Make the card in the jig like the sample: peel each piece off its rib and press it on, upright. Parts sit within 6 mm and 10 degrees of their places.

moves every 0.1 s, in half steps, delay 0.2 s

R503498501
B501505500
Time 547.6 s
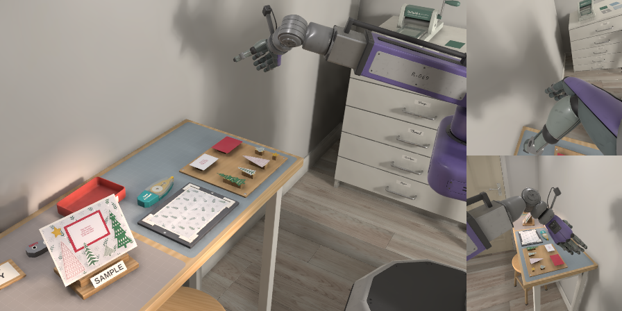C532 R515645622422556527551532580093t515490622i521603619m504605623r487605619l472601598e566617581

B504517500
B507533500
B510547500
B511554500
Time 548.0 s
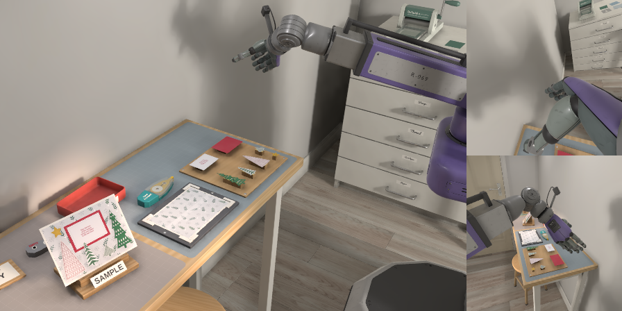C532 R512645617422556527550532580093t515490622i521603619m504605623r487605619l472602598e562617576

B511554500
B510546500
B507534500
B504517500
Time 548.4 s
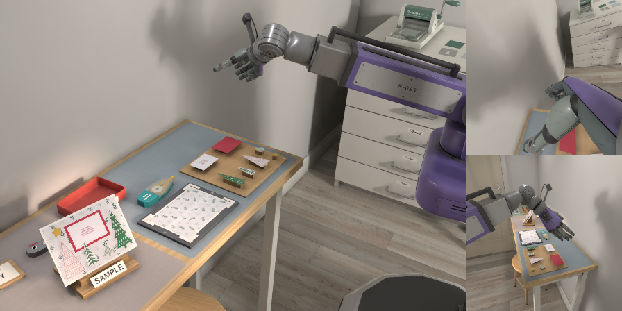C532 R498645599422556527551532580093t515490622i521603619m504605623r487605619l472601598e549617559

hold
hold
hold
hold
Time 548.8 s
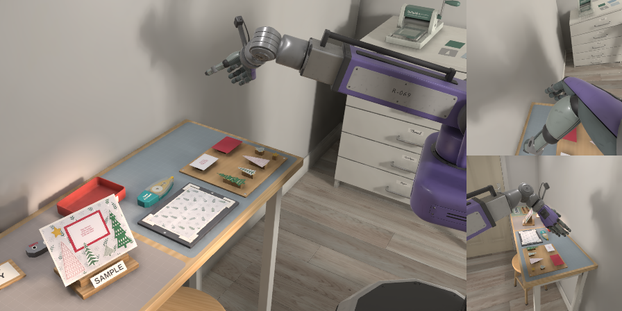C532 R496645596422556527551532580093t515490622i521603619m504605623r487605619l472602598e547617555

hold
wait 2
R503496501
R503484501e500486500
R503468501e500470500
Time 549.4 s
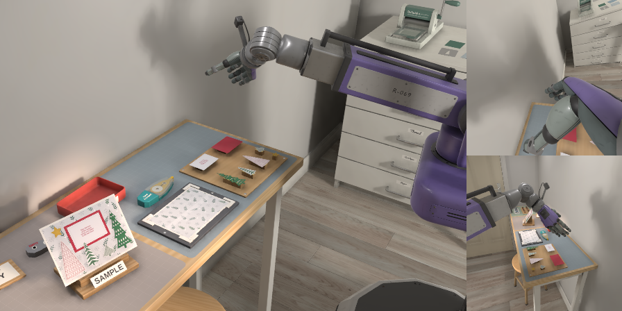C532 R496645596422556527551532580093t515490622i521603619m504605623r487605619l472602598e547616555

R503452501e500454500
R503444501e498448501
R501442502e498444501
R501446502e498448501
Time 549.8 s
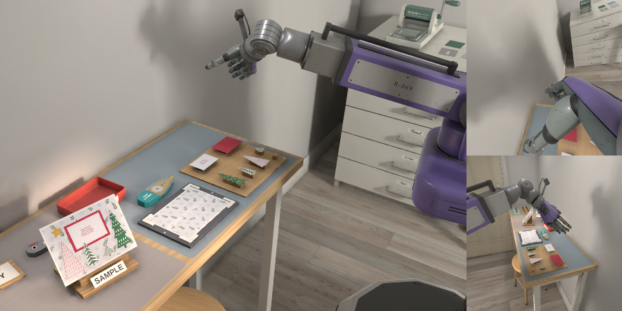C532 R496638596422556527551532580093t515490622i521603619m504605623r487605619l472602598e547608555

R503452501e500454500
R503460501e500460500
R503476501e503474501
hold
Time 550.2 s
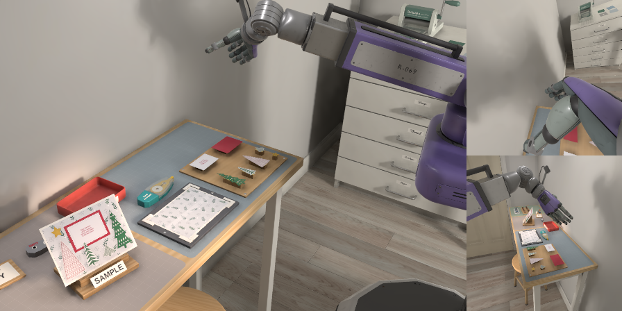C532 R496627596422556527551532580093t515490622i521603619m504605623r487605619l472602598e547598555

hold
hold
hold
hold
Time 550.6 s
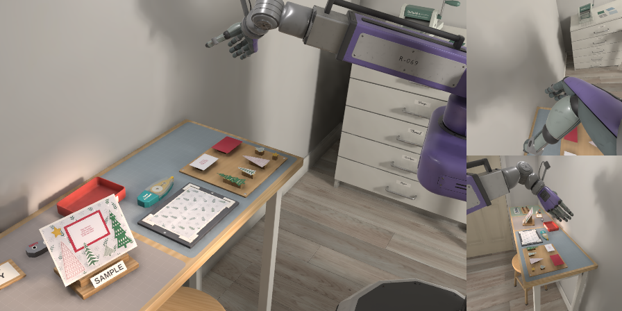C532 R496625596422556527551532580093t515490622i521603619m504605623r487605619l472601598e547597555

Rm500499500
Ri498500500m500488501r500493502l500499501
Ri496500500m500458493r500469502l501484506
Ri495500500m501445481r502440484l505455503
Rm502451469r503438461l508440484
Rr501461458l508453470
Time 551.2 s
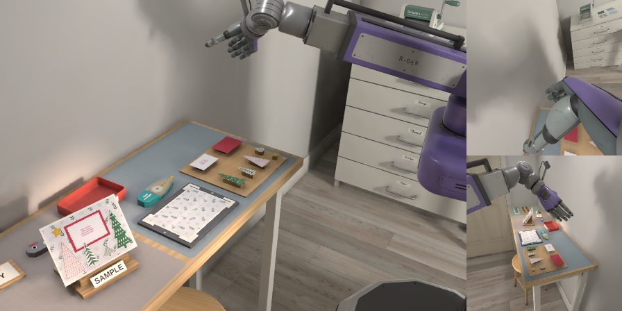C532 R496625596422556527551532580085t515490622i518603619m504576621r488584623l472591603e547597555

Rm501490486r501487474l505477474
Rm501496492r501498494l502493484
Rm500497494r501499497l502498496
R501500502499498498500t500504500i500497501l502499495
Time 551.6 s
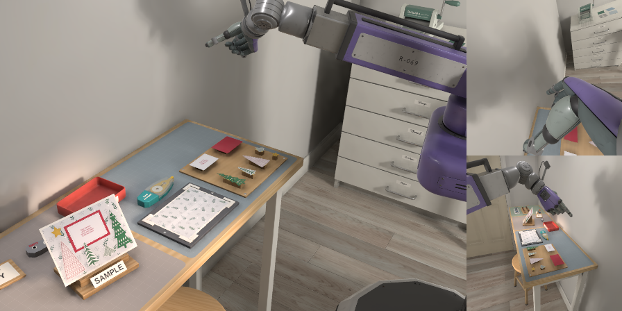C532 R496625596422556527551532580066t515490622i516603619m506539592r491532580l480535578e547597555

R499504503500496494500t500507500i499494502
R497512503500494489500t500510500i499491502m500500499
R495518504498492484500t500510500i500490502
R493524505497488480500t500511500i500491502
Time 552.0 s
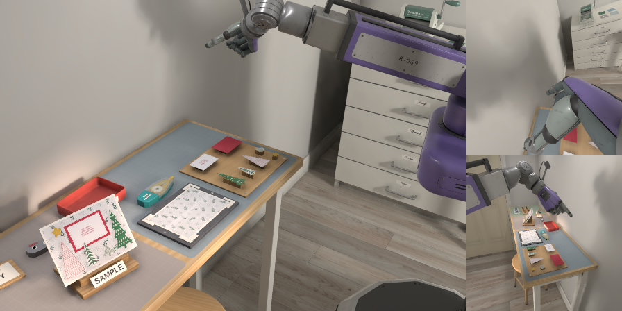C532 R495627596424559525550530581055t515497622i515597620m506536587r491531578l481533571e546597556

R493528505497484475500t500511500i500495501
R491534505496480472500t500510500i500495501
R491536505494478468500t500507500i500493501
R491538505494478468500t500506500i500491501
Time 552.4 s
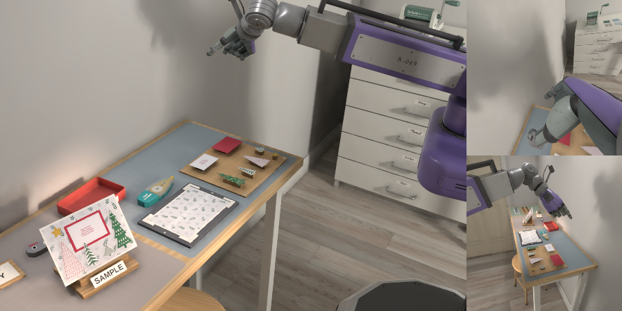C532 R494632596431570518546524585039t515509622i515589622m506536587r491531578l481533571e542598559

R493538505494476468500t500504500i500489500
R493536505492474469500t500504500i500490500
R493536505490474469500t500505500i500491500
R494536502491474471500t500506500i500492500
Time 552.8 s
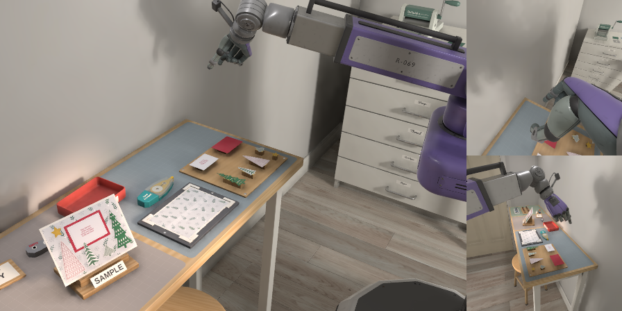C532 R493641596447585504537519591026t515516622i516577623m506536587r491531578l481533571e536600564

R496534501492474473500t500506500i500491500
R496532501490472474500t500507500i500493499
R497530503488470475500t500508500i500494499
R499530503488470475500t500510500
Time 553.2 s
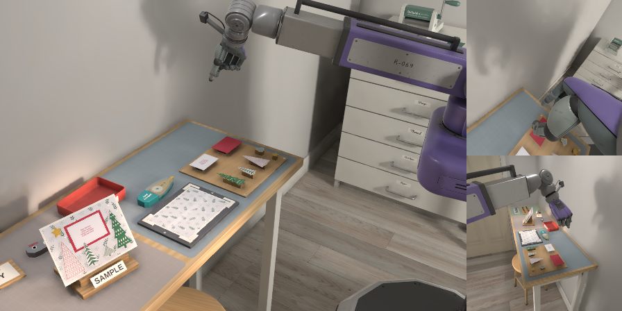C532 R492650596468594489521519596012t515524622i516565623m506536587r491531578l481533571e530602569

R499530503488470475500i500501500
R498530501487470477500
R499526503488470479500t500504499i500501500
R501526502486468480500t500503500i500497500
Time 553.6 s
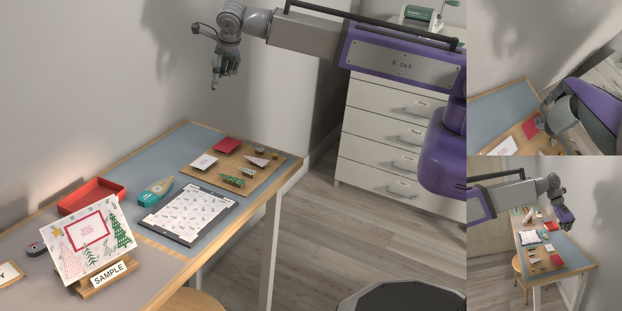C532 R492656596487596477506524597002t515533622i516563622m506536587r491531578l481533571e524605575

R501524502486468480500t500504498i500502500l501500499
R501524502484468480500t502516493i502488497m500499497r500499497l502499497
R501522504485468482500t499500500i500502500m501500500r500501500l501500500
R503520503483466485500t499496502i499501500m500500501r500501501
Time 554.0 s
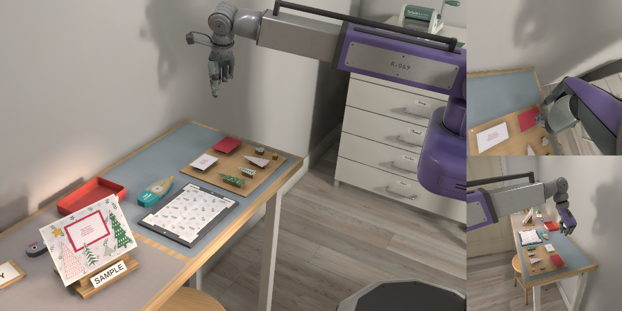C532 R492661596507594467488534593000t515538621i516563622m506536587r491531578l481533571e519608581

R503520503482466486500t499493503i499506501
R501520504482466486500i500499500
R502518506482468488500i500502500
R502516506483468489500
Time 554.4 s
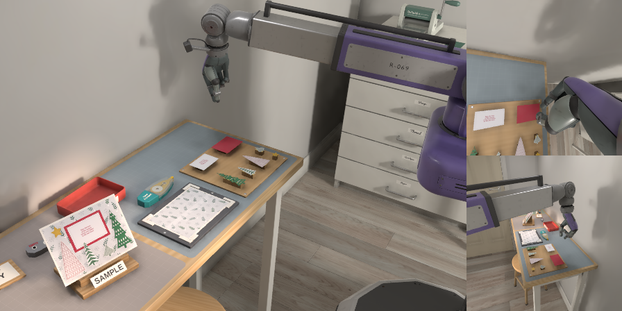C532 R493666596527588460472547584000t515537622i516563622m506536587r491532578l482533571e514611587

R502514506481466490500
R501514508479464491500i500497500
R504514509480466493500t501507498i500499500m500500499r500499499l501500500
R504514509479466495500t503522490i503483495m500499496r500499496l501499497
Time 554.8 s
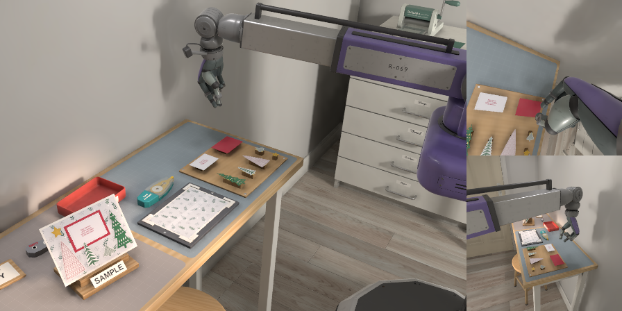C532 R493670597545578457456561566000t515536622i516563622m506536587r491532578l482533571e510614594

R501514508479466495500t500499501i500504501m501500500r500500499l501500500
R501522508481470496500i499505501m500500501l500500501
R501540508486476497500t498492503
R504556505491484499500
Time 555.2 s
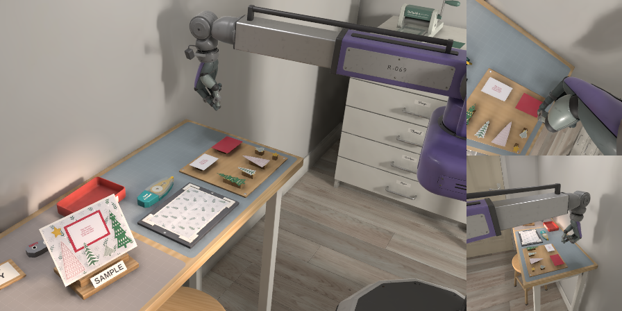C532 R494673598557571459446570547000t516542620i517560622m506536586r492531577l482532569e506619601

R503564503
R503558501i500501500
R502542499
R502526499
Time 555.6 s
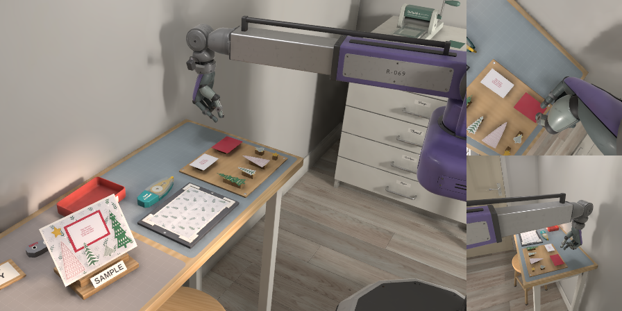C532 R494686599562568460443573537000t515537622i516563622m506536587r492532578l481532570e505630603

R502514499i500496500
Rt501511496i501495499m500500499r500499499l501500499
R503500501t503525488i503479494m500498496r500499496l501500497
Rt500497501i499505501m501500500r500500501l501500501
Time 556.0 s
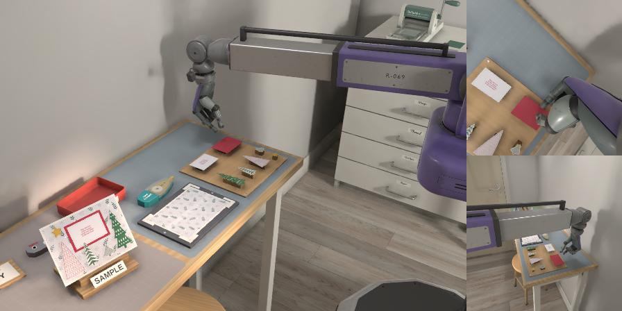C532 R494690599561568460443573538000t515539621i516561622m506536587r492531578l482532570e505633602

Ri499507502m500500501r500500501
Ri500503501l500501502
hold
hold
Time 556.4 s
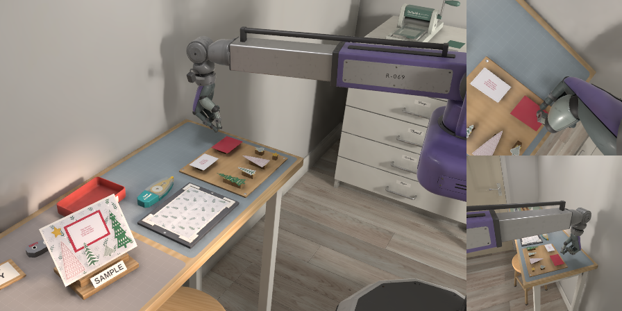C532 R494690599561569461443573538000t515537622i516561622m506536587r492531578l482532570e505633603

Ri500499500
hold
R504496500
hold
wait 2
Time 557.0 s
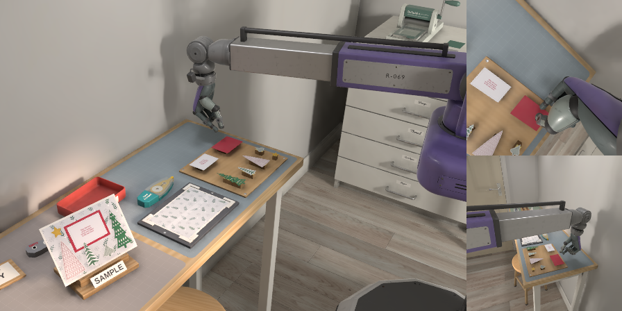C532 R494690600561569461443573538000t515536622i516560622m506536587r492531578l481532570e505633603

R502520499498500501500
R501542497
R501544497
R502534499
R503524501500500500500
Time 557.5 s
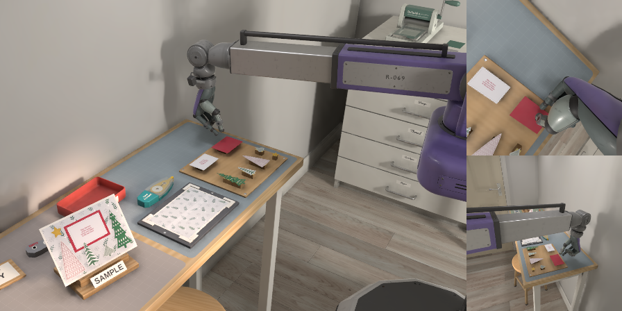C532 R494696599561568460443573537000t515536622i516559622m506536587r492531578l481532570e505639603

R503518501
R504510499
R504506499
hold
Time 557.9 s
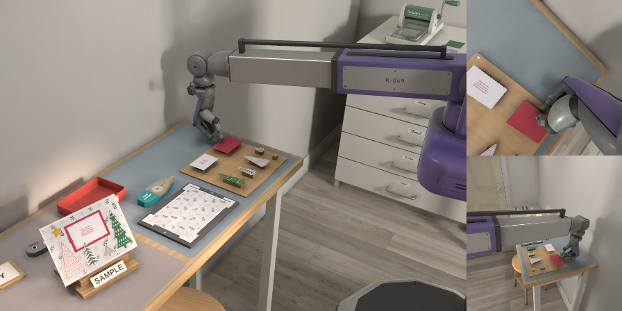C532 R494701599561568460443573537000t515536622i516559622m506536587r492531578l481532570e505643603

hold
hold
R506496498i499502501
R507494497
R509494496i499503501
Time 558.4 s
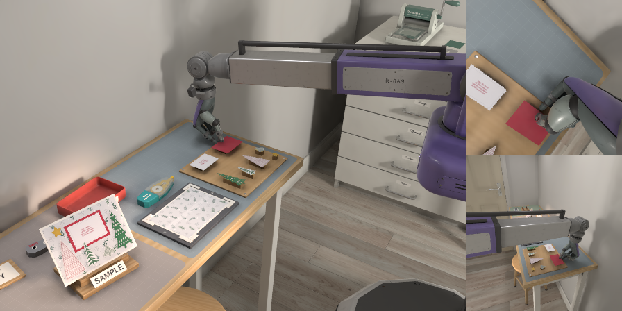C532 R494701599561568460443573537000t515536622i516558621m506536587r492531578l481532570e505643602

R511496496i500501500
R510496494
R509496495
R506494498i500499500
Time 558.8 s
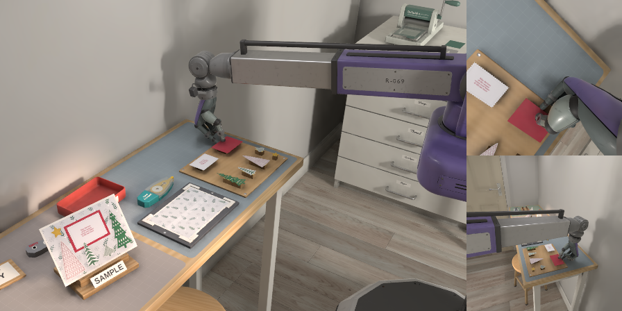C532 R496700598561568460443573537000t515536622i516560622m506536587r492531578l481532570e507643601

R506494498
R504494500i500499500
Ri500499500
hold
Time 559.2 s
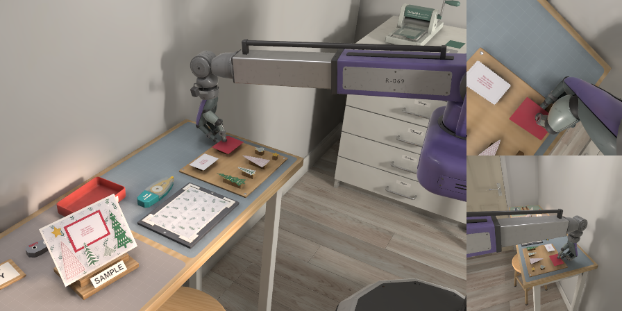C532 R497700597561568460443573537000t515536622i516560622m506536587r492531578l481532570e507642601

hold
R502496499t500504500
R502494499t500506500
R502494499
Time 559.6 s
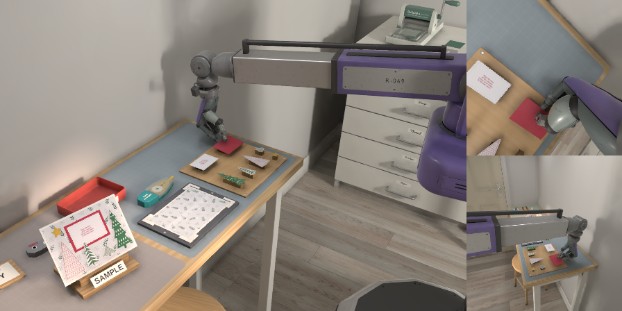C532 R497700597561568460443573537000t515537622i516559622m506536587r492531578l481532570e507642601

R503494501t500505499
R503494501t500504498i501495499m500499498r500500499l501500499
R504494500t500504498m501498496r500499496l501499497
R504494499t500504498i501495499m501498496l501499496
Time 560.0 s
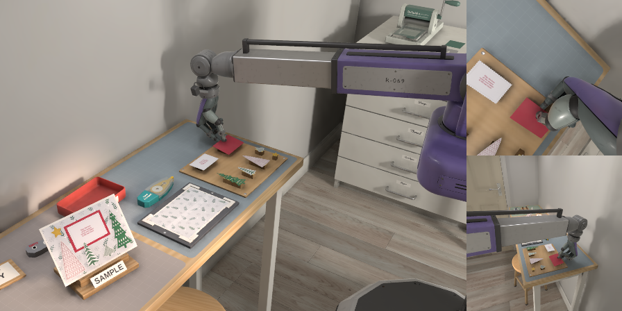C532 R497699597561568460443573537000t516540622i516559622m506537587r492531578l481532570e507641601

R502494499t500506498m500498496r500499496l501499496
Rt500507498i500497499m500498496r500499496l501499496
Rm500498496r500499496l501500497
Rm500498496r500499496
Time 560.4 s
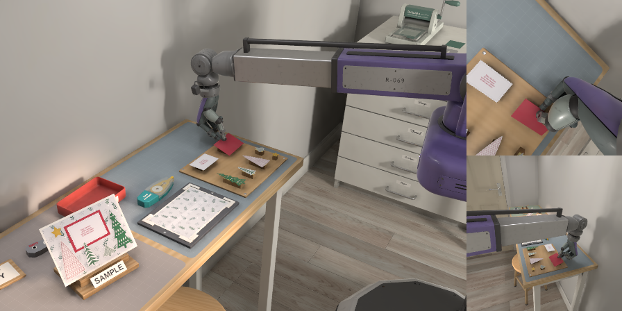C532 R497698597561568460443573537000t516541622i517555621m506536584r492530573l482531565e507641601

Rm500498496r500500497l501500499
Rm500499496
Rm501499496
Ri501496499
R504492500
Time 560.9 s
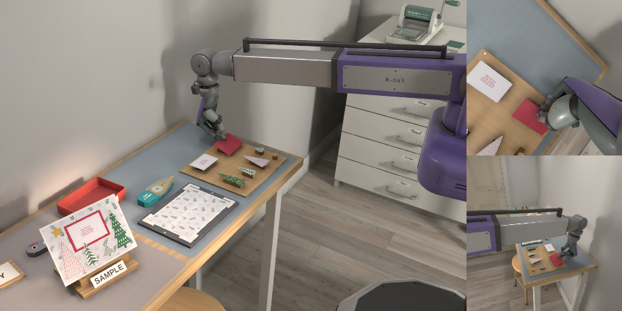C532 R497698597561568460443573537000t516542622i517556621m506535580r492529570l483531562e507641601

R504486499m500498497
R506476498
R505468496
R505456492i500497499
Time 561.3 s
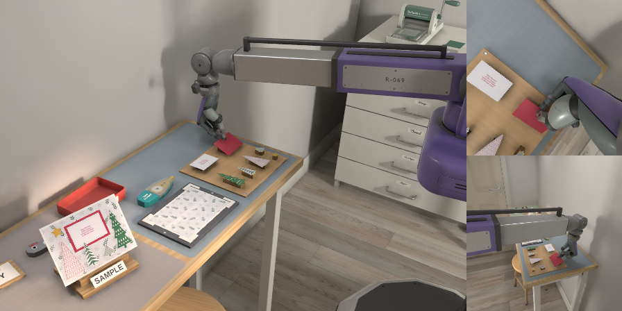C532 R497697597561568460443573537000t516542622i517555621m507535579r492529570l483531562e508639601

R501448480
R489458449
R475478418
R467492397
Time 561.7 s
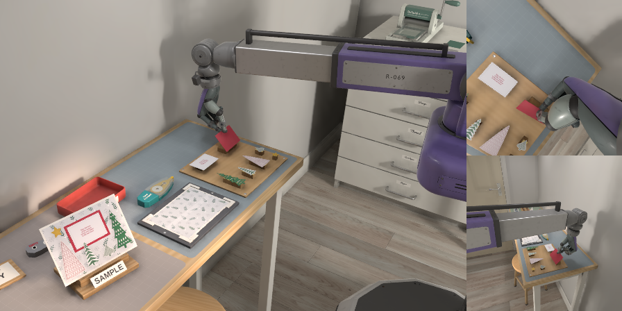C532 R497688594561568460443573537000t516542622i517554621m506534579r492529570l483531562e508631596

R465496393
R465500393
R466500395
R466500395
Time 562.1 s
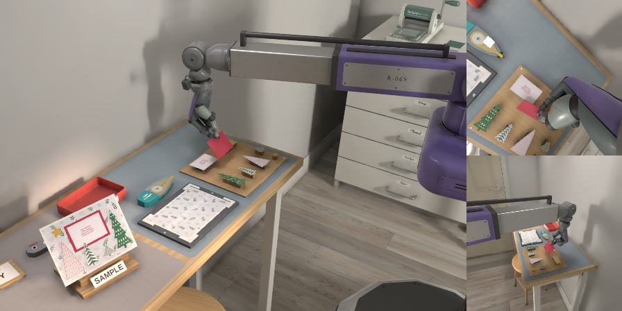C532 R489687571562568460443573537000t516542622i517554621m506534579r492529570l483531562e501631578

R466498395
R464500396
R464500396
R465506398
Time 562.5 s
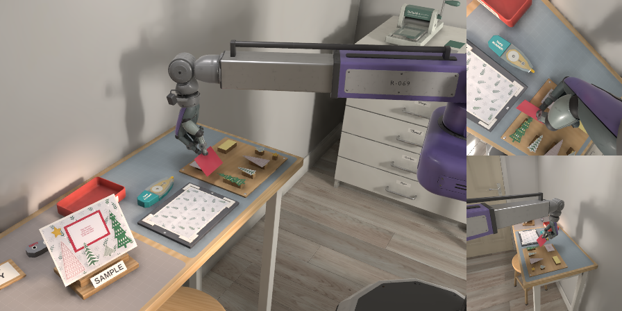C532 R483687552562568460443573537000t516542622i517554621m506534579r492529570l483531562e494631559

R466512401
R470518411
R474522426
R479526446
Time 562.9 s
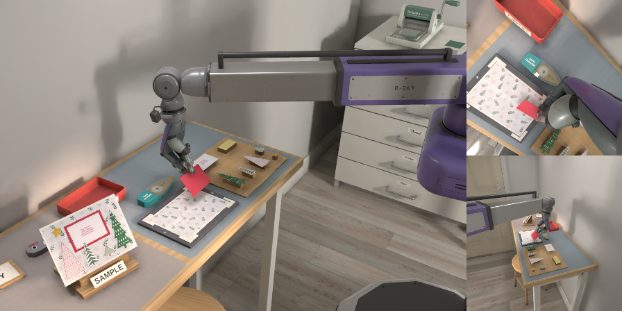C532 R475689531562568460443573537000t516542622i517554621m506534579r492529570l483531562e487633541

R483526466
R488522485
R493518498
R497514503
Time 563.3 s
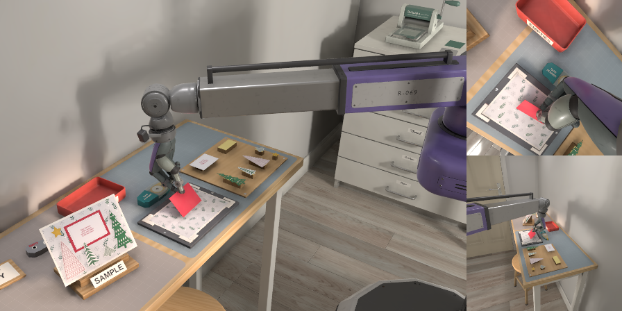C532 R470695521562568460443573537000t516542622i517554621m506534579r492529570l483531562e483638534

R498510505
R500506504
hold
hold
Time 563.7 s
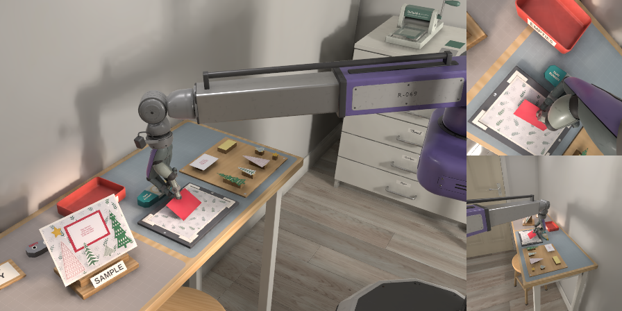C532 R469698521561568460443573537000t516542622i517555621m506534579r492529570l483531562e482641535

hold
R501502502500508500500
R500506504500514500500
R501506504500512500500
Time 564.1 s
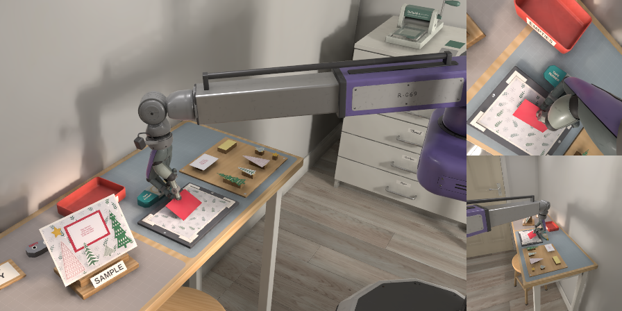C532 R469698521561568459444573538000t516542622i517555621m506534579r492529570l483531562e482641535

hold
hold
hold
Rt501498500i501500500m501500500r500500501l501500500
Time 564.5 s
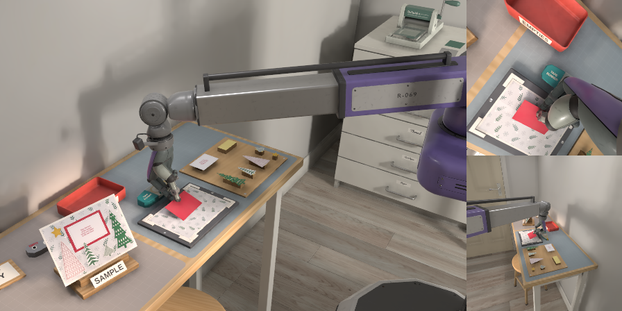C532 R469699521559568456446573541000t516541622i517556621m507534579r492529570l483531562e482642536

Ri501500500m501500500r500500501
Rt502499499i500499500m499500500r500500499
Rt501498500i499500500m499500500r500500499
Rt499497500
Rt498496501
Rt498496501
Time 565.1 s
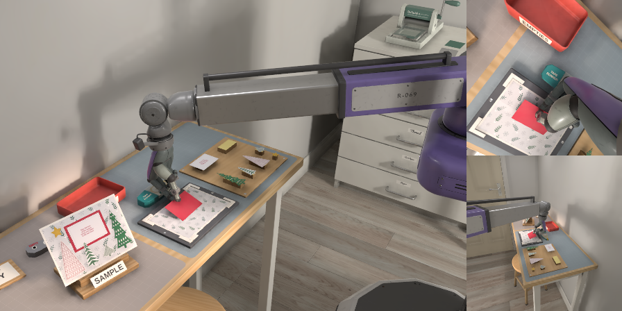C532 R469699521559568456446573541000t517538622i517556621m506534579r492529570l483531562e482642536

Rt499496501
Rt499496501
hold
Rt499497500
hold
Rt499497500
Rt499497500
R503496501501500502500t499495499
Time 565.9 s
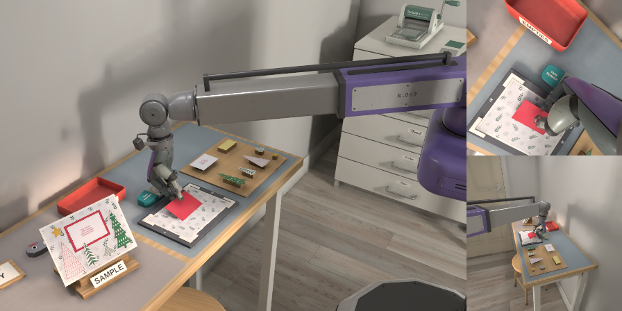C532 R469699521559568456446573541000t514530623i517556621m506534579r492529570l483531562e482642536

R502496499509500513500
R504496499518500525500
R507496497523500532500
R507498497524500534500
R506498498524500534500
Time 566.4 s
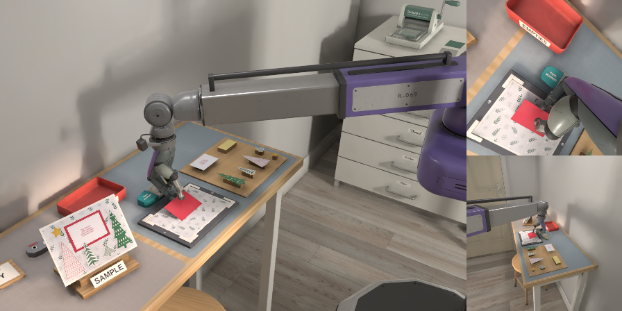C532 R469700521548580463436561548004t514526622i517556621m506534579r492529570l483531562e490640531

R505498496525500531500
R507498497525500531500
R507498497524500534500
R507498497524500534500
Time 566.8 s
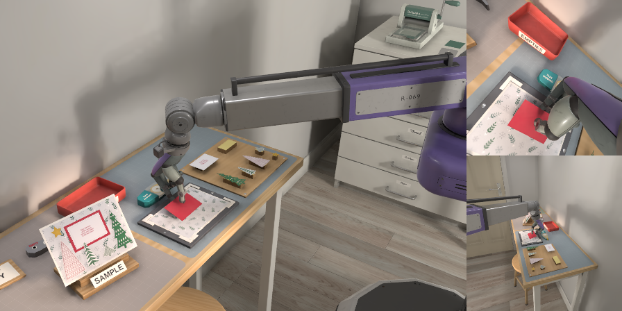C532 R469700521529593479425536556004t514526622i517556621m506534579r492529570l483531562e502640523

R507500497523500532500
R506500498523500532500
R506500498522500530500
R506500498517500521500
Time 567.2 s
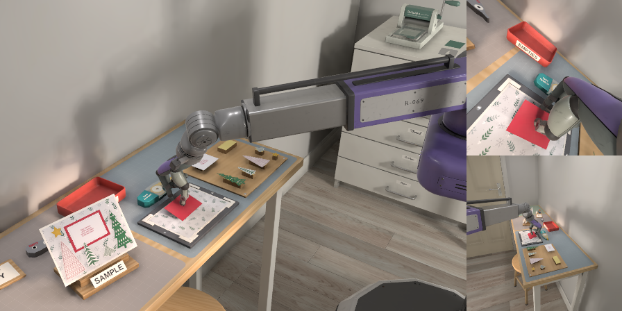C532 R469701521509599493420512559005t513525622i517557621m506534579r492529570l483531562e515644515

R504500499509502512500t500499500
R501498502504502505500
R501498502501500502500
Rt500499500
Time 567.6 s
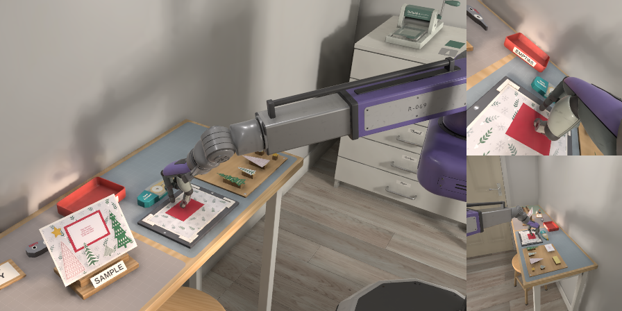C532 R469701521496600503420495560005t513525622i517556621m506534579r492529570l483531562e520647512

hold
Rt500498500
Rt501497500
R503500501
R501500504t501497500
Rt501498501
hold
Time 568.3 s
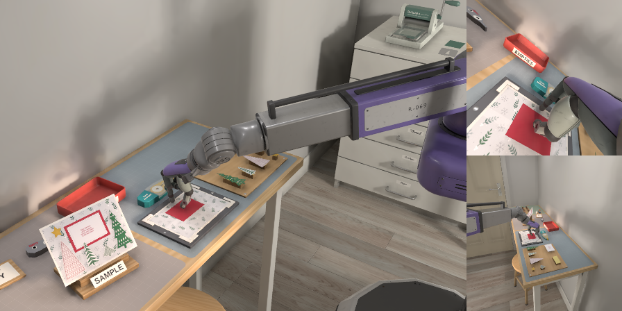C532 R469701521496600503420495560007t514523622i517556621m506534579r492529570l483531562e520648512

Rt500501501
Rt501503501
R502502499t501503501
R503508501
R501510502t500501501
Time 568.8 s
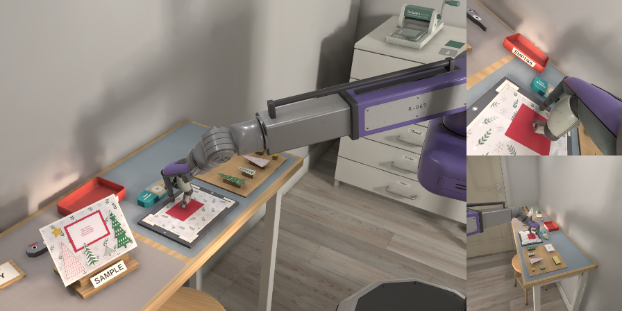C532 R469701521496600502420495560006t515524623i517556621m506534579r492529570l483531562e520647512

Rt500499501
Rt500497501
Rt499495500
Rt499493500
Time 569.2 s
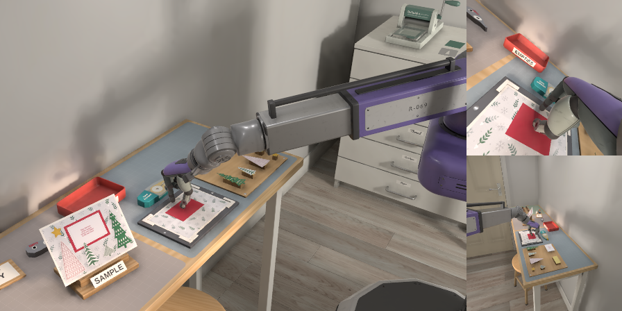C532 R469701521496600502420496560006t515524623i517556621m506534579r492529570l483531562e519647512

R501510502t499492500
Rt499492500
R503506501t501507500i500503501m500502508r499502508l499502509
R503498501t501510501
R501488502t501513501
R499476503t501509498i501492498m500500501r499500500l500500501
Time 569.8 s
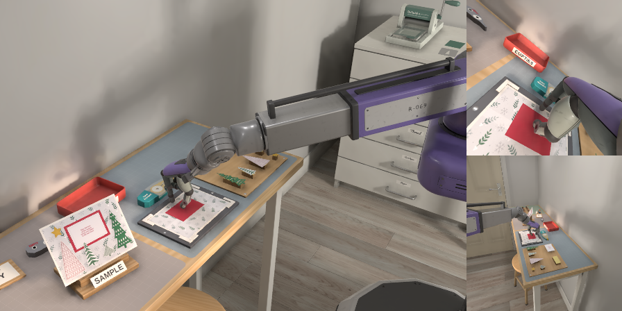C532 R469701521496600502420496560006t515526622i517558622m506536585r492531577l482532569e520647512

R502464506t502518492i503479493m500499496r500499496l501499497
R505456509t499502500i499503501m500501500r500500499l500500501
R505462519497500497500t499498502m500501501l500501502
R506472532491498488500
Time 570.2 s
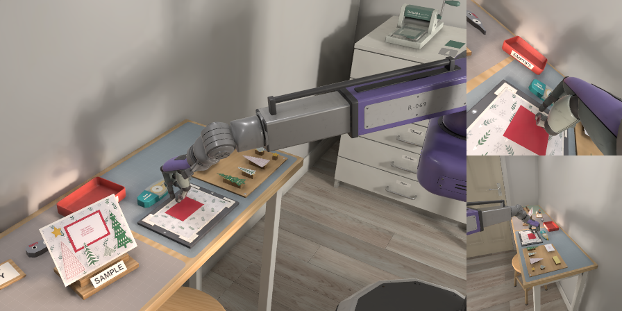C532 R469696522496600503420495560000t516538620i519549619m506535584r491531577l482532568e520642513

R507484551486498480500i499503501m500500501
R508488565481498473500
R510490576480498469500
R513492579480498469500
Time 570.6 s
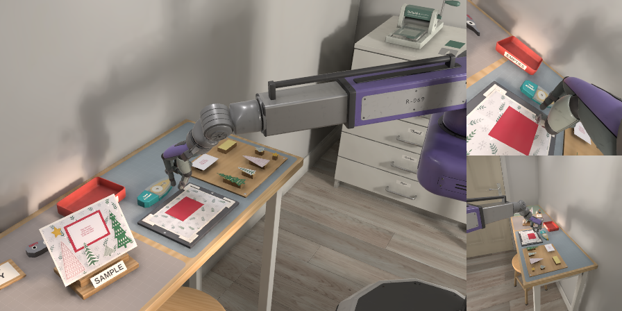C532 R471691531508599494420511559000t515536622i516559622m506536587r491532578l481532570e516636524

R513492579480498471500
R511492579480496471500
R510492577480496471500
R513492579480498469500
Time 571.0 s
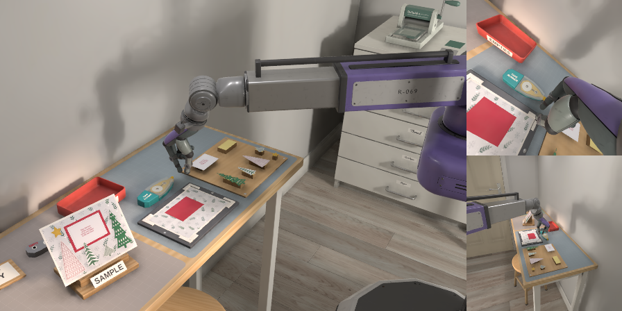C532 R474690546529594480424535554000t515536622i516559622m506536587r491532578l481532570e508631544

R513492579480498469500
R511494579478498470500
R511496573480498471500
R512498564481496473500
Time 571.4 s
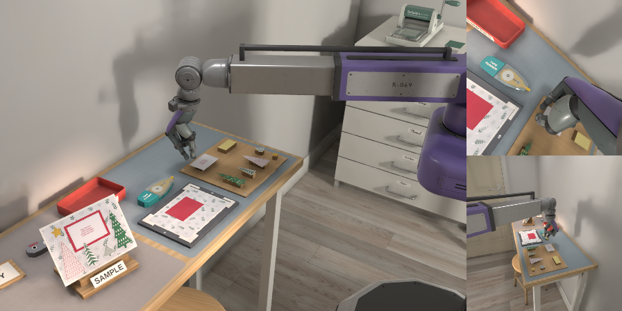C532 R476688561548581467433558546000t515536622i516559622m506536587r491532578l481532570e498630565

R509506550486496480500
R506518538491498486500
R505526524
R506526510499500496500
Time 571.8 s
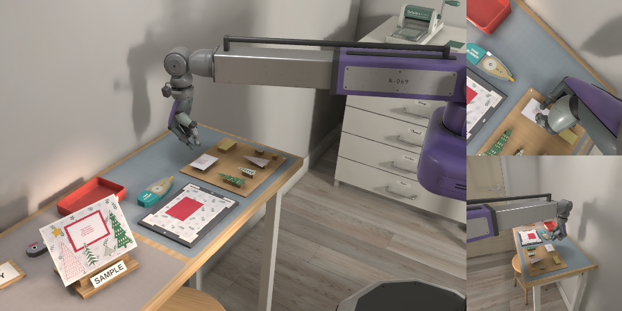C532 R478689571560570461441571538000t515536622i516559622m506536587r491532578l481532570e491633579

R505520502
R503512501
R500506500
hold
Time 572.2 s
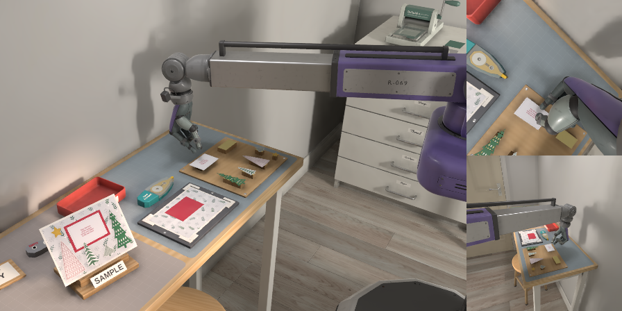C532 R479694574562568460443574537000t515536622i516559622m506536587r491532578l481532570e490637581

hold
hold
hold
R503510501501500502500
R503522501
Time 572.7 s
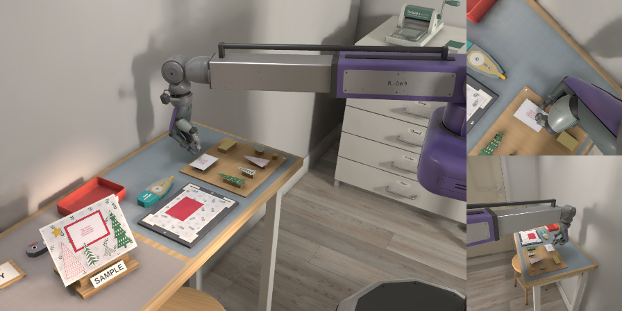C532 R479695573562568460443574537000t515536622i516559622m506536587r491532578l481532570e490638581

R503524501
R503520501
R504514500
R507508497
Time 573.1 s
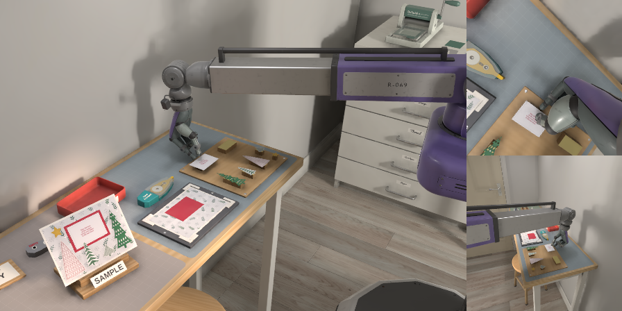C532 R479700573561568460443573537000t515536622i516559622m506536587r491532578l481532570e491642581

R510502494
R512498493
R511498496
R509496496
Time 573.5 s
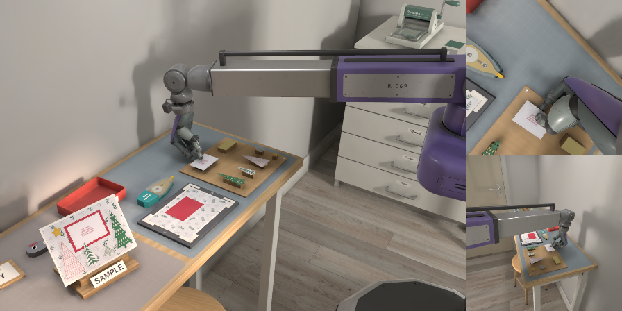C532 R480701572561568460443573537000t515536622i516559622m506536587r491532578l481532570e492643580

R507494497
R506492498
hold
hold
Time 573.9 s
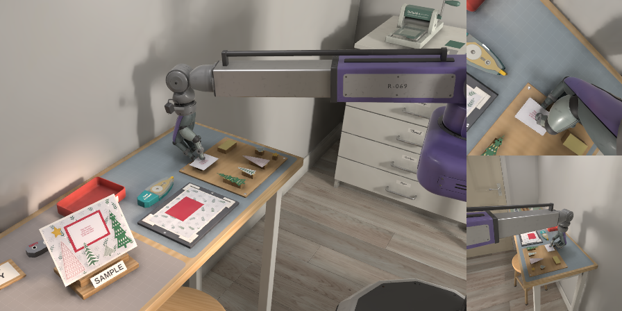C532 R481700572561568460443573537000t515536622i516559622m506536587r491532578l481532570e493642579

hold
R503496501t500504500i500497499
R503494501t500505500i501495499
R503492501t500505500i500497499
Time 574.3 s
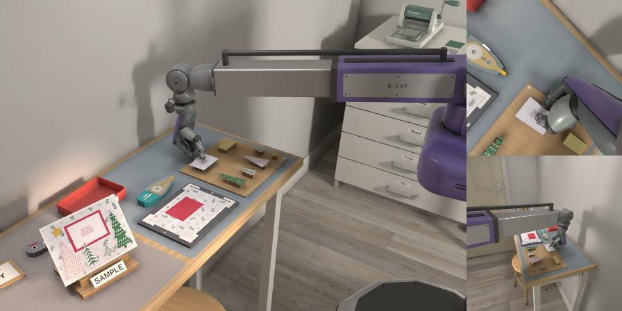C532 R481700572561568460443573537000t515537622i516558622m506536587r491532578l481532570e493642579

R503492501t500505500i500499500
R504494500i501497499
R504494500t500504498m500499499r500499499l501500499
Rt500505498i500496499m500498496r500499496l501499497
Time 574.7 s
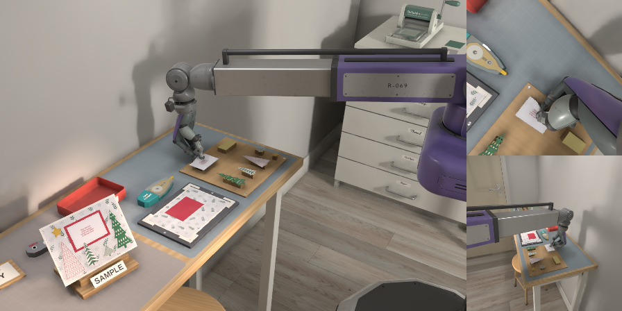C532 R481699572561568460443573537000t515540623i517555621m506537587r491532578l481532570e493641579

R502494499t500506497i500496499l501499496
Rm501498496r500499496l501499496
Rt500507498m501498496r500499496l501500497
Ri500496499m500498496r500499496l501500497
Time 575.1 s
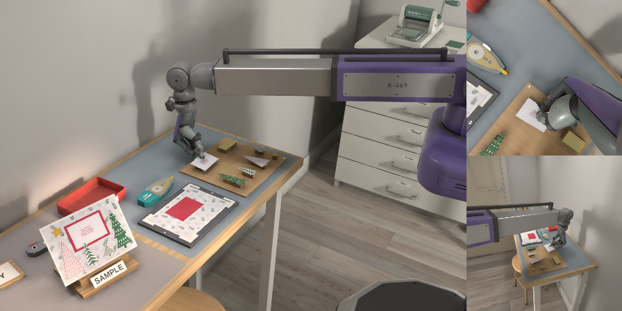C532 R481699571561568460443573537000t515540622i517553620m506536585r491531574l482531566e493641579

Rm500498496r500499496
Rm500498496r500500496
Rm500498496
R503496501m500499496l501500500
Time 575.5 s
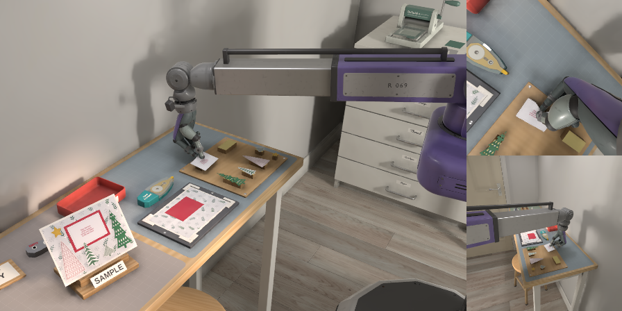C532 R481699571561568460443573537000t515541622i517553620m506535582r492530570l482531563e493641579

R503492501m500499496
R504486500
R506478500
R507470497
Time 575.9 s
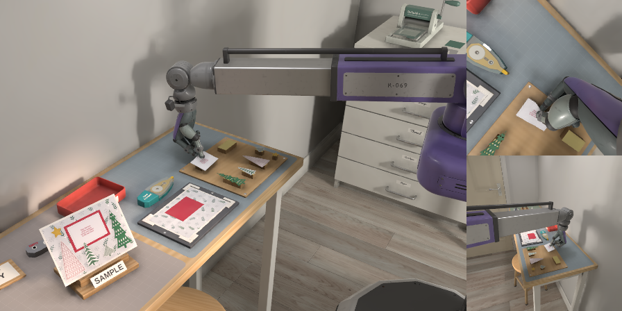C532 R482697571561568460443573537000t515541622i517553620m506535579r492530570l483531562e494640579

R506458493
R504450483
R497458454
R490476423
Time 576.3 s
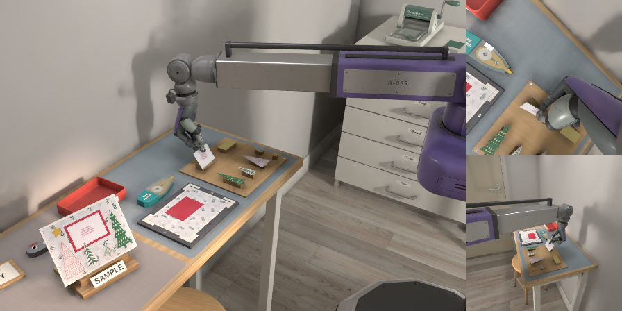C532 R482690570561569460442573537000t515541622i517553620m506535579r492530570l483531562e495633577

R484490401
R483498399
R485502399
R484504397
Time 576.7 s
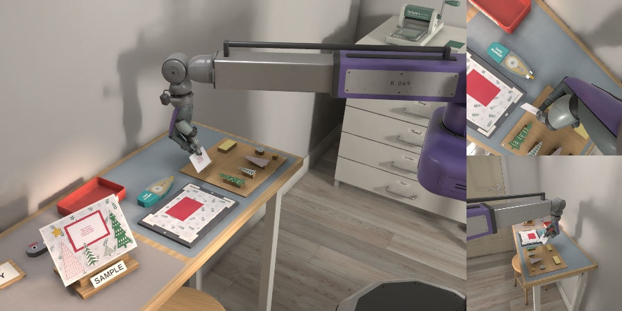C532 R479687552561568460443573537000t515541622i517553620m506535579r492530570l483531562e492631561

R482506398
R482510402
R485518416
R486526430
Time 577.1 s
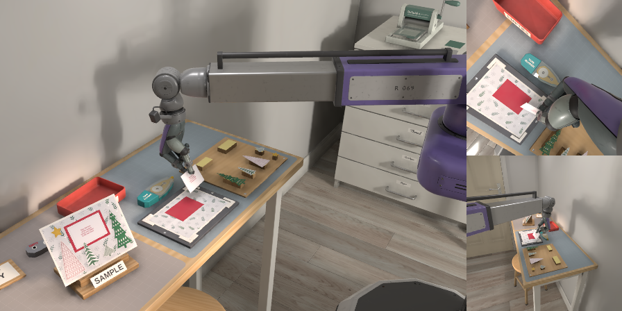C532 R475690529561568461443573537000t515541622i517553620m506535579r492530570l483531562e488633543

R488530453
R489530472
R492524490
R496520500
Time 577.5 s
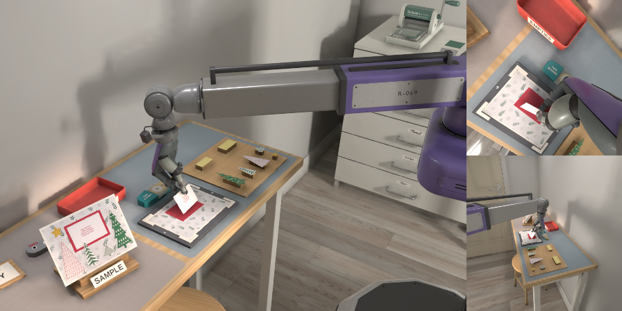C532 R472696520561568460443573537000t515541622i517553620m506535579r492530570l483531562e485638534

R498514505
R498508505
R499504503
hold
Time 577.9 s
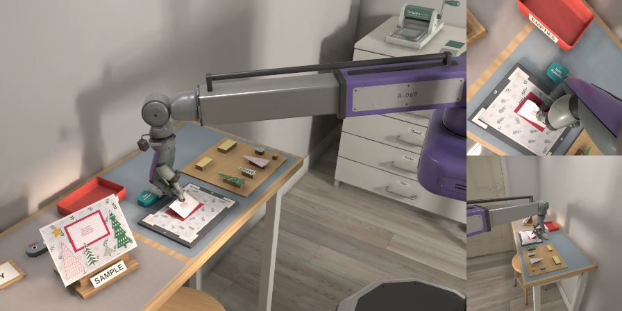C532 R471699520561568460443573537000t515541622i517553620m506535579r492530570l483531562e484641534

hold
hold
hold
R503498501500508500500
R507500502500514500500
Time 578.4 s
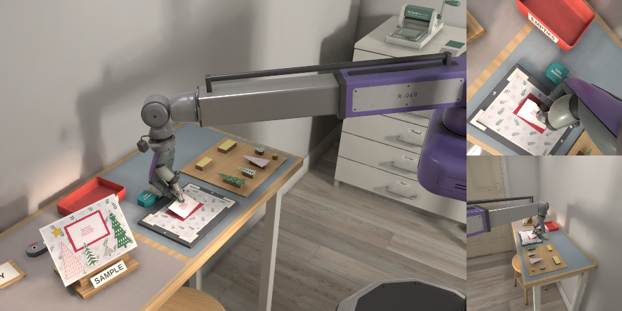C532 R471699520561568460443573537000t515541622i517553620m506535579r492530570l483531562e483642534

R509500501500516500500
R507500502500516500500
R504500500
hold
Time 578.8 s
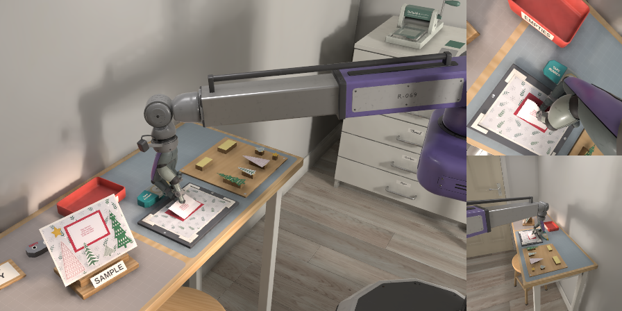C532 R472700520557568454447573543000t515541622i517553620m506535579r492530570l483531562e485642535

hold
hold
Rt501498500i501500500m500500501r500499500l502500500
Ri501500500m500500501r500500501
Rt502499499i500499500m500500499r500501500
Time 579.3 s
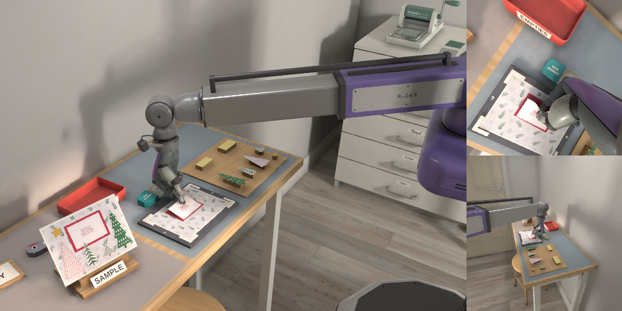C532 R472700520556568453448573544000t515541622i517553620m506535579r492530570l483531562e486642535

Rt500498500i499500500m500500499r500500499
Rt499497500r500500499
Rt499496501
Rt499496501
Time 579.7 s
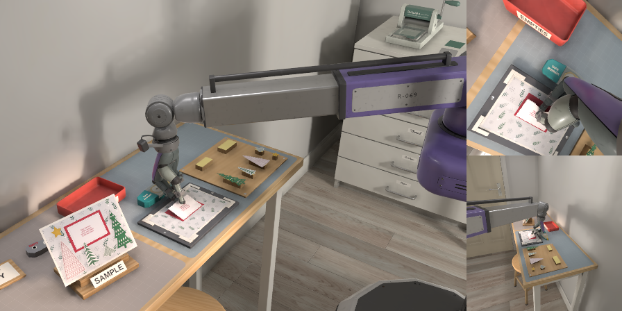C532 R472700520556568453448573544000t516539622i517553620m506535578r492530571l484531562e486642535

Rt499496501
Rt499496500
hold
Rt499496500
Rt499496500
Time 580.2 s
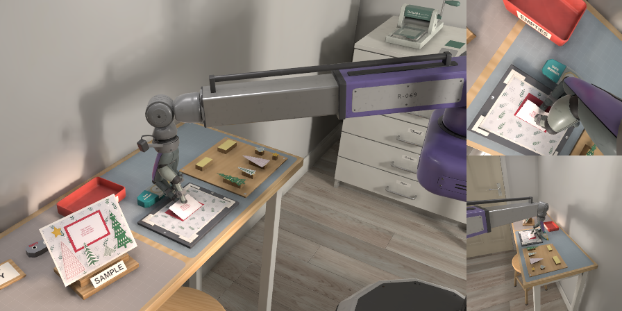C532 R472700520556568453448573544000t515533623i517553620m506535578r492530571l484531562e486642535

R503496501501500504500t499494500
R503496501509502513500
R504496499519502523500
R506494498524500529500
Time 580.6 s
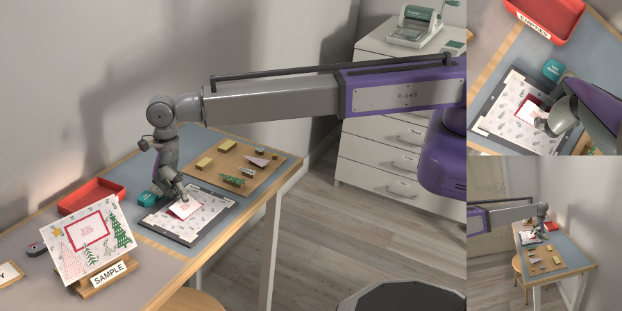C532 R471700520552573456444568547003t514526623i517553620m506535578r492530571l484531562e488642534

R506496498527500530500
R506496498527500530500
R505498496525500531500
R506496498525500531500
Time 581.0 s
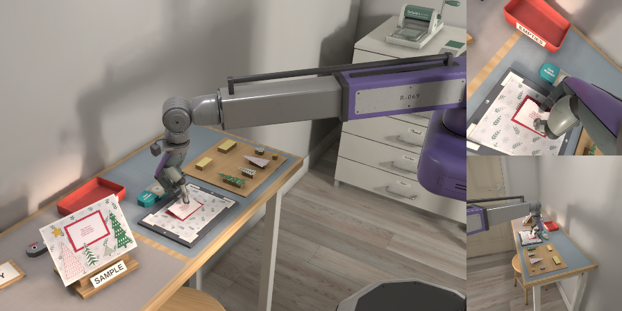C532 R471700520537587469433548557004t514526623i517553620m506535578r492530571l484531562e499640525

R506498498525500531500
R507498497527500530500
R507498497527500530500
R506498498527500530500
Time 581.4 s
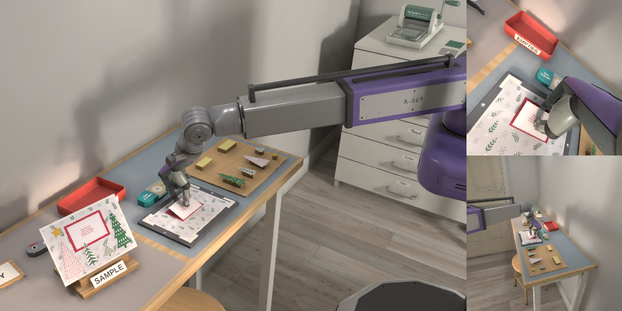C532 R471701520515598488425519563004t514525623i517553620m506535578r492530571l484531562e511642517

R506500498524500529500
R504500499518500523500
R504500500509500513500
Rt500500499
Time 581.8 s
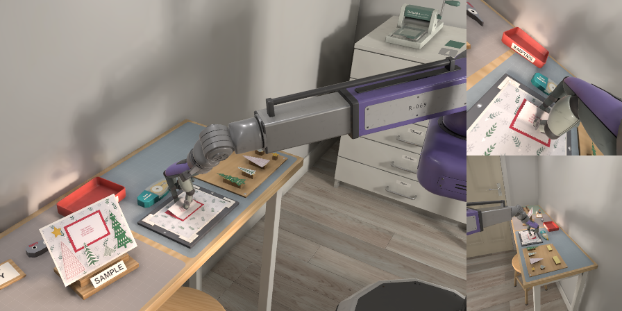C532 R471700520497600503424496564004t514525623i517553620m506535578r492530571l484531562e520647510

R501502502
Rt500499499
Rt501498500
Rt501498502i499507502l502500500
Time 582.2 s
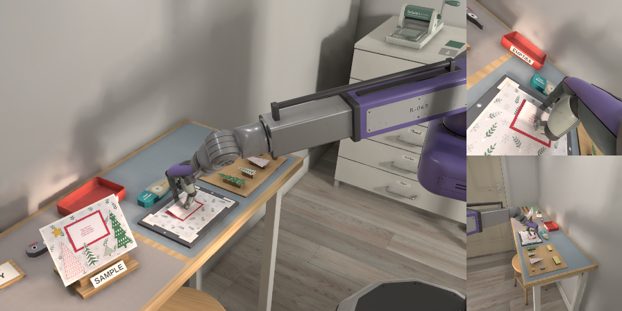C532 R471701520496600503424494564005t514525622i517553620m506535578r492530571l484531562e522647509

Rt502503501
Rt503505501i499507501
Rt503505501i499507501
Rt503503501i499507501
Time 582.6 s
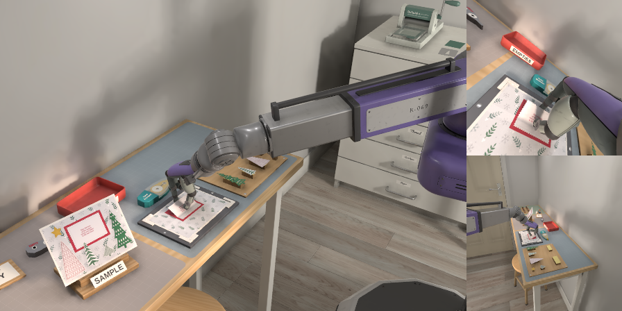C532 R472701520496600503424495564005t514526623i516558622m506535578r492530571l485531561e522647509

Rt502498502i499507501r499500500
Rt501494501i499507500r499500500
Rt501490500i499507500r500500499
Rt500486500r500500499
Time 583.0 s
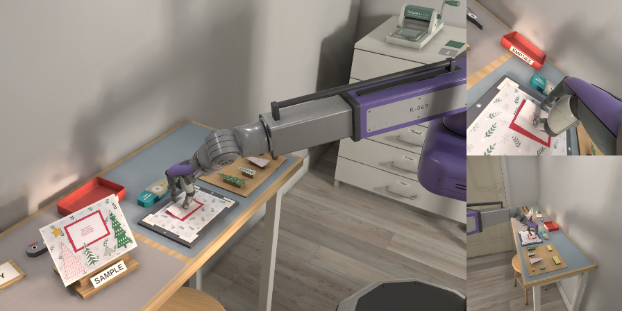C532 R472700520496600503424495564009t515527624i515567623m506535578r492530571l485531561e521647510

Rt500485499i500500499
Rt500486499i500498500r500500499
Rt500490499
Rt501500500
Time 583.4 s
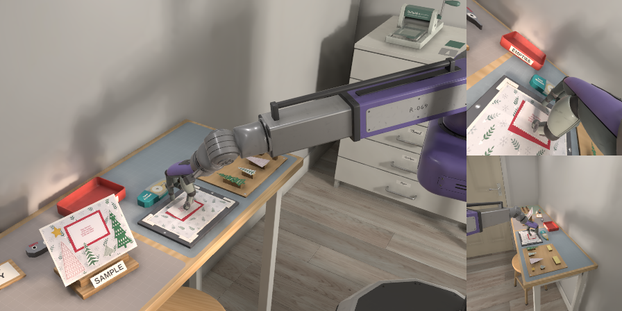C532 R471701520496600503424495564020t515517622i515569622m506535578r492530571l485531561e521647510

Rt500503501
hold
R501506502
R501510502
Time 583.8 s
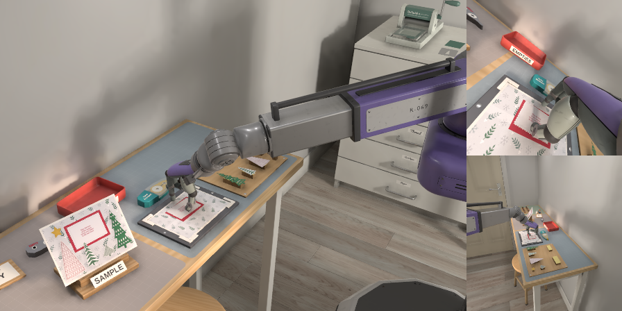C532 R471700520496600503424495564020t515517623i515569623m506535578r492530571l485531561e521647509

R501512502
hold
hold
R501504502
R501496504
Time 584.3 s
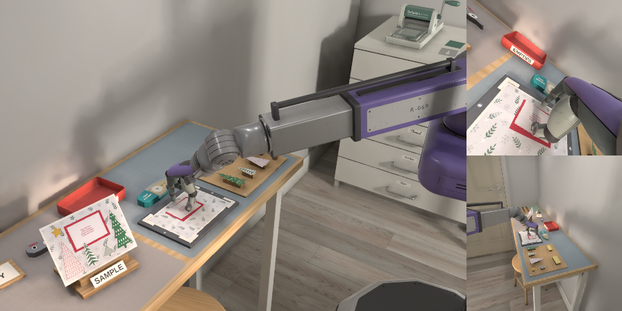C532 R472701520496600503424495564019t515518622i515569623m506535578r492530571l485531561e521647510

R501484504
R501474502
R501468502i502501500
R501472502i504502500
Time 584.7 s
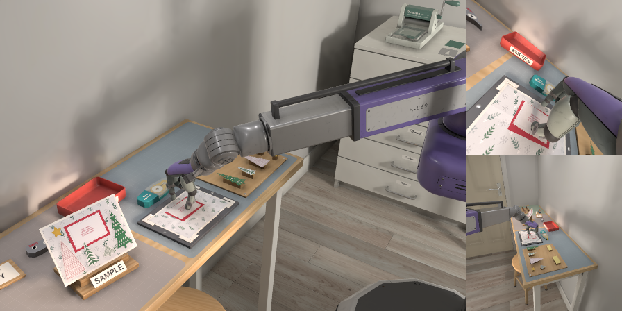C532 R471697520496600503424495564019t515518623i515569623m506535578r492530571l485531561e522645510

R503484501i504502500
Ri503501500
Ri502501500
hold
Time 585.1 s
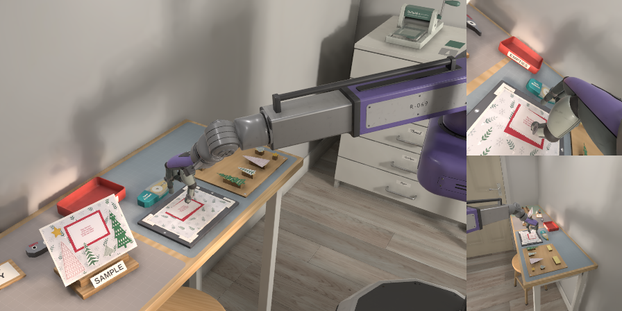C532 R472695520496600503424495564020t515518623i520571623m506535578r492530571l485531561e522642509

hold
Rt500497500i500505500m500500501
Rt500491501i498515500m500500503r500500501l500501501
Rt500481501i497525498m500501506r500501503l499501503
Rt500477499i496525496m500501506r499501503l499500504
Ri497517496m500501505r499501503l499500504
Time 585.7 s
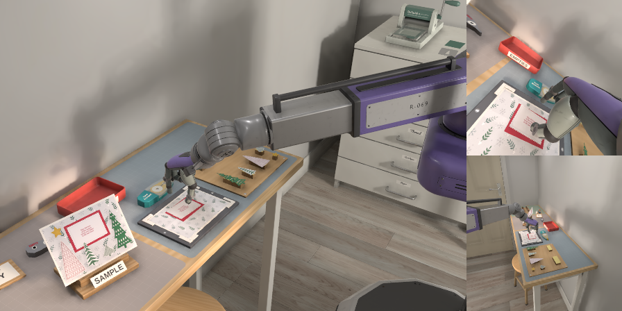C532 R472695520496600503424495564031t515512624i519582623m506535580r492530572l485531562e522642509

Rt500490498m500501503r499501503l500500505
Rl499500504
Rr500500502
Rt500501500i500499501l499501503
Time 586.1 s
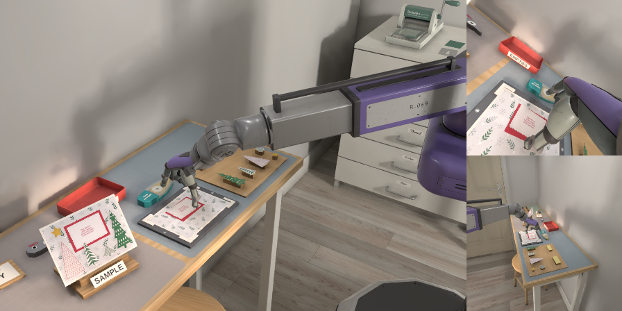C532 R472695520496600503424495564064t515491622i516603619m506536587r491532578l483531568e522642509

R505496507500496500500t500505500i500495501
R511496511500490500500t500509500i499492502
R517498517500484500500t500510500i499491502r500500499l500501501
R523498521500478500500t500509498i500492502
R529498530500472500500t500510492i500492497
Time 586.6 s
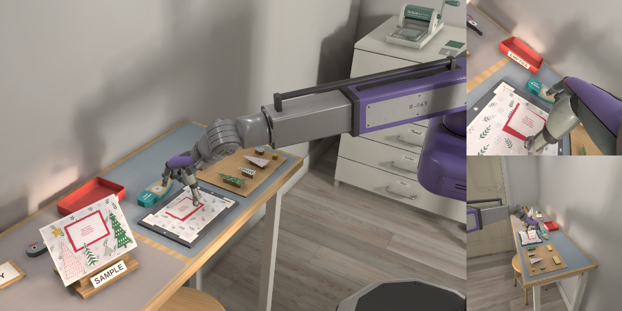C532 R473695521496600503421495561054t515498622i515597620m506536587r491531579l482532570e524642512

R532498533500468500500t500511487i500491490
R535498536500464500500t500509488i500490486
R538498539500462500500t501509491i501490487
R542498542500460500500
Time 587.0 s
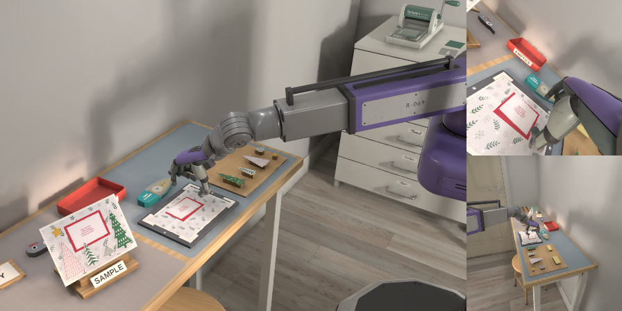C532 R478695527495600503410495544034t516512612i515585615m506536587r491532579l482532570e533642523

R541498540500460500500t501505497
R541498540500460500500t500503498i500497499
R539498541500460500500t500502500i501496499
R539498541500460500500t500508499i501490498m500499497r500499496l501500498
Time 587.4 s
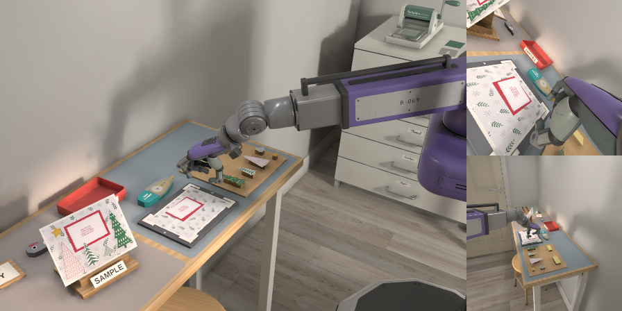C532 R487695536495600501401495513021t517520605i516577605m506536587r491532579l482532570e543642537

R539498541500460500500t500501500i500499500m500500501r500500499l500500501
R540498543500460500500m500500501
R540498543499460498500
R541500540499460498500t500498500
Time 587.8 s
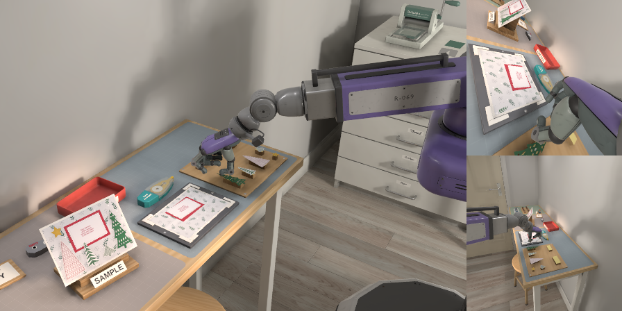C532 R495695544494600500401495485016t517523605i517573605m506536587r491532578l482532570e549642550

R541500540500458500500
R539498541500458500500
R539498541499460498500
R539498541501460497500
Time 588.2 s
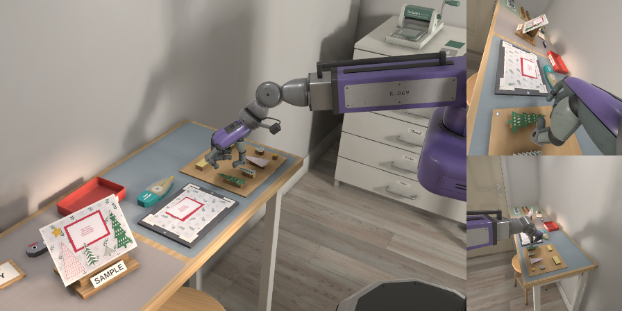C532 R503695552495600498410495457019t517521605i517574605m506536587r491532578l482532570e553641563

R539500541502460499500
R539500541500458500500
R539500541499460498500
R535500536499462498500
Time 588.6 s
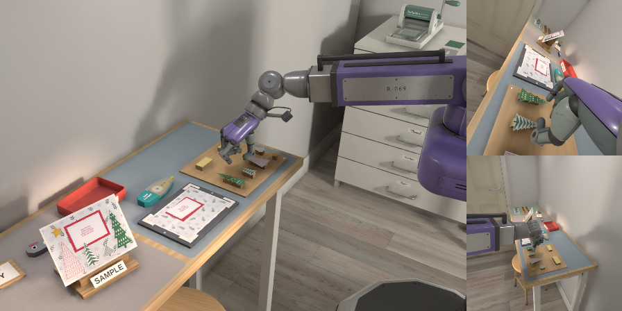C532 R510695559496600498423495436019t517521605i517574605m506536587r491532578l482532570e555642575

R531502531501466497500
R529506532501476497500
R531510531502486499500
R528514528500494500500
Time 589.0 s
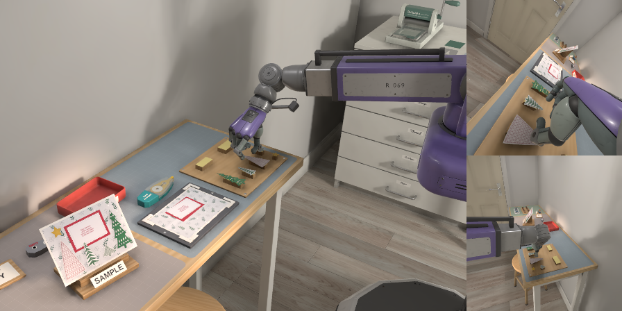C532 R517695567497600496443495418019t517521605i517574605m506536587r491532578l482532570e555642584

R523514521
R514510514
R507504508
hold
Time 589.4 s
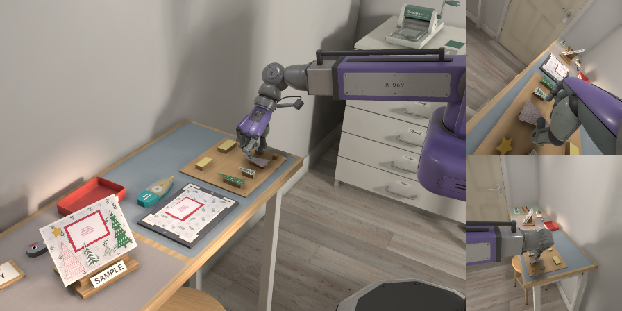C532 R522698571497600496445495417019t517521605i517574605m506536587r491532578l482532570e558644588

R503500501
hold
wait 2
R501508502500498500500
R500518504
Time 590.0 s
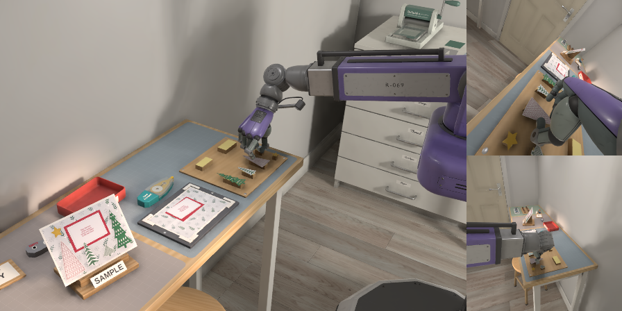C532 R522699571497600496445495417019t517521605i517574605m506536587r491532578l482532570e558645588

R500522504
R501518502
R502512499
R502508499
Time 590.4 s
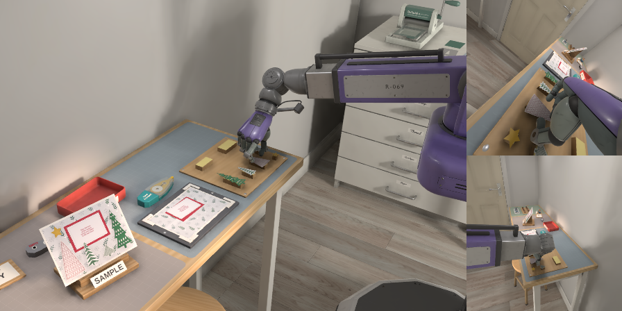C532 R522703572497600496446495416019t517521605i517574605m506536587r491532578l482532570e557648589

hold
hold
hold
Rt500503499i500497500
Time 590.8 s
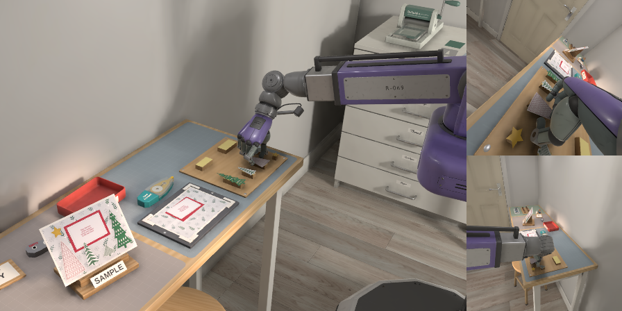C532 R522704572497600496446495416018t517522605i517573605m506536587r491532578l482532570e557649588

Rt501505499i501496500
Ri501496500
Rt500503499i500496500
Rt500502500i500496500
Rt500498500i500498500
Rt500500499m500500498r500499498l501500499
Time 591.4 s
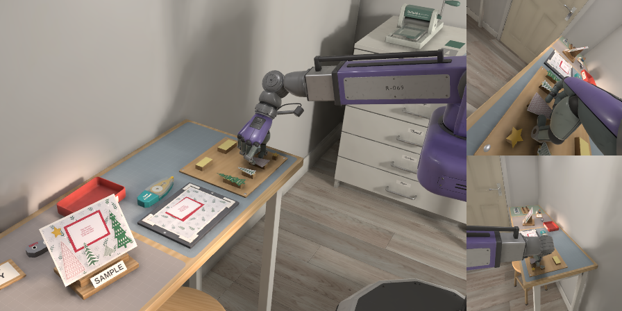C532 R522704572497600496446495416011t517526604i518568605m506536587r491532578l482532570e557649589

Rm500499496r500499496l501500497
Rt500502499i500498499m500498496l501499496
Rt500502500m500498496r500499496l501499497
Ri500498499m500499496r500499496l501500497
Ri500498500r500499496
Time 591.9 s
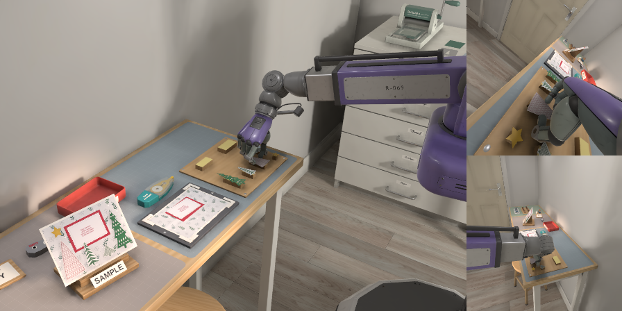C532 R522704572497600496446495416010t517526603i518567605m506535583r491531575l482531567e557649589

Rm500500498r500499496
hold
Rt500501500m500500499r500500498l501500500
R502498499t500502499r500500498l501500500
R502496499i500498499m500499498r500500497l501500499
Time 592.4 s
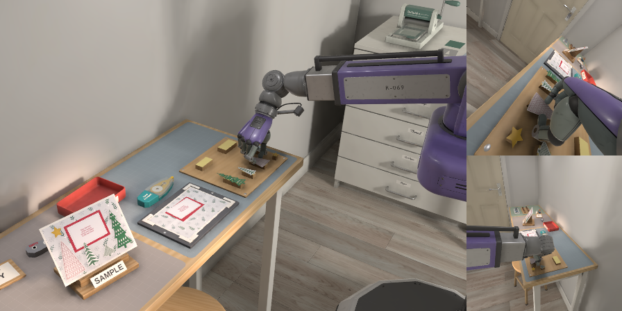C532 R522704572497600496446495416008t517527604i518566605m506534579r492530571l483531563e557649589

R500494500t501503499i501496499m500499498
R500492500t501503500m500499498r500500497l501500499
R499488498m500500498
R498480494i500496499
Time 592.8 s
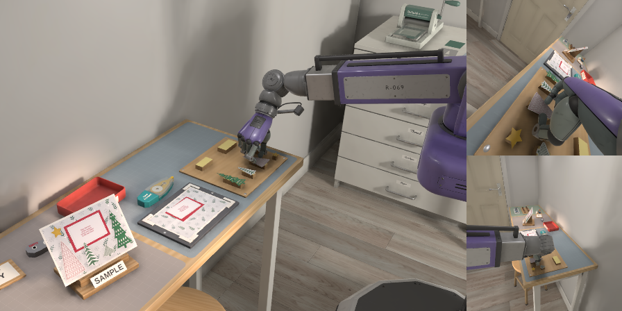C532 R522702572497600496446495416005t518529604i518565605m506533577r492530569l483531562e557648588

R488476481i500496498r500500498
R477478464t500503499
R467484446
R457488433t499502499m500500501r499500499
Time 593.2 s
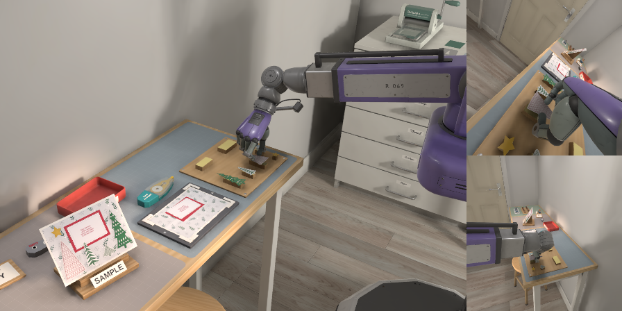C532 R519699568497600497446496416005t518529604i518565605m507533576r492530569l483531561e555645585

R448492421500500500500i501497499m500500502r499500500l501500502
R442496411r500500501
R441500407m500500502r500500501l500500503
R440502405498502501500i500497499m500501502r500500501
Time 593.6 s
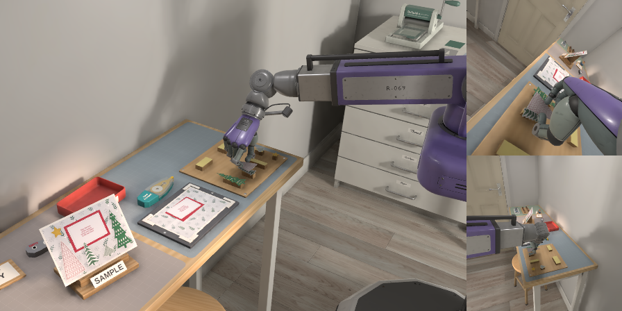C532 R508697550498600497446497416005t518529604i518565605m507533577r492530570l483531562e546643572

R440502405m500501502l500501502
R438500406t499501499m500501502r500500501l501501502
R438500406499502503500m500500502l501501502
R438500406i501498499m500500502r500501501l501500502
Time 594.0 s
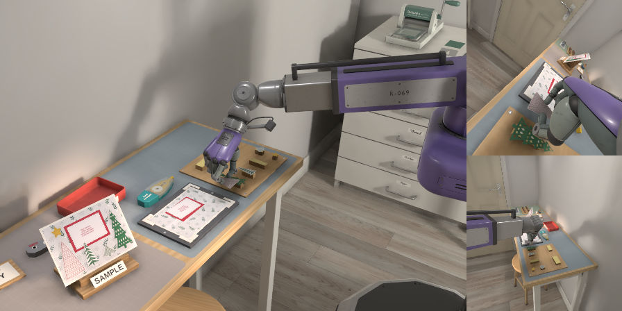C532 R495698530499600497445497417005t517530604i518565605m507534580r492530572l483531564e534644557

R441502407m500501502r499501501l500500502
R441502407498502501500i500498499m500501502l500500502
R445506414i500497499
R454512430
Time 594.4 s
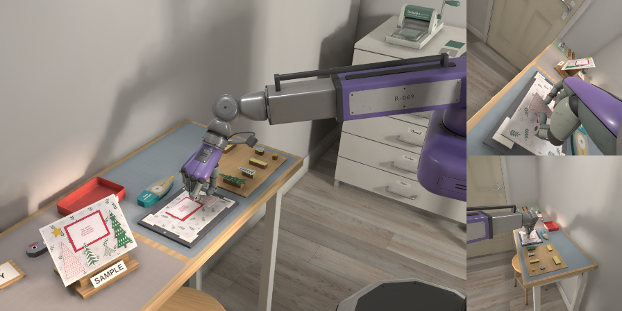C532 R482699511499600497444497417006t517530604i518566605m507535582r491531574l482531566e522645540

R465518449
R478518466m500500499
R488514479
R493508488m499500500
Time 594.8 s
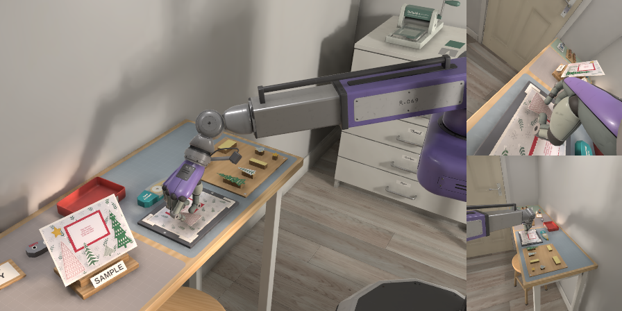C532 R476703501499600497444496417005t517530604i518566606m507535582r491531574l482531566e514648530

R496504495i500498499m500500501
Rt500499500r500499500
Rm500500501r500500501l501501502
R503498501
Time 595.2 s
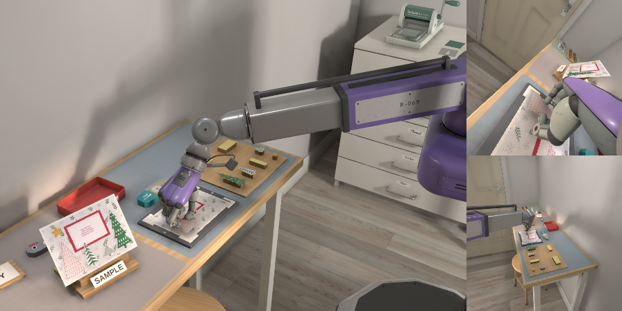C532 R475704500498600497444496417006t517530604i518565606m507535582r491530574l482531566e513650529

Rt500502499i500497498r500500499l501500501
Ri501497498m500500499r500499497l501500499
Rt501503499i501496498m500499497r500499496l501500498
R503500501t500503499m500499496r500499496l501500497
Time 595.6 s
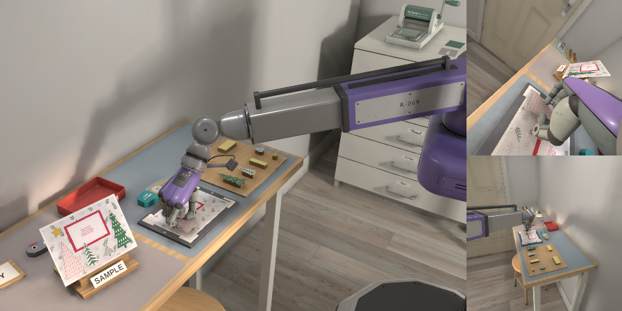C532 R475704500498600496444496417006t517529604i518565605m506535582r491530575l482531567e513650529

R501506502m500499496r500499496
R501508502l501500498
R501508502t499502499i500496499r500500497
R503504501i500497499r500500498l501500500
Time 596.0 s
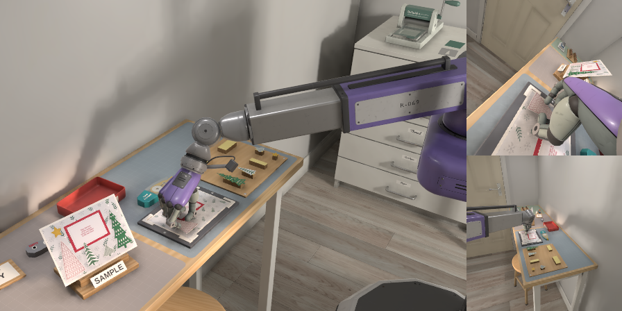C532 R475705500498600496444496417005t517529604i518565605m506533578r492529571l483531563e513651529

Rm500500501r500500499l501500501
Rt500501499m500501502r500500501l501500502
Ri500498499m500501503r500501502l500500503
Rt500500499m500501503l500501503
Rm499499505
Rm499503509
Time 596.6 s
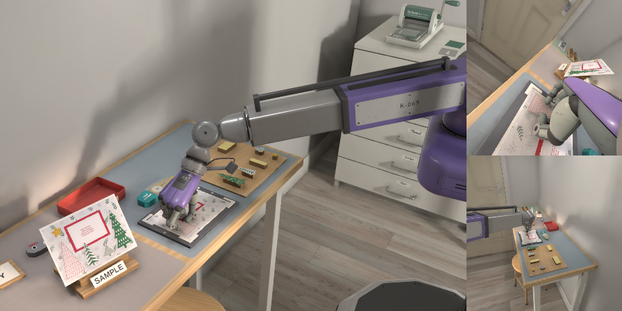C532 R475706500498600496444496417005t517530604i518565605m506534580r492530572l482531564e513652529

Rm499507512
Rm500508512
Rm500509511
Rm499510511
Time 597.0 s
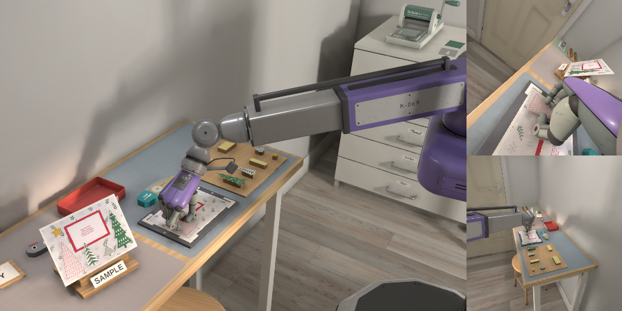C532 R475706500498600496444496417008t517529603i518565605m506538591r492531573l482532565e513652529

Rm499511510
Rm499508508
Rm500507507
hold
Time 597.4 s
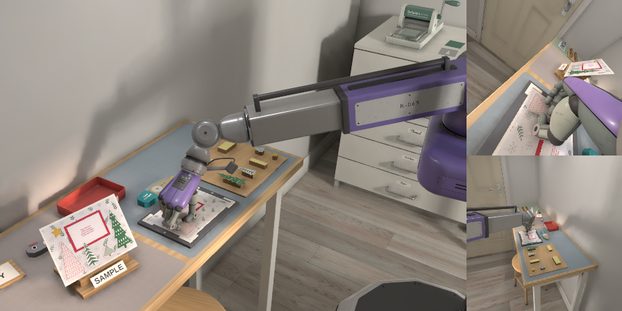C532 R475706500498600496444496417013t517529604i518565605m505549603r492531573l482532565e513652529

Rm500507507
Rm500510508
Rm500512508
hold
R503502501m500513508
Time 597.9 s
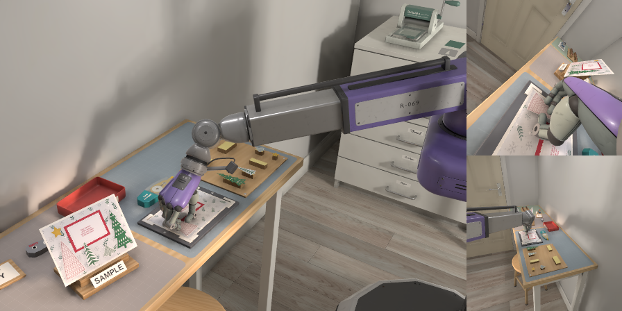C532 R475706500498600497444496417013t517529604i518565605m505549604r492531573l482532565e513652529

Rm499513508
hold
hold
hold
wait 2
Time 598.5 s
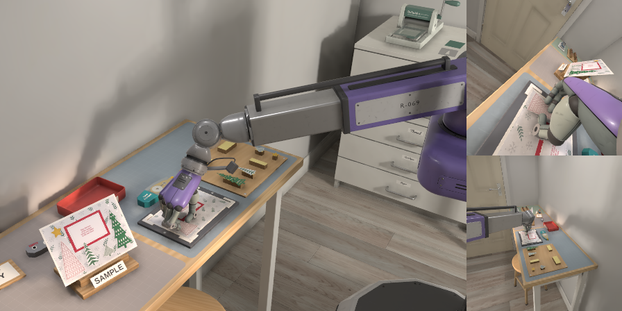C532 R475706500498600496444496417016t517529605i518566605m505554605r492531573l482532565e513652529

R501502502t500500499i500499499m500500501
R501500502t501500500i500499500m500499500
Rt500499500i500501500m500500501
Rm500501501
Rt500499500i500502500
R503500501t500499500m500499500r500500501
Rm500497498l500500501
hold
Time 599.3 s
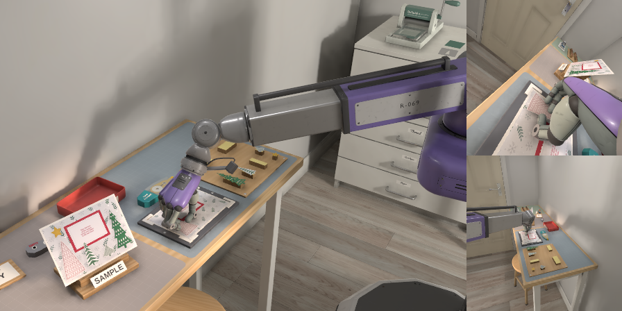C532 R475706500498600496444496417017t517528604i518567605m505553604r492531573l482532565e513652529

Rm500497498
R500500500m500499499
Rm501493500
Rm500503505
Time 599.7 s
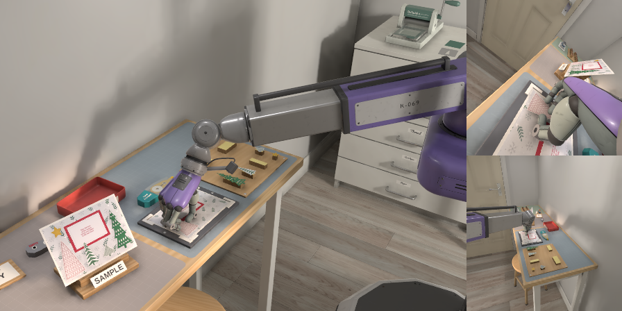C532 R475706500498600497444496417016t517527604i518567605m505549602r492531574l482531566e513652529

Rm499506507
Rm500511508
Rm501512509
Rt500499500m501512508
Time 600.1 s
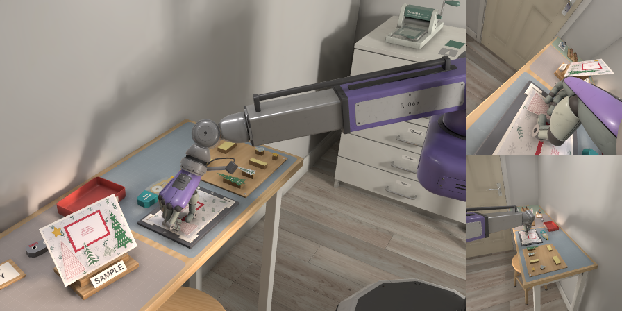C532 R475706500498600497444496417016t517527605i518568605m505549604r492531574l482531566e513652529

Rm502513508
Rm501513508
Rm500513508
Ri499499500m498512507
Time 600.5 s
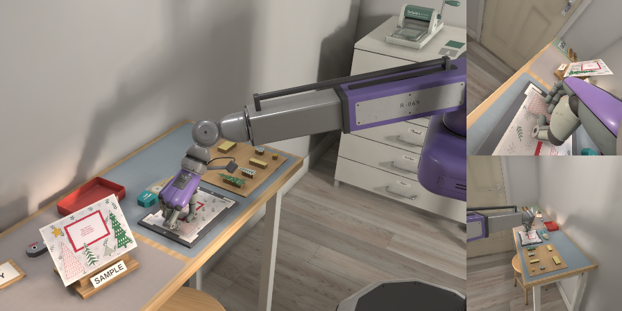C532 R475705500498600496444496417019t517527604i519569605m505553606r492531574l482531566e513651529

Rm497511507
Rm497508506
Rm498504505
R503506501m500500504
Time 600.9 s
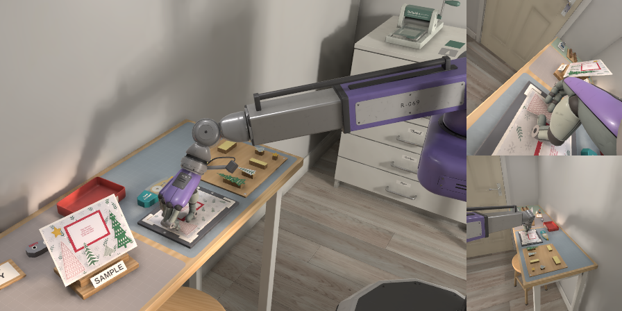C532 R475705500498600496444496417021t517527604i518568605m504556607r492531574l482531566e513651529

Rm501496502
Rt500499500i500502500m503481481r499501503l500501504
Rt500496500i499505500m502482478
Rm501488482l500501504
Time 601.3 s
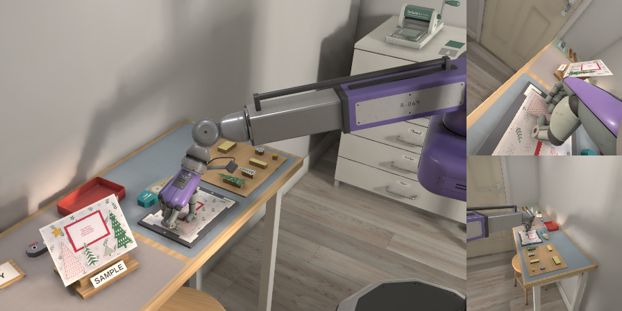C532 R475706500498600497444496417016t517527604i518568605m505547603r492531575l482532567e513651529

Rt500496501i499504500m500498496r500500501
R501498502t500497501m500501500
Rt500497501m500501501
R503496501
R503494501i500499500
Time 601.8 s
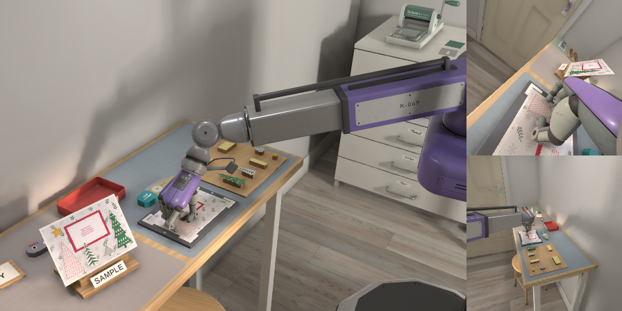C532 R475706500498600497444496417018t517523604i517573605m506536587r491532578l482532570e513651529

R503492501
R501490502t500501500
R501488502
R503478501
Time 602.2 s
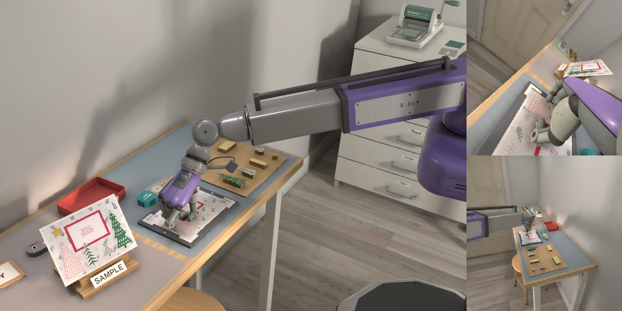C532 R475705500498600496444496417018t517521605i517573605m506536587r491532578l482532570e513651529

R506470504
R516464520
R527462537
R543468556
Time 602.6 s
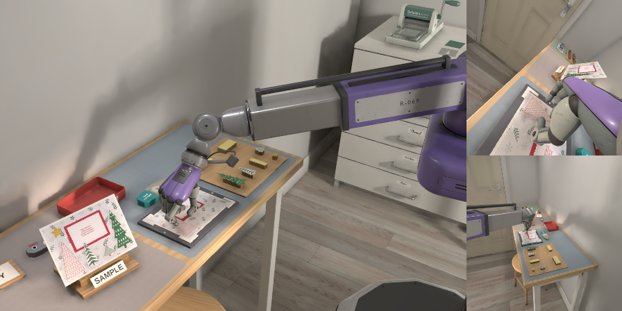C532 R476699502498600496444496417018t517522605i517573605m506536587r491532578l482532570e514646530

R554478569
R564488583
R569494589500498500500
R573498594
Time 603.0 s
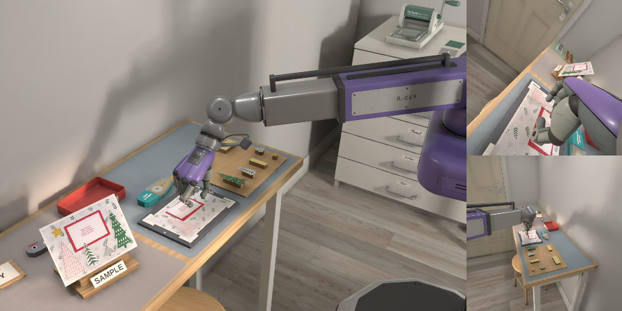C532 R486695515498600496444496417018t517522605i517573605m506536587r491532578l482532570e525642542

R573498594
R572500592502498499500
R572500592
R568500587
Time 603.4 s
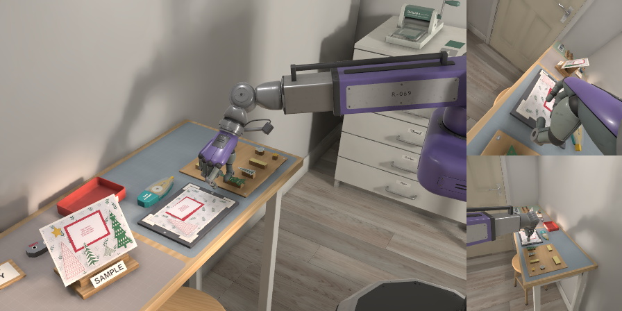C532 R500695533497600496445495417018t517522605i517573605m506536587r491532578l482532570e539642557

R561500580500498500500
R553506570
R544512558
R531514542
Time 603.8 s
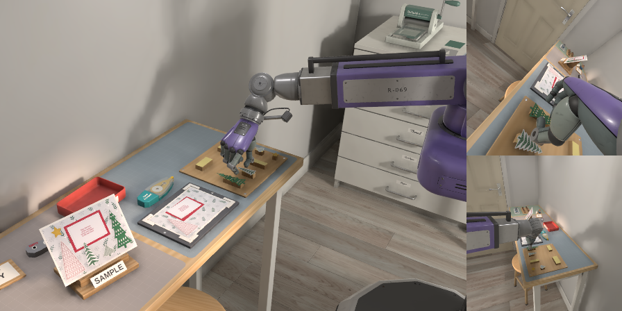C532 R514696551497600496446494416018t517522605i517573605m506536587r491532578l482532570e550642571

R521514526
R512510515
R505506509
R502502506
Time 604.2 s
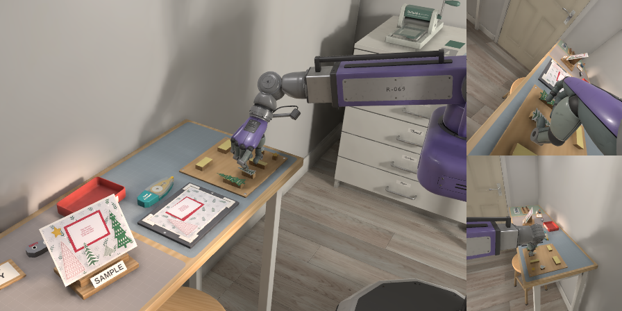C532 R517698556497600496446495416018t517522605i517573605m506536587r491532578l482532570e554644575

hold
R503498501
hold
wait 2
R500508500
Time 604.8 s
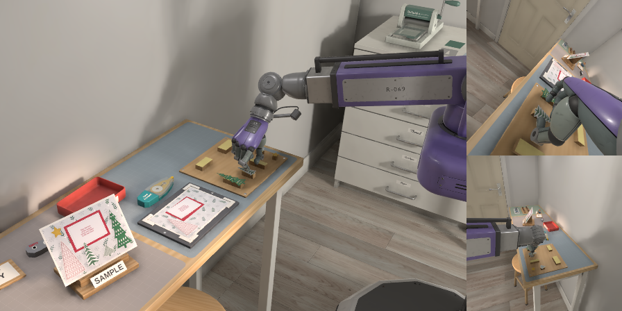C532 R518699556497600496446495416018t517522605i517573605m506536587r491532578l482532570e554645576

R502518499499500498500
R502522499
R503518501
R501512502
R501508502
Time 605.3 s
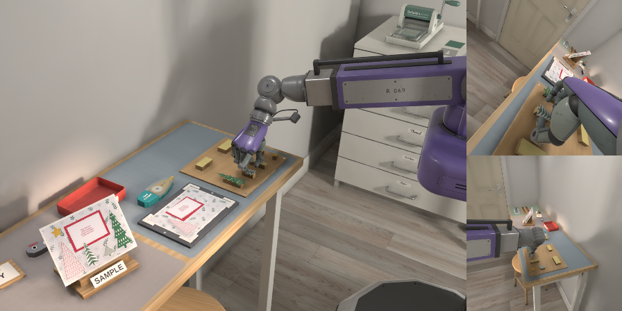C532 R518703556498600496446496416018t517522605i517573605m506536587r491532578l482532570e554648576

hold
hold
Rt500500499
hold
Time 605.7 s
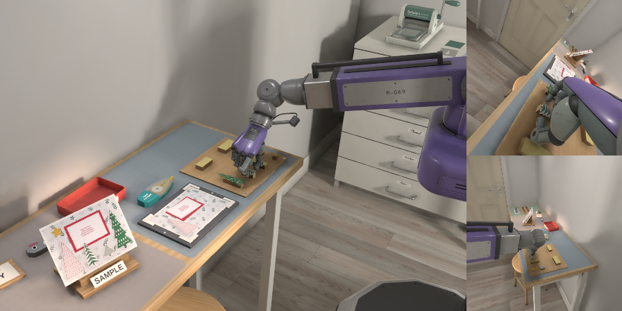C532 R518704556498600496446496416017t517523604i517572605m506536587r491532578l482532570e554649576

Rt500502499i500498500
Rt501505500i501495500
hold
Ri500495500
Rt500502500i500495499
Rt500502500
Rt500503500i500500499
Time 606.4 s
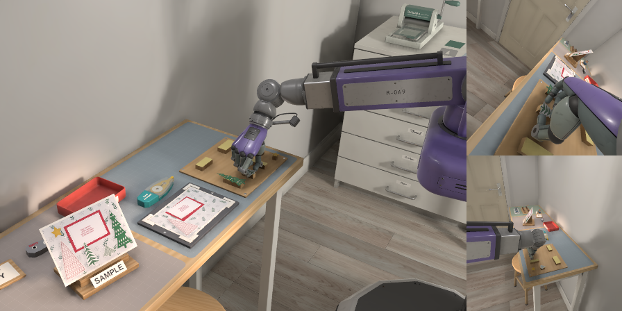C532 R518704556498600496446496416008t518528604i518566605m506536587r491532578l482532570e554649576

Rt500500499i500498499l501500500
Rt500501499i501496499m500498496r500499496l501499497
Rl501499496
Rt500502499m500498496r500499496l501499496
Rt500503499i500496499m500498496r500499496l502499496
Rm500498496r500499496l501500496
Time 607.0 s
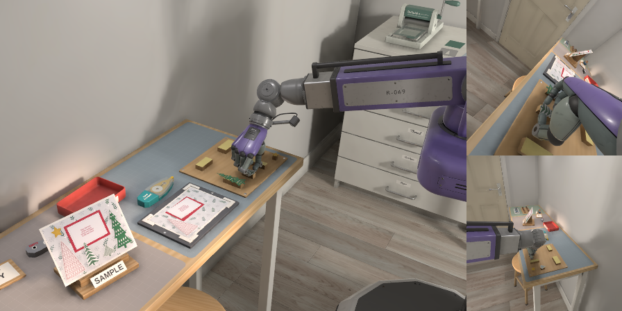C532 R518704556498600496446496416006t518529604i518564605m506535583r491531575l482531566e554649576

Rm500499496r500499496
R502500499m500500497r500499496l501500498
R502500499
R502498499m500500497r500500497
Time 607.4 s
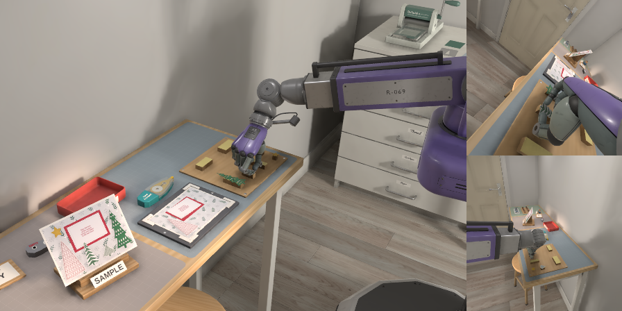C532 R518704556498600496446495416002t517530603i518562604m506533578r492529570l483531562e554649576

R502496499
R502494499t500500499m500500499
R500490500i500499500m500500501r500500499l500501502
R499482496t500499500m500501503r500500501l500501503
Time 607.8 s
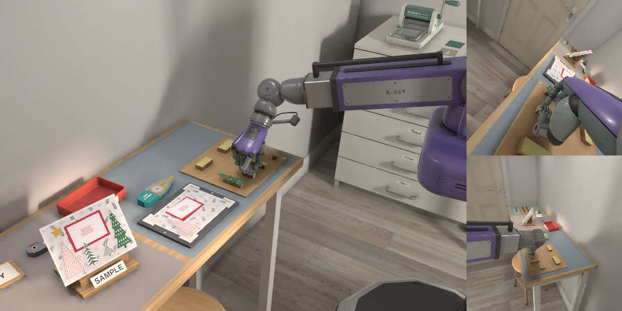C532 R518703556498600496446496416002t517531603i518562604m507533576r492529569l483531561e554648576

R494476490m500501503
R486476473t500502500i500498499m500501503l500500503
R473480459t500502500
R463486442r500501500
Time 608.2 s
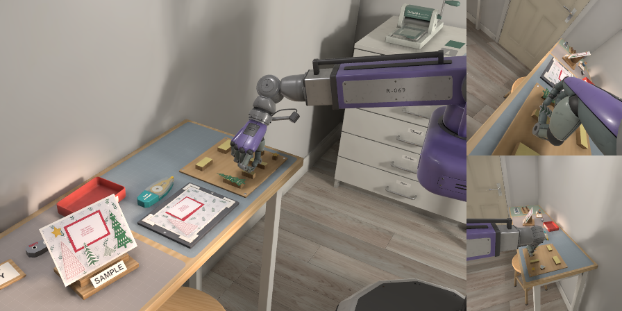C532 R515699552498600496446496416002t518531603i518562605m507534579r492529571l482531563e553645574

R454492430m500500501r500501501l501500502
R449498419501502502500i500499499m500500502
R445500412t500499500m500501503r499500501l500501502
R443502408498504501500r499500501l500501503
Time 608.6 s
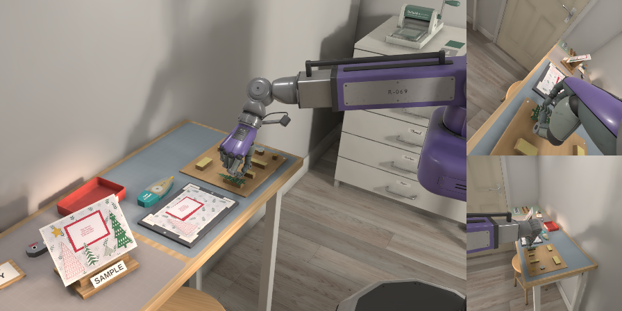C532 R506698537498600497445497416002t518531604i518562604m507534581r492530573l483531565e544644562

R441502409i500499500m500501502r500500502
R441502409m500501502
R442502411499502503500
R451508422
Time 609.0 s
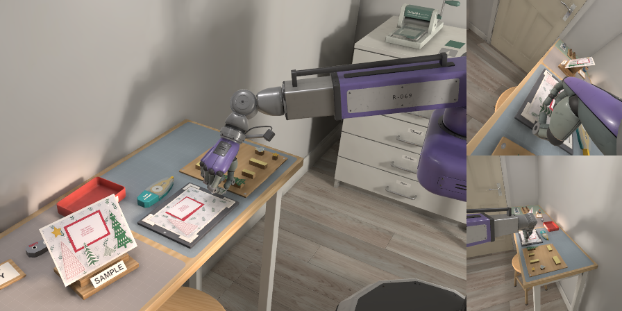C532 R495698521499600497444496417003t518530604i518562604m507535583r492530575l482532567e533645547

R462514440l500500501
R476520460498502501500
R484520476m500500501r499500500
R493514488l501501501
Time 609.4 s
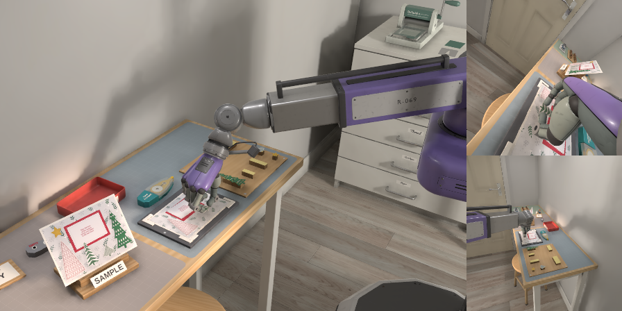C532 R486701508498600497443496418004t518530604i518562605m507535584r492530575l482531568e525647536

R497508493
R499502498
Rl500500501
hold
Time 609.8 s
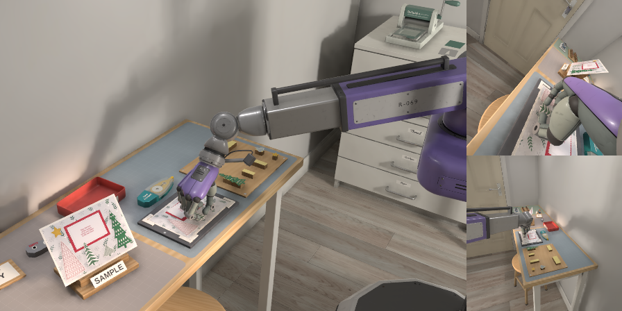C532 R485704505498600496443496418004t518530604i518562605m507535584r491531576l482532568e524650534

hold
R501502502r501500500
R501508504
R501510504
R503506501
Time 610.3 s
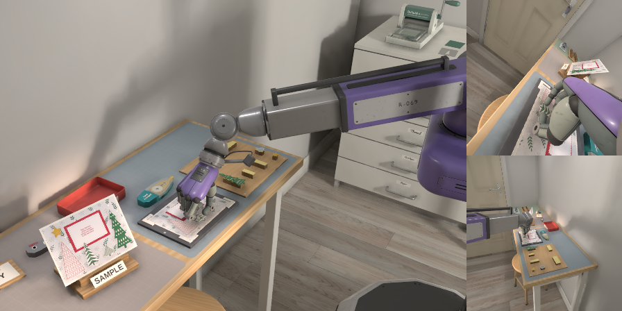C532 R485705506498600496443496418004t518530604i518562605m507535584r492531576l482532569e523650534

hold
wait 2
Rm499499504r499500500
Rm499505510
Rm499508511
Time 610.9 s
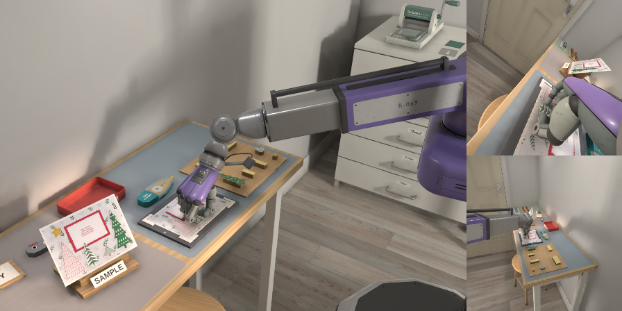C532 R485706506498600496443496418004t518530604i518562605m507535585r492531576l482532569e523651534

Rm499509511
Rm499510511
Rm499511510
Rm499509508
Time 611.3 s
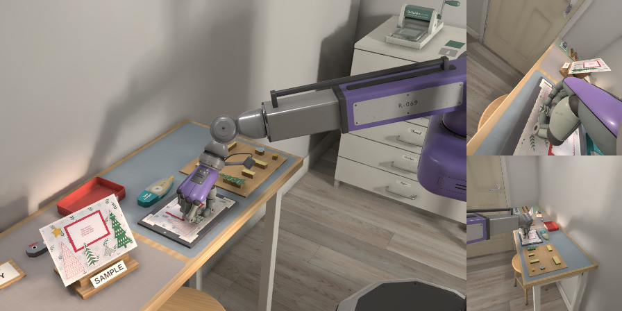C532 R485706506498600496443496418008t518530604i518562605m505545600r491531577l482532569e523651534

Rm500511508
hold
hold
Rm500505506
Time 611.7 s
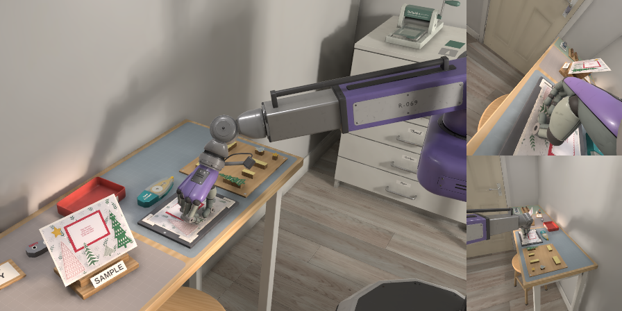C532 R485706506498600496443496418012t518530604i518563605m505550604r491531577l482532569e523651534

Rm500506506
R501502502
R501504502m499508507
Rm499509507
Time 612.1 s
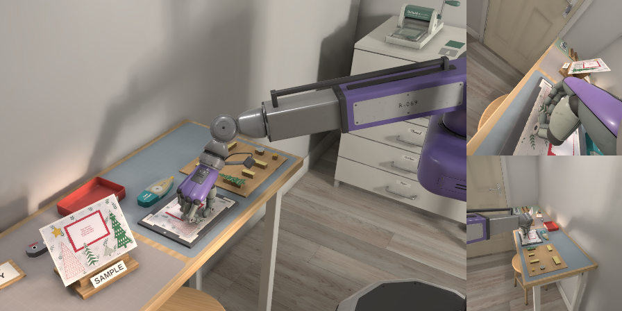C532 R485705506498600496443496418012t518530604i518563606m505551605r491531577l482532569e523651534

Rm499510507
Rm499511507
Rm499512508
Rm500512508
hold
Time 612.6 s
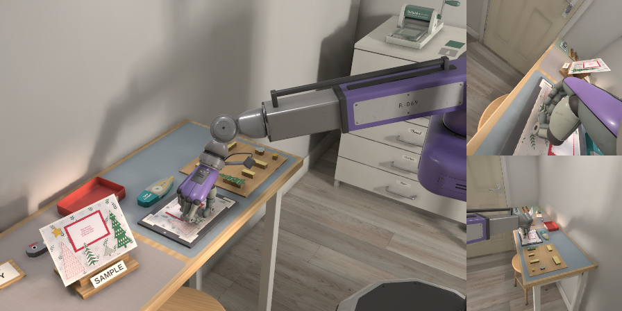C532 R485706506498600496443496418013t518530604i518564606m505552605r491531577l482532569e523651534

Rm501511507
hold
Rm501509507
Rm500506506
Rm500504505
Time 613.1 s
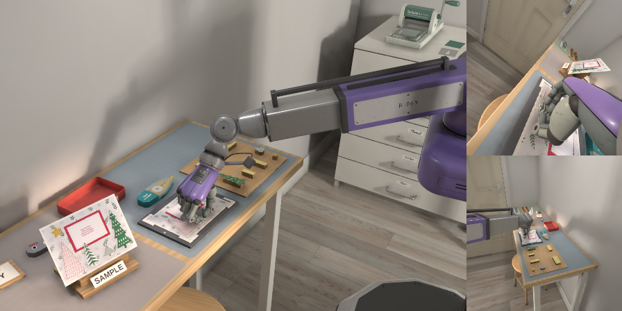C532 R485706506498600496443496418013t518530604i518564606m505553605r491531577l482532569e523651534

Ri500499499m500501502
R503502501i500501500m500501500
Rt500499500m500501500
Ri500502501
Rt500498500
Rt500499500i499502501m500499500
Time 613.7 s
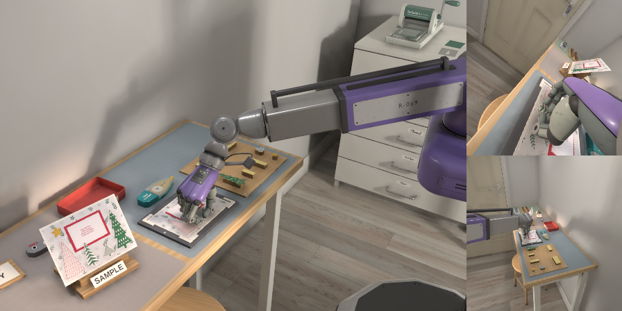C532 R485706506498600496443496418014t518530604i519564605m505553604r491531577l482532569e523651534

Rt500501500i499503500m500497499
Rt500501500m500497498
Ri499504501m500497498
Rm500499499
hold
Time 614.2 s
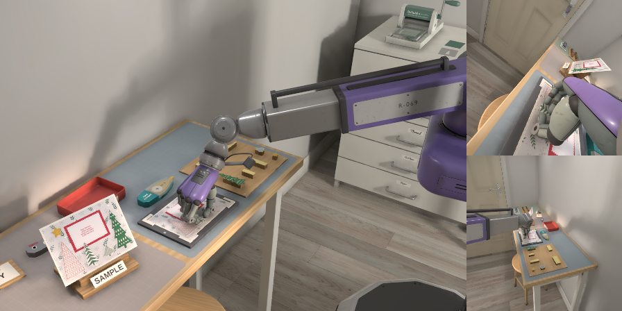C532 R485706506498600496443496418013t518530604i518565605m505551602r491531577l482532569e524651534

Rm500494501
Rm500503505
Rm500505506
Rm499510508
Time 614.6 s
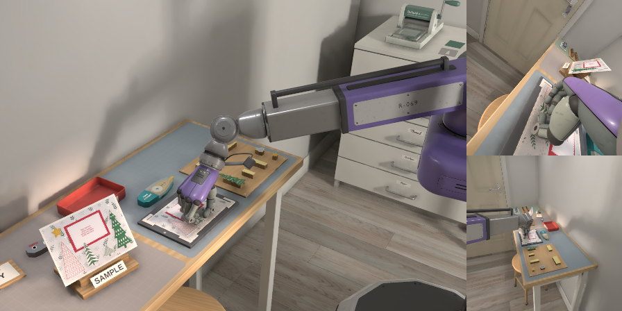C532 R485706506498600496443496418012t518530604i518566605m505547603r491531577l482532569e524651534

R500502500m499513508
Rm499513508
Rm499513508
Rm500513508
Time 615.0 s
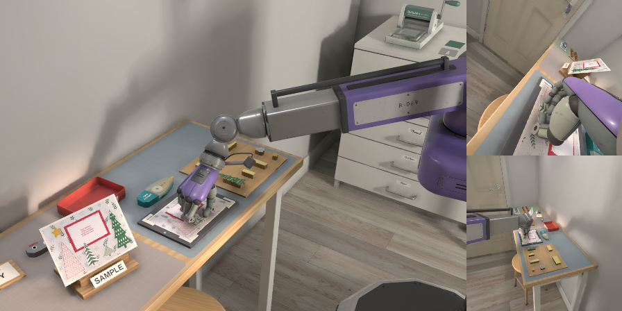C532 R485705506498600496443496418016t518530604i518569606m505552605r491531577l482532569e523651534

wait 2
Rm501509506
Rm500506506
Rm500504505
Rt499495500i499501499m501480478r500501501l501501502
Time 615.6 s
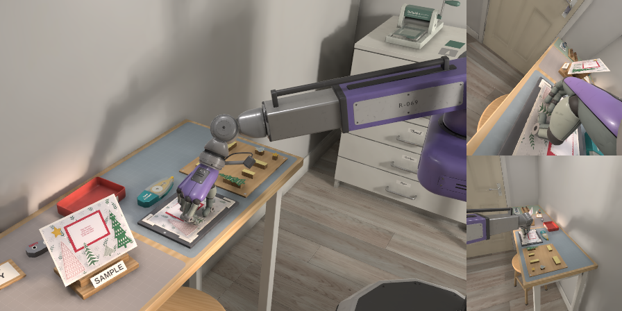C532 R485705506498600496443495418017t518530604i518569606m505555606r491531577l482532569e523651534

R503504501t499493501i499504499m502479476
Rm502485480r500500501
Rt500496501i499505500m501498496l500500501
Ri499505500m500501502
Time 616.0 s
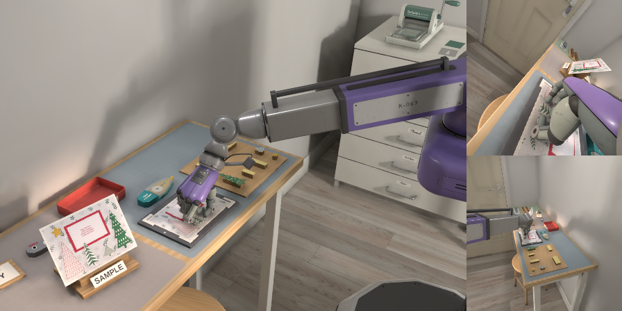C532 R485706506498600496443496418013t517524604i517570605m507535584r491532578l482532570e524651534

R501500502t500497501
Ri499504501
hold
R501498502t500498500i499503502
R503496501
R503492501
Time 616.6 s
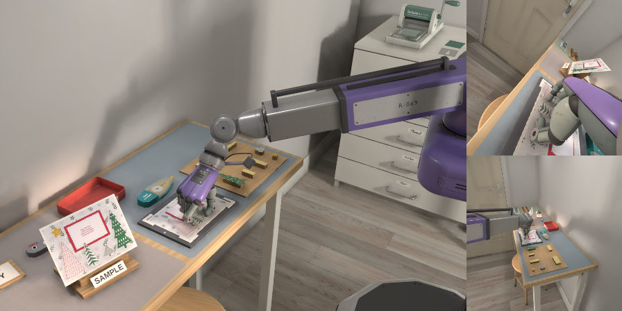C532 R485706506498600496443496418018t517522605i517574605m507536586r491531578l481532571e523651534

R502490499t500501500i500500501
R501484502i500498500
R501474502
R506468510i501498499
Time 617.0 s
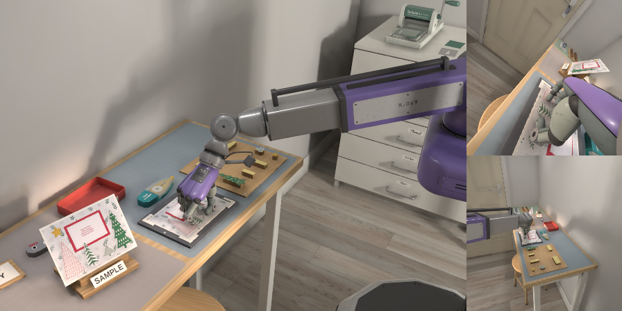C532 R485704506498600496443496418019t517522605i516575606m507536586r491531578l481532571e524650534

R515464528
R526468550i500499499
R537472567
R542480580
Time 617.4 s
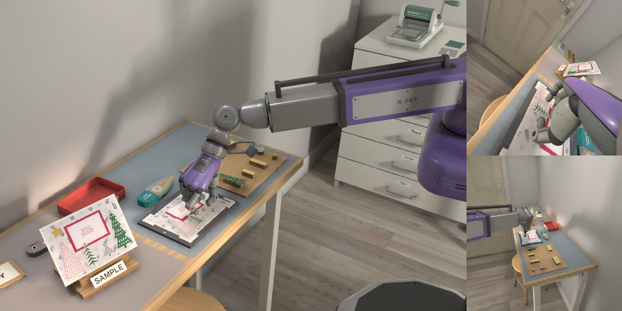C532 R488697513498600496443495418017t517522605i517573605m507536586r491531578l481532571e526644539

R548488591500498500500
R551494598
R551498600502498499500
R552498602
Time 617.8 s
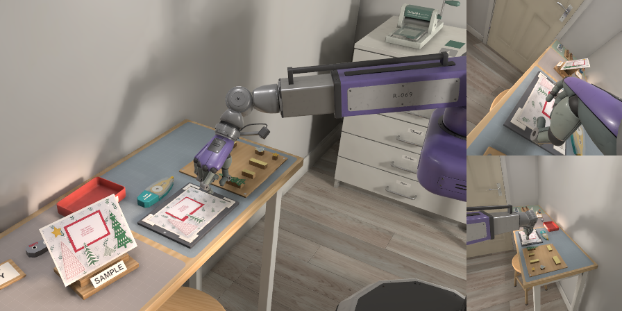C532 R498695531497600496443495418017t517522605i517573605m507536586r491531578l481532571e535642554

R551498600502498499500
R552500602
R552500602
R551500600500498500500
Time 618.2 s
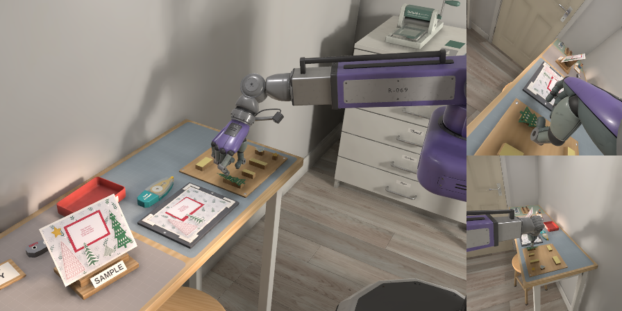C532 R508695552497600496444495417017t517522605i517573605m507536586r491531578l481532571e545642570

R551498600
R550500597502498499500
R547500593
R542504582
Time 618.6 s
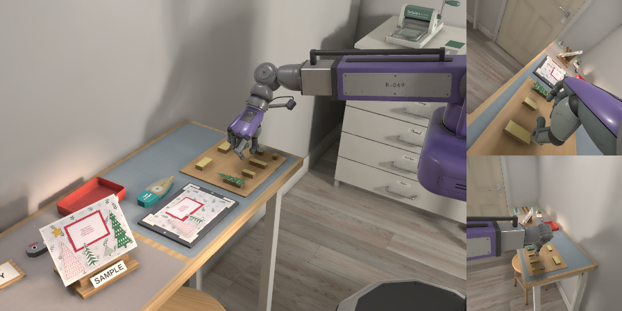C532 R518695571496600496445495416017t517522605i517573605m507536586r491531578l481532571e554642586

R535510570501498497500
R527514554
R519514538
R514512525
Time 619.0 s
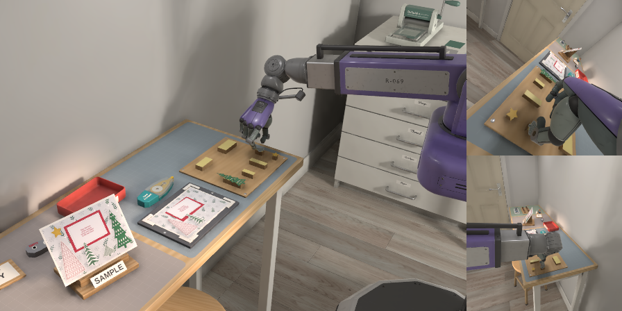C532 R524697584497600496446495416017t517522605i517573605m507536586r491531578l481532571e559643598

R508508514
hold
R501500504
hold
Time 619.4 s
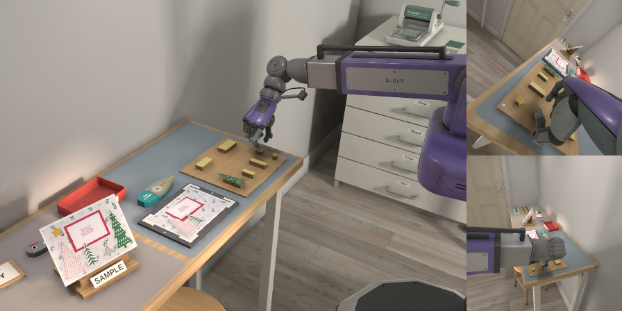C532 R526699587498600496446496416017t517522605i517573605m507536586r491531578l481532571e560645601

hold
R502498499
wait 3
R502508499
R502518499
R502522499
R501518502
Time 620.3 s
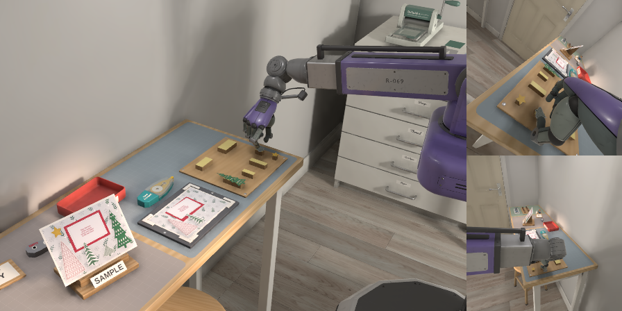C532 R526700587498600496446496416017t517522605i517573605m507536586r491531578l481532571e560646601

R503514501
R503508501
R502502499
R500500500
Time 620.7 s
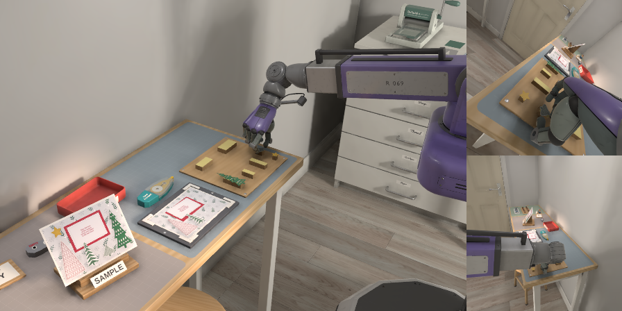C532 R526704587498600496446496416017t517522605i517573605m507536586r491531578l481532571e560649601

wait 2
Rt500502499i500499500
Rt500505499i500495500
hold
Ri501495500
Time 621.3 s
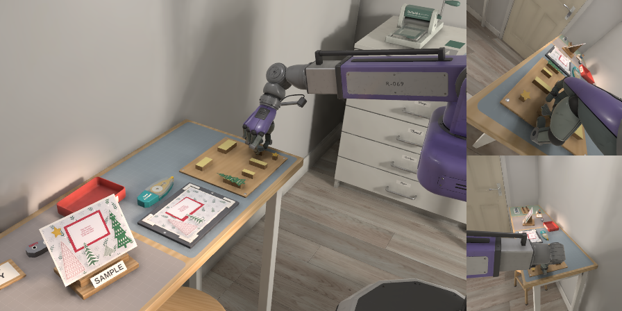C532 R526704587498600496446496416013t517525604i517570605m507536586r491531578l481532571e560649601

Rt501502500i501495500
hold
Rt500501500i500499500
Ri500498499m500500499r500500498l501500499
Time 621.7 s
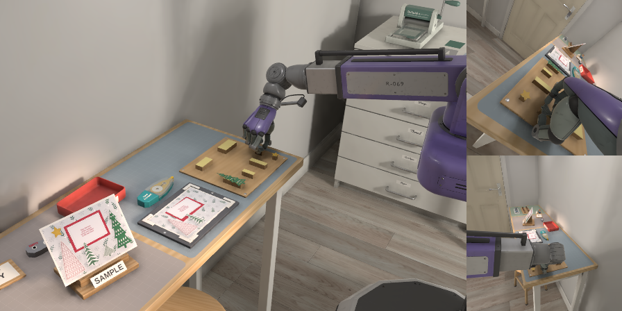C532 R526704587498600496446496416008t517528604i518566605m507536586r491531578l482532570e560649601

Rm500499496r500499496l501500497
Rt500502499i500496498m500498496r500499496l502499496
Rt500503499m500498496r500499496l502499496
Rm500498496r500499496l501499496
Ri500497499m500499496r500499496l501500497
Rm500499497r500499496l501500498
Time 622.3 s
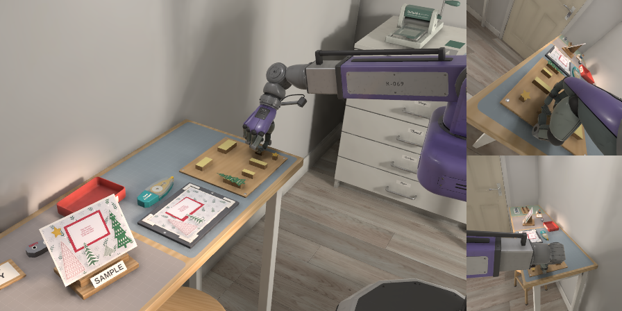C532 R526704587498600496446496416005t517529604i518564604m507534582r491530574l483531566e560649601

R500500500m500500497r500499496l501500498
R500498500i500498500m500500497
hold
R500496500t500502499i500497499r500500497
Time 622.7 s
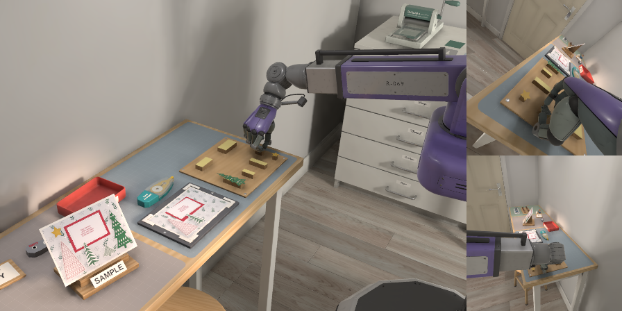C532 R526703587498600496446496416003t518530603i518562604m507533577r492529570l483531562e560649601

R500494500r500501498
R502490499t500503499i501496499
R500484496t500501499i501497499m500500501
R496478489l500501502
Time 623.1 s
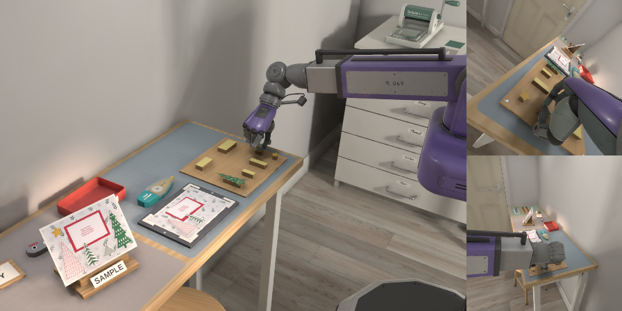C532 R526703587498600496446496416002t518531604i518562604m507533576r492529569l483531561e560648601

R487478473t500501499i500497499m500501502r499500500
R478480455i500498499m500501502r500500501l500500503
R471486436t499500500m500501503r500500502l501500503
R465490426m500501504r500500502l501500504
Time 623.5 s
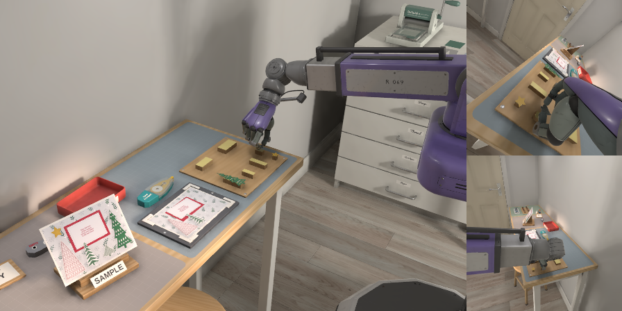C532 R524698582498600497446496416002t518531604i518562605m507534578r492530570l482531562e558645597

R460494413499502503500i500499500r500501502l500501504
R456498408m500501503r500501502
R455500404m499501503l500501503
R454502404r500500501
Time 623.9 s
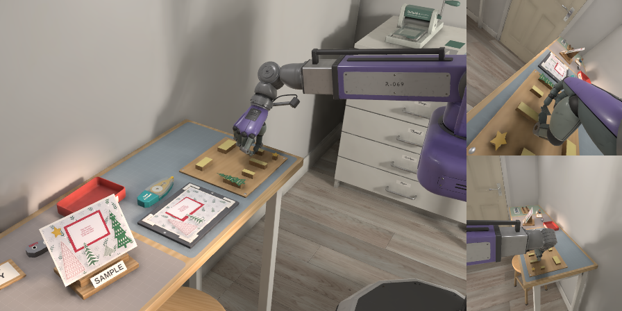C532 R516697567497600497445496416003t517531604i518562605m507534581r492530574l482531566e552644583

R454502404498502501500
R454502404t500499500m500500501r500500501l500500502
R454500402
R454500402
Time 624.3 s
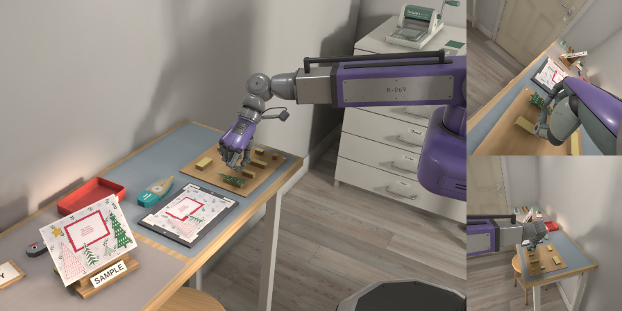C532 R507698548498600497445496417003t517531604i518562605m506535584r492531575l482532568e543644567

R455500404498502501500
R456504408m500501501
R463510420
R469516437
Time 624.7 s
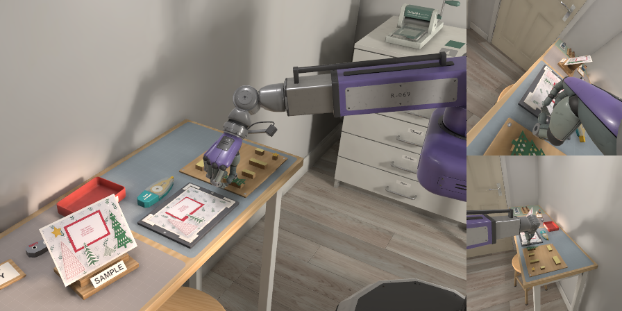C532 R497698527498600497444496417004t517530604i518562605m506535584r492531576l482531569e534645550

R479518457
R487518473
R494512485
R497506493
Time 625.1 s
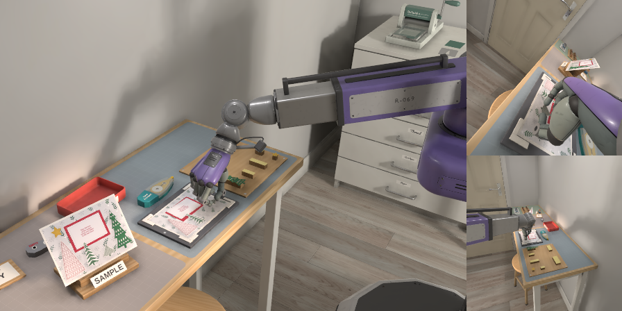C532 R491702515498600496444496417004t517530604i518562605m506536585r492531576l482531569e529648542

hold
hold
hold
R500504500501502502500
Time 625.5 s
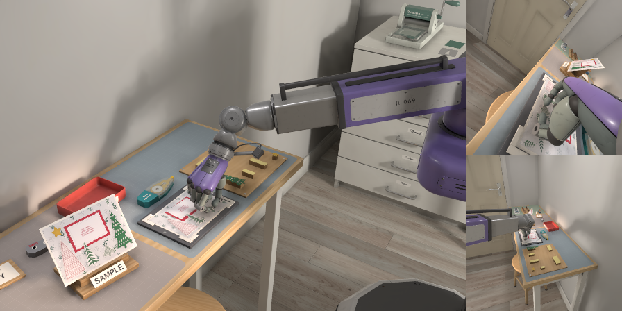C532 R491704514498600496444495417004t517530604i518562605m506536585r492531576l482531569e529649541

R500510500
R502512499
R503508501
hold
hold
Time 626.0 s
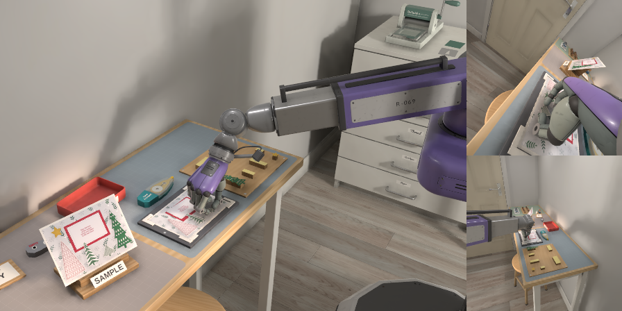C532 R490706513497600496443495418004t517530604i518562605m506536585r492531576l482531569e529651541

hold
Rm500498504
Rm499505509
Rm499508511
Rm499509511
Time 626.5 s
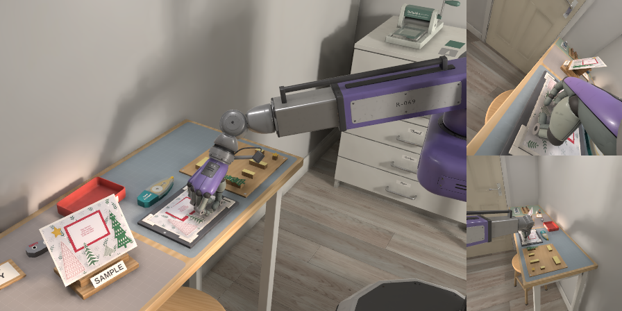C532 R490706514497600497443495418004t517530604i518562605m506536589r492531576l482531569e529651541

Rm499510510
Rm499511510
Rm499509508
Rm500506506
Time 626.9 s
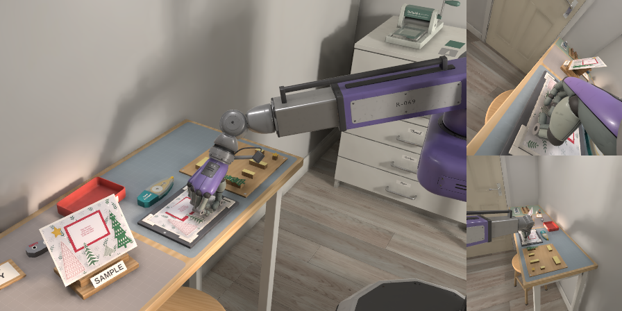C532 R490706514497600497443495418011t517530604i518562605m505549603r492531576l482531569e529651541

hold
Rm500507507
Rm501509507
Rm501512508
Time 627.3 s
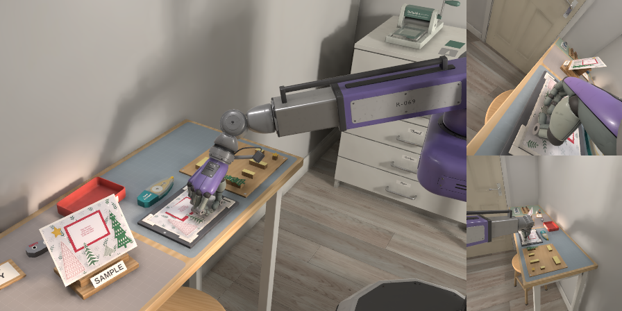C532 R490706514497600497443495418012t517530604i519562605m505550604r492531576l482531569e529651541

Rm500513508
hold
R502502499m499513508
R502504499
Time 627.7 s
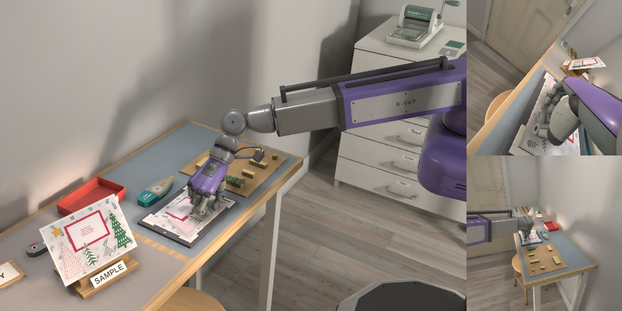C532 R490706514497600497443495418013t517530605i519563605m505552605r492531576l482531569e529651541

Rm500501504
Rm500500504
Rm500499503
Rm500500504
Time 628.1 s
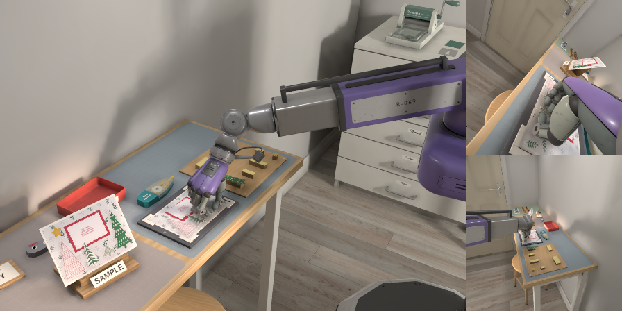C532 R490706513496600496443495418013t517529605i519562605m505552605r492531576l482531569e529651541

Rm500502504
Rm500504505
hold
hold
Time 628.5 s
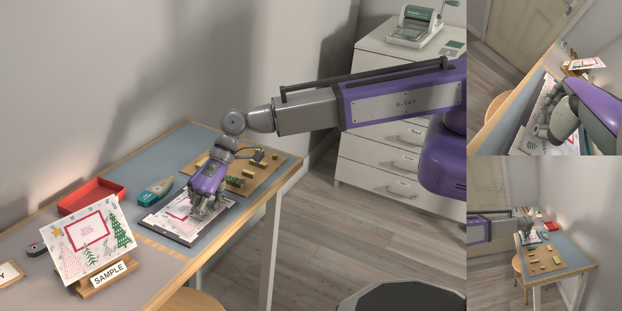C532 R490705513496600496443495418012t517529605i519561605m505551605r492531576l482531569e529651541

Rm500502502
R503502501499500498500t501500500m500499500
Rt500499500i500501500m500499500
Rm500500501
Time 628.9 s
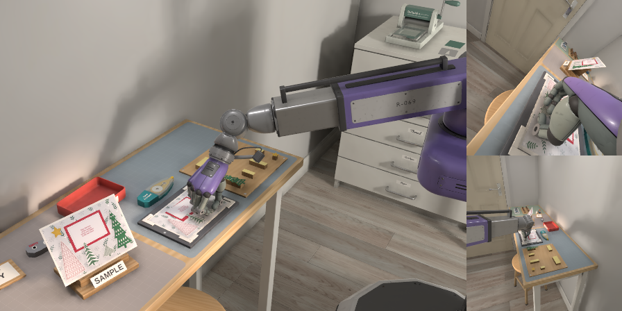C532 R490706513497600496443495418012t517529605i519561605m505551605r492531576l482531569e529651541

R501500502t500498500i500502500m500501501
R501498502t500498500m500501501
R503494503t499494501i499506501m500500501
R503492501t499492502i499508501m500494494r500500501
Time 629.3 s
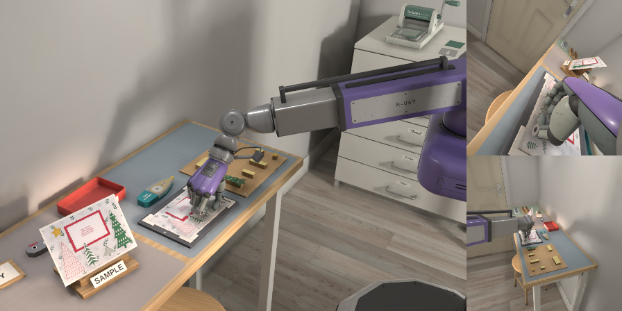C532 R490706513497600496443495418014t517527605i519563604m505550604r492531576l482531569e529651541

R503488501t500495500i499507501m501489487l500501502
R501488502t500500499i499504500m501492490
R501490502t500503498
Rt500503499m500498497r499500500
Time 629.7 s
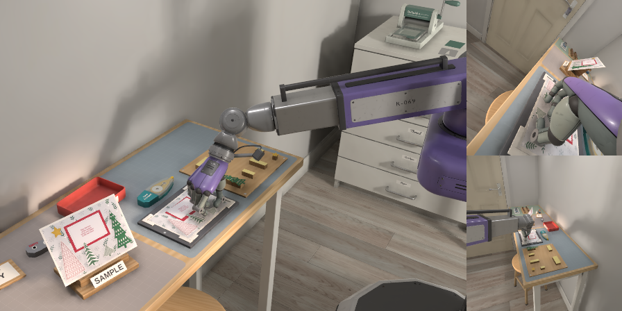C532 R490704514497600496443495418020t517521605i518571606m506541594r492531577l482532570e529650541

Rm500498497
Rm500498497
Rm500498497
Rm500498497
R503498501t501502500i500498500m500498497
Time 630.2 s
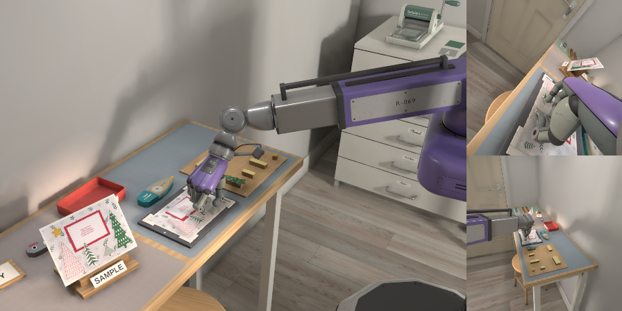C532 R490704514497600496443495418015t517524604i517571605m506538589r491531578l481532570e529649541

R503498503500506500500t501505500i500495500
R505496502500514500500t501508499i501492499
R505496502500522500500t500510500i501490499
R505496502501528502500t500508500i501495499
R503496503501532502500t500505500i501495499
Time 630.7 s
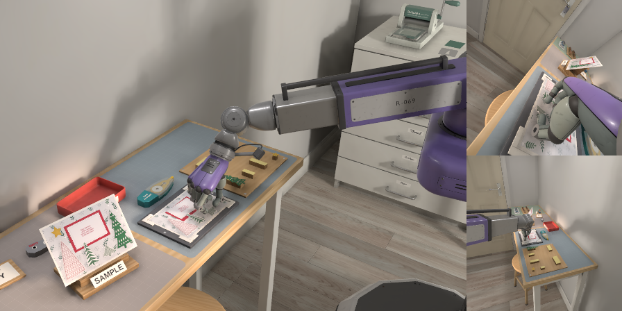C532 R491703514497600496438496422005t518531604i518565605m506536587r491531578l481532570e532649540

R501496504500534500500t500498498i501495497m500499498r500500499l501500499
R500498504500534500500t500494500i500499500m500500499r500501500l501500500
R499498503501534502500t500498500i500500501
R499500503501530502500t500503501m500501501
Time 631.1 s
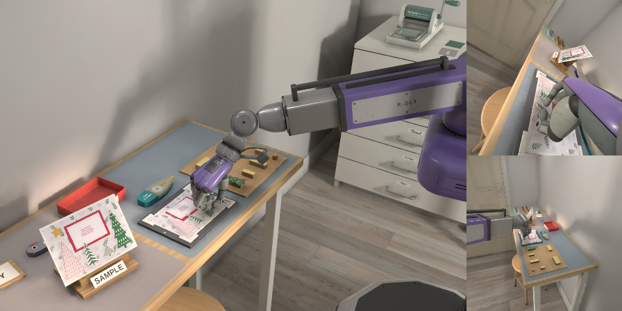C532 R491703514497600497420496440000t518534603i519558603m506536586r491531578l482532570e537649537

R499500503500522500500m500500501
R499500503500514500500t500504498i500495497m500499500r500499499
R501498502500508500500t501510494i502489493m500498496r500499496l501500497
Rt500501500i500501500m500501500r500499500l501500501
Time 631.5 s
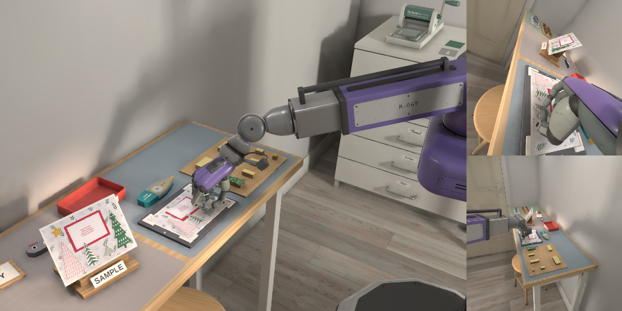C532 R490703515496600498412496454000t518536604i519558604m506536587r491532578l482532570e540649534

Rt500498501m500501501r500500501
hold
Rt499498501m500500501l500501501
Rt500499501
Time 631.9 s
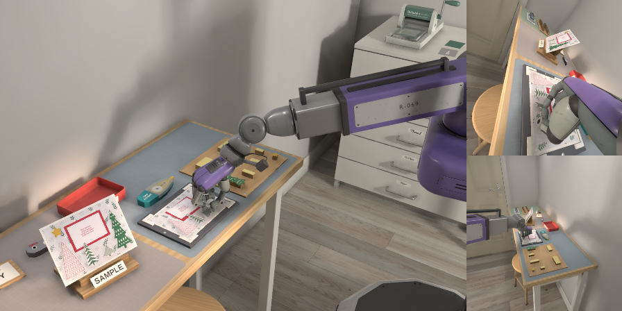C532 R490703515496600498410496456000t518538603i519558603m506536586r491531578l482532570e540649533

Rt500500501
hold
hold
hold
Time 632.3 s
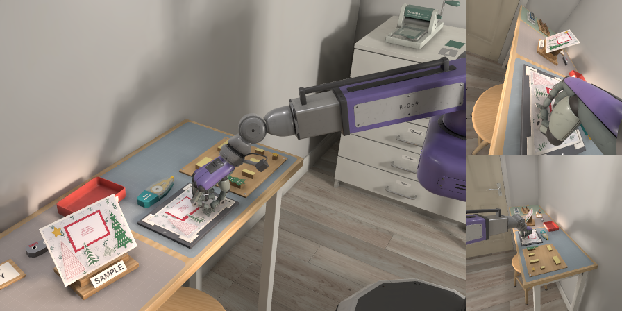C532 R490703515496600498410496456000t518537604i519558604m506536587r491531579l482532571e540649533

R499498498500490500500t500498500i499502501
R499498496500478500500t500494500i499506501
R499498496498468501500t500491501i499509501
R499498498498462501500t499490500i498510501
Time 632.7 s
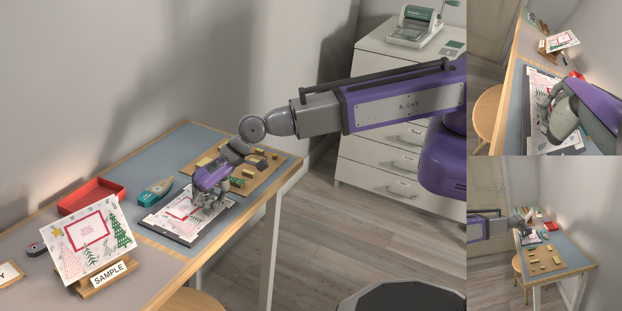C532 R490703514496600498414496449000t518535604i519560604m506536587r491531579l482532571e538649534

R501500497500460500500t500492501i499507501
R502500495500460500500t499496500
R504500494500460500500t500498500
R506502493500460500500
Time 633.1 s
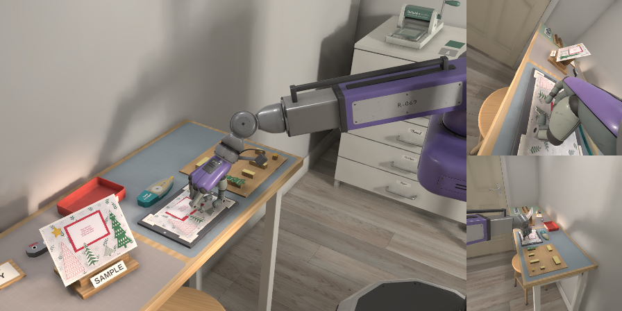C532 R490704513496600497431495428013t517525605i517570605m506536587r491531579l482532571e533649538

R507502495500460500500
R509502496499460498500
R510502498499466498500
R509502501500472500500
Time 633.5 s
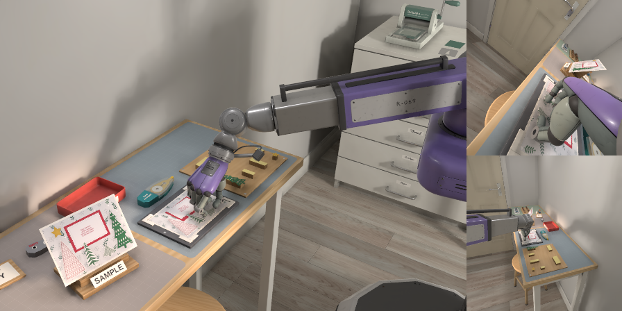C532 R491704512497600496454496411014t517524604i517570605m506536587r491531579l482532571e527650541

R507502502500480500500
R505500502500488500500
R504500500499494498500
R503498501
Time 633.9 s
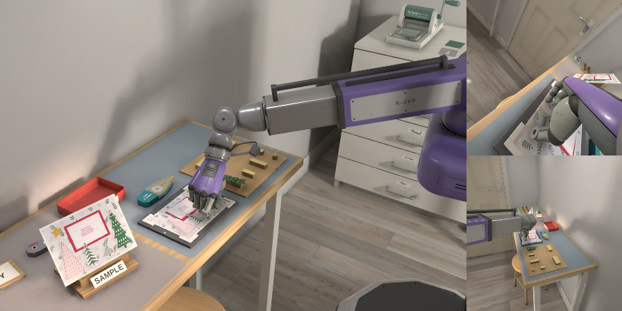C532 R492705512498600496468496405014t517524604i517570605m506536587r491531579l482532571e523651542

hold
hold
hold
R501500502500502500500
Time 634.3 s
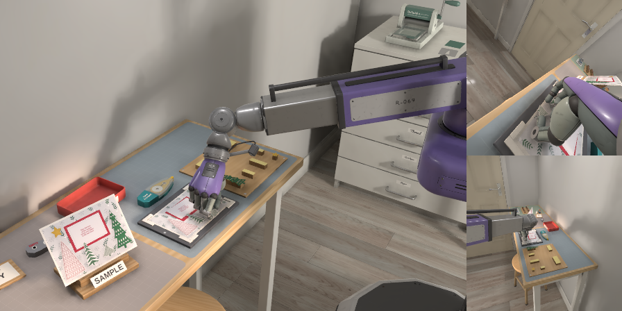C532 R492705512499600496469496405014t517524604i517570605m506536587r491531579l482532571e523651542

R501502502500506500500
R501502502501508502500
R501502502
hold
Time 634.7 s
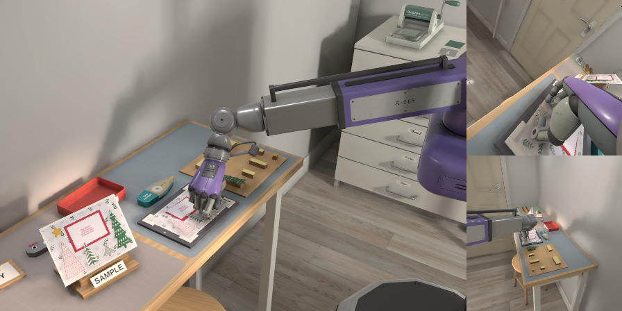C532 R492706512498600496465496406014t517524604i517570605m506536587r491531579l482532571e524651542

hold
Rt500502500i500498500
Rt500505500i500495499
R503500503t500509500
R504500505t500509500i500495499
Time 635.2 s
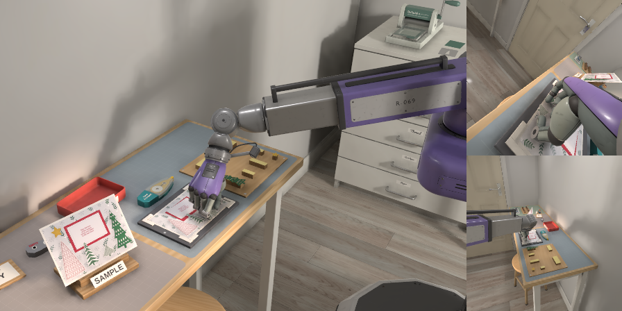C532 R492706512498600496465496406011t517526604i517569605m506536587r491531579l482532571e524651542

R502500506t501503500i501495499
R501500504t501499500
Ri500500501
R503500503t500497500i500498500m500500499r500500498l501500499
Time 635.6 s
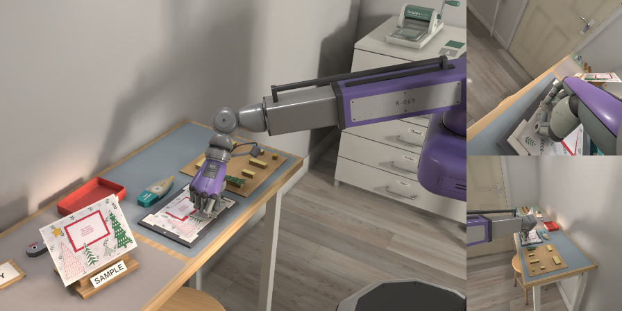C532 R492706513498600496465496406002t518533604i518563604m506536587r491531579l482532571e524651542

Rt500501499i501495498m500498496r500499496l501499496
Rt500503499r500499496l502499496
Rm500498496r500499496l502499496
Ri501495498m500498496r500499496l502500496
Rm500498496r500499496l501499496
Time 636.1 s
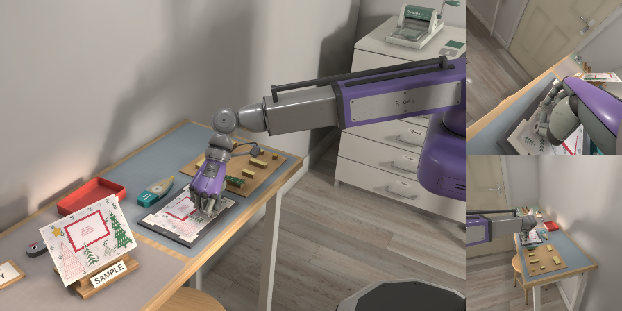C532 R492706513498600496465496406001t518533603i519563604m506534583r491531575l483531566e524651542

Rm501499496r500499496l501499496
R503498501t500502499m501499496r500499496
R503496501m500499496r500499496l500500498
R503492501500502500500m500500497r500499496
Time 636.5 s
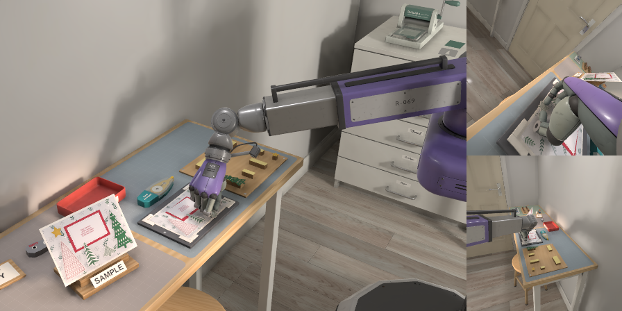C532 R492706513498600496465496406000t518533603i519563604m507533578r492529571l483530561e524651542

R501490504500506500500t500503499i501494498m500500497r500500496l500501499
R500490504500516500500
R499490503500526500500
R499492503498532501500
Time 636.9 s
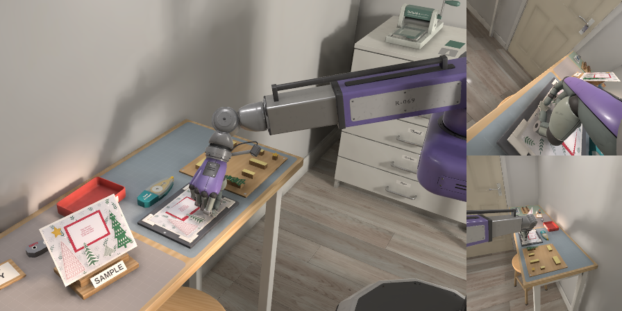C532 R492705514498600496461496408000t518533604i519560604m507532574r492529567l483531559e526650542

R498494505498534501500t500503499m500501499r500500497
R498496505500536500500t499500501i498503501m499504513r500502510l499501511
R498498505500536500500
R499498503501524502500i499503501m500503509
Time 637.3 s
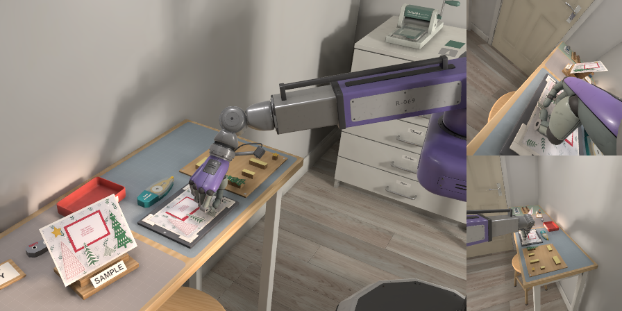C532 R491704514498600496440496420000t518537603i519557603m507533576r492529569l483531561e531649541

Rm500501503r499501503l500501504
Rm500501502
R503498501500500500500
R503496501
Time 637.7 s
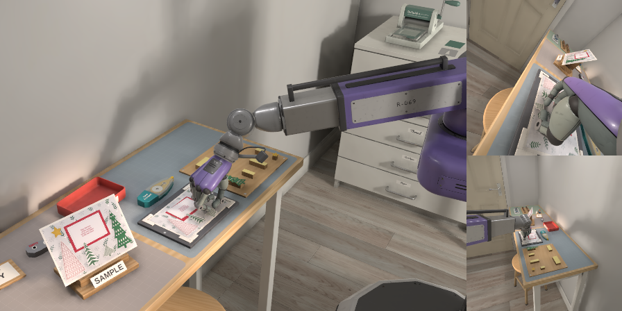C532 R491704514497600497432495427000t517536604i519560604m507536586r491531577l482532570e534649539

R501492502
R501490502
R503490501
R503492501500504500500
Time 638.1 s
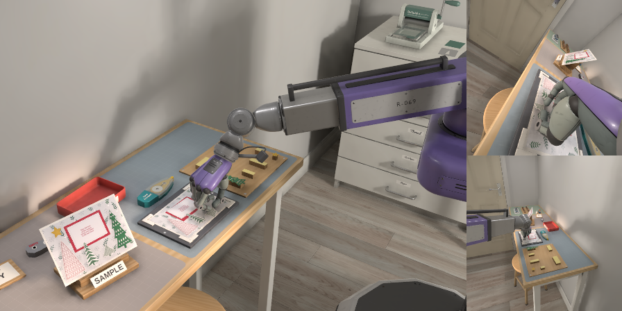C532 R491703514497600497432496427000t517536604i519560604m506536587r491531578l481532570e534649540

R500494500500512500500
R499494503498522501500
R499496503500532500500
R500498504500538500500
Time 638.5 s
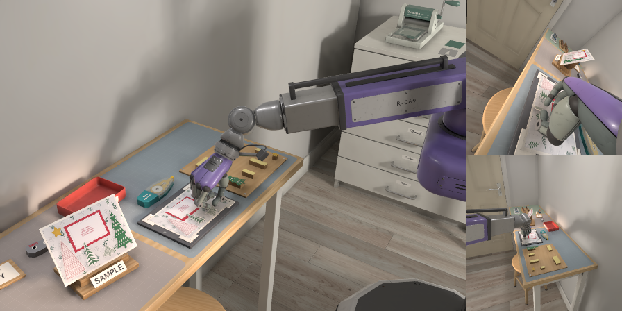C532 R491702514497600497428496431000t517536604i519560604m506536587r491531578l481532570e535648538

R500498504501538502500
R501498504501538502500
R501498502500538500500
R501498504500540500500
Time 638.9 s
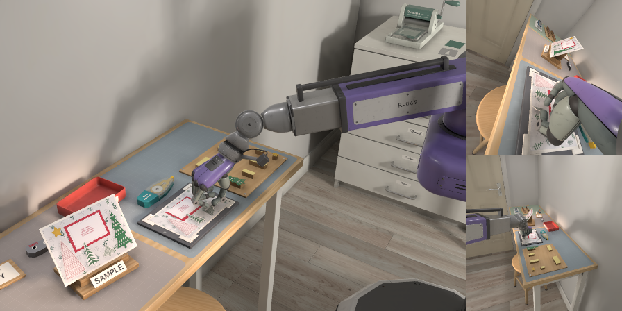C532 R490702515496600498413495452000t517536604i519560604m506536587r491531578l481532570e540648534

R500498504500538500500
R500498504501536502500
R499498503501534502500
R501498502500526500500
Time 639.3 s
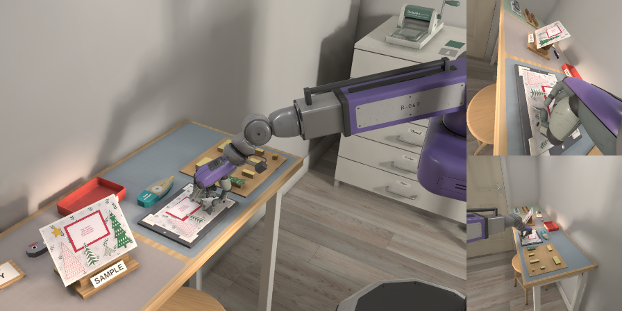C532 R490702516496600499403496477000t517536604i519560604m506536587r491531578l481532570e543648529

R501498502500518500500
R503498501500510500500
hold
hold
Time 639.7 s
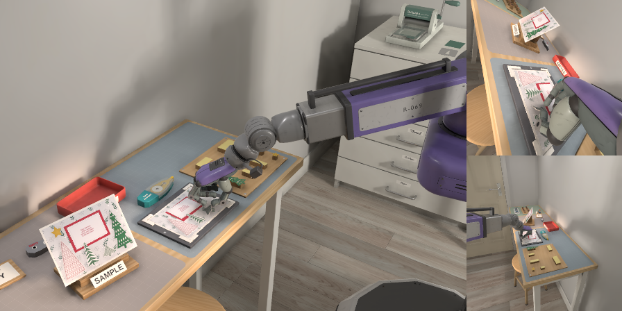C532 R490702516495600500400495494000t517536604i519560604m506536587r491531578l481532570e544647525

hold
hold
R500498500
R499498496
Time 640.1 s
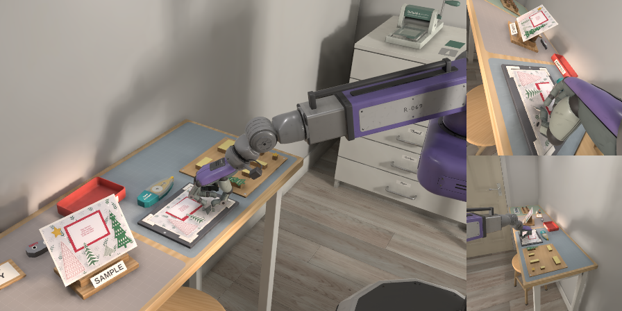C532 R490702516495600500400495495000t517536604i519560604m506536587r491531578l481532570e544647525

R498498494
R499498496
R500500500
R503502503
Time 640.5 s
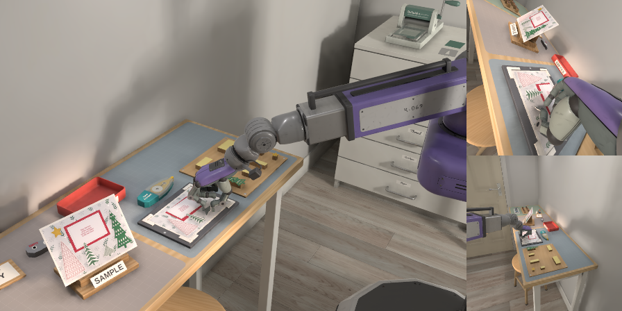C532 R490702515495600500400495495000t517536604i519560604m506536587r491531578l481532570e544648524

R506506504
R508506503
R506506504
R506504504
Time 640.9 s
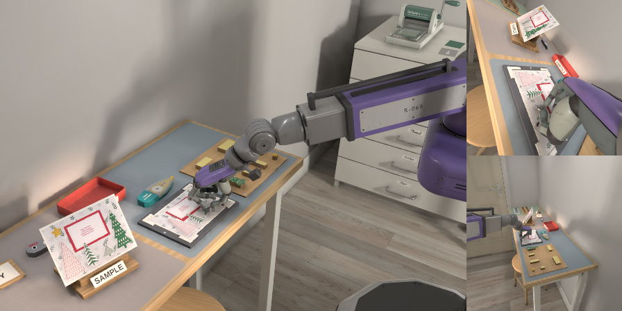C532 R490703515495600500400495495000t517536604i519560604m506536587r491531578l481532570e544649525

R505504502
R503504503
R503502501
hold
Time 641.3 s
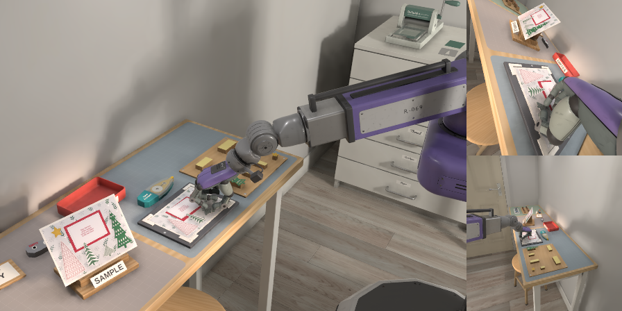C532 R491705516495600500400495495000t517536604i519560604m506536587r491531578l481532570e545650525

hold
hold
R501498502500494500500
R501498504500488500500
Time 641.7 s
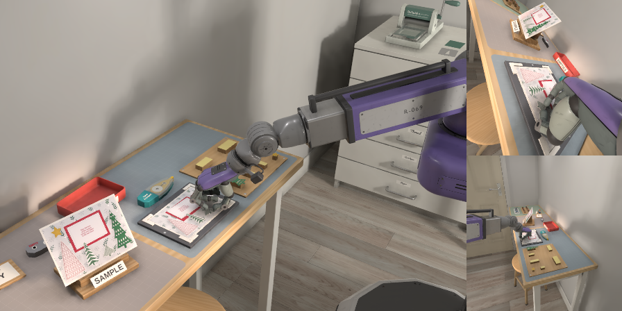C532 R491705516495600500400495495000t517536604i519560604m506536587r491531578l481532570e545650525

R500498504500484500500
R501500502500484500500
hold
R501502502500496500500
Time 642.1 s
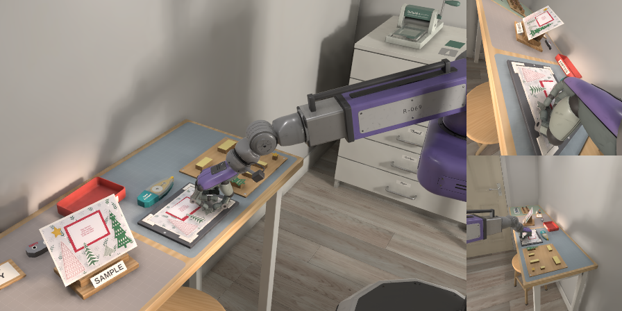C532 R491705516496600500401496486000t517536604i519560604m506536587r491531578l481532570e544650528

R501502502
R501502502
hold
R503500501
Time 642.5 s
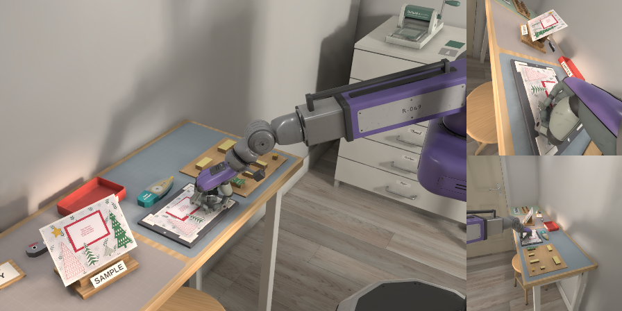C532 R491706516496600500402496483000t517536604i519560604m506536587r491531578l481532570e544650528

hold
hold
Ri500500501
hold
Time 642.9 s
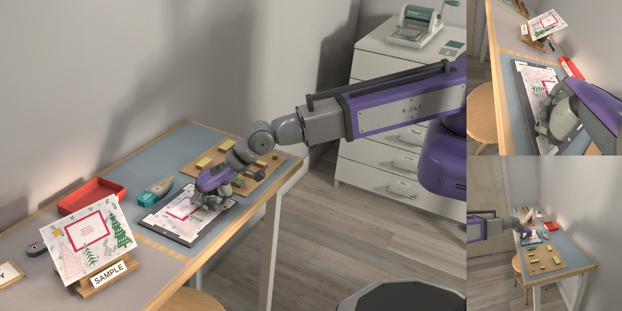C532 R491706516496600500402496483000t517536604i519560604m506536587r491531578l481532570e544651528

hold
R504500500t500496500i499504501
R509500501t500493501i498508501
R511500502t500493502i498509502
R509500501t500496500i498508502
R507500502i499506501
R505502502i499504501
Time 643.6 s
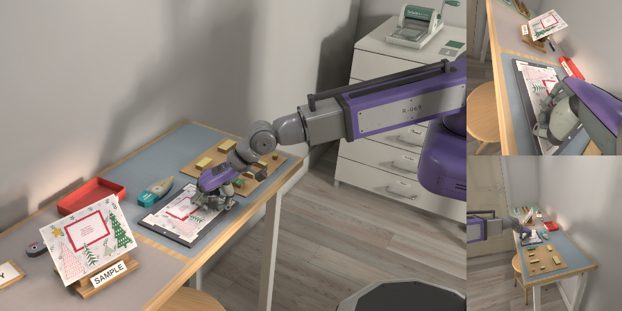C532 R492706516496600499402495483008t517529605i518567605m506537587r491531578l481532570e546650528

hold
hold
Ri500501502
hold
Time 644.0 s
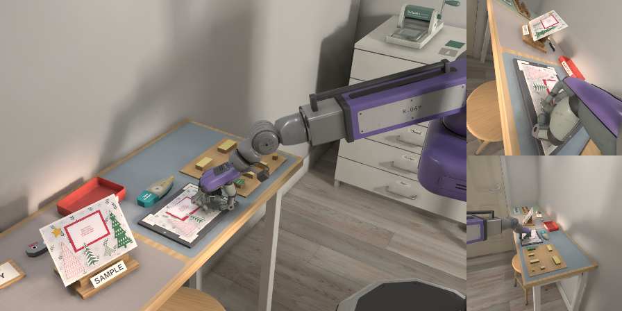C532 R493705516495600499402495483010t517528604i518570605m506537587r491531578l481532570e546650528

Ri500500502
hold
Ri499499501
R503502501
R504502500
Ri500499501
R504502500i500498500
R504502500i500497500
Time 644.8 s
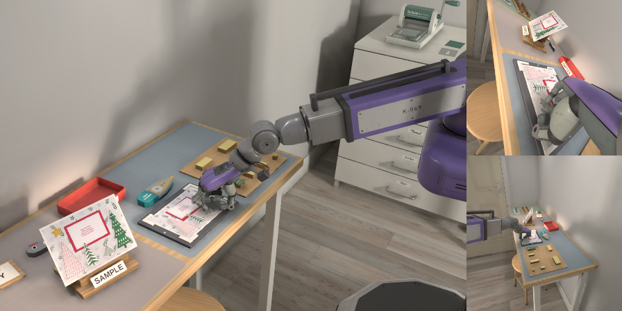C532 R493705516495600499402495483010t517528604i517570606m506536587r491531578l481532570e547650528

R504500500
R503496501i500497499
R503492501500498500500i500497499
R500490500500490500500i500499499
R497494499500482500500
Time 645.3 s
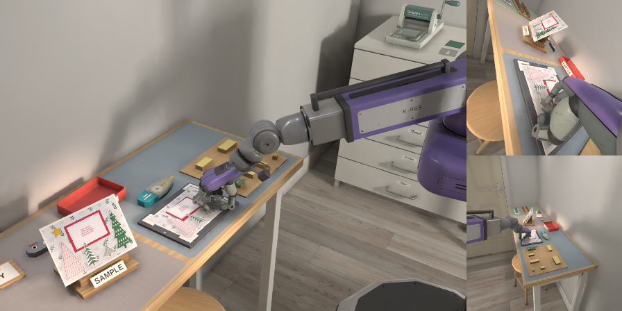C532 R494705516496600500402496483009t517528604i518567606m506536587r491531578l481532570e547650528

R495496498498474501500i500501500
R495496498498468501500
R497496497500466500500
R496496500500464500500
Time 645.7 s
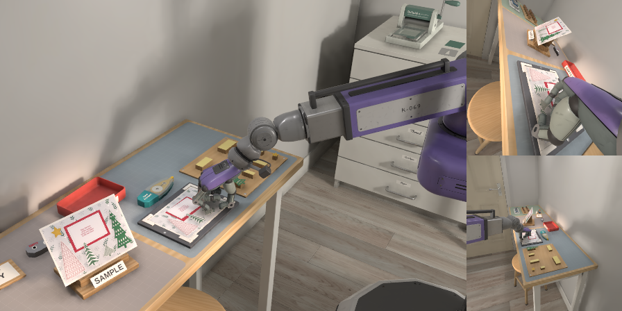C532 R493704515496600498406495466009t517528604i518567605m506536587r491531578l481532570e544649531

R495498498500464500500
R495498498498464501500
R497498497500466500500
R497496499499466498500
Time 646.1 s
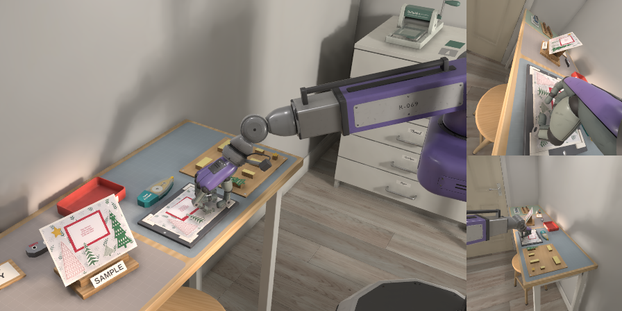C532 R491704514496600498417495444009t517528604i518567605m506536587r491531578l481532570e539649536

R497498497499464498500
R495498498498466501500
R496498500500472500500
R498498501500478500500
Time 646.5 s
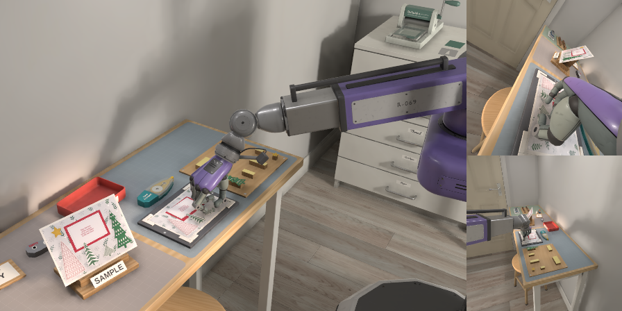C532 R491704514497600497432496427009t517528604i518567605m506536587r491531578l481532570e532649539

R500498500500484500500
R500498500500490500500
hold
hold
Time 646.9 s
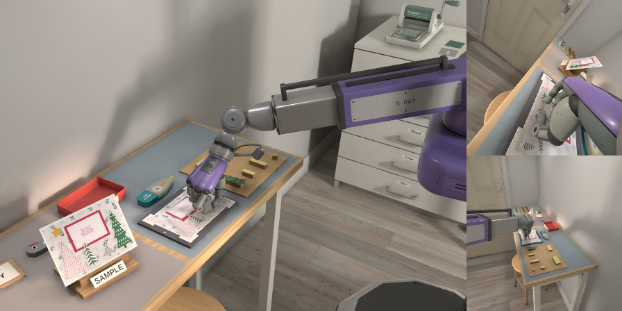C532 R490704514497600496443495418009t517528604i518567605m506536587r491531578l481532570e529649541

hold
R497498493493500503500
R492498486488500507500
R489498483490500506500
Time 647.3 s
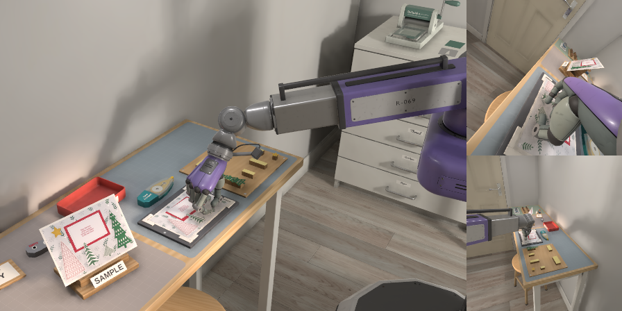C532 R489704513497600495444494418009t517528604i518567605m506536587r491531578l481532570e528650541

R490500485
R494506490
R499510496
R502510499
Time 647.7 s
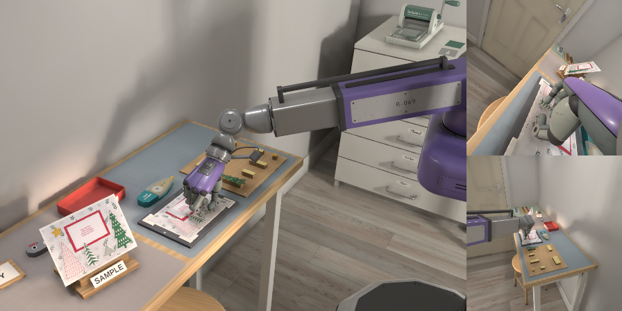C532 R487704510494599490444489418009t517528604i518567605m506536587r491531578l481532570e527652540

R503508501
hold
R500506500
hold
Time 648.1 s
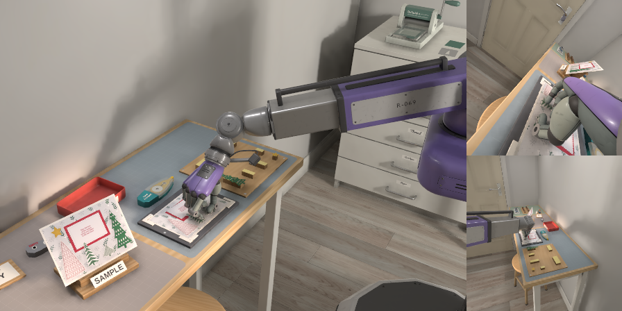C532 R487705509494599490444489418008t517529602i518567605m506536587r491531578l481532570e527653540

Rt501498503
hold
hold
R500498500t501494503i499504500
R500490500t500492503i499505500
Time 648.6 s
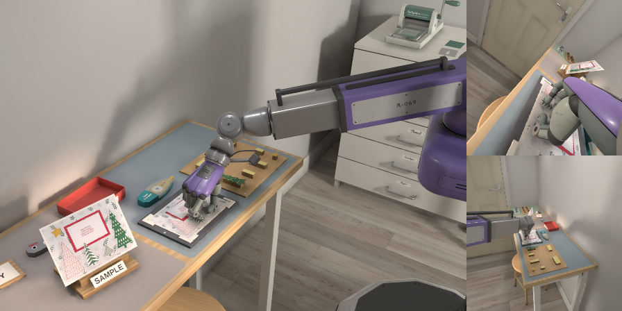C532 R487705509494599491444489418008t517529603i518567605m506536587r491531578l481532570e527653540

R503480501t500491503
R504470505
R510460515t500500499
R515456528t500503498
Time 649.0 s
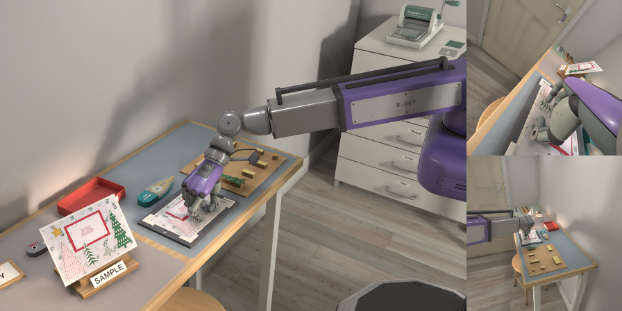C532 R487703509494599490444489418019t517521606i517572605m506536587r491531578l481532570e527650540

R526464552
R535478570502500499500
R543488584506498498500
R548494591507498495500
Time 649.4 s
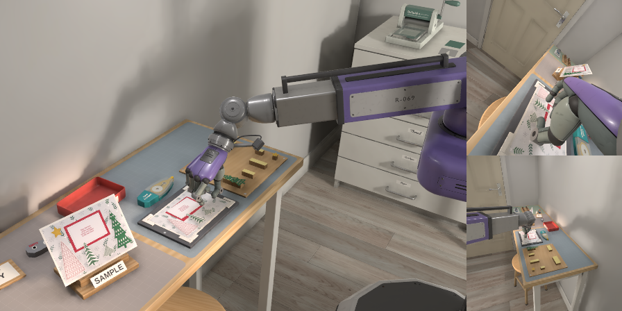C532 R492695519494599490444489418017t517523604i517572605m506536587r491531578l481532570e532644548

R547498589507498495500
R543500584505498496500
R536504572506498498500
R531508559504498499500
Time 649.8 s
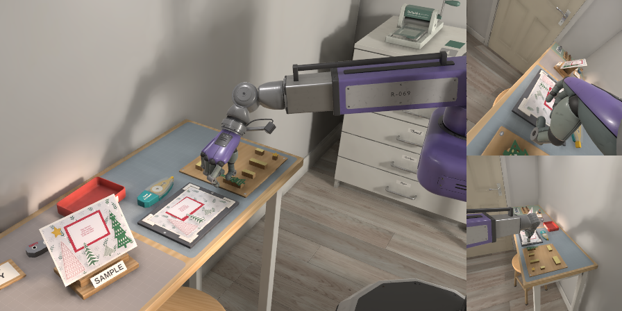C532 R500695535496600494445493417017t517523604i517572605m506536587r491531578l481532570e540642561

R522512541
R514514525
R508512514
R505508507
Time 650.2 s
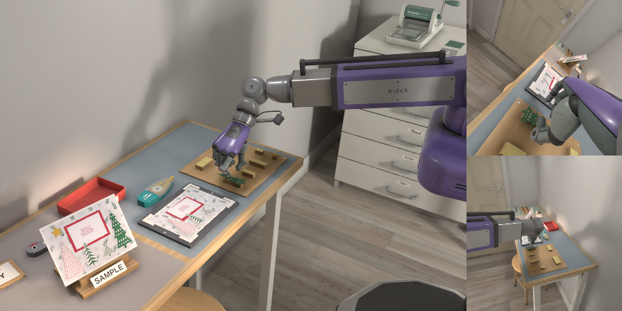C532 R505697545497600495445494416017t517523604i517572605m506536587r491531578l481532570e543644568

hold
hold
hold
R503508501502498499500
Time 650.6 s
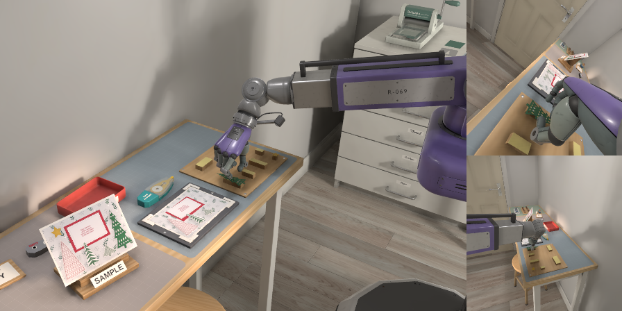C532 R506699546497600496445495416017t517523604i517572605m506536587r491531578l481532570e544645568

R503518501
R501520502
R501516502
R503512501
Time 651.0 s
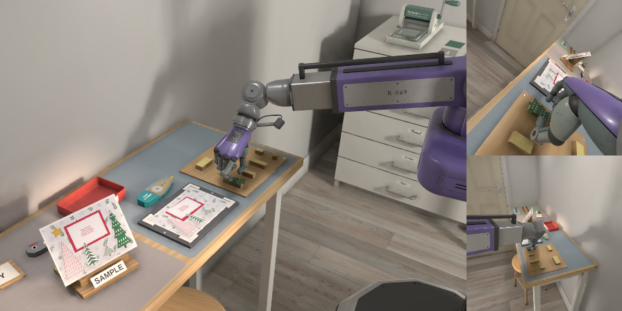C532 R506702547498600497446496416017t517523604i517572605m506536587r491531578l481532570e543647568

R503508501
R503504501
hold
hold
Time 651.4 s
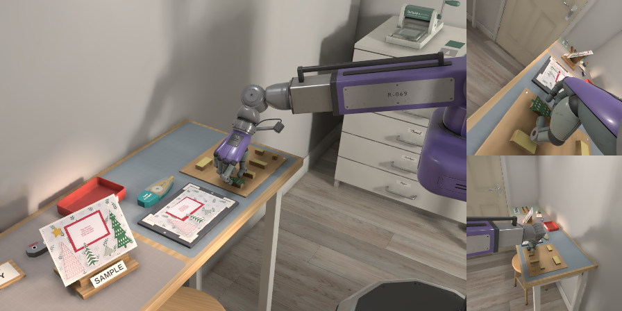C532 R506704547498600497446496416017t517523604i517572605m506536587r491531578l481532570e543649568

Rt500503500i500496500
Rt500504500i500495500
Ri501495500
Rt501503500i501496500
Rt500503500i500500499
Rt500499499i500499499
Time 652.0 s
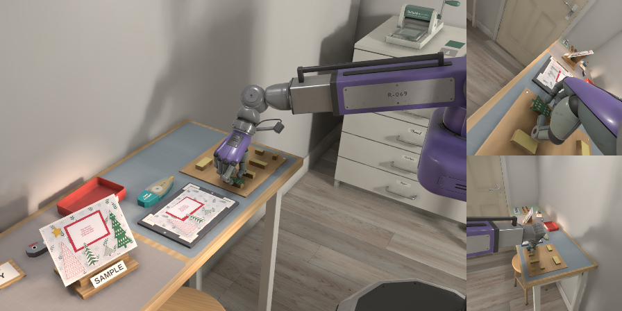C532 R506704547498600497446496416010t517527604i518568605m506536587r491531578l481532570e543649568

Rt500500499i500496498m500499498r500499498l501500499
Rt500501499m500498496r500499496l502499496
Ri501496499m500498496
Rt500502499m500498496r500499496l502499496
Rt500502499i500496499m500498496r500499496l501500497
Ri500496499m500498496r500499496l501500497
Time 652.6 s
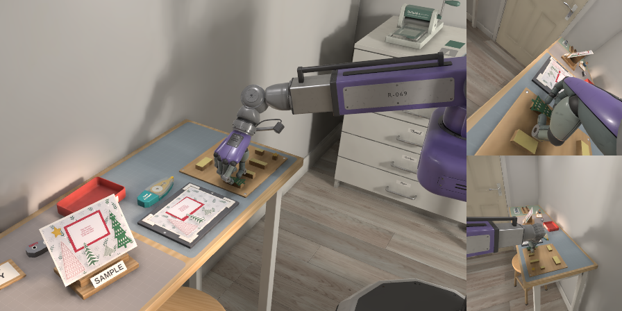C532 R506704547498600497446496416007t517528603i518566604m506534583r491530575l483531566e543649568

Rm500499496r500499496l501500498
Rt501502500r500499496l501500498
R502500499
R502498499t500502500i500497500m500500498r500500497
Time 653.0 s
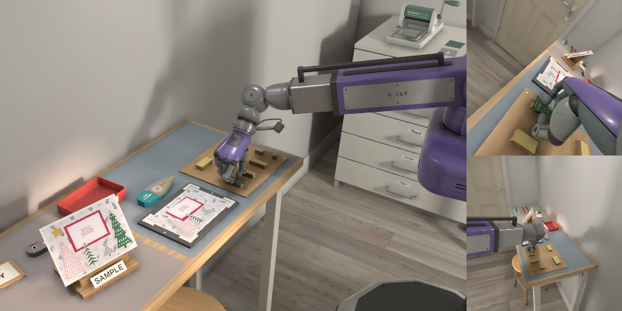C532 R506704547498600496446496416004t517529603i518563604m507533578r491529571l483531562e543649568

R500498500
R500496500
R500492500i500498499
R499486498t500501499m500501501r500501499l500500502
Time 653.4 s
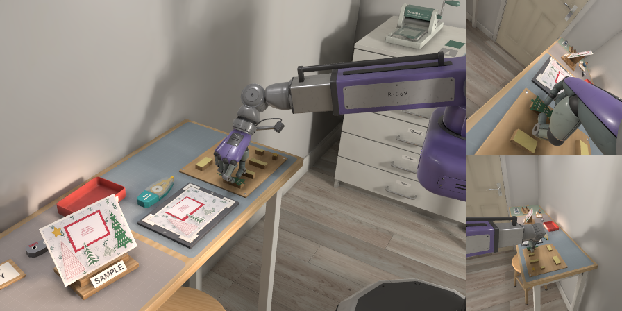C532 R506703547498600497446496416004t517529604i518563605m507533576r492529569l483531561e543649568

R499476496t500500499i500499499m500501502r500501501l500501503
R492472486m500501504r500501502l500501504
R480476469500502500500t500499500m500501504r500500502l500501504
R464486450m500501504r500500502l500500504
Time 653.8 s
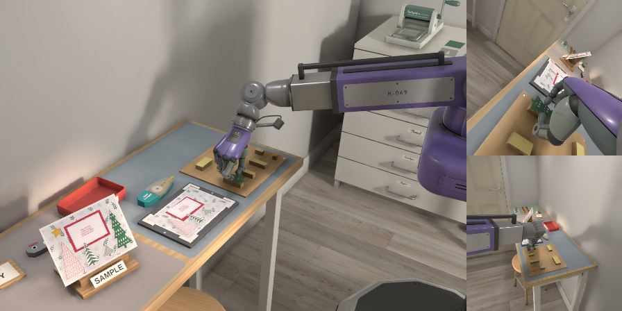C532 R505699545498600497446496416004t517529604i518564605m507533578r492530571l483531563e542645567

R453496434500502500500t500501499i500498499m500501501r499500500l501500502
R452504431500504500500t500502499i500497499m500500499r500500498l501500500
R457510437t500503499m500499497r500499496l501500498
R467516453m500499496l501500497
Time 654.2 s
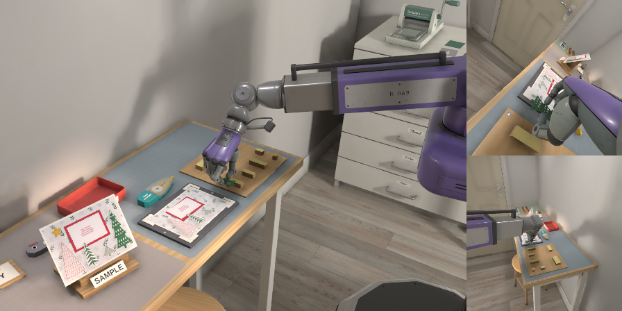C532 R495699531499600497444497417005t518529604i518564605m507534580r492530573l483531565e534645557

R480522471r500500496
R491520487t500501500m500500499r500500498l501500500
R498514494t500500499i501497499m500500502r500501500l501500502
R499506498i501498499m500501503r500500502l500500503
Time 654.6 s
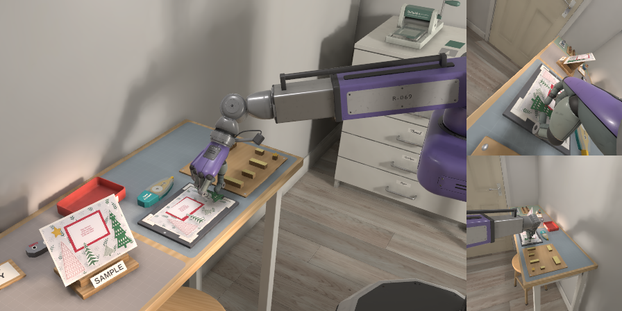C532 R491703526498600497444497417004t518530604i518564605m507533577r492529570l483531562e529648551

R502502499i500498499m500501504r499500502l500501504
Rt500499500r499500502
Rm500501503r500501502l500501503
Ri500499499r500501502
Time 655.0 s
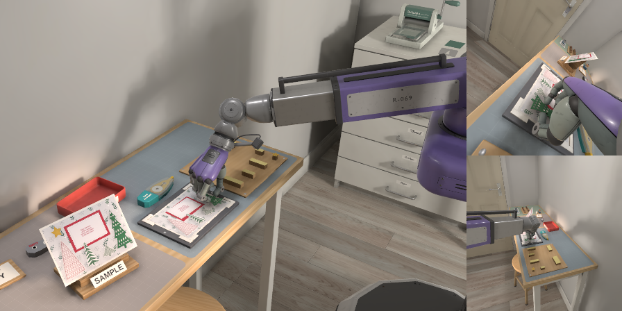C532 R491704525498600497444496417005t518530603i518564605m507534581r491530573l482531565e529649550

Rm499501502l501500502
Ri500499500
R501500502t500502499i501498499m500500499r500499498l501500500
R501506502500502500500i501497499m500499498r500499497l501500498
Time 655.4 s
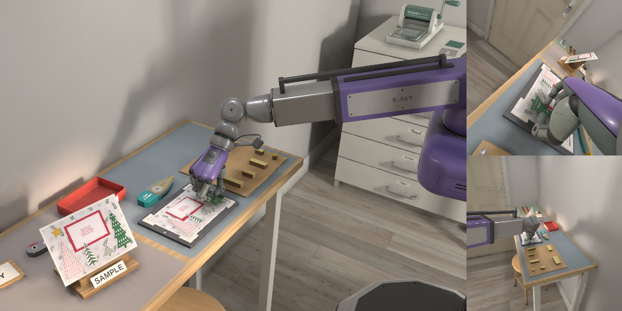C532 R491704525498600497444496417005t518529604i518563605m506535583r492531575l482531567e529649550

R501508502m500499497r500499496
R500508500i500498499
hold
R503502501t499500500m500500501r500500499l500500501
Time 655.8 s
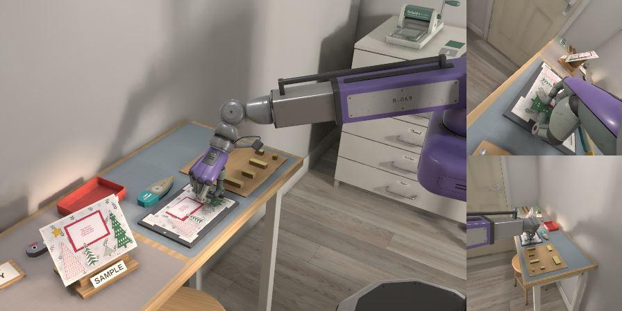C532 R491706525498600497443496418004t518530604i518564605m506534580r492530573l483531565e529651550

Ri500498499m500500502r500500501l500500502
R503498501
Ri500499500m500501502r500500501l500501503
Rm500499505
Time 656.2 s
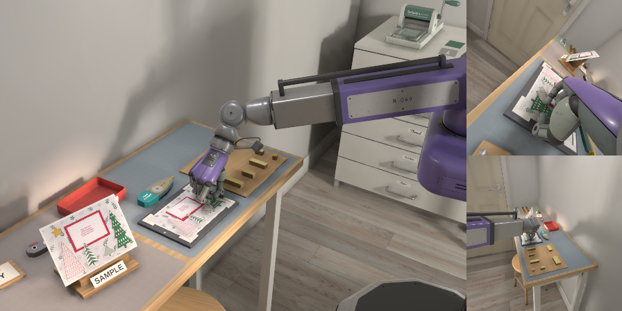C532 R491706525498600497443496418005t518529604i518564605m506534582r492530574l482531566e529651550

Rm500504509
Rm499507512
Rm499508511
Rm499509511
Rm499510510
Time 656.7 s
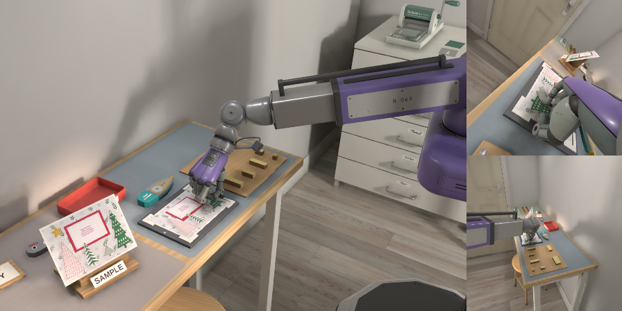C532 R491706525498600497443496418007t517529604i518564605m506539593r492530575l482532567e529651550

Rm499511510
Rm500508508
hold
Rm500507507
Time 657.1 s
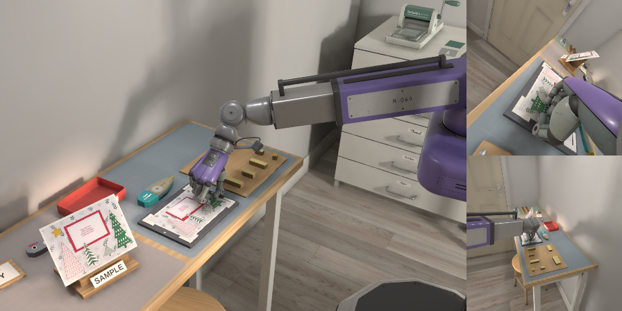C532 R491706525498600497443496418012t517529604i518564605m505548603r492530575l482532567e529651550

Rm499511508
Rm499512508
hold
Rm499513508
R501504502m499513508
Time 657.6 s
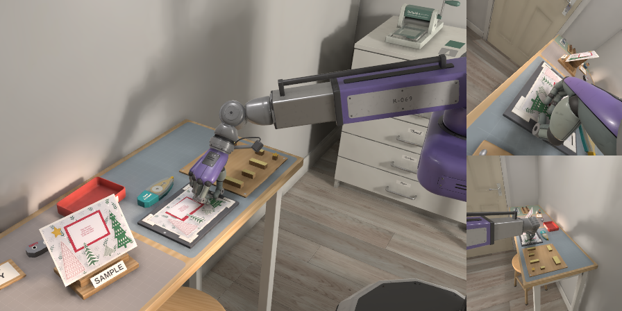C532 R491705525498600497443496418014t517529605i518564606m505552605r492530575l482532567e529651550

hold
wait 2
R503506501
hold
hold
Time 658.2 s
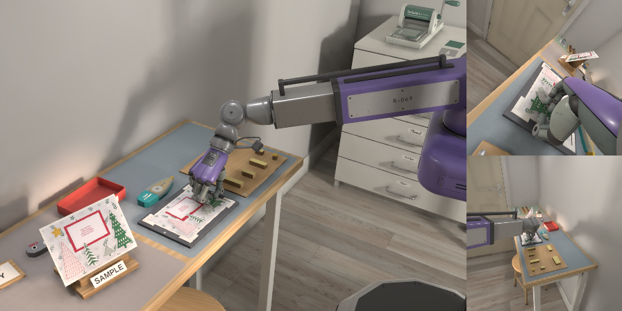C532 R491705525497600497443496418016t517529605i518564606m504555605r492530575l482532567e529651550

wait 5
R503504501t500501499i500499499m500499501
Rt500500499i500499500m500500501
Rt500499500i500501500m500501500l500500499
Rm500501501l500500499
Rt500498500i500502500m500501501l500500501
Ri500503501l500500501
Ri499504501m500495498r500500501
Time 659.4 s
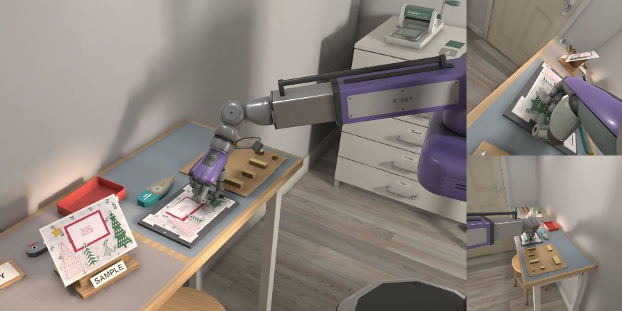C532 R491706525498600497443496418018t517527604i518566605m505554604r492530574l481532567e529651550

Ri499502500m500495497
Ri499502500
Rm501499499
Rt500499501i500502501
hold
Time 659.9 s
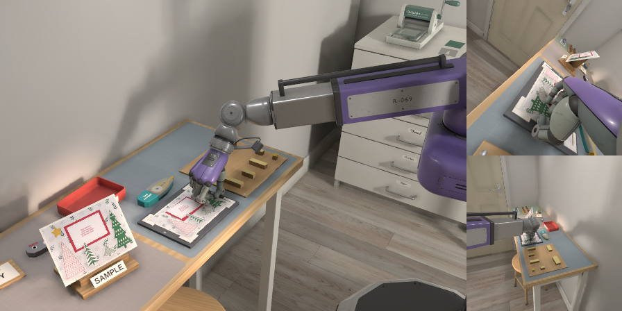C532 R491706525498600497443496418016t517527604i518568605m505550601r492530575l481532568e529651550

Rm500493500
Rm500502505
Rm500505506
Rm500508507
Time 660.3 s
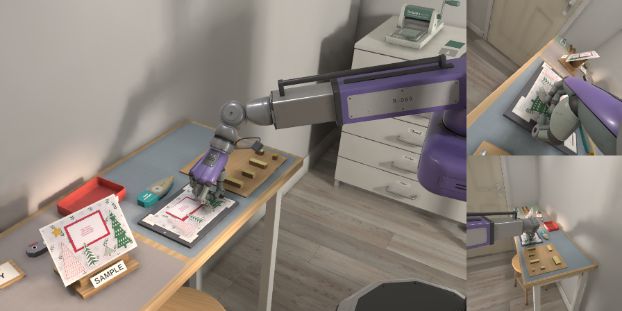C532 R491706525498600497443497418015t517527604i519568605m505547602r492530575l481532568e529651550

R501502502t501500501m499510508
Rm498513508
hold
Rm498513508
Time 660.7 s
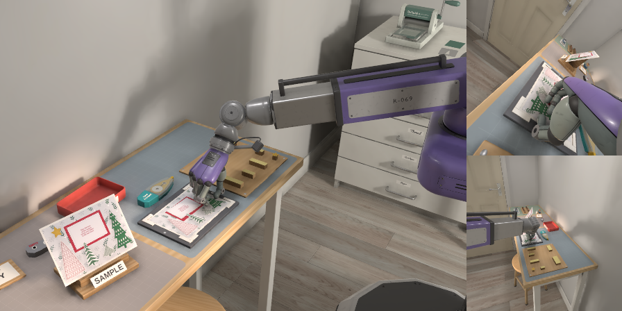C532 R491706525498600497443496418018t518527605i518569606m505550605r492530575l481532568e529651550

Rm499512507
Rm501509506
Rm502505505
Rm502500504
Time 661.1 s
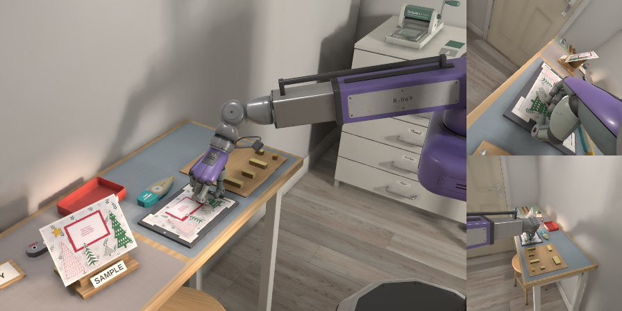C532 R491705525498600497443496418021t518527606i518569606m504556607r492530575l481532568e529651550

Rm501496502
Rm500494501
Rm500496502
Rm499500504
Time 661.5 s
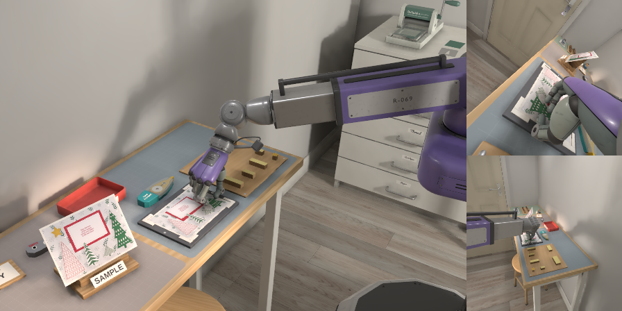C532 R491705525498600497443496418017t518527605i519568606m505550605r492530575l481532568e529651550

Rm500503503
Rm500502502
R501502502i501500500m500502500
Rt500499500
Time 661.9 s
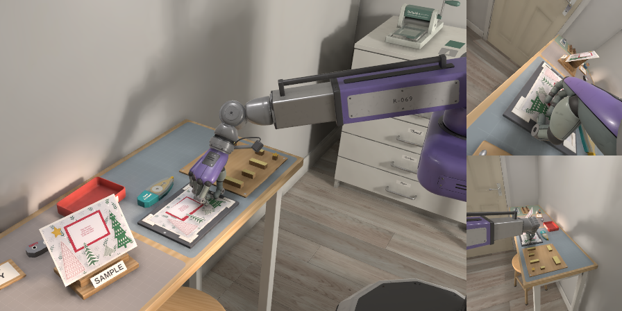C532 R491706525498600497443497418015t518528605i518569606m505547604r492530575l481532568e529651550

Rt500498500i500501500
Rt500497500i500502500
Rm500499500
Rt499497501i499503501
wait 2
R503498501
hold
R501494502
R501490502
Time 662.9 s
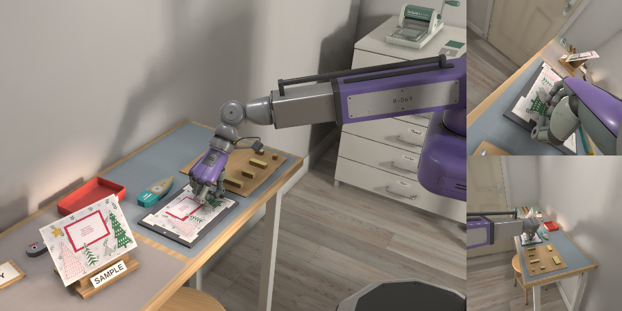C532 R491706525498600497443497418020t517525605i518571606m505547604r492530575l481532568e529651550

R501488502t501500500m500497497r500500501l500500501
R503480501t500501499i499499499m500496493r500501502l500500502
R504470505m501492489l501501502
R515462518m500496494l501501502
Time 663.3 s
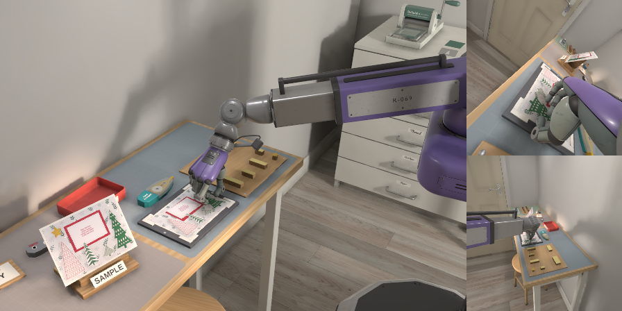C532 R491703525498600497443497418019t518524605i518572606m505545601r492530576l481532568e529649550

R530462533m501495491
R547468550m501496493r499500501
R557476566
R566486577
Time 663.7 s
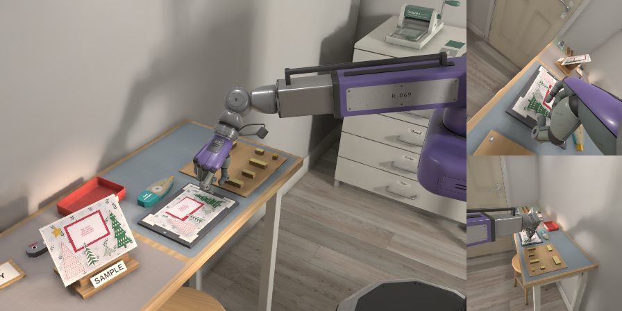C532 R498696533498600497443496418014t517525604i517571606m506537589r491531578l482532570e535643555

R574494585500498500500m500500499
R577500588m500500499
R579500589
R578500592499498498500
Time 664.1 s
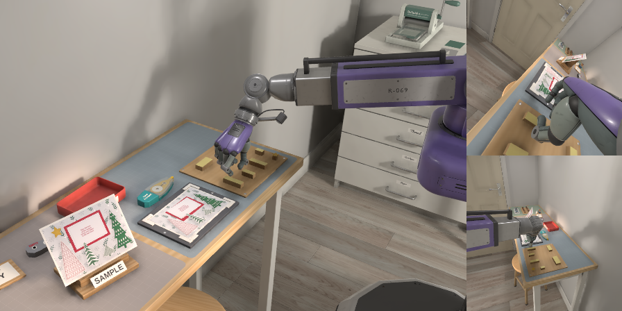C532 R512695550497600496444495417014t517525604i517571606m506537587r491531578l482532570e548642569

R578498590
R573500585502498499500
R566502577502498499500
R558506568
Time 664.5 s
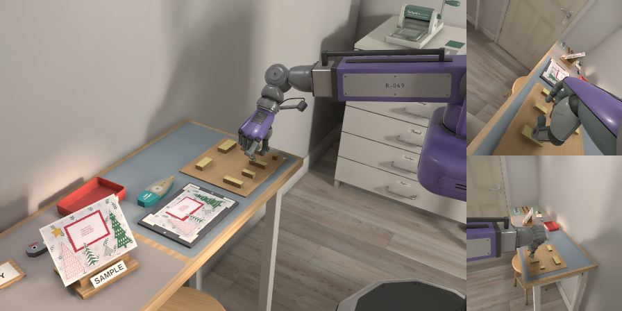C532 R527695568497600496445495417014t517525604i517571606m506537587r491531578l482532570e562641583

R548512557
R535516542
R523516527
R515510516
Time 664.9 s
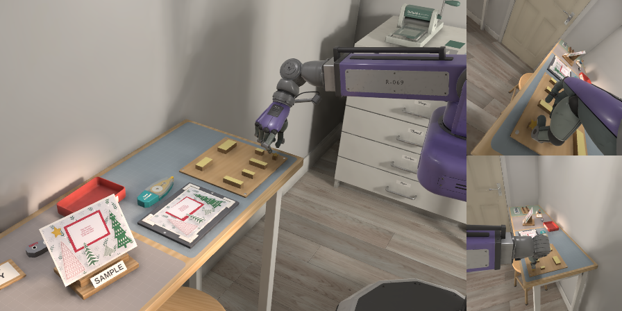C532 R536697577497600496445495417014t517525604i517571606m506537587r491531578l482532570e570643592

R507506508
hold
hold
hold
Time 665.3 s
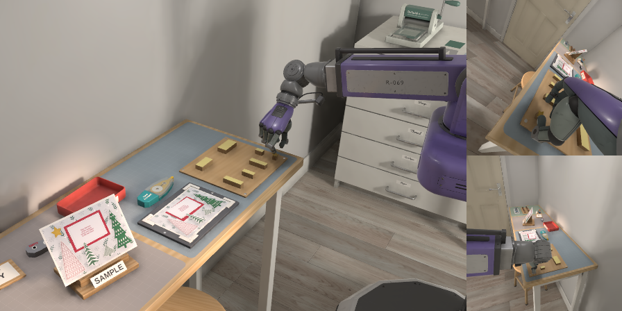C532 R537699580498600496445496417014t517525604i517571606m506537587r491531578l482532570e572644594

hold
R501510502500498500500
R501518502
R501522502
R501518502
R503512501
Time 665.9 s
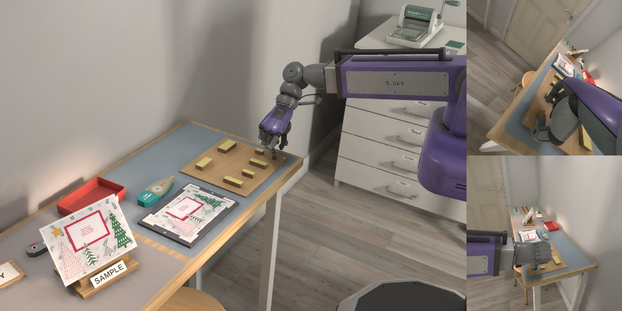C532 R537701580498600496446496416014t517525604i517571606m506537587r491531578l482532570e571647594

R503508501
hold
hold
hold
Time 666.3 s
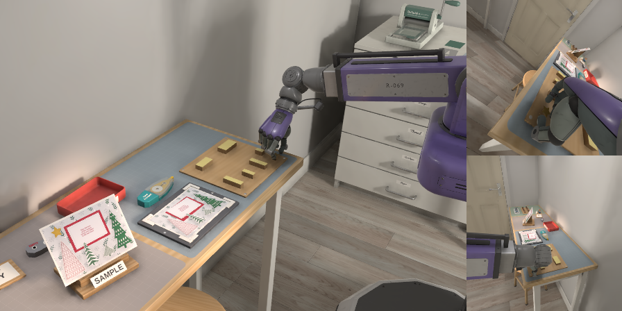C532 R537704580498600496446496416014t517525604i517571606m506537587r491531578l482532570e571649594

Rt500503500i500496500
Rt501505500i501495500
Ri501495499
Ri501495499
Rt500502500i501495499
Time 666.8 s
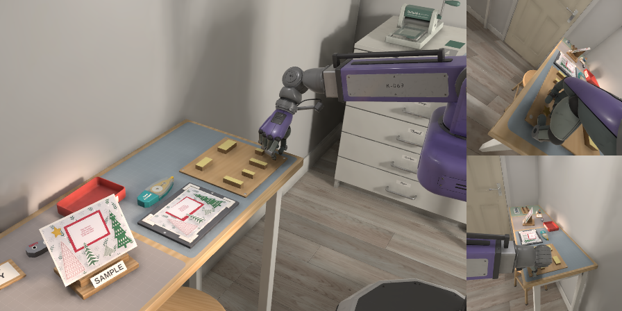C532 R537704580498600496446496416007t518529604i518566605m507536587r491531578l482532570e571649594

Ri500495499
Rt499502499i500495499
Rt500503499
Rt500504500
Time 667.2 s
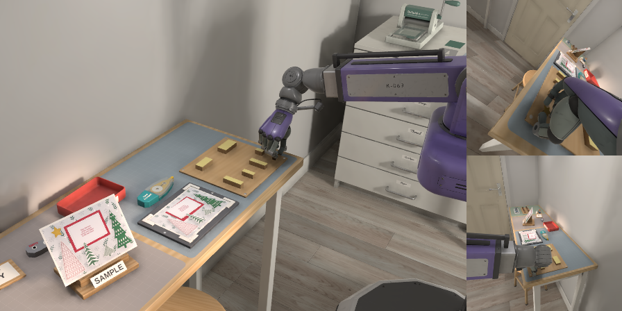C532 R537704580498600496446496416002t518531604i519561604m507536587r491531578l482532570e571648594

Rt500504500i500501500
Rt500504500i500501500
Rt500500499i500498499r500500499
Rt501501499i501495498m500499497r500499497l501500498
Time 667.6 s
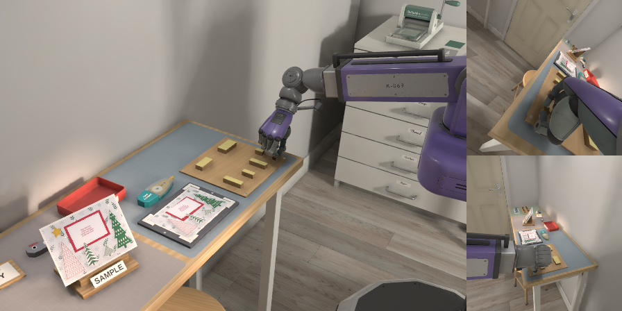C532 R537704580498600496446496416000t517535604i519560604m507536587r491531578l482532570e571648594

Rm500498496r500499496l501499496
Rt500502499m500498496r500499496
Rt500503499i500497499m500498496r500499496l501499496
Rm500498496r500499496l501500496
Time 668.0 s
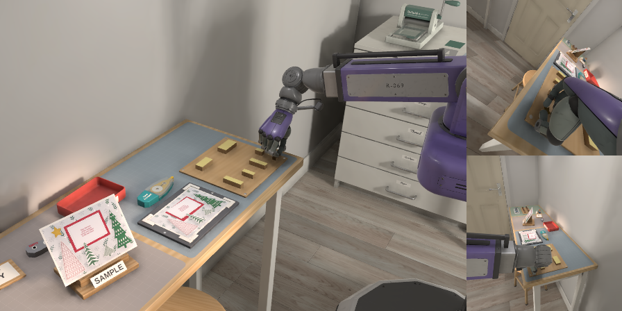C532 R537704580498600496446496416000t518536604i519557603m507535584r491530576l482532567e571648594

Rm500499496r500499496
Rm500499496r500499496l501500498
hold
Rm500500497r500500497
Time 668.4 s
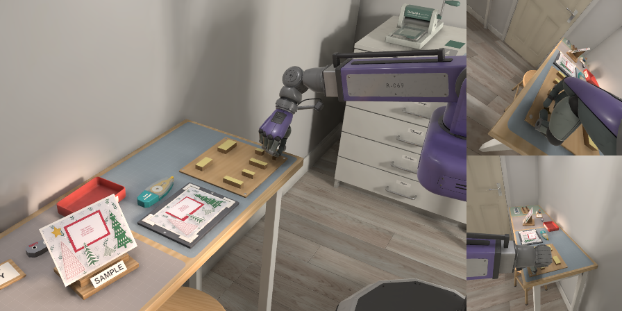C532 R537704580498600496446496416000t518537604i519557603m507533578r491529570l483531562e571648594

R500498500
hold
R500496500
R502492499
R499486496i501498499m500500501
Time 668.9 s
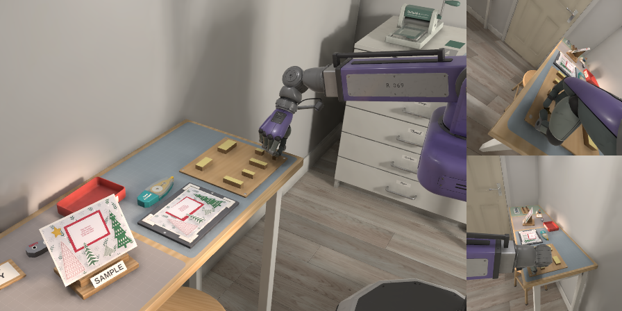C532 R537703580498600496446496416000t518537604i519556603m507533576r492529570l483531561e571648594

R495480493t500501499r500501499l501500502
R486478486i500498499m500500502
R470480473r500501500l500500502
R456486457t500500499i500499499m500501502l500500502
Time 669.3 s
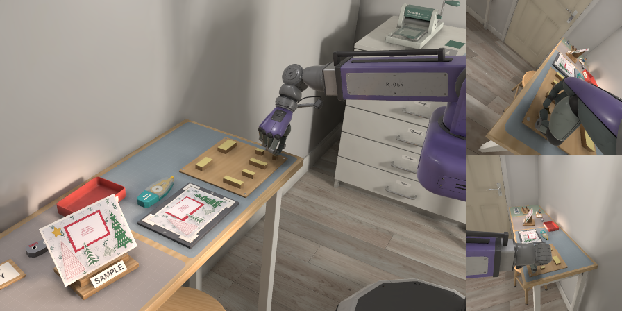C532 R536700578498600496446496416000t518537604i520557603m507533577r492530570l483531562e570645593

R445488446m500501502r500500501l500500503
R436490439m500501502
R429494431t500501499i500498499
R424498426499502503500r500500498l501501500
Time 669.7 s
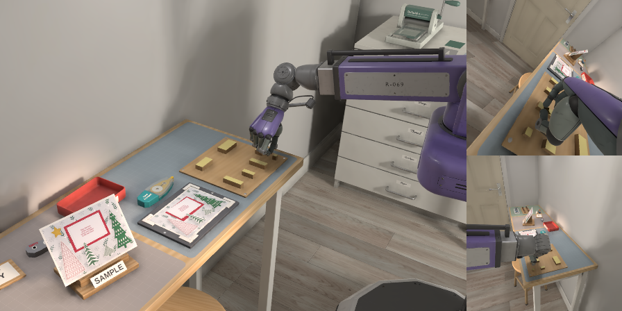C532 R525697568498600497446496416000t518537603i519557603m507534579r492530572l483531564e560643585

R424500424m500500499
R424500426498504501500r500500497
R422500425t500502499i501497498m500499498l501500499
R424500424m500499498r500500497
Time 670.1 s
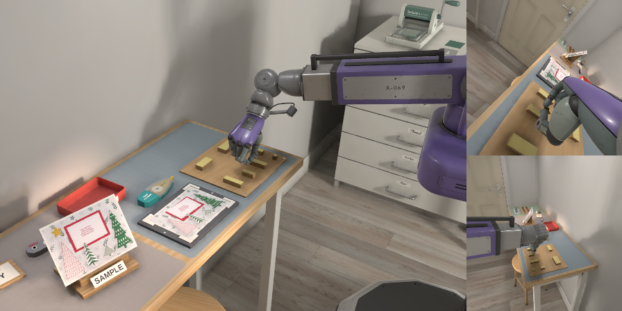C532 R509698553498600497445496417000t518537603i519557603m507534579r492530571l483531563e546644573

R424500424499502503500m500499498r500500497
R422500425
R423500427499504503500
R423500427
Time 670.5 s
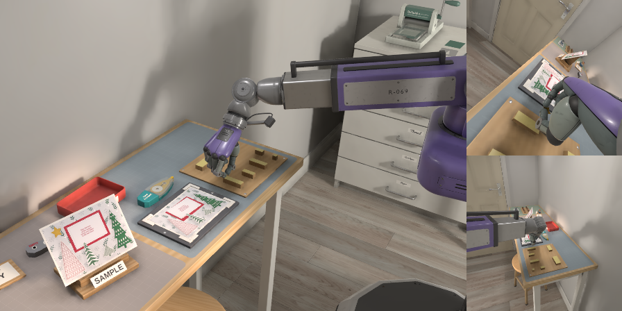C532 R493698537498600497444496417000t518538603i520557603m507533577r492530570l483531562e531644560

R424500426
R424500426499502503500t500501499
R424502426
R429508433
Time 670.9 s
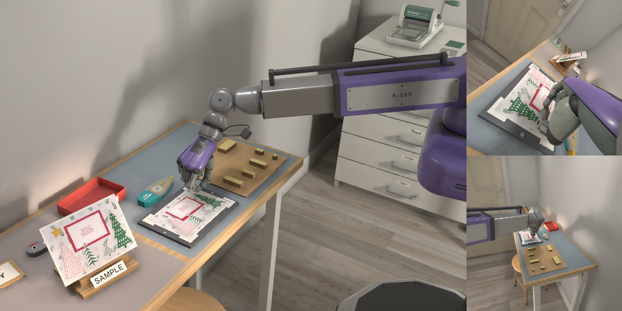C532 R478698522498600497442496418000t518538603i520557603m507533576r492530569l483531562e516645548

R442516445500502500500i500497499
R459518460
R472516472
R483512485499500503500t500500499m500501501r499500499l500500502
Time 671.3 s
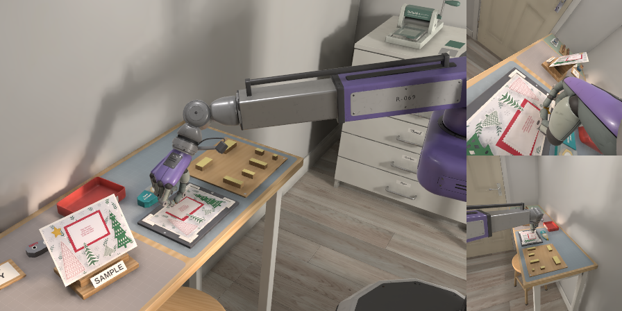C532 R466701511498600497442497419000t518538603i519557604m507533576r492530569l483531562e504648537

R491508493i501498499m500501502r499500500
R496502495i500499499m500501503r500500501l500500503
Rt500499500m500501503r500500502l500500503
Rt499500500m500500503
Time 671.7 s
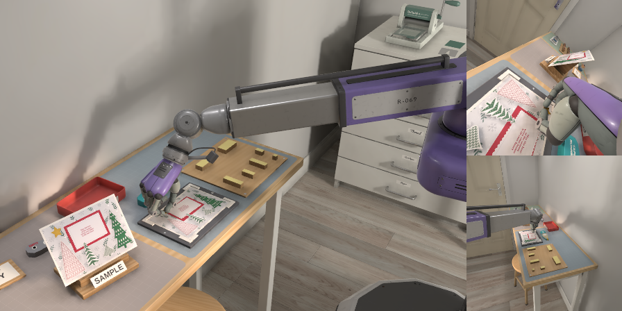C532 R462704508498600497442496419000t518537603i519557604m507534578r492530571l482531563e502650535

R503498501t500501500i501498499m500500501
Rt500502499i501497498m500500498r500500498l501500500
Rt500503499m500499497r500500496l501500498
Ri500496498m500499497
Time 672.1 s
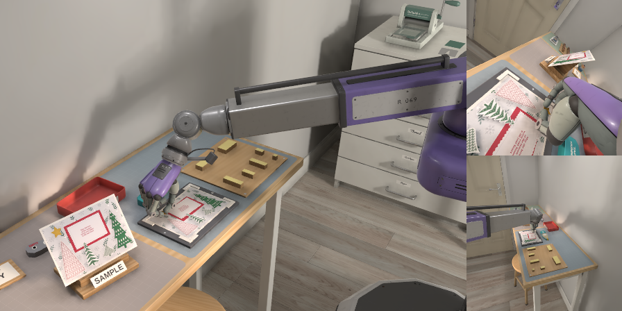C532 R462704507498600497442496419000t518537603i520557604m507534580r492530572l482531565e502650535

R501500502t500502499
R501504502i500497498
R501508502500502500500t500501499m500500501r499500500l501501501
R501508502i500498499m500501502r500500501l501501502
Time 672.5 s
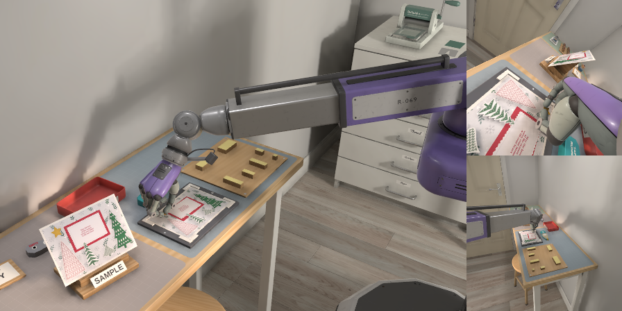C532 R462704507498600497442496419000t517537604i519557604m507533577r492530570l483531562e501651535

Rm499501503r500500502l501501503
R503500501m499501503r500500502l500500504
Rt500499500i500498499m500501503r500500502
Rm500501503r500500502l500501503
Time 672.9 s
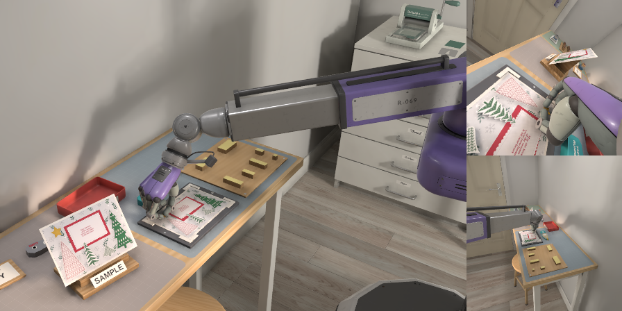C532 R462706508498600497441496419000t517538604i519557604m506534580r492530572l483531565e501652535

Ri500499499m500501503
Rm499499505
Rt500501500m499502508
Rm499503508
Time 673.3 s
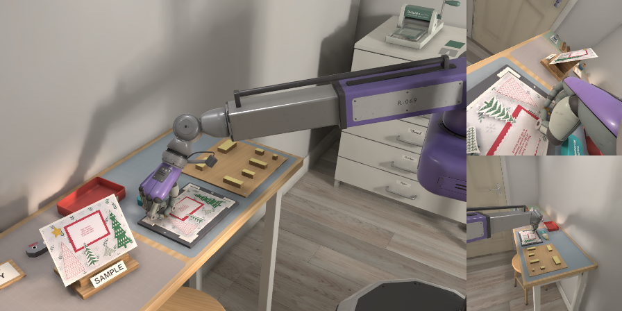C532 R462706508498600497441496419000t517537604i519556604m507535583r492530575l482532567e502652535

Rm500503508
Rm500502506
Rm500501506
Rm500501506
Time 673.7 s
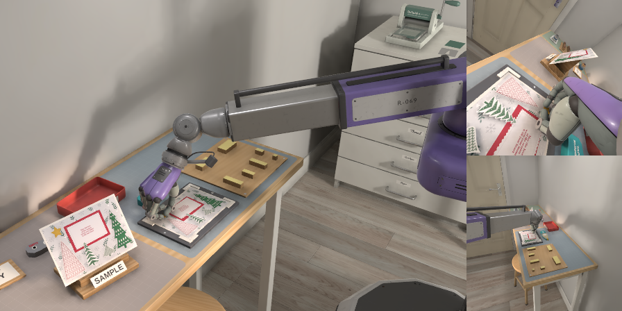C532 R462706508498600497441496419000t517537604i519557604m506537594r492530575l482532567e502652535

Rm500502506
Rm500502506
Rm499503506
Rm499503506
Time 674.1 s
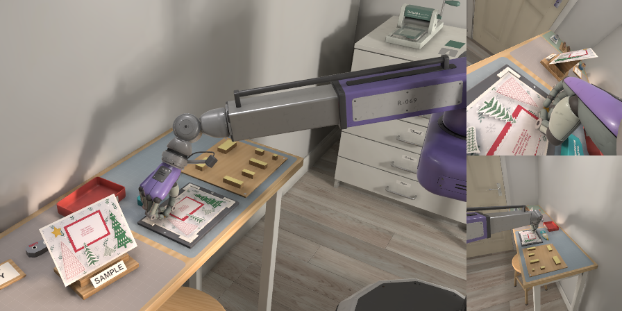C532 R462706508498600497441496419000t518537604i519557604m506538599r492530575l482532567e502652535

Rm500503506
Rm500503505
Rm500503506
Rm499504506
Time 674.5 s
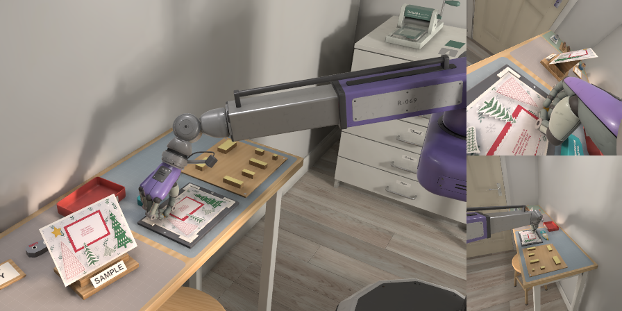C532 R462706508498600497441496419000t518537605i519557603m506539604r492530575l482532567e502652535

Rm499506507
Rm500508508
Rm500511509
Rm499513510
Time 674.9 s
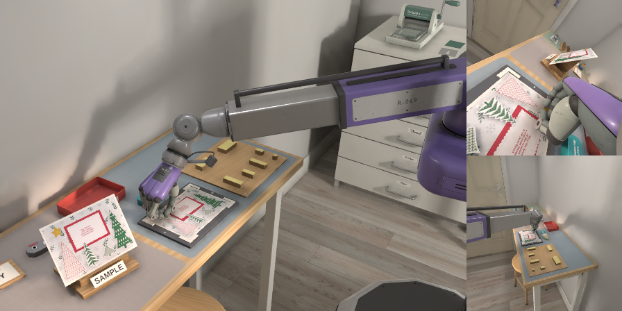C532 R462706508498600497441496419000t518537605i519556603m505539605r492530575l482532567e501652535

Rm499513510
Rm500505506
Rm499505506
Rm500505506
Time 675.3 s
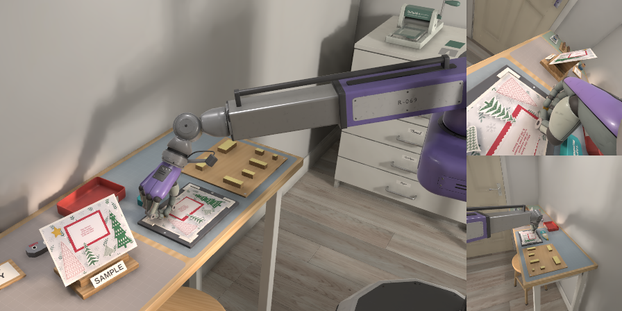C532 R462705508498600497441496419000t518537604i519558604m505541607r492530575l482532567e502651535

Rm499507507
Rm499509508
Rm499511508
Ri500499500m500503503
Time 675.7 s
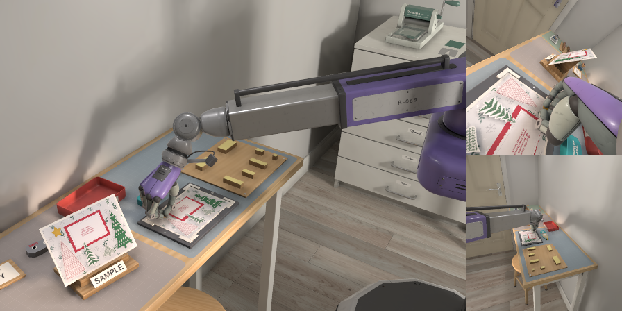C532 R462705508498600497441496419000t518537604i519557604m505540608r492530575l482532567e501651535

Ri500499500m500499500
Rt500499500i500501500m500499500
hold
Rt500498500i500503500
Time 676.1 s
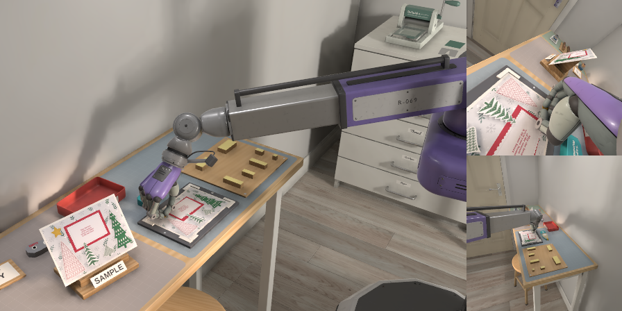C532 R462705508498600497441496419000t518537604i519557604m505539606r492530575l482532567e502652535

Rt500498501i500503501m499501500
Rt500495500i500506501m500499494r500500502l500500502
Rt500495501i500506501m500498488r499501502
Rt500497500m500498487r499501502
Rm500499489l500501502
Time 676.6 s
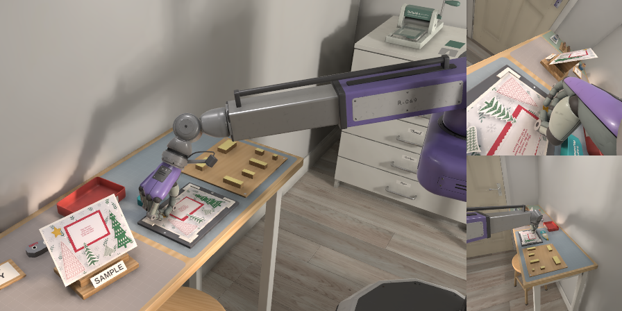C532 R462706508498600497441496419003t518532604i519563605m505538600r492531576l482532568e502652535

Rm500499496r500500501
Rm500500497
R502494499m500500497
R502492499i499500500m501500498
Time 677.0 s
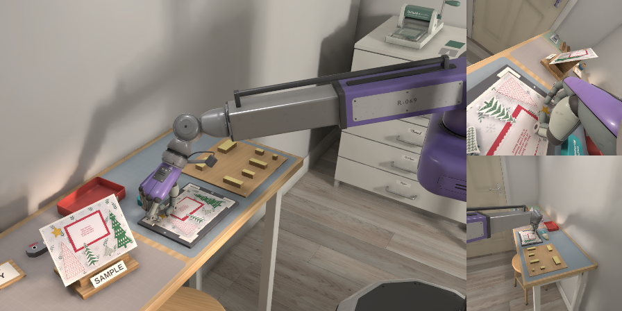C532 R462706508498600497441496419004t518531604i519565605m505536591r491531578l481532570e502652535

R503490501m501500498
R501488502
R501490502i499500500
hold
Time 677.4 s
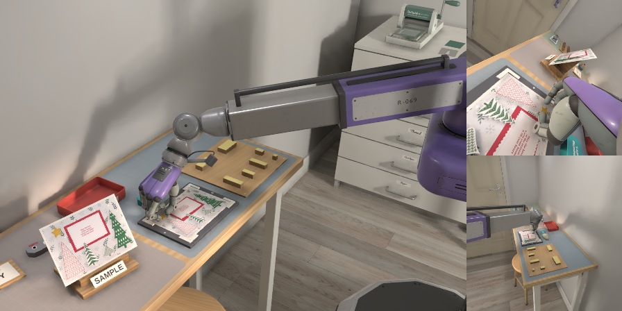C532 R462704508498600497441496419005t518531604i519565605m506536587r491531578l481532570e502651535

R503496501m501500500
hold
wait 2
R496498495493500505500
R491498488488500509500
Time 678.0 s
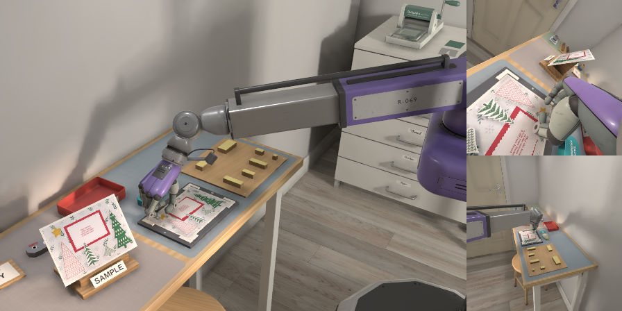C532 R462704508498600497441496419005t518531604i518565605m507536587r491531578l481532570e502650535

R488498485490500506500
R489498487
R493504492
R499508496
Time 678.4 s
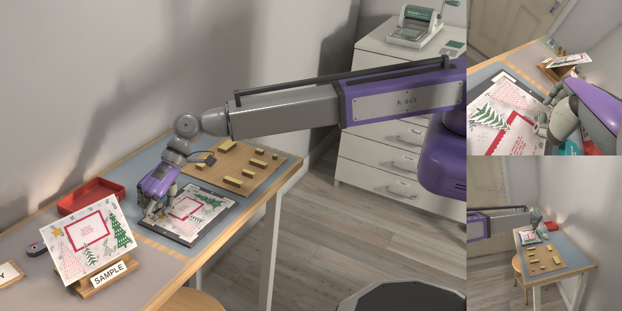C532 R459704505494599491441489420005t518531604i518565605m507536587r491531578l481532570e500652535

R502510499
R503508501
hold
hold
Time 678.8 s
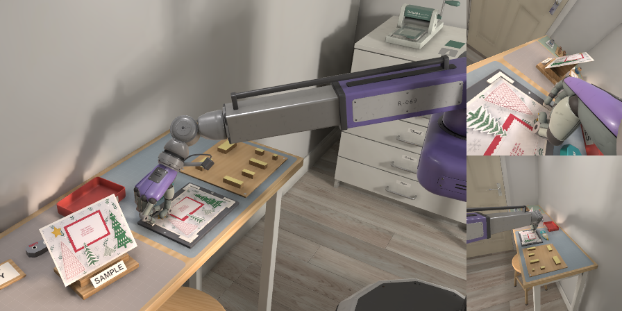C532 R459705504494599491441489420004t518532603i518565605m507536587r491531578l481532570e500654535

Rt500498502
hold
Rt500498503
hold
Rt500495503i500502500
R501498502t499490504i499505500
R501490502t498486504i499508500
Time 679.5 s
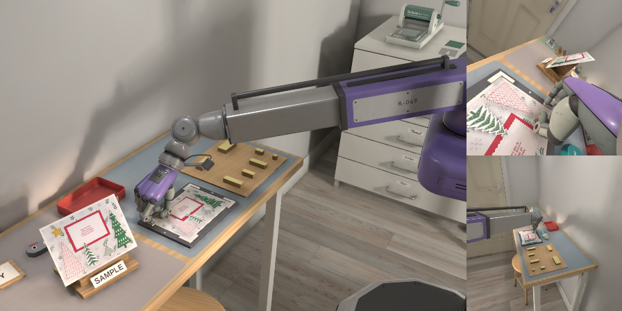C532 R459705504494599491441489420004t517532603i518565605m507536587r491531578l481532570e500654535

R503480501t499483504i499510500
R504470505t498485502i499508500
R508458516t500495500
R512452532502498499500t501503499
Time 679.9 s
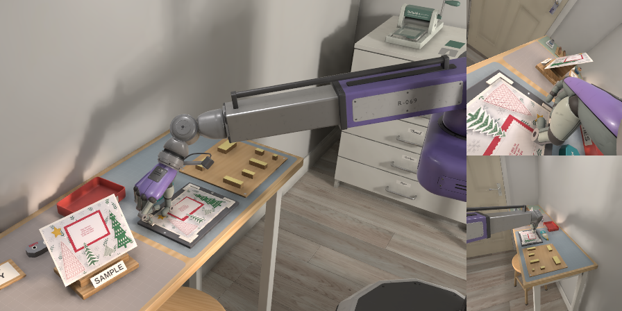C532 R459702504494599491441489420027t516515607i517576605m507536587r491531578l481532570e500651535

R519448549504498499500
R524448563506498498500t500503499
R529444577505496496500
R532444584507496495500
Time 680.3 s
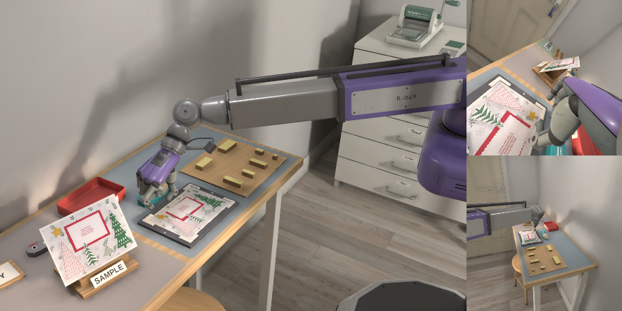C532 R462692513495600493442491419025t516517606i516578605m507536587r491531578l481533570e503642542

R532446582507496495500
R531450576507496495500
R525458565505496496500
R520464552505498496500
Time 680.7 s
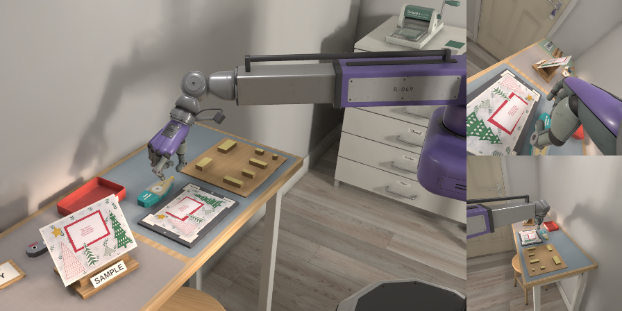C532 R468682530498600497444496417024t516518606i516578605m507536587r491531578l481533570e507631554

R516472541
R513480527
R508488516502498499500
R505492509
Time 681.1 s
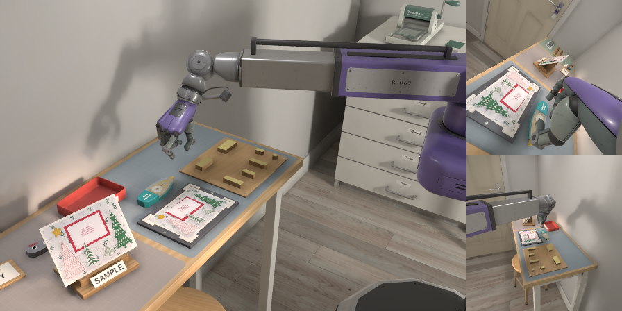C532 R472676539500600499445499417024t516518606i516578605m507536587r491531578l481533570e509626561

hold
R501496504
hold
hold
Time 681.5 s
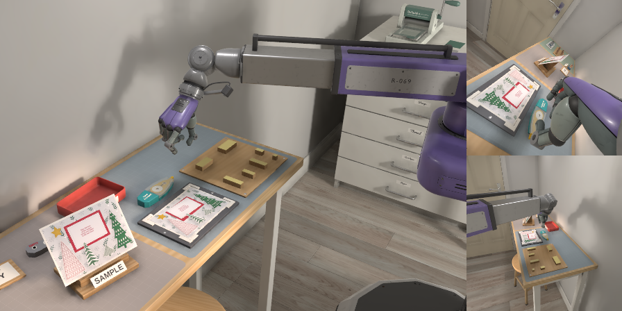C532 R472676540500600500446500416024t516518606i516578605m507536587r491531578l481533570e509625562

hold
hold
hold
hold
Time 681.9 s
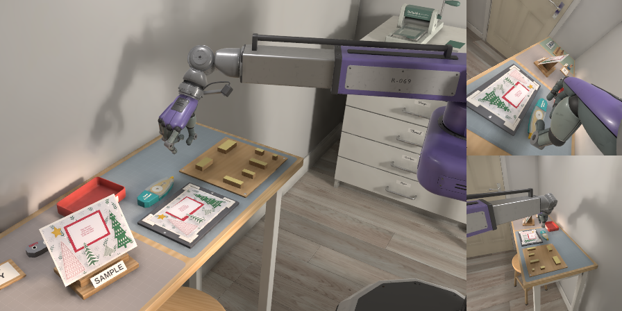C532 R472676540500600500446500416024t516518606i516578605m507536587r491531578l481533570e509625562

hold
hold
hold
hold
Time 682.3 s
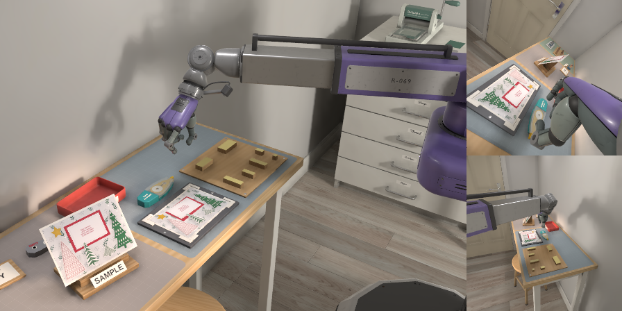C532 R472676540500600500446500416024t516518606i516578605m507536587r491531578l481533570e509625562

done
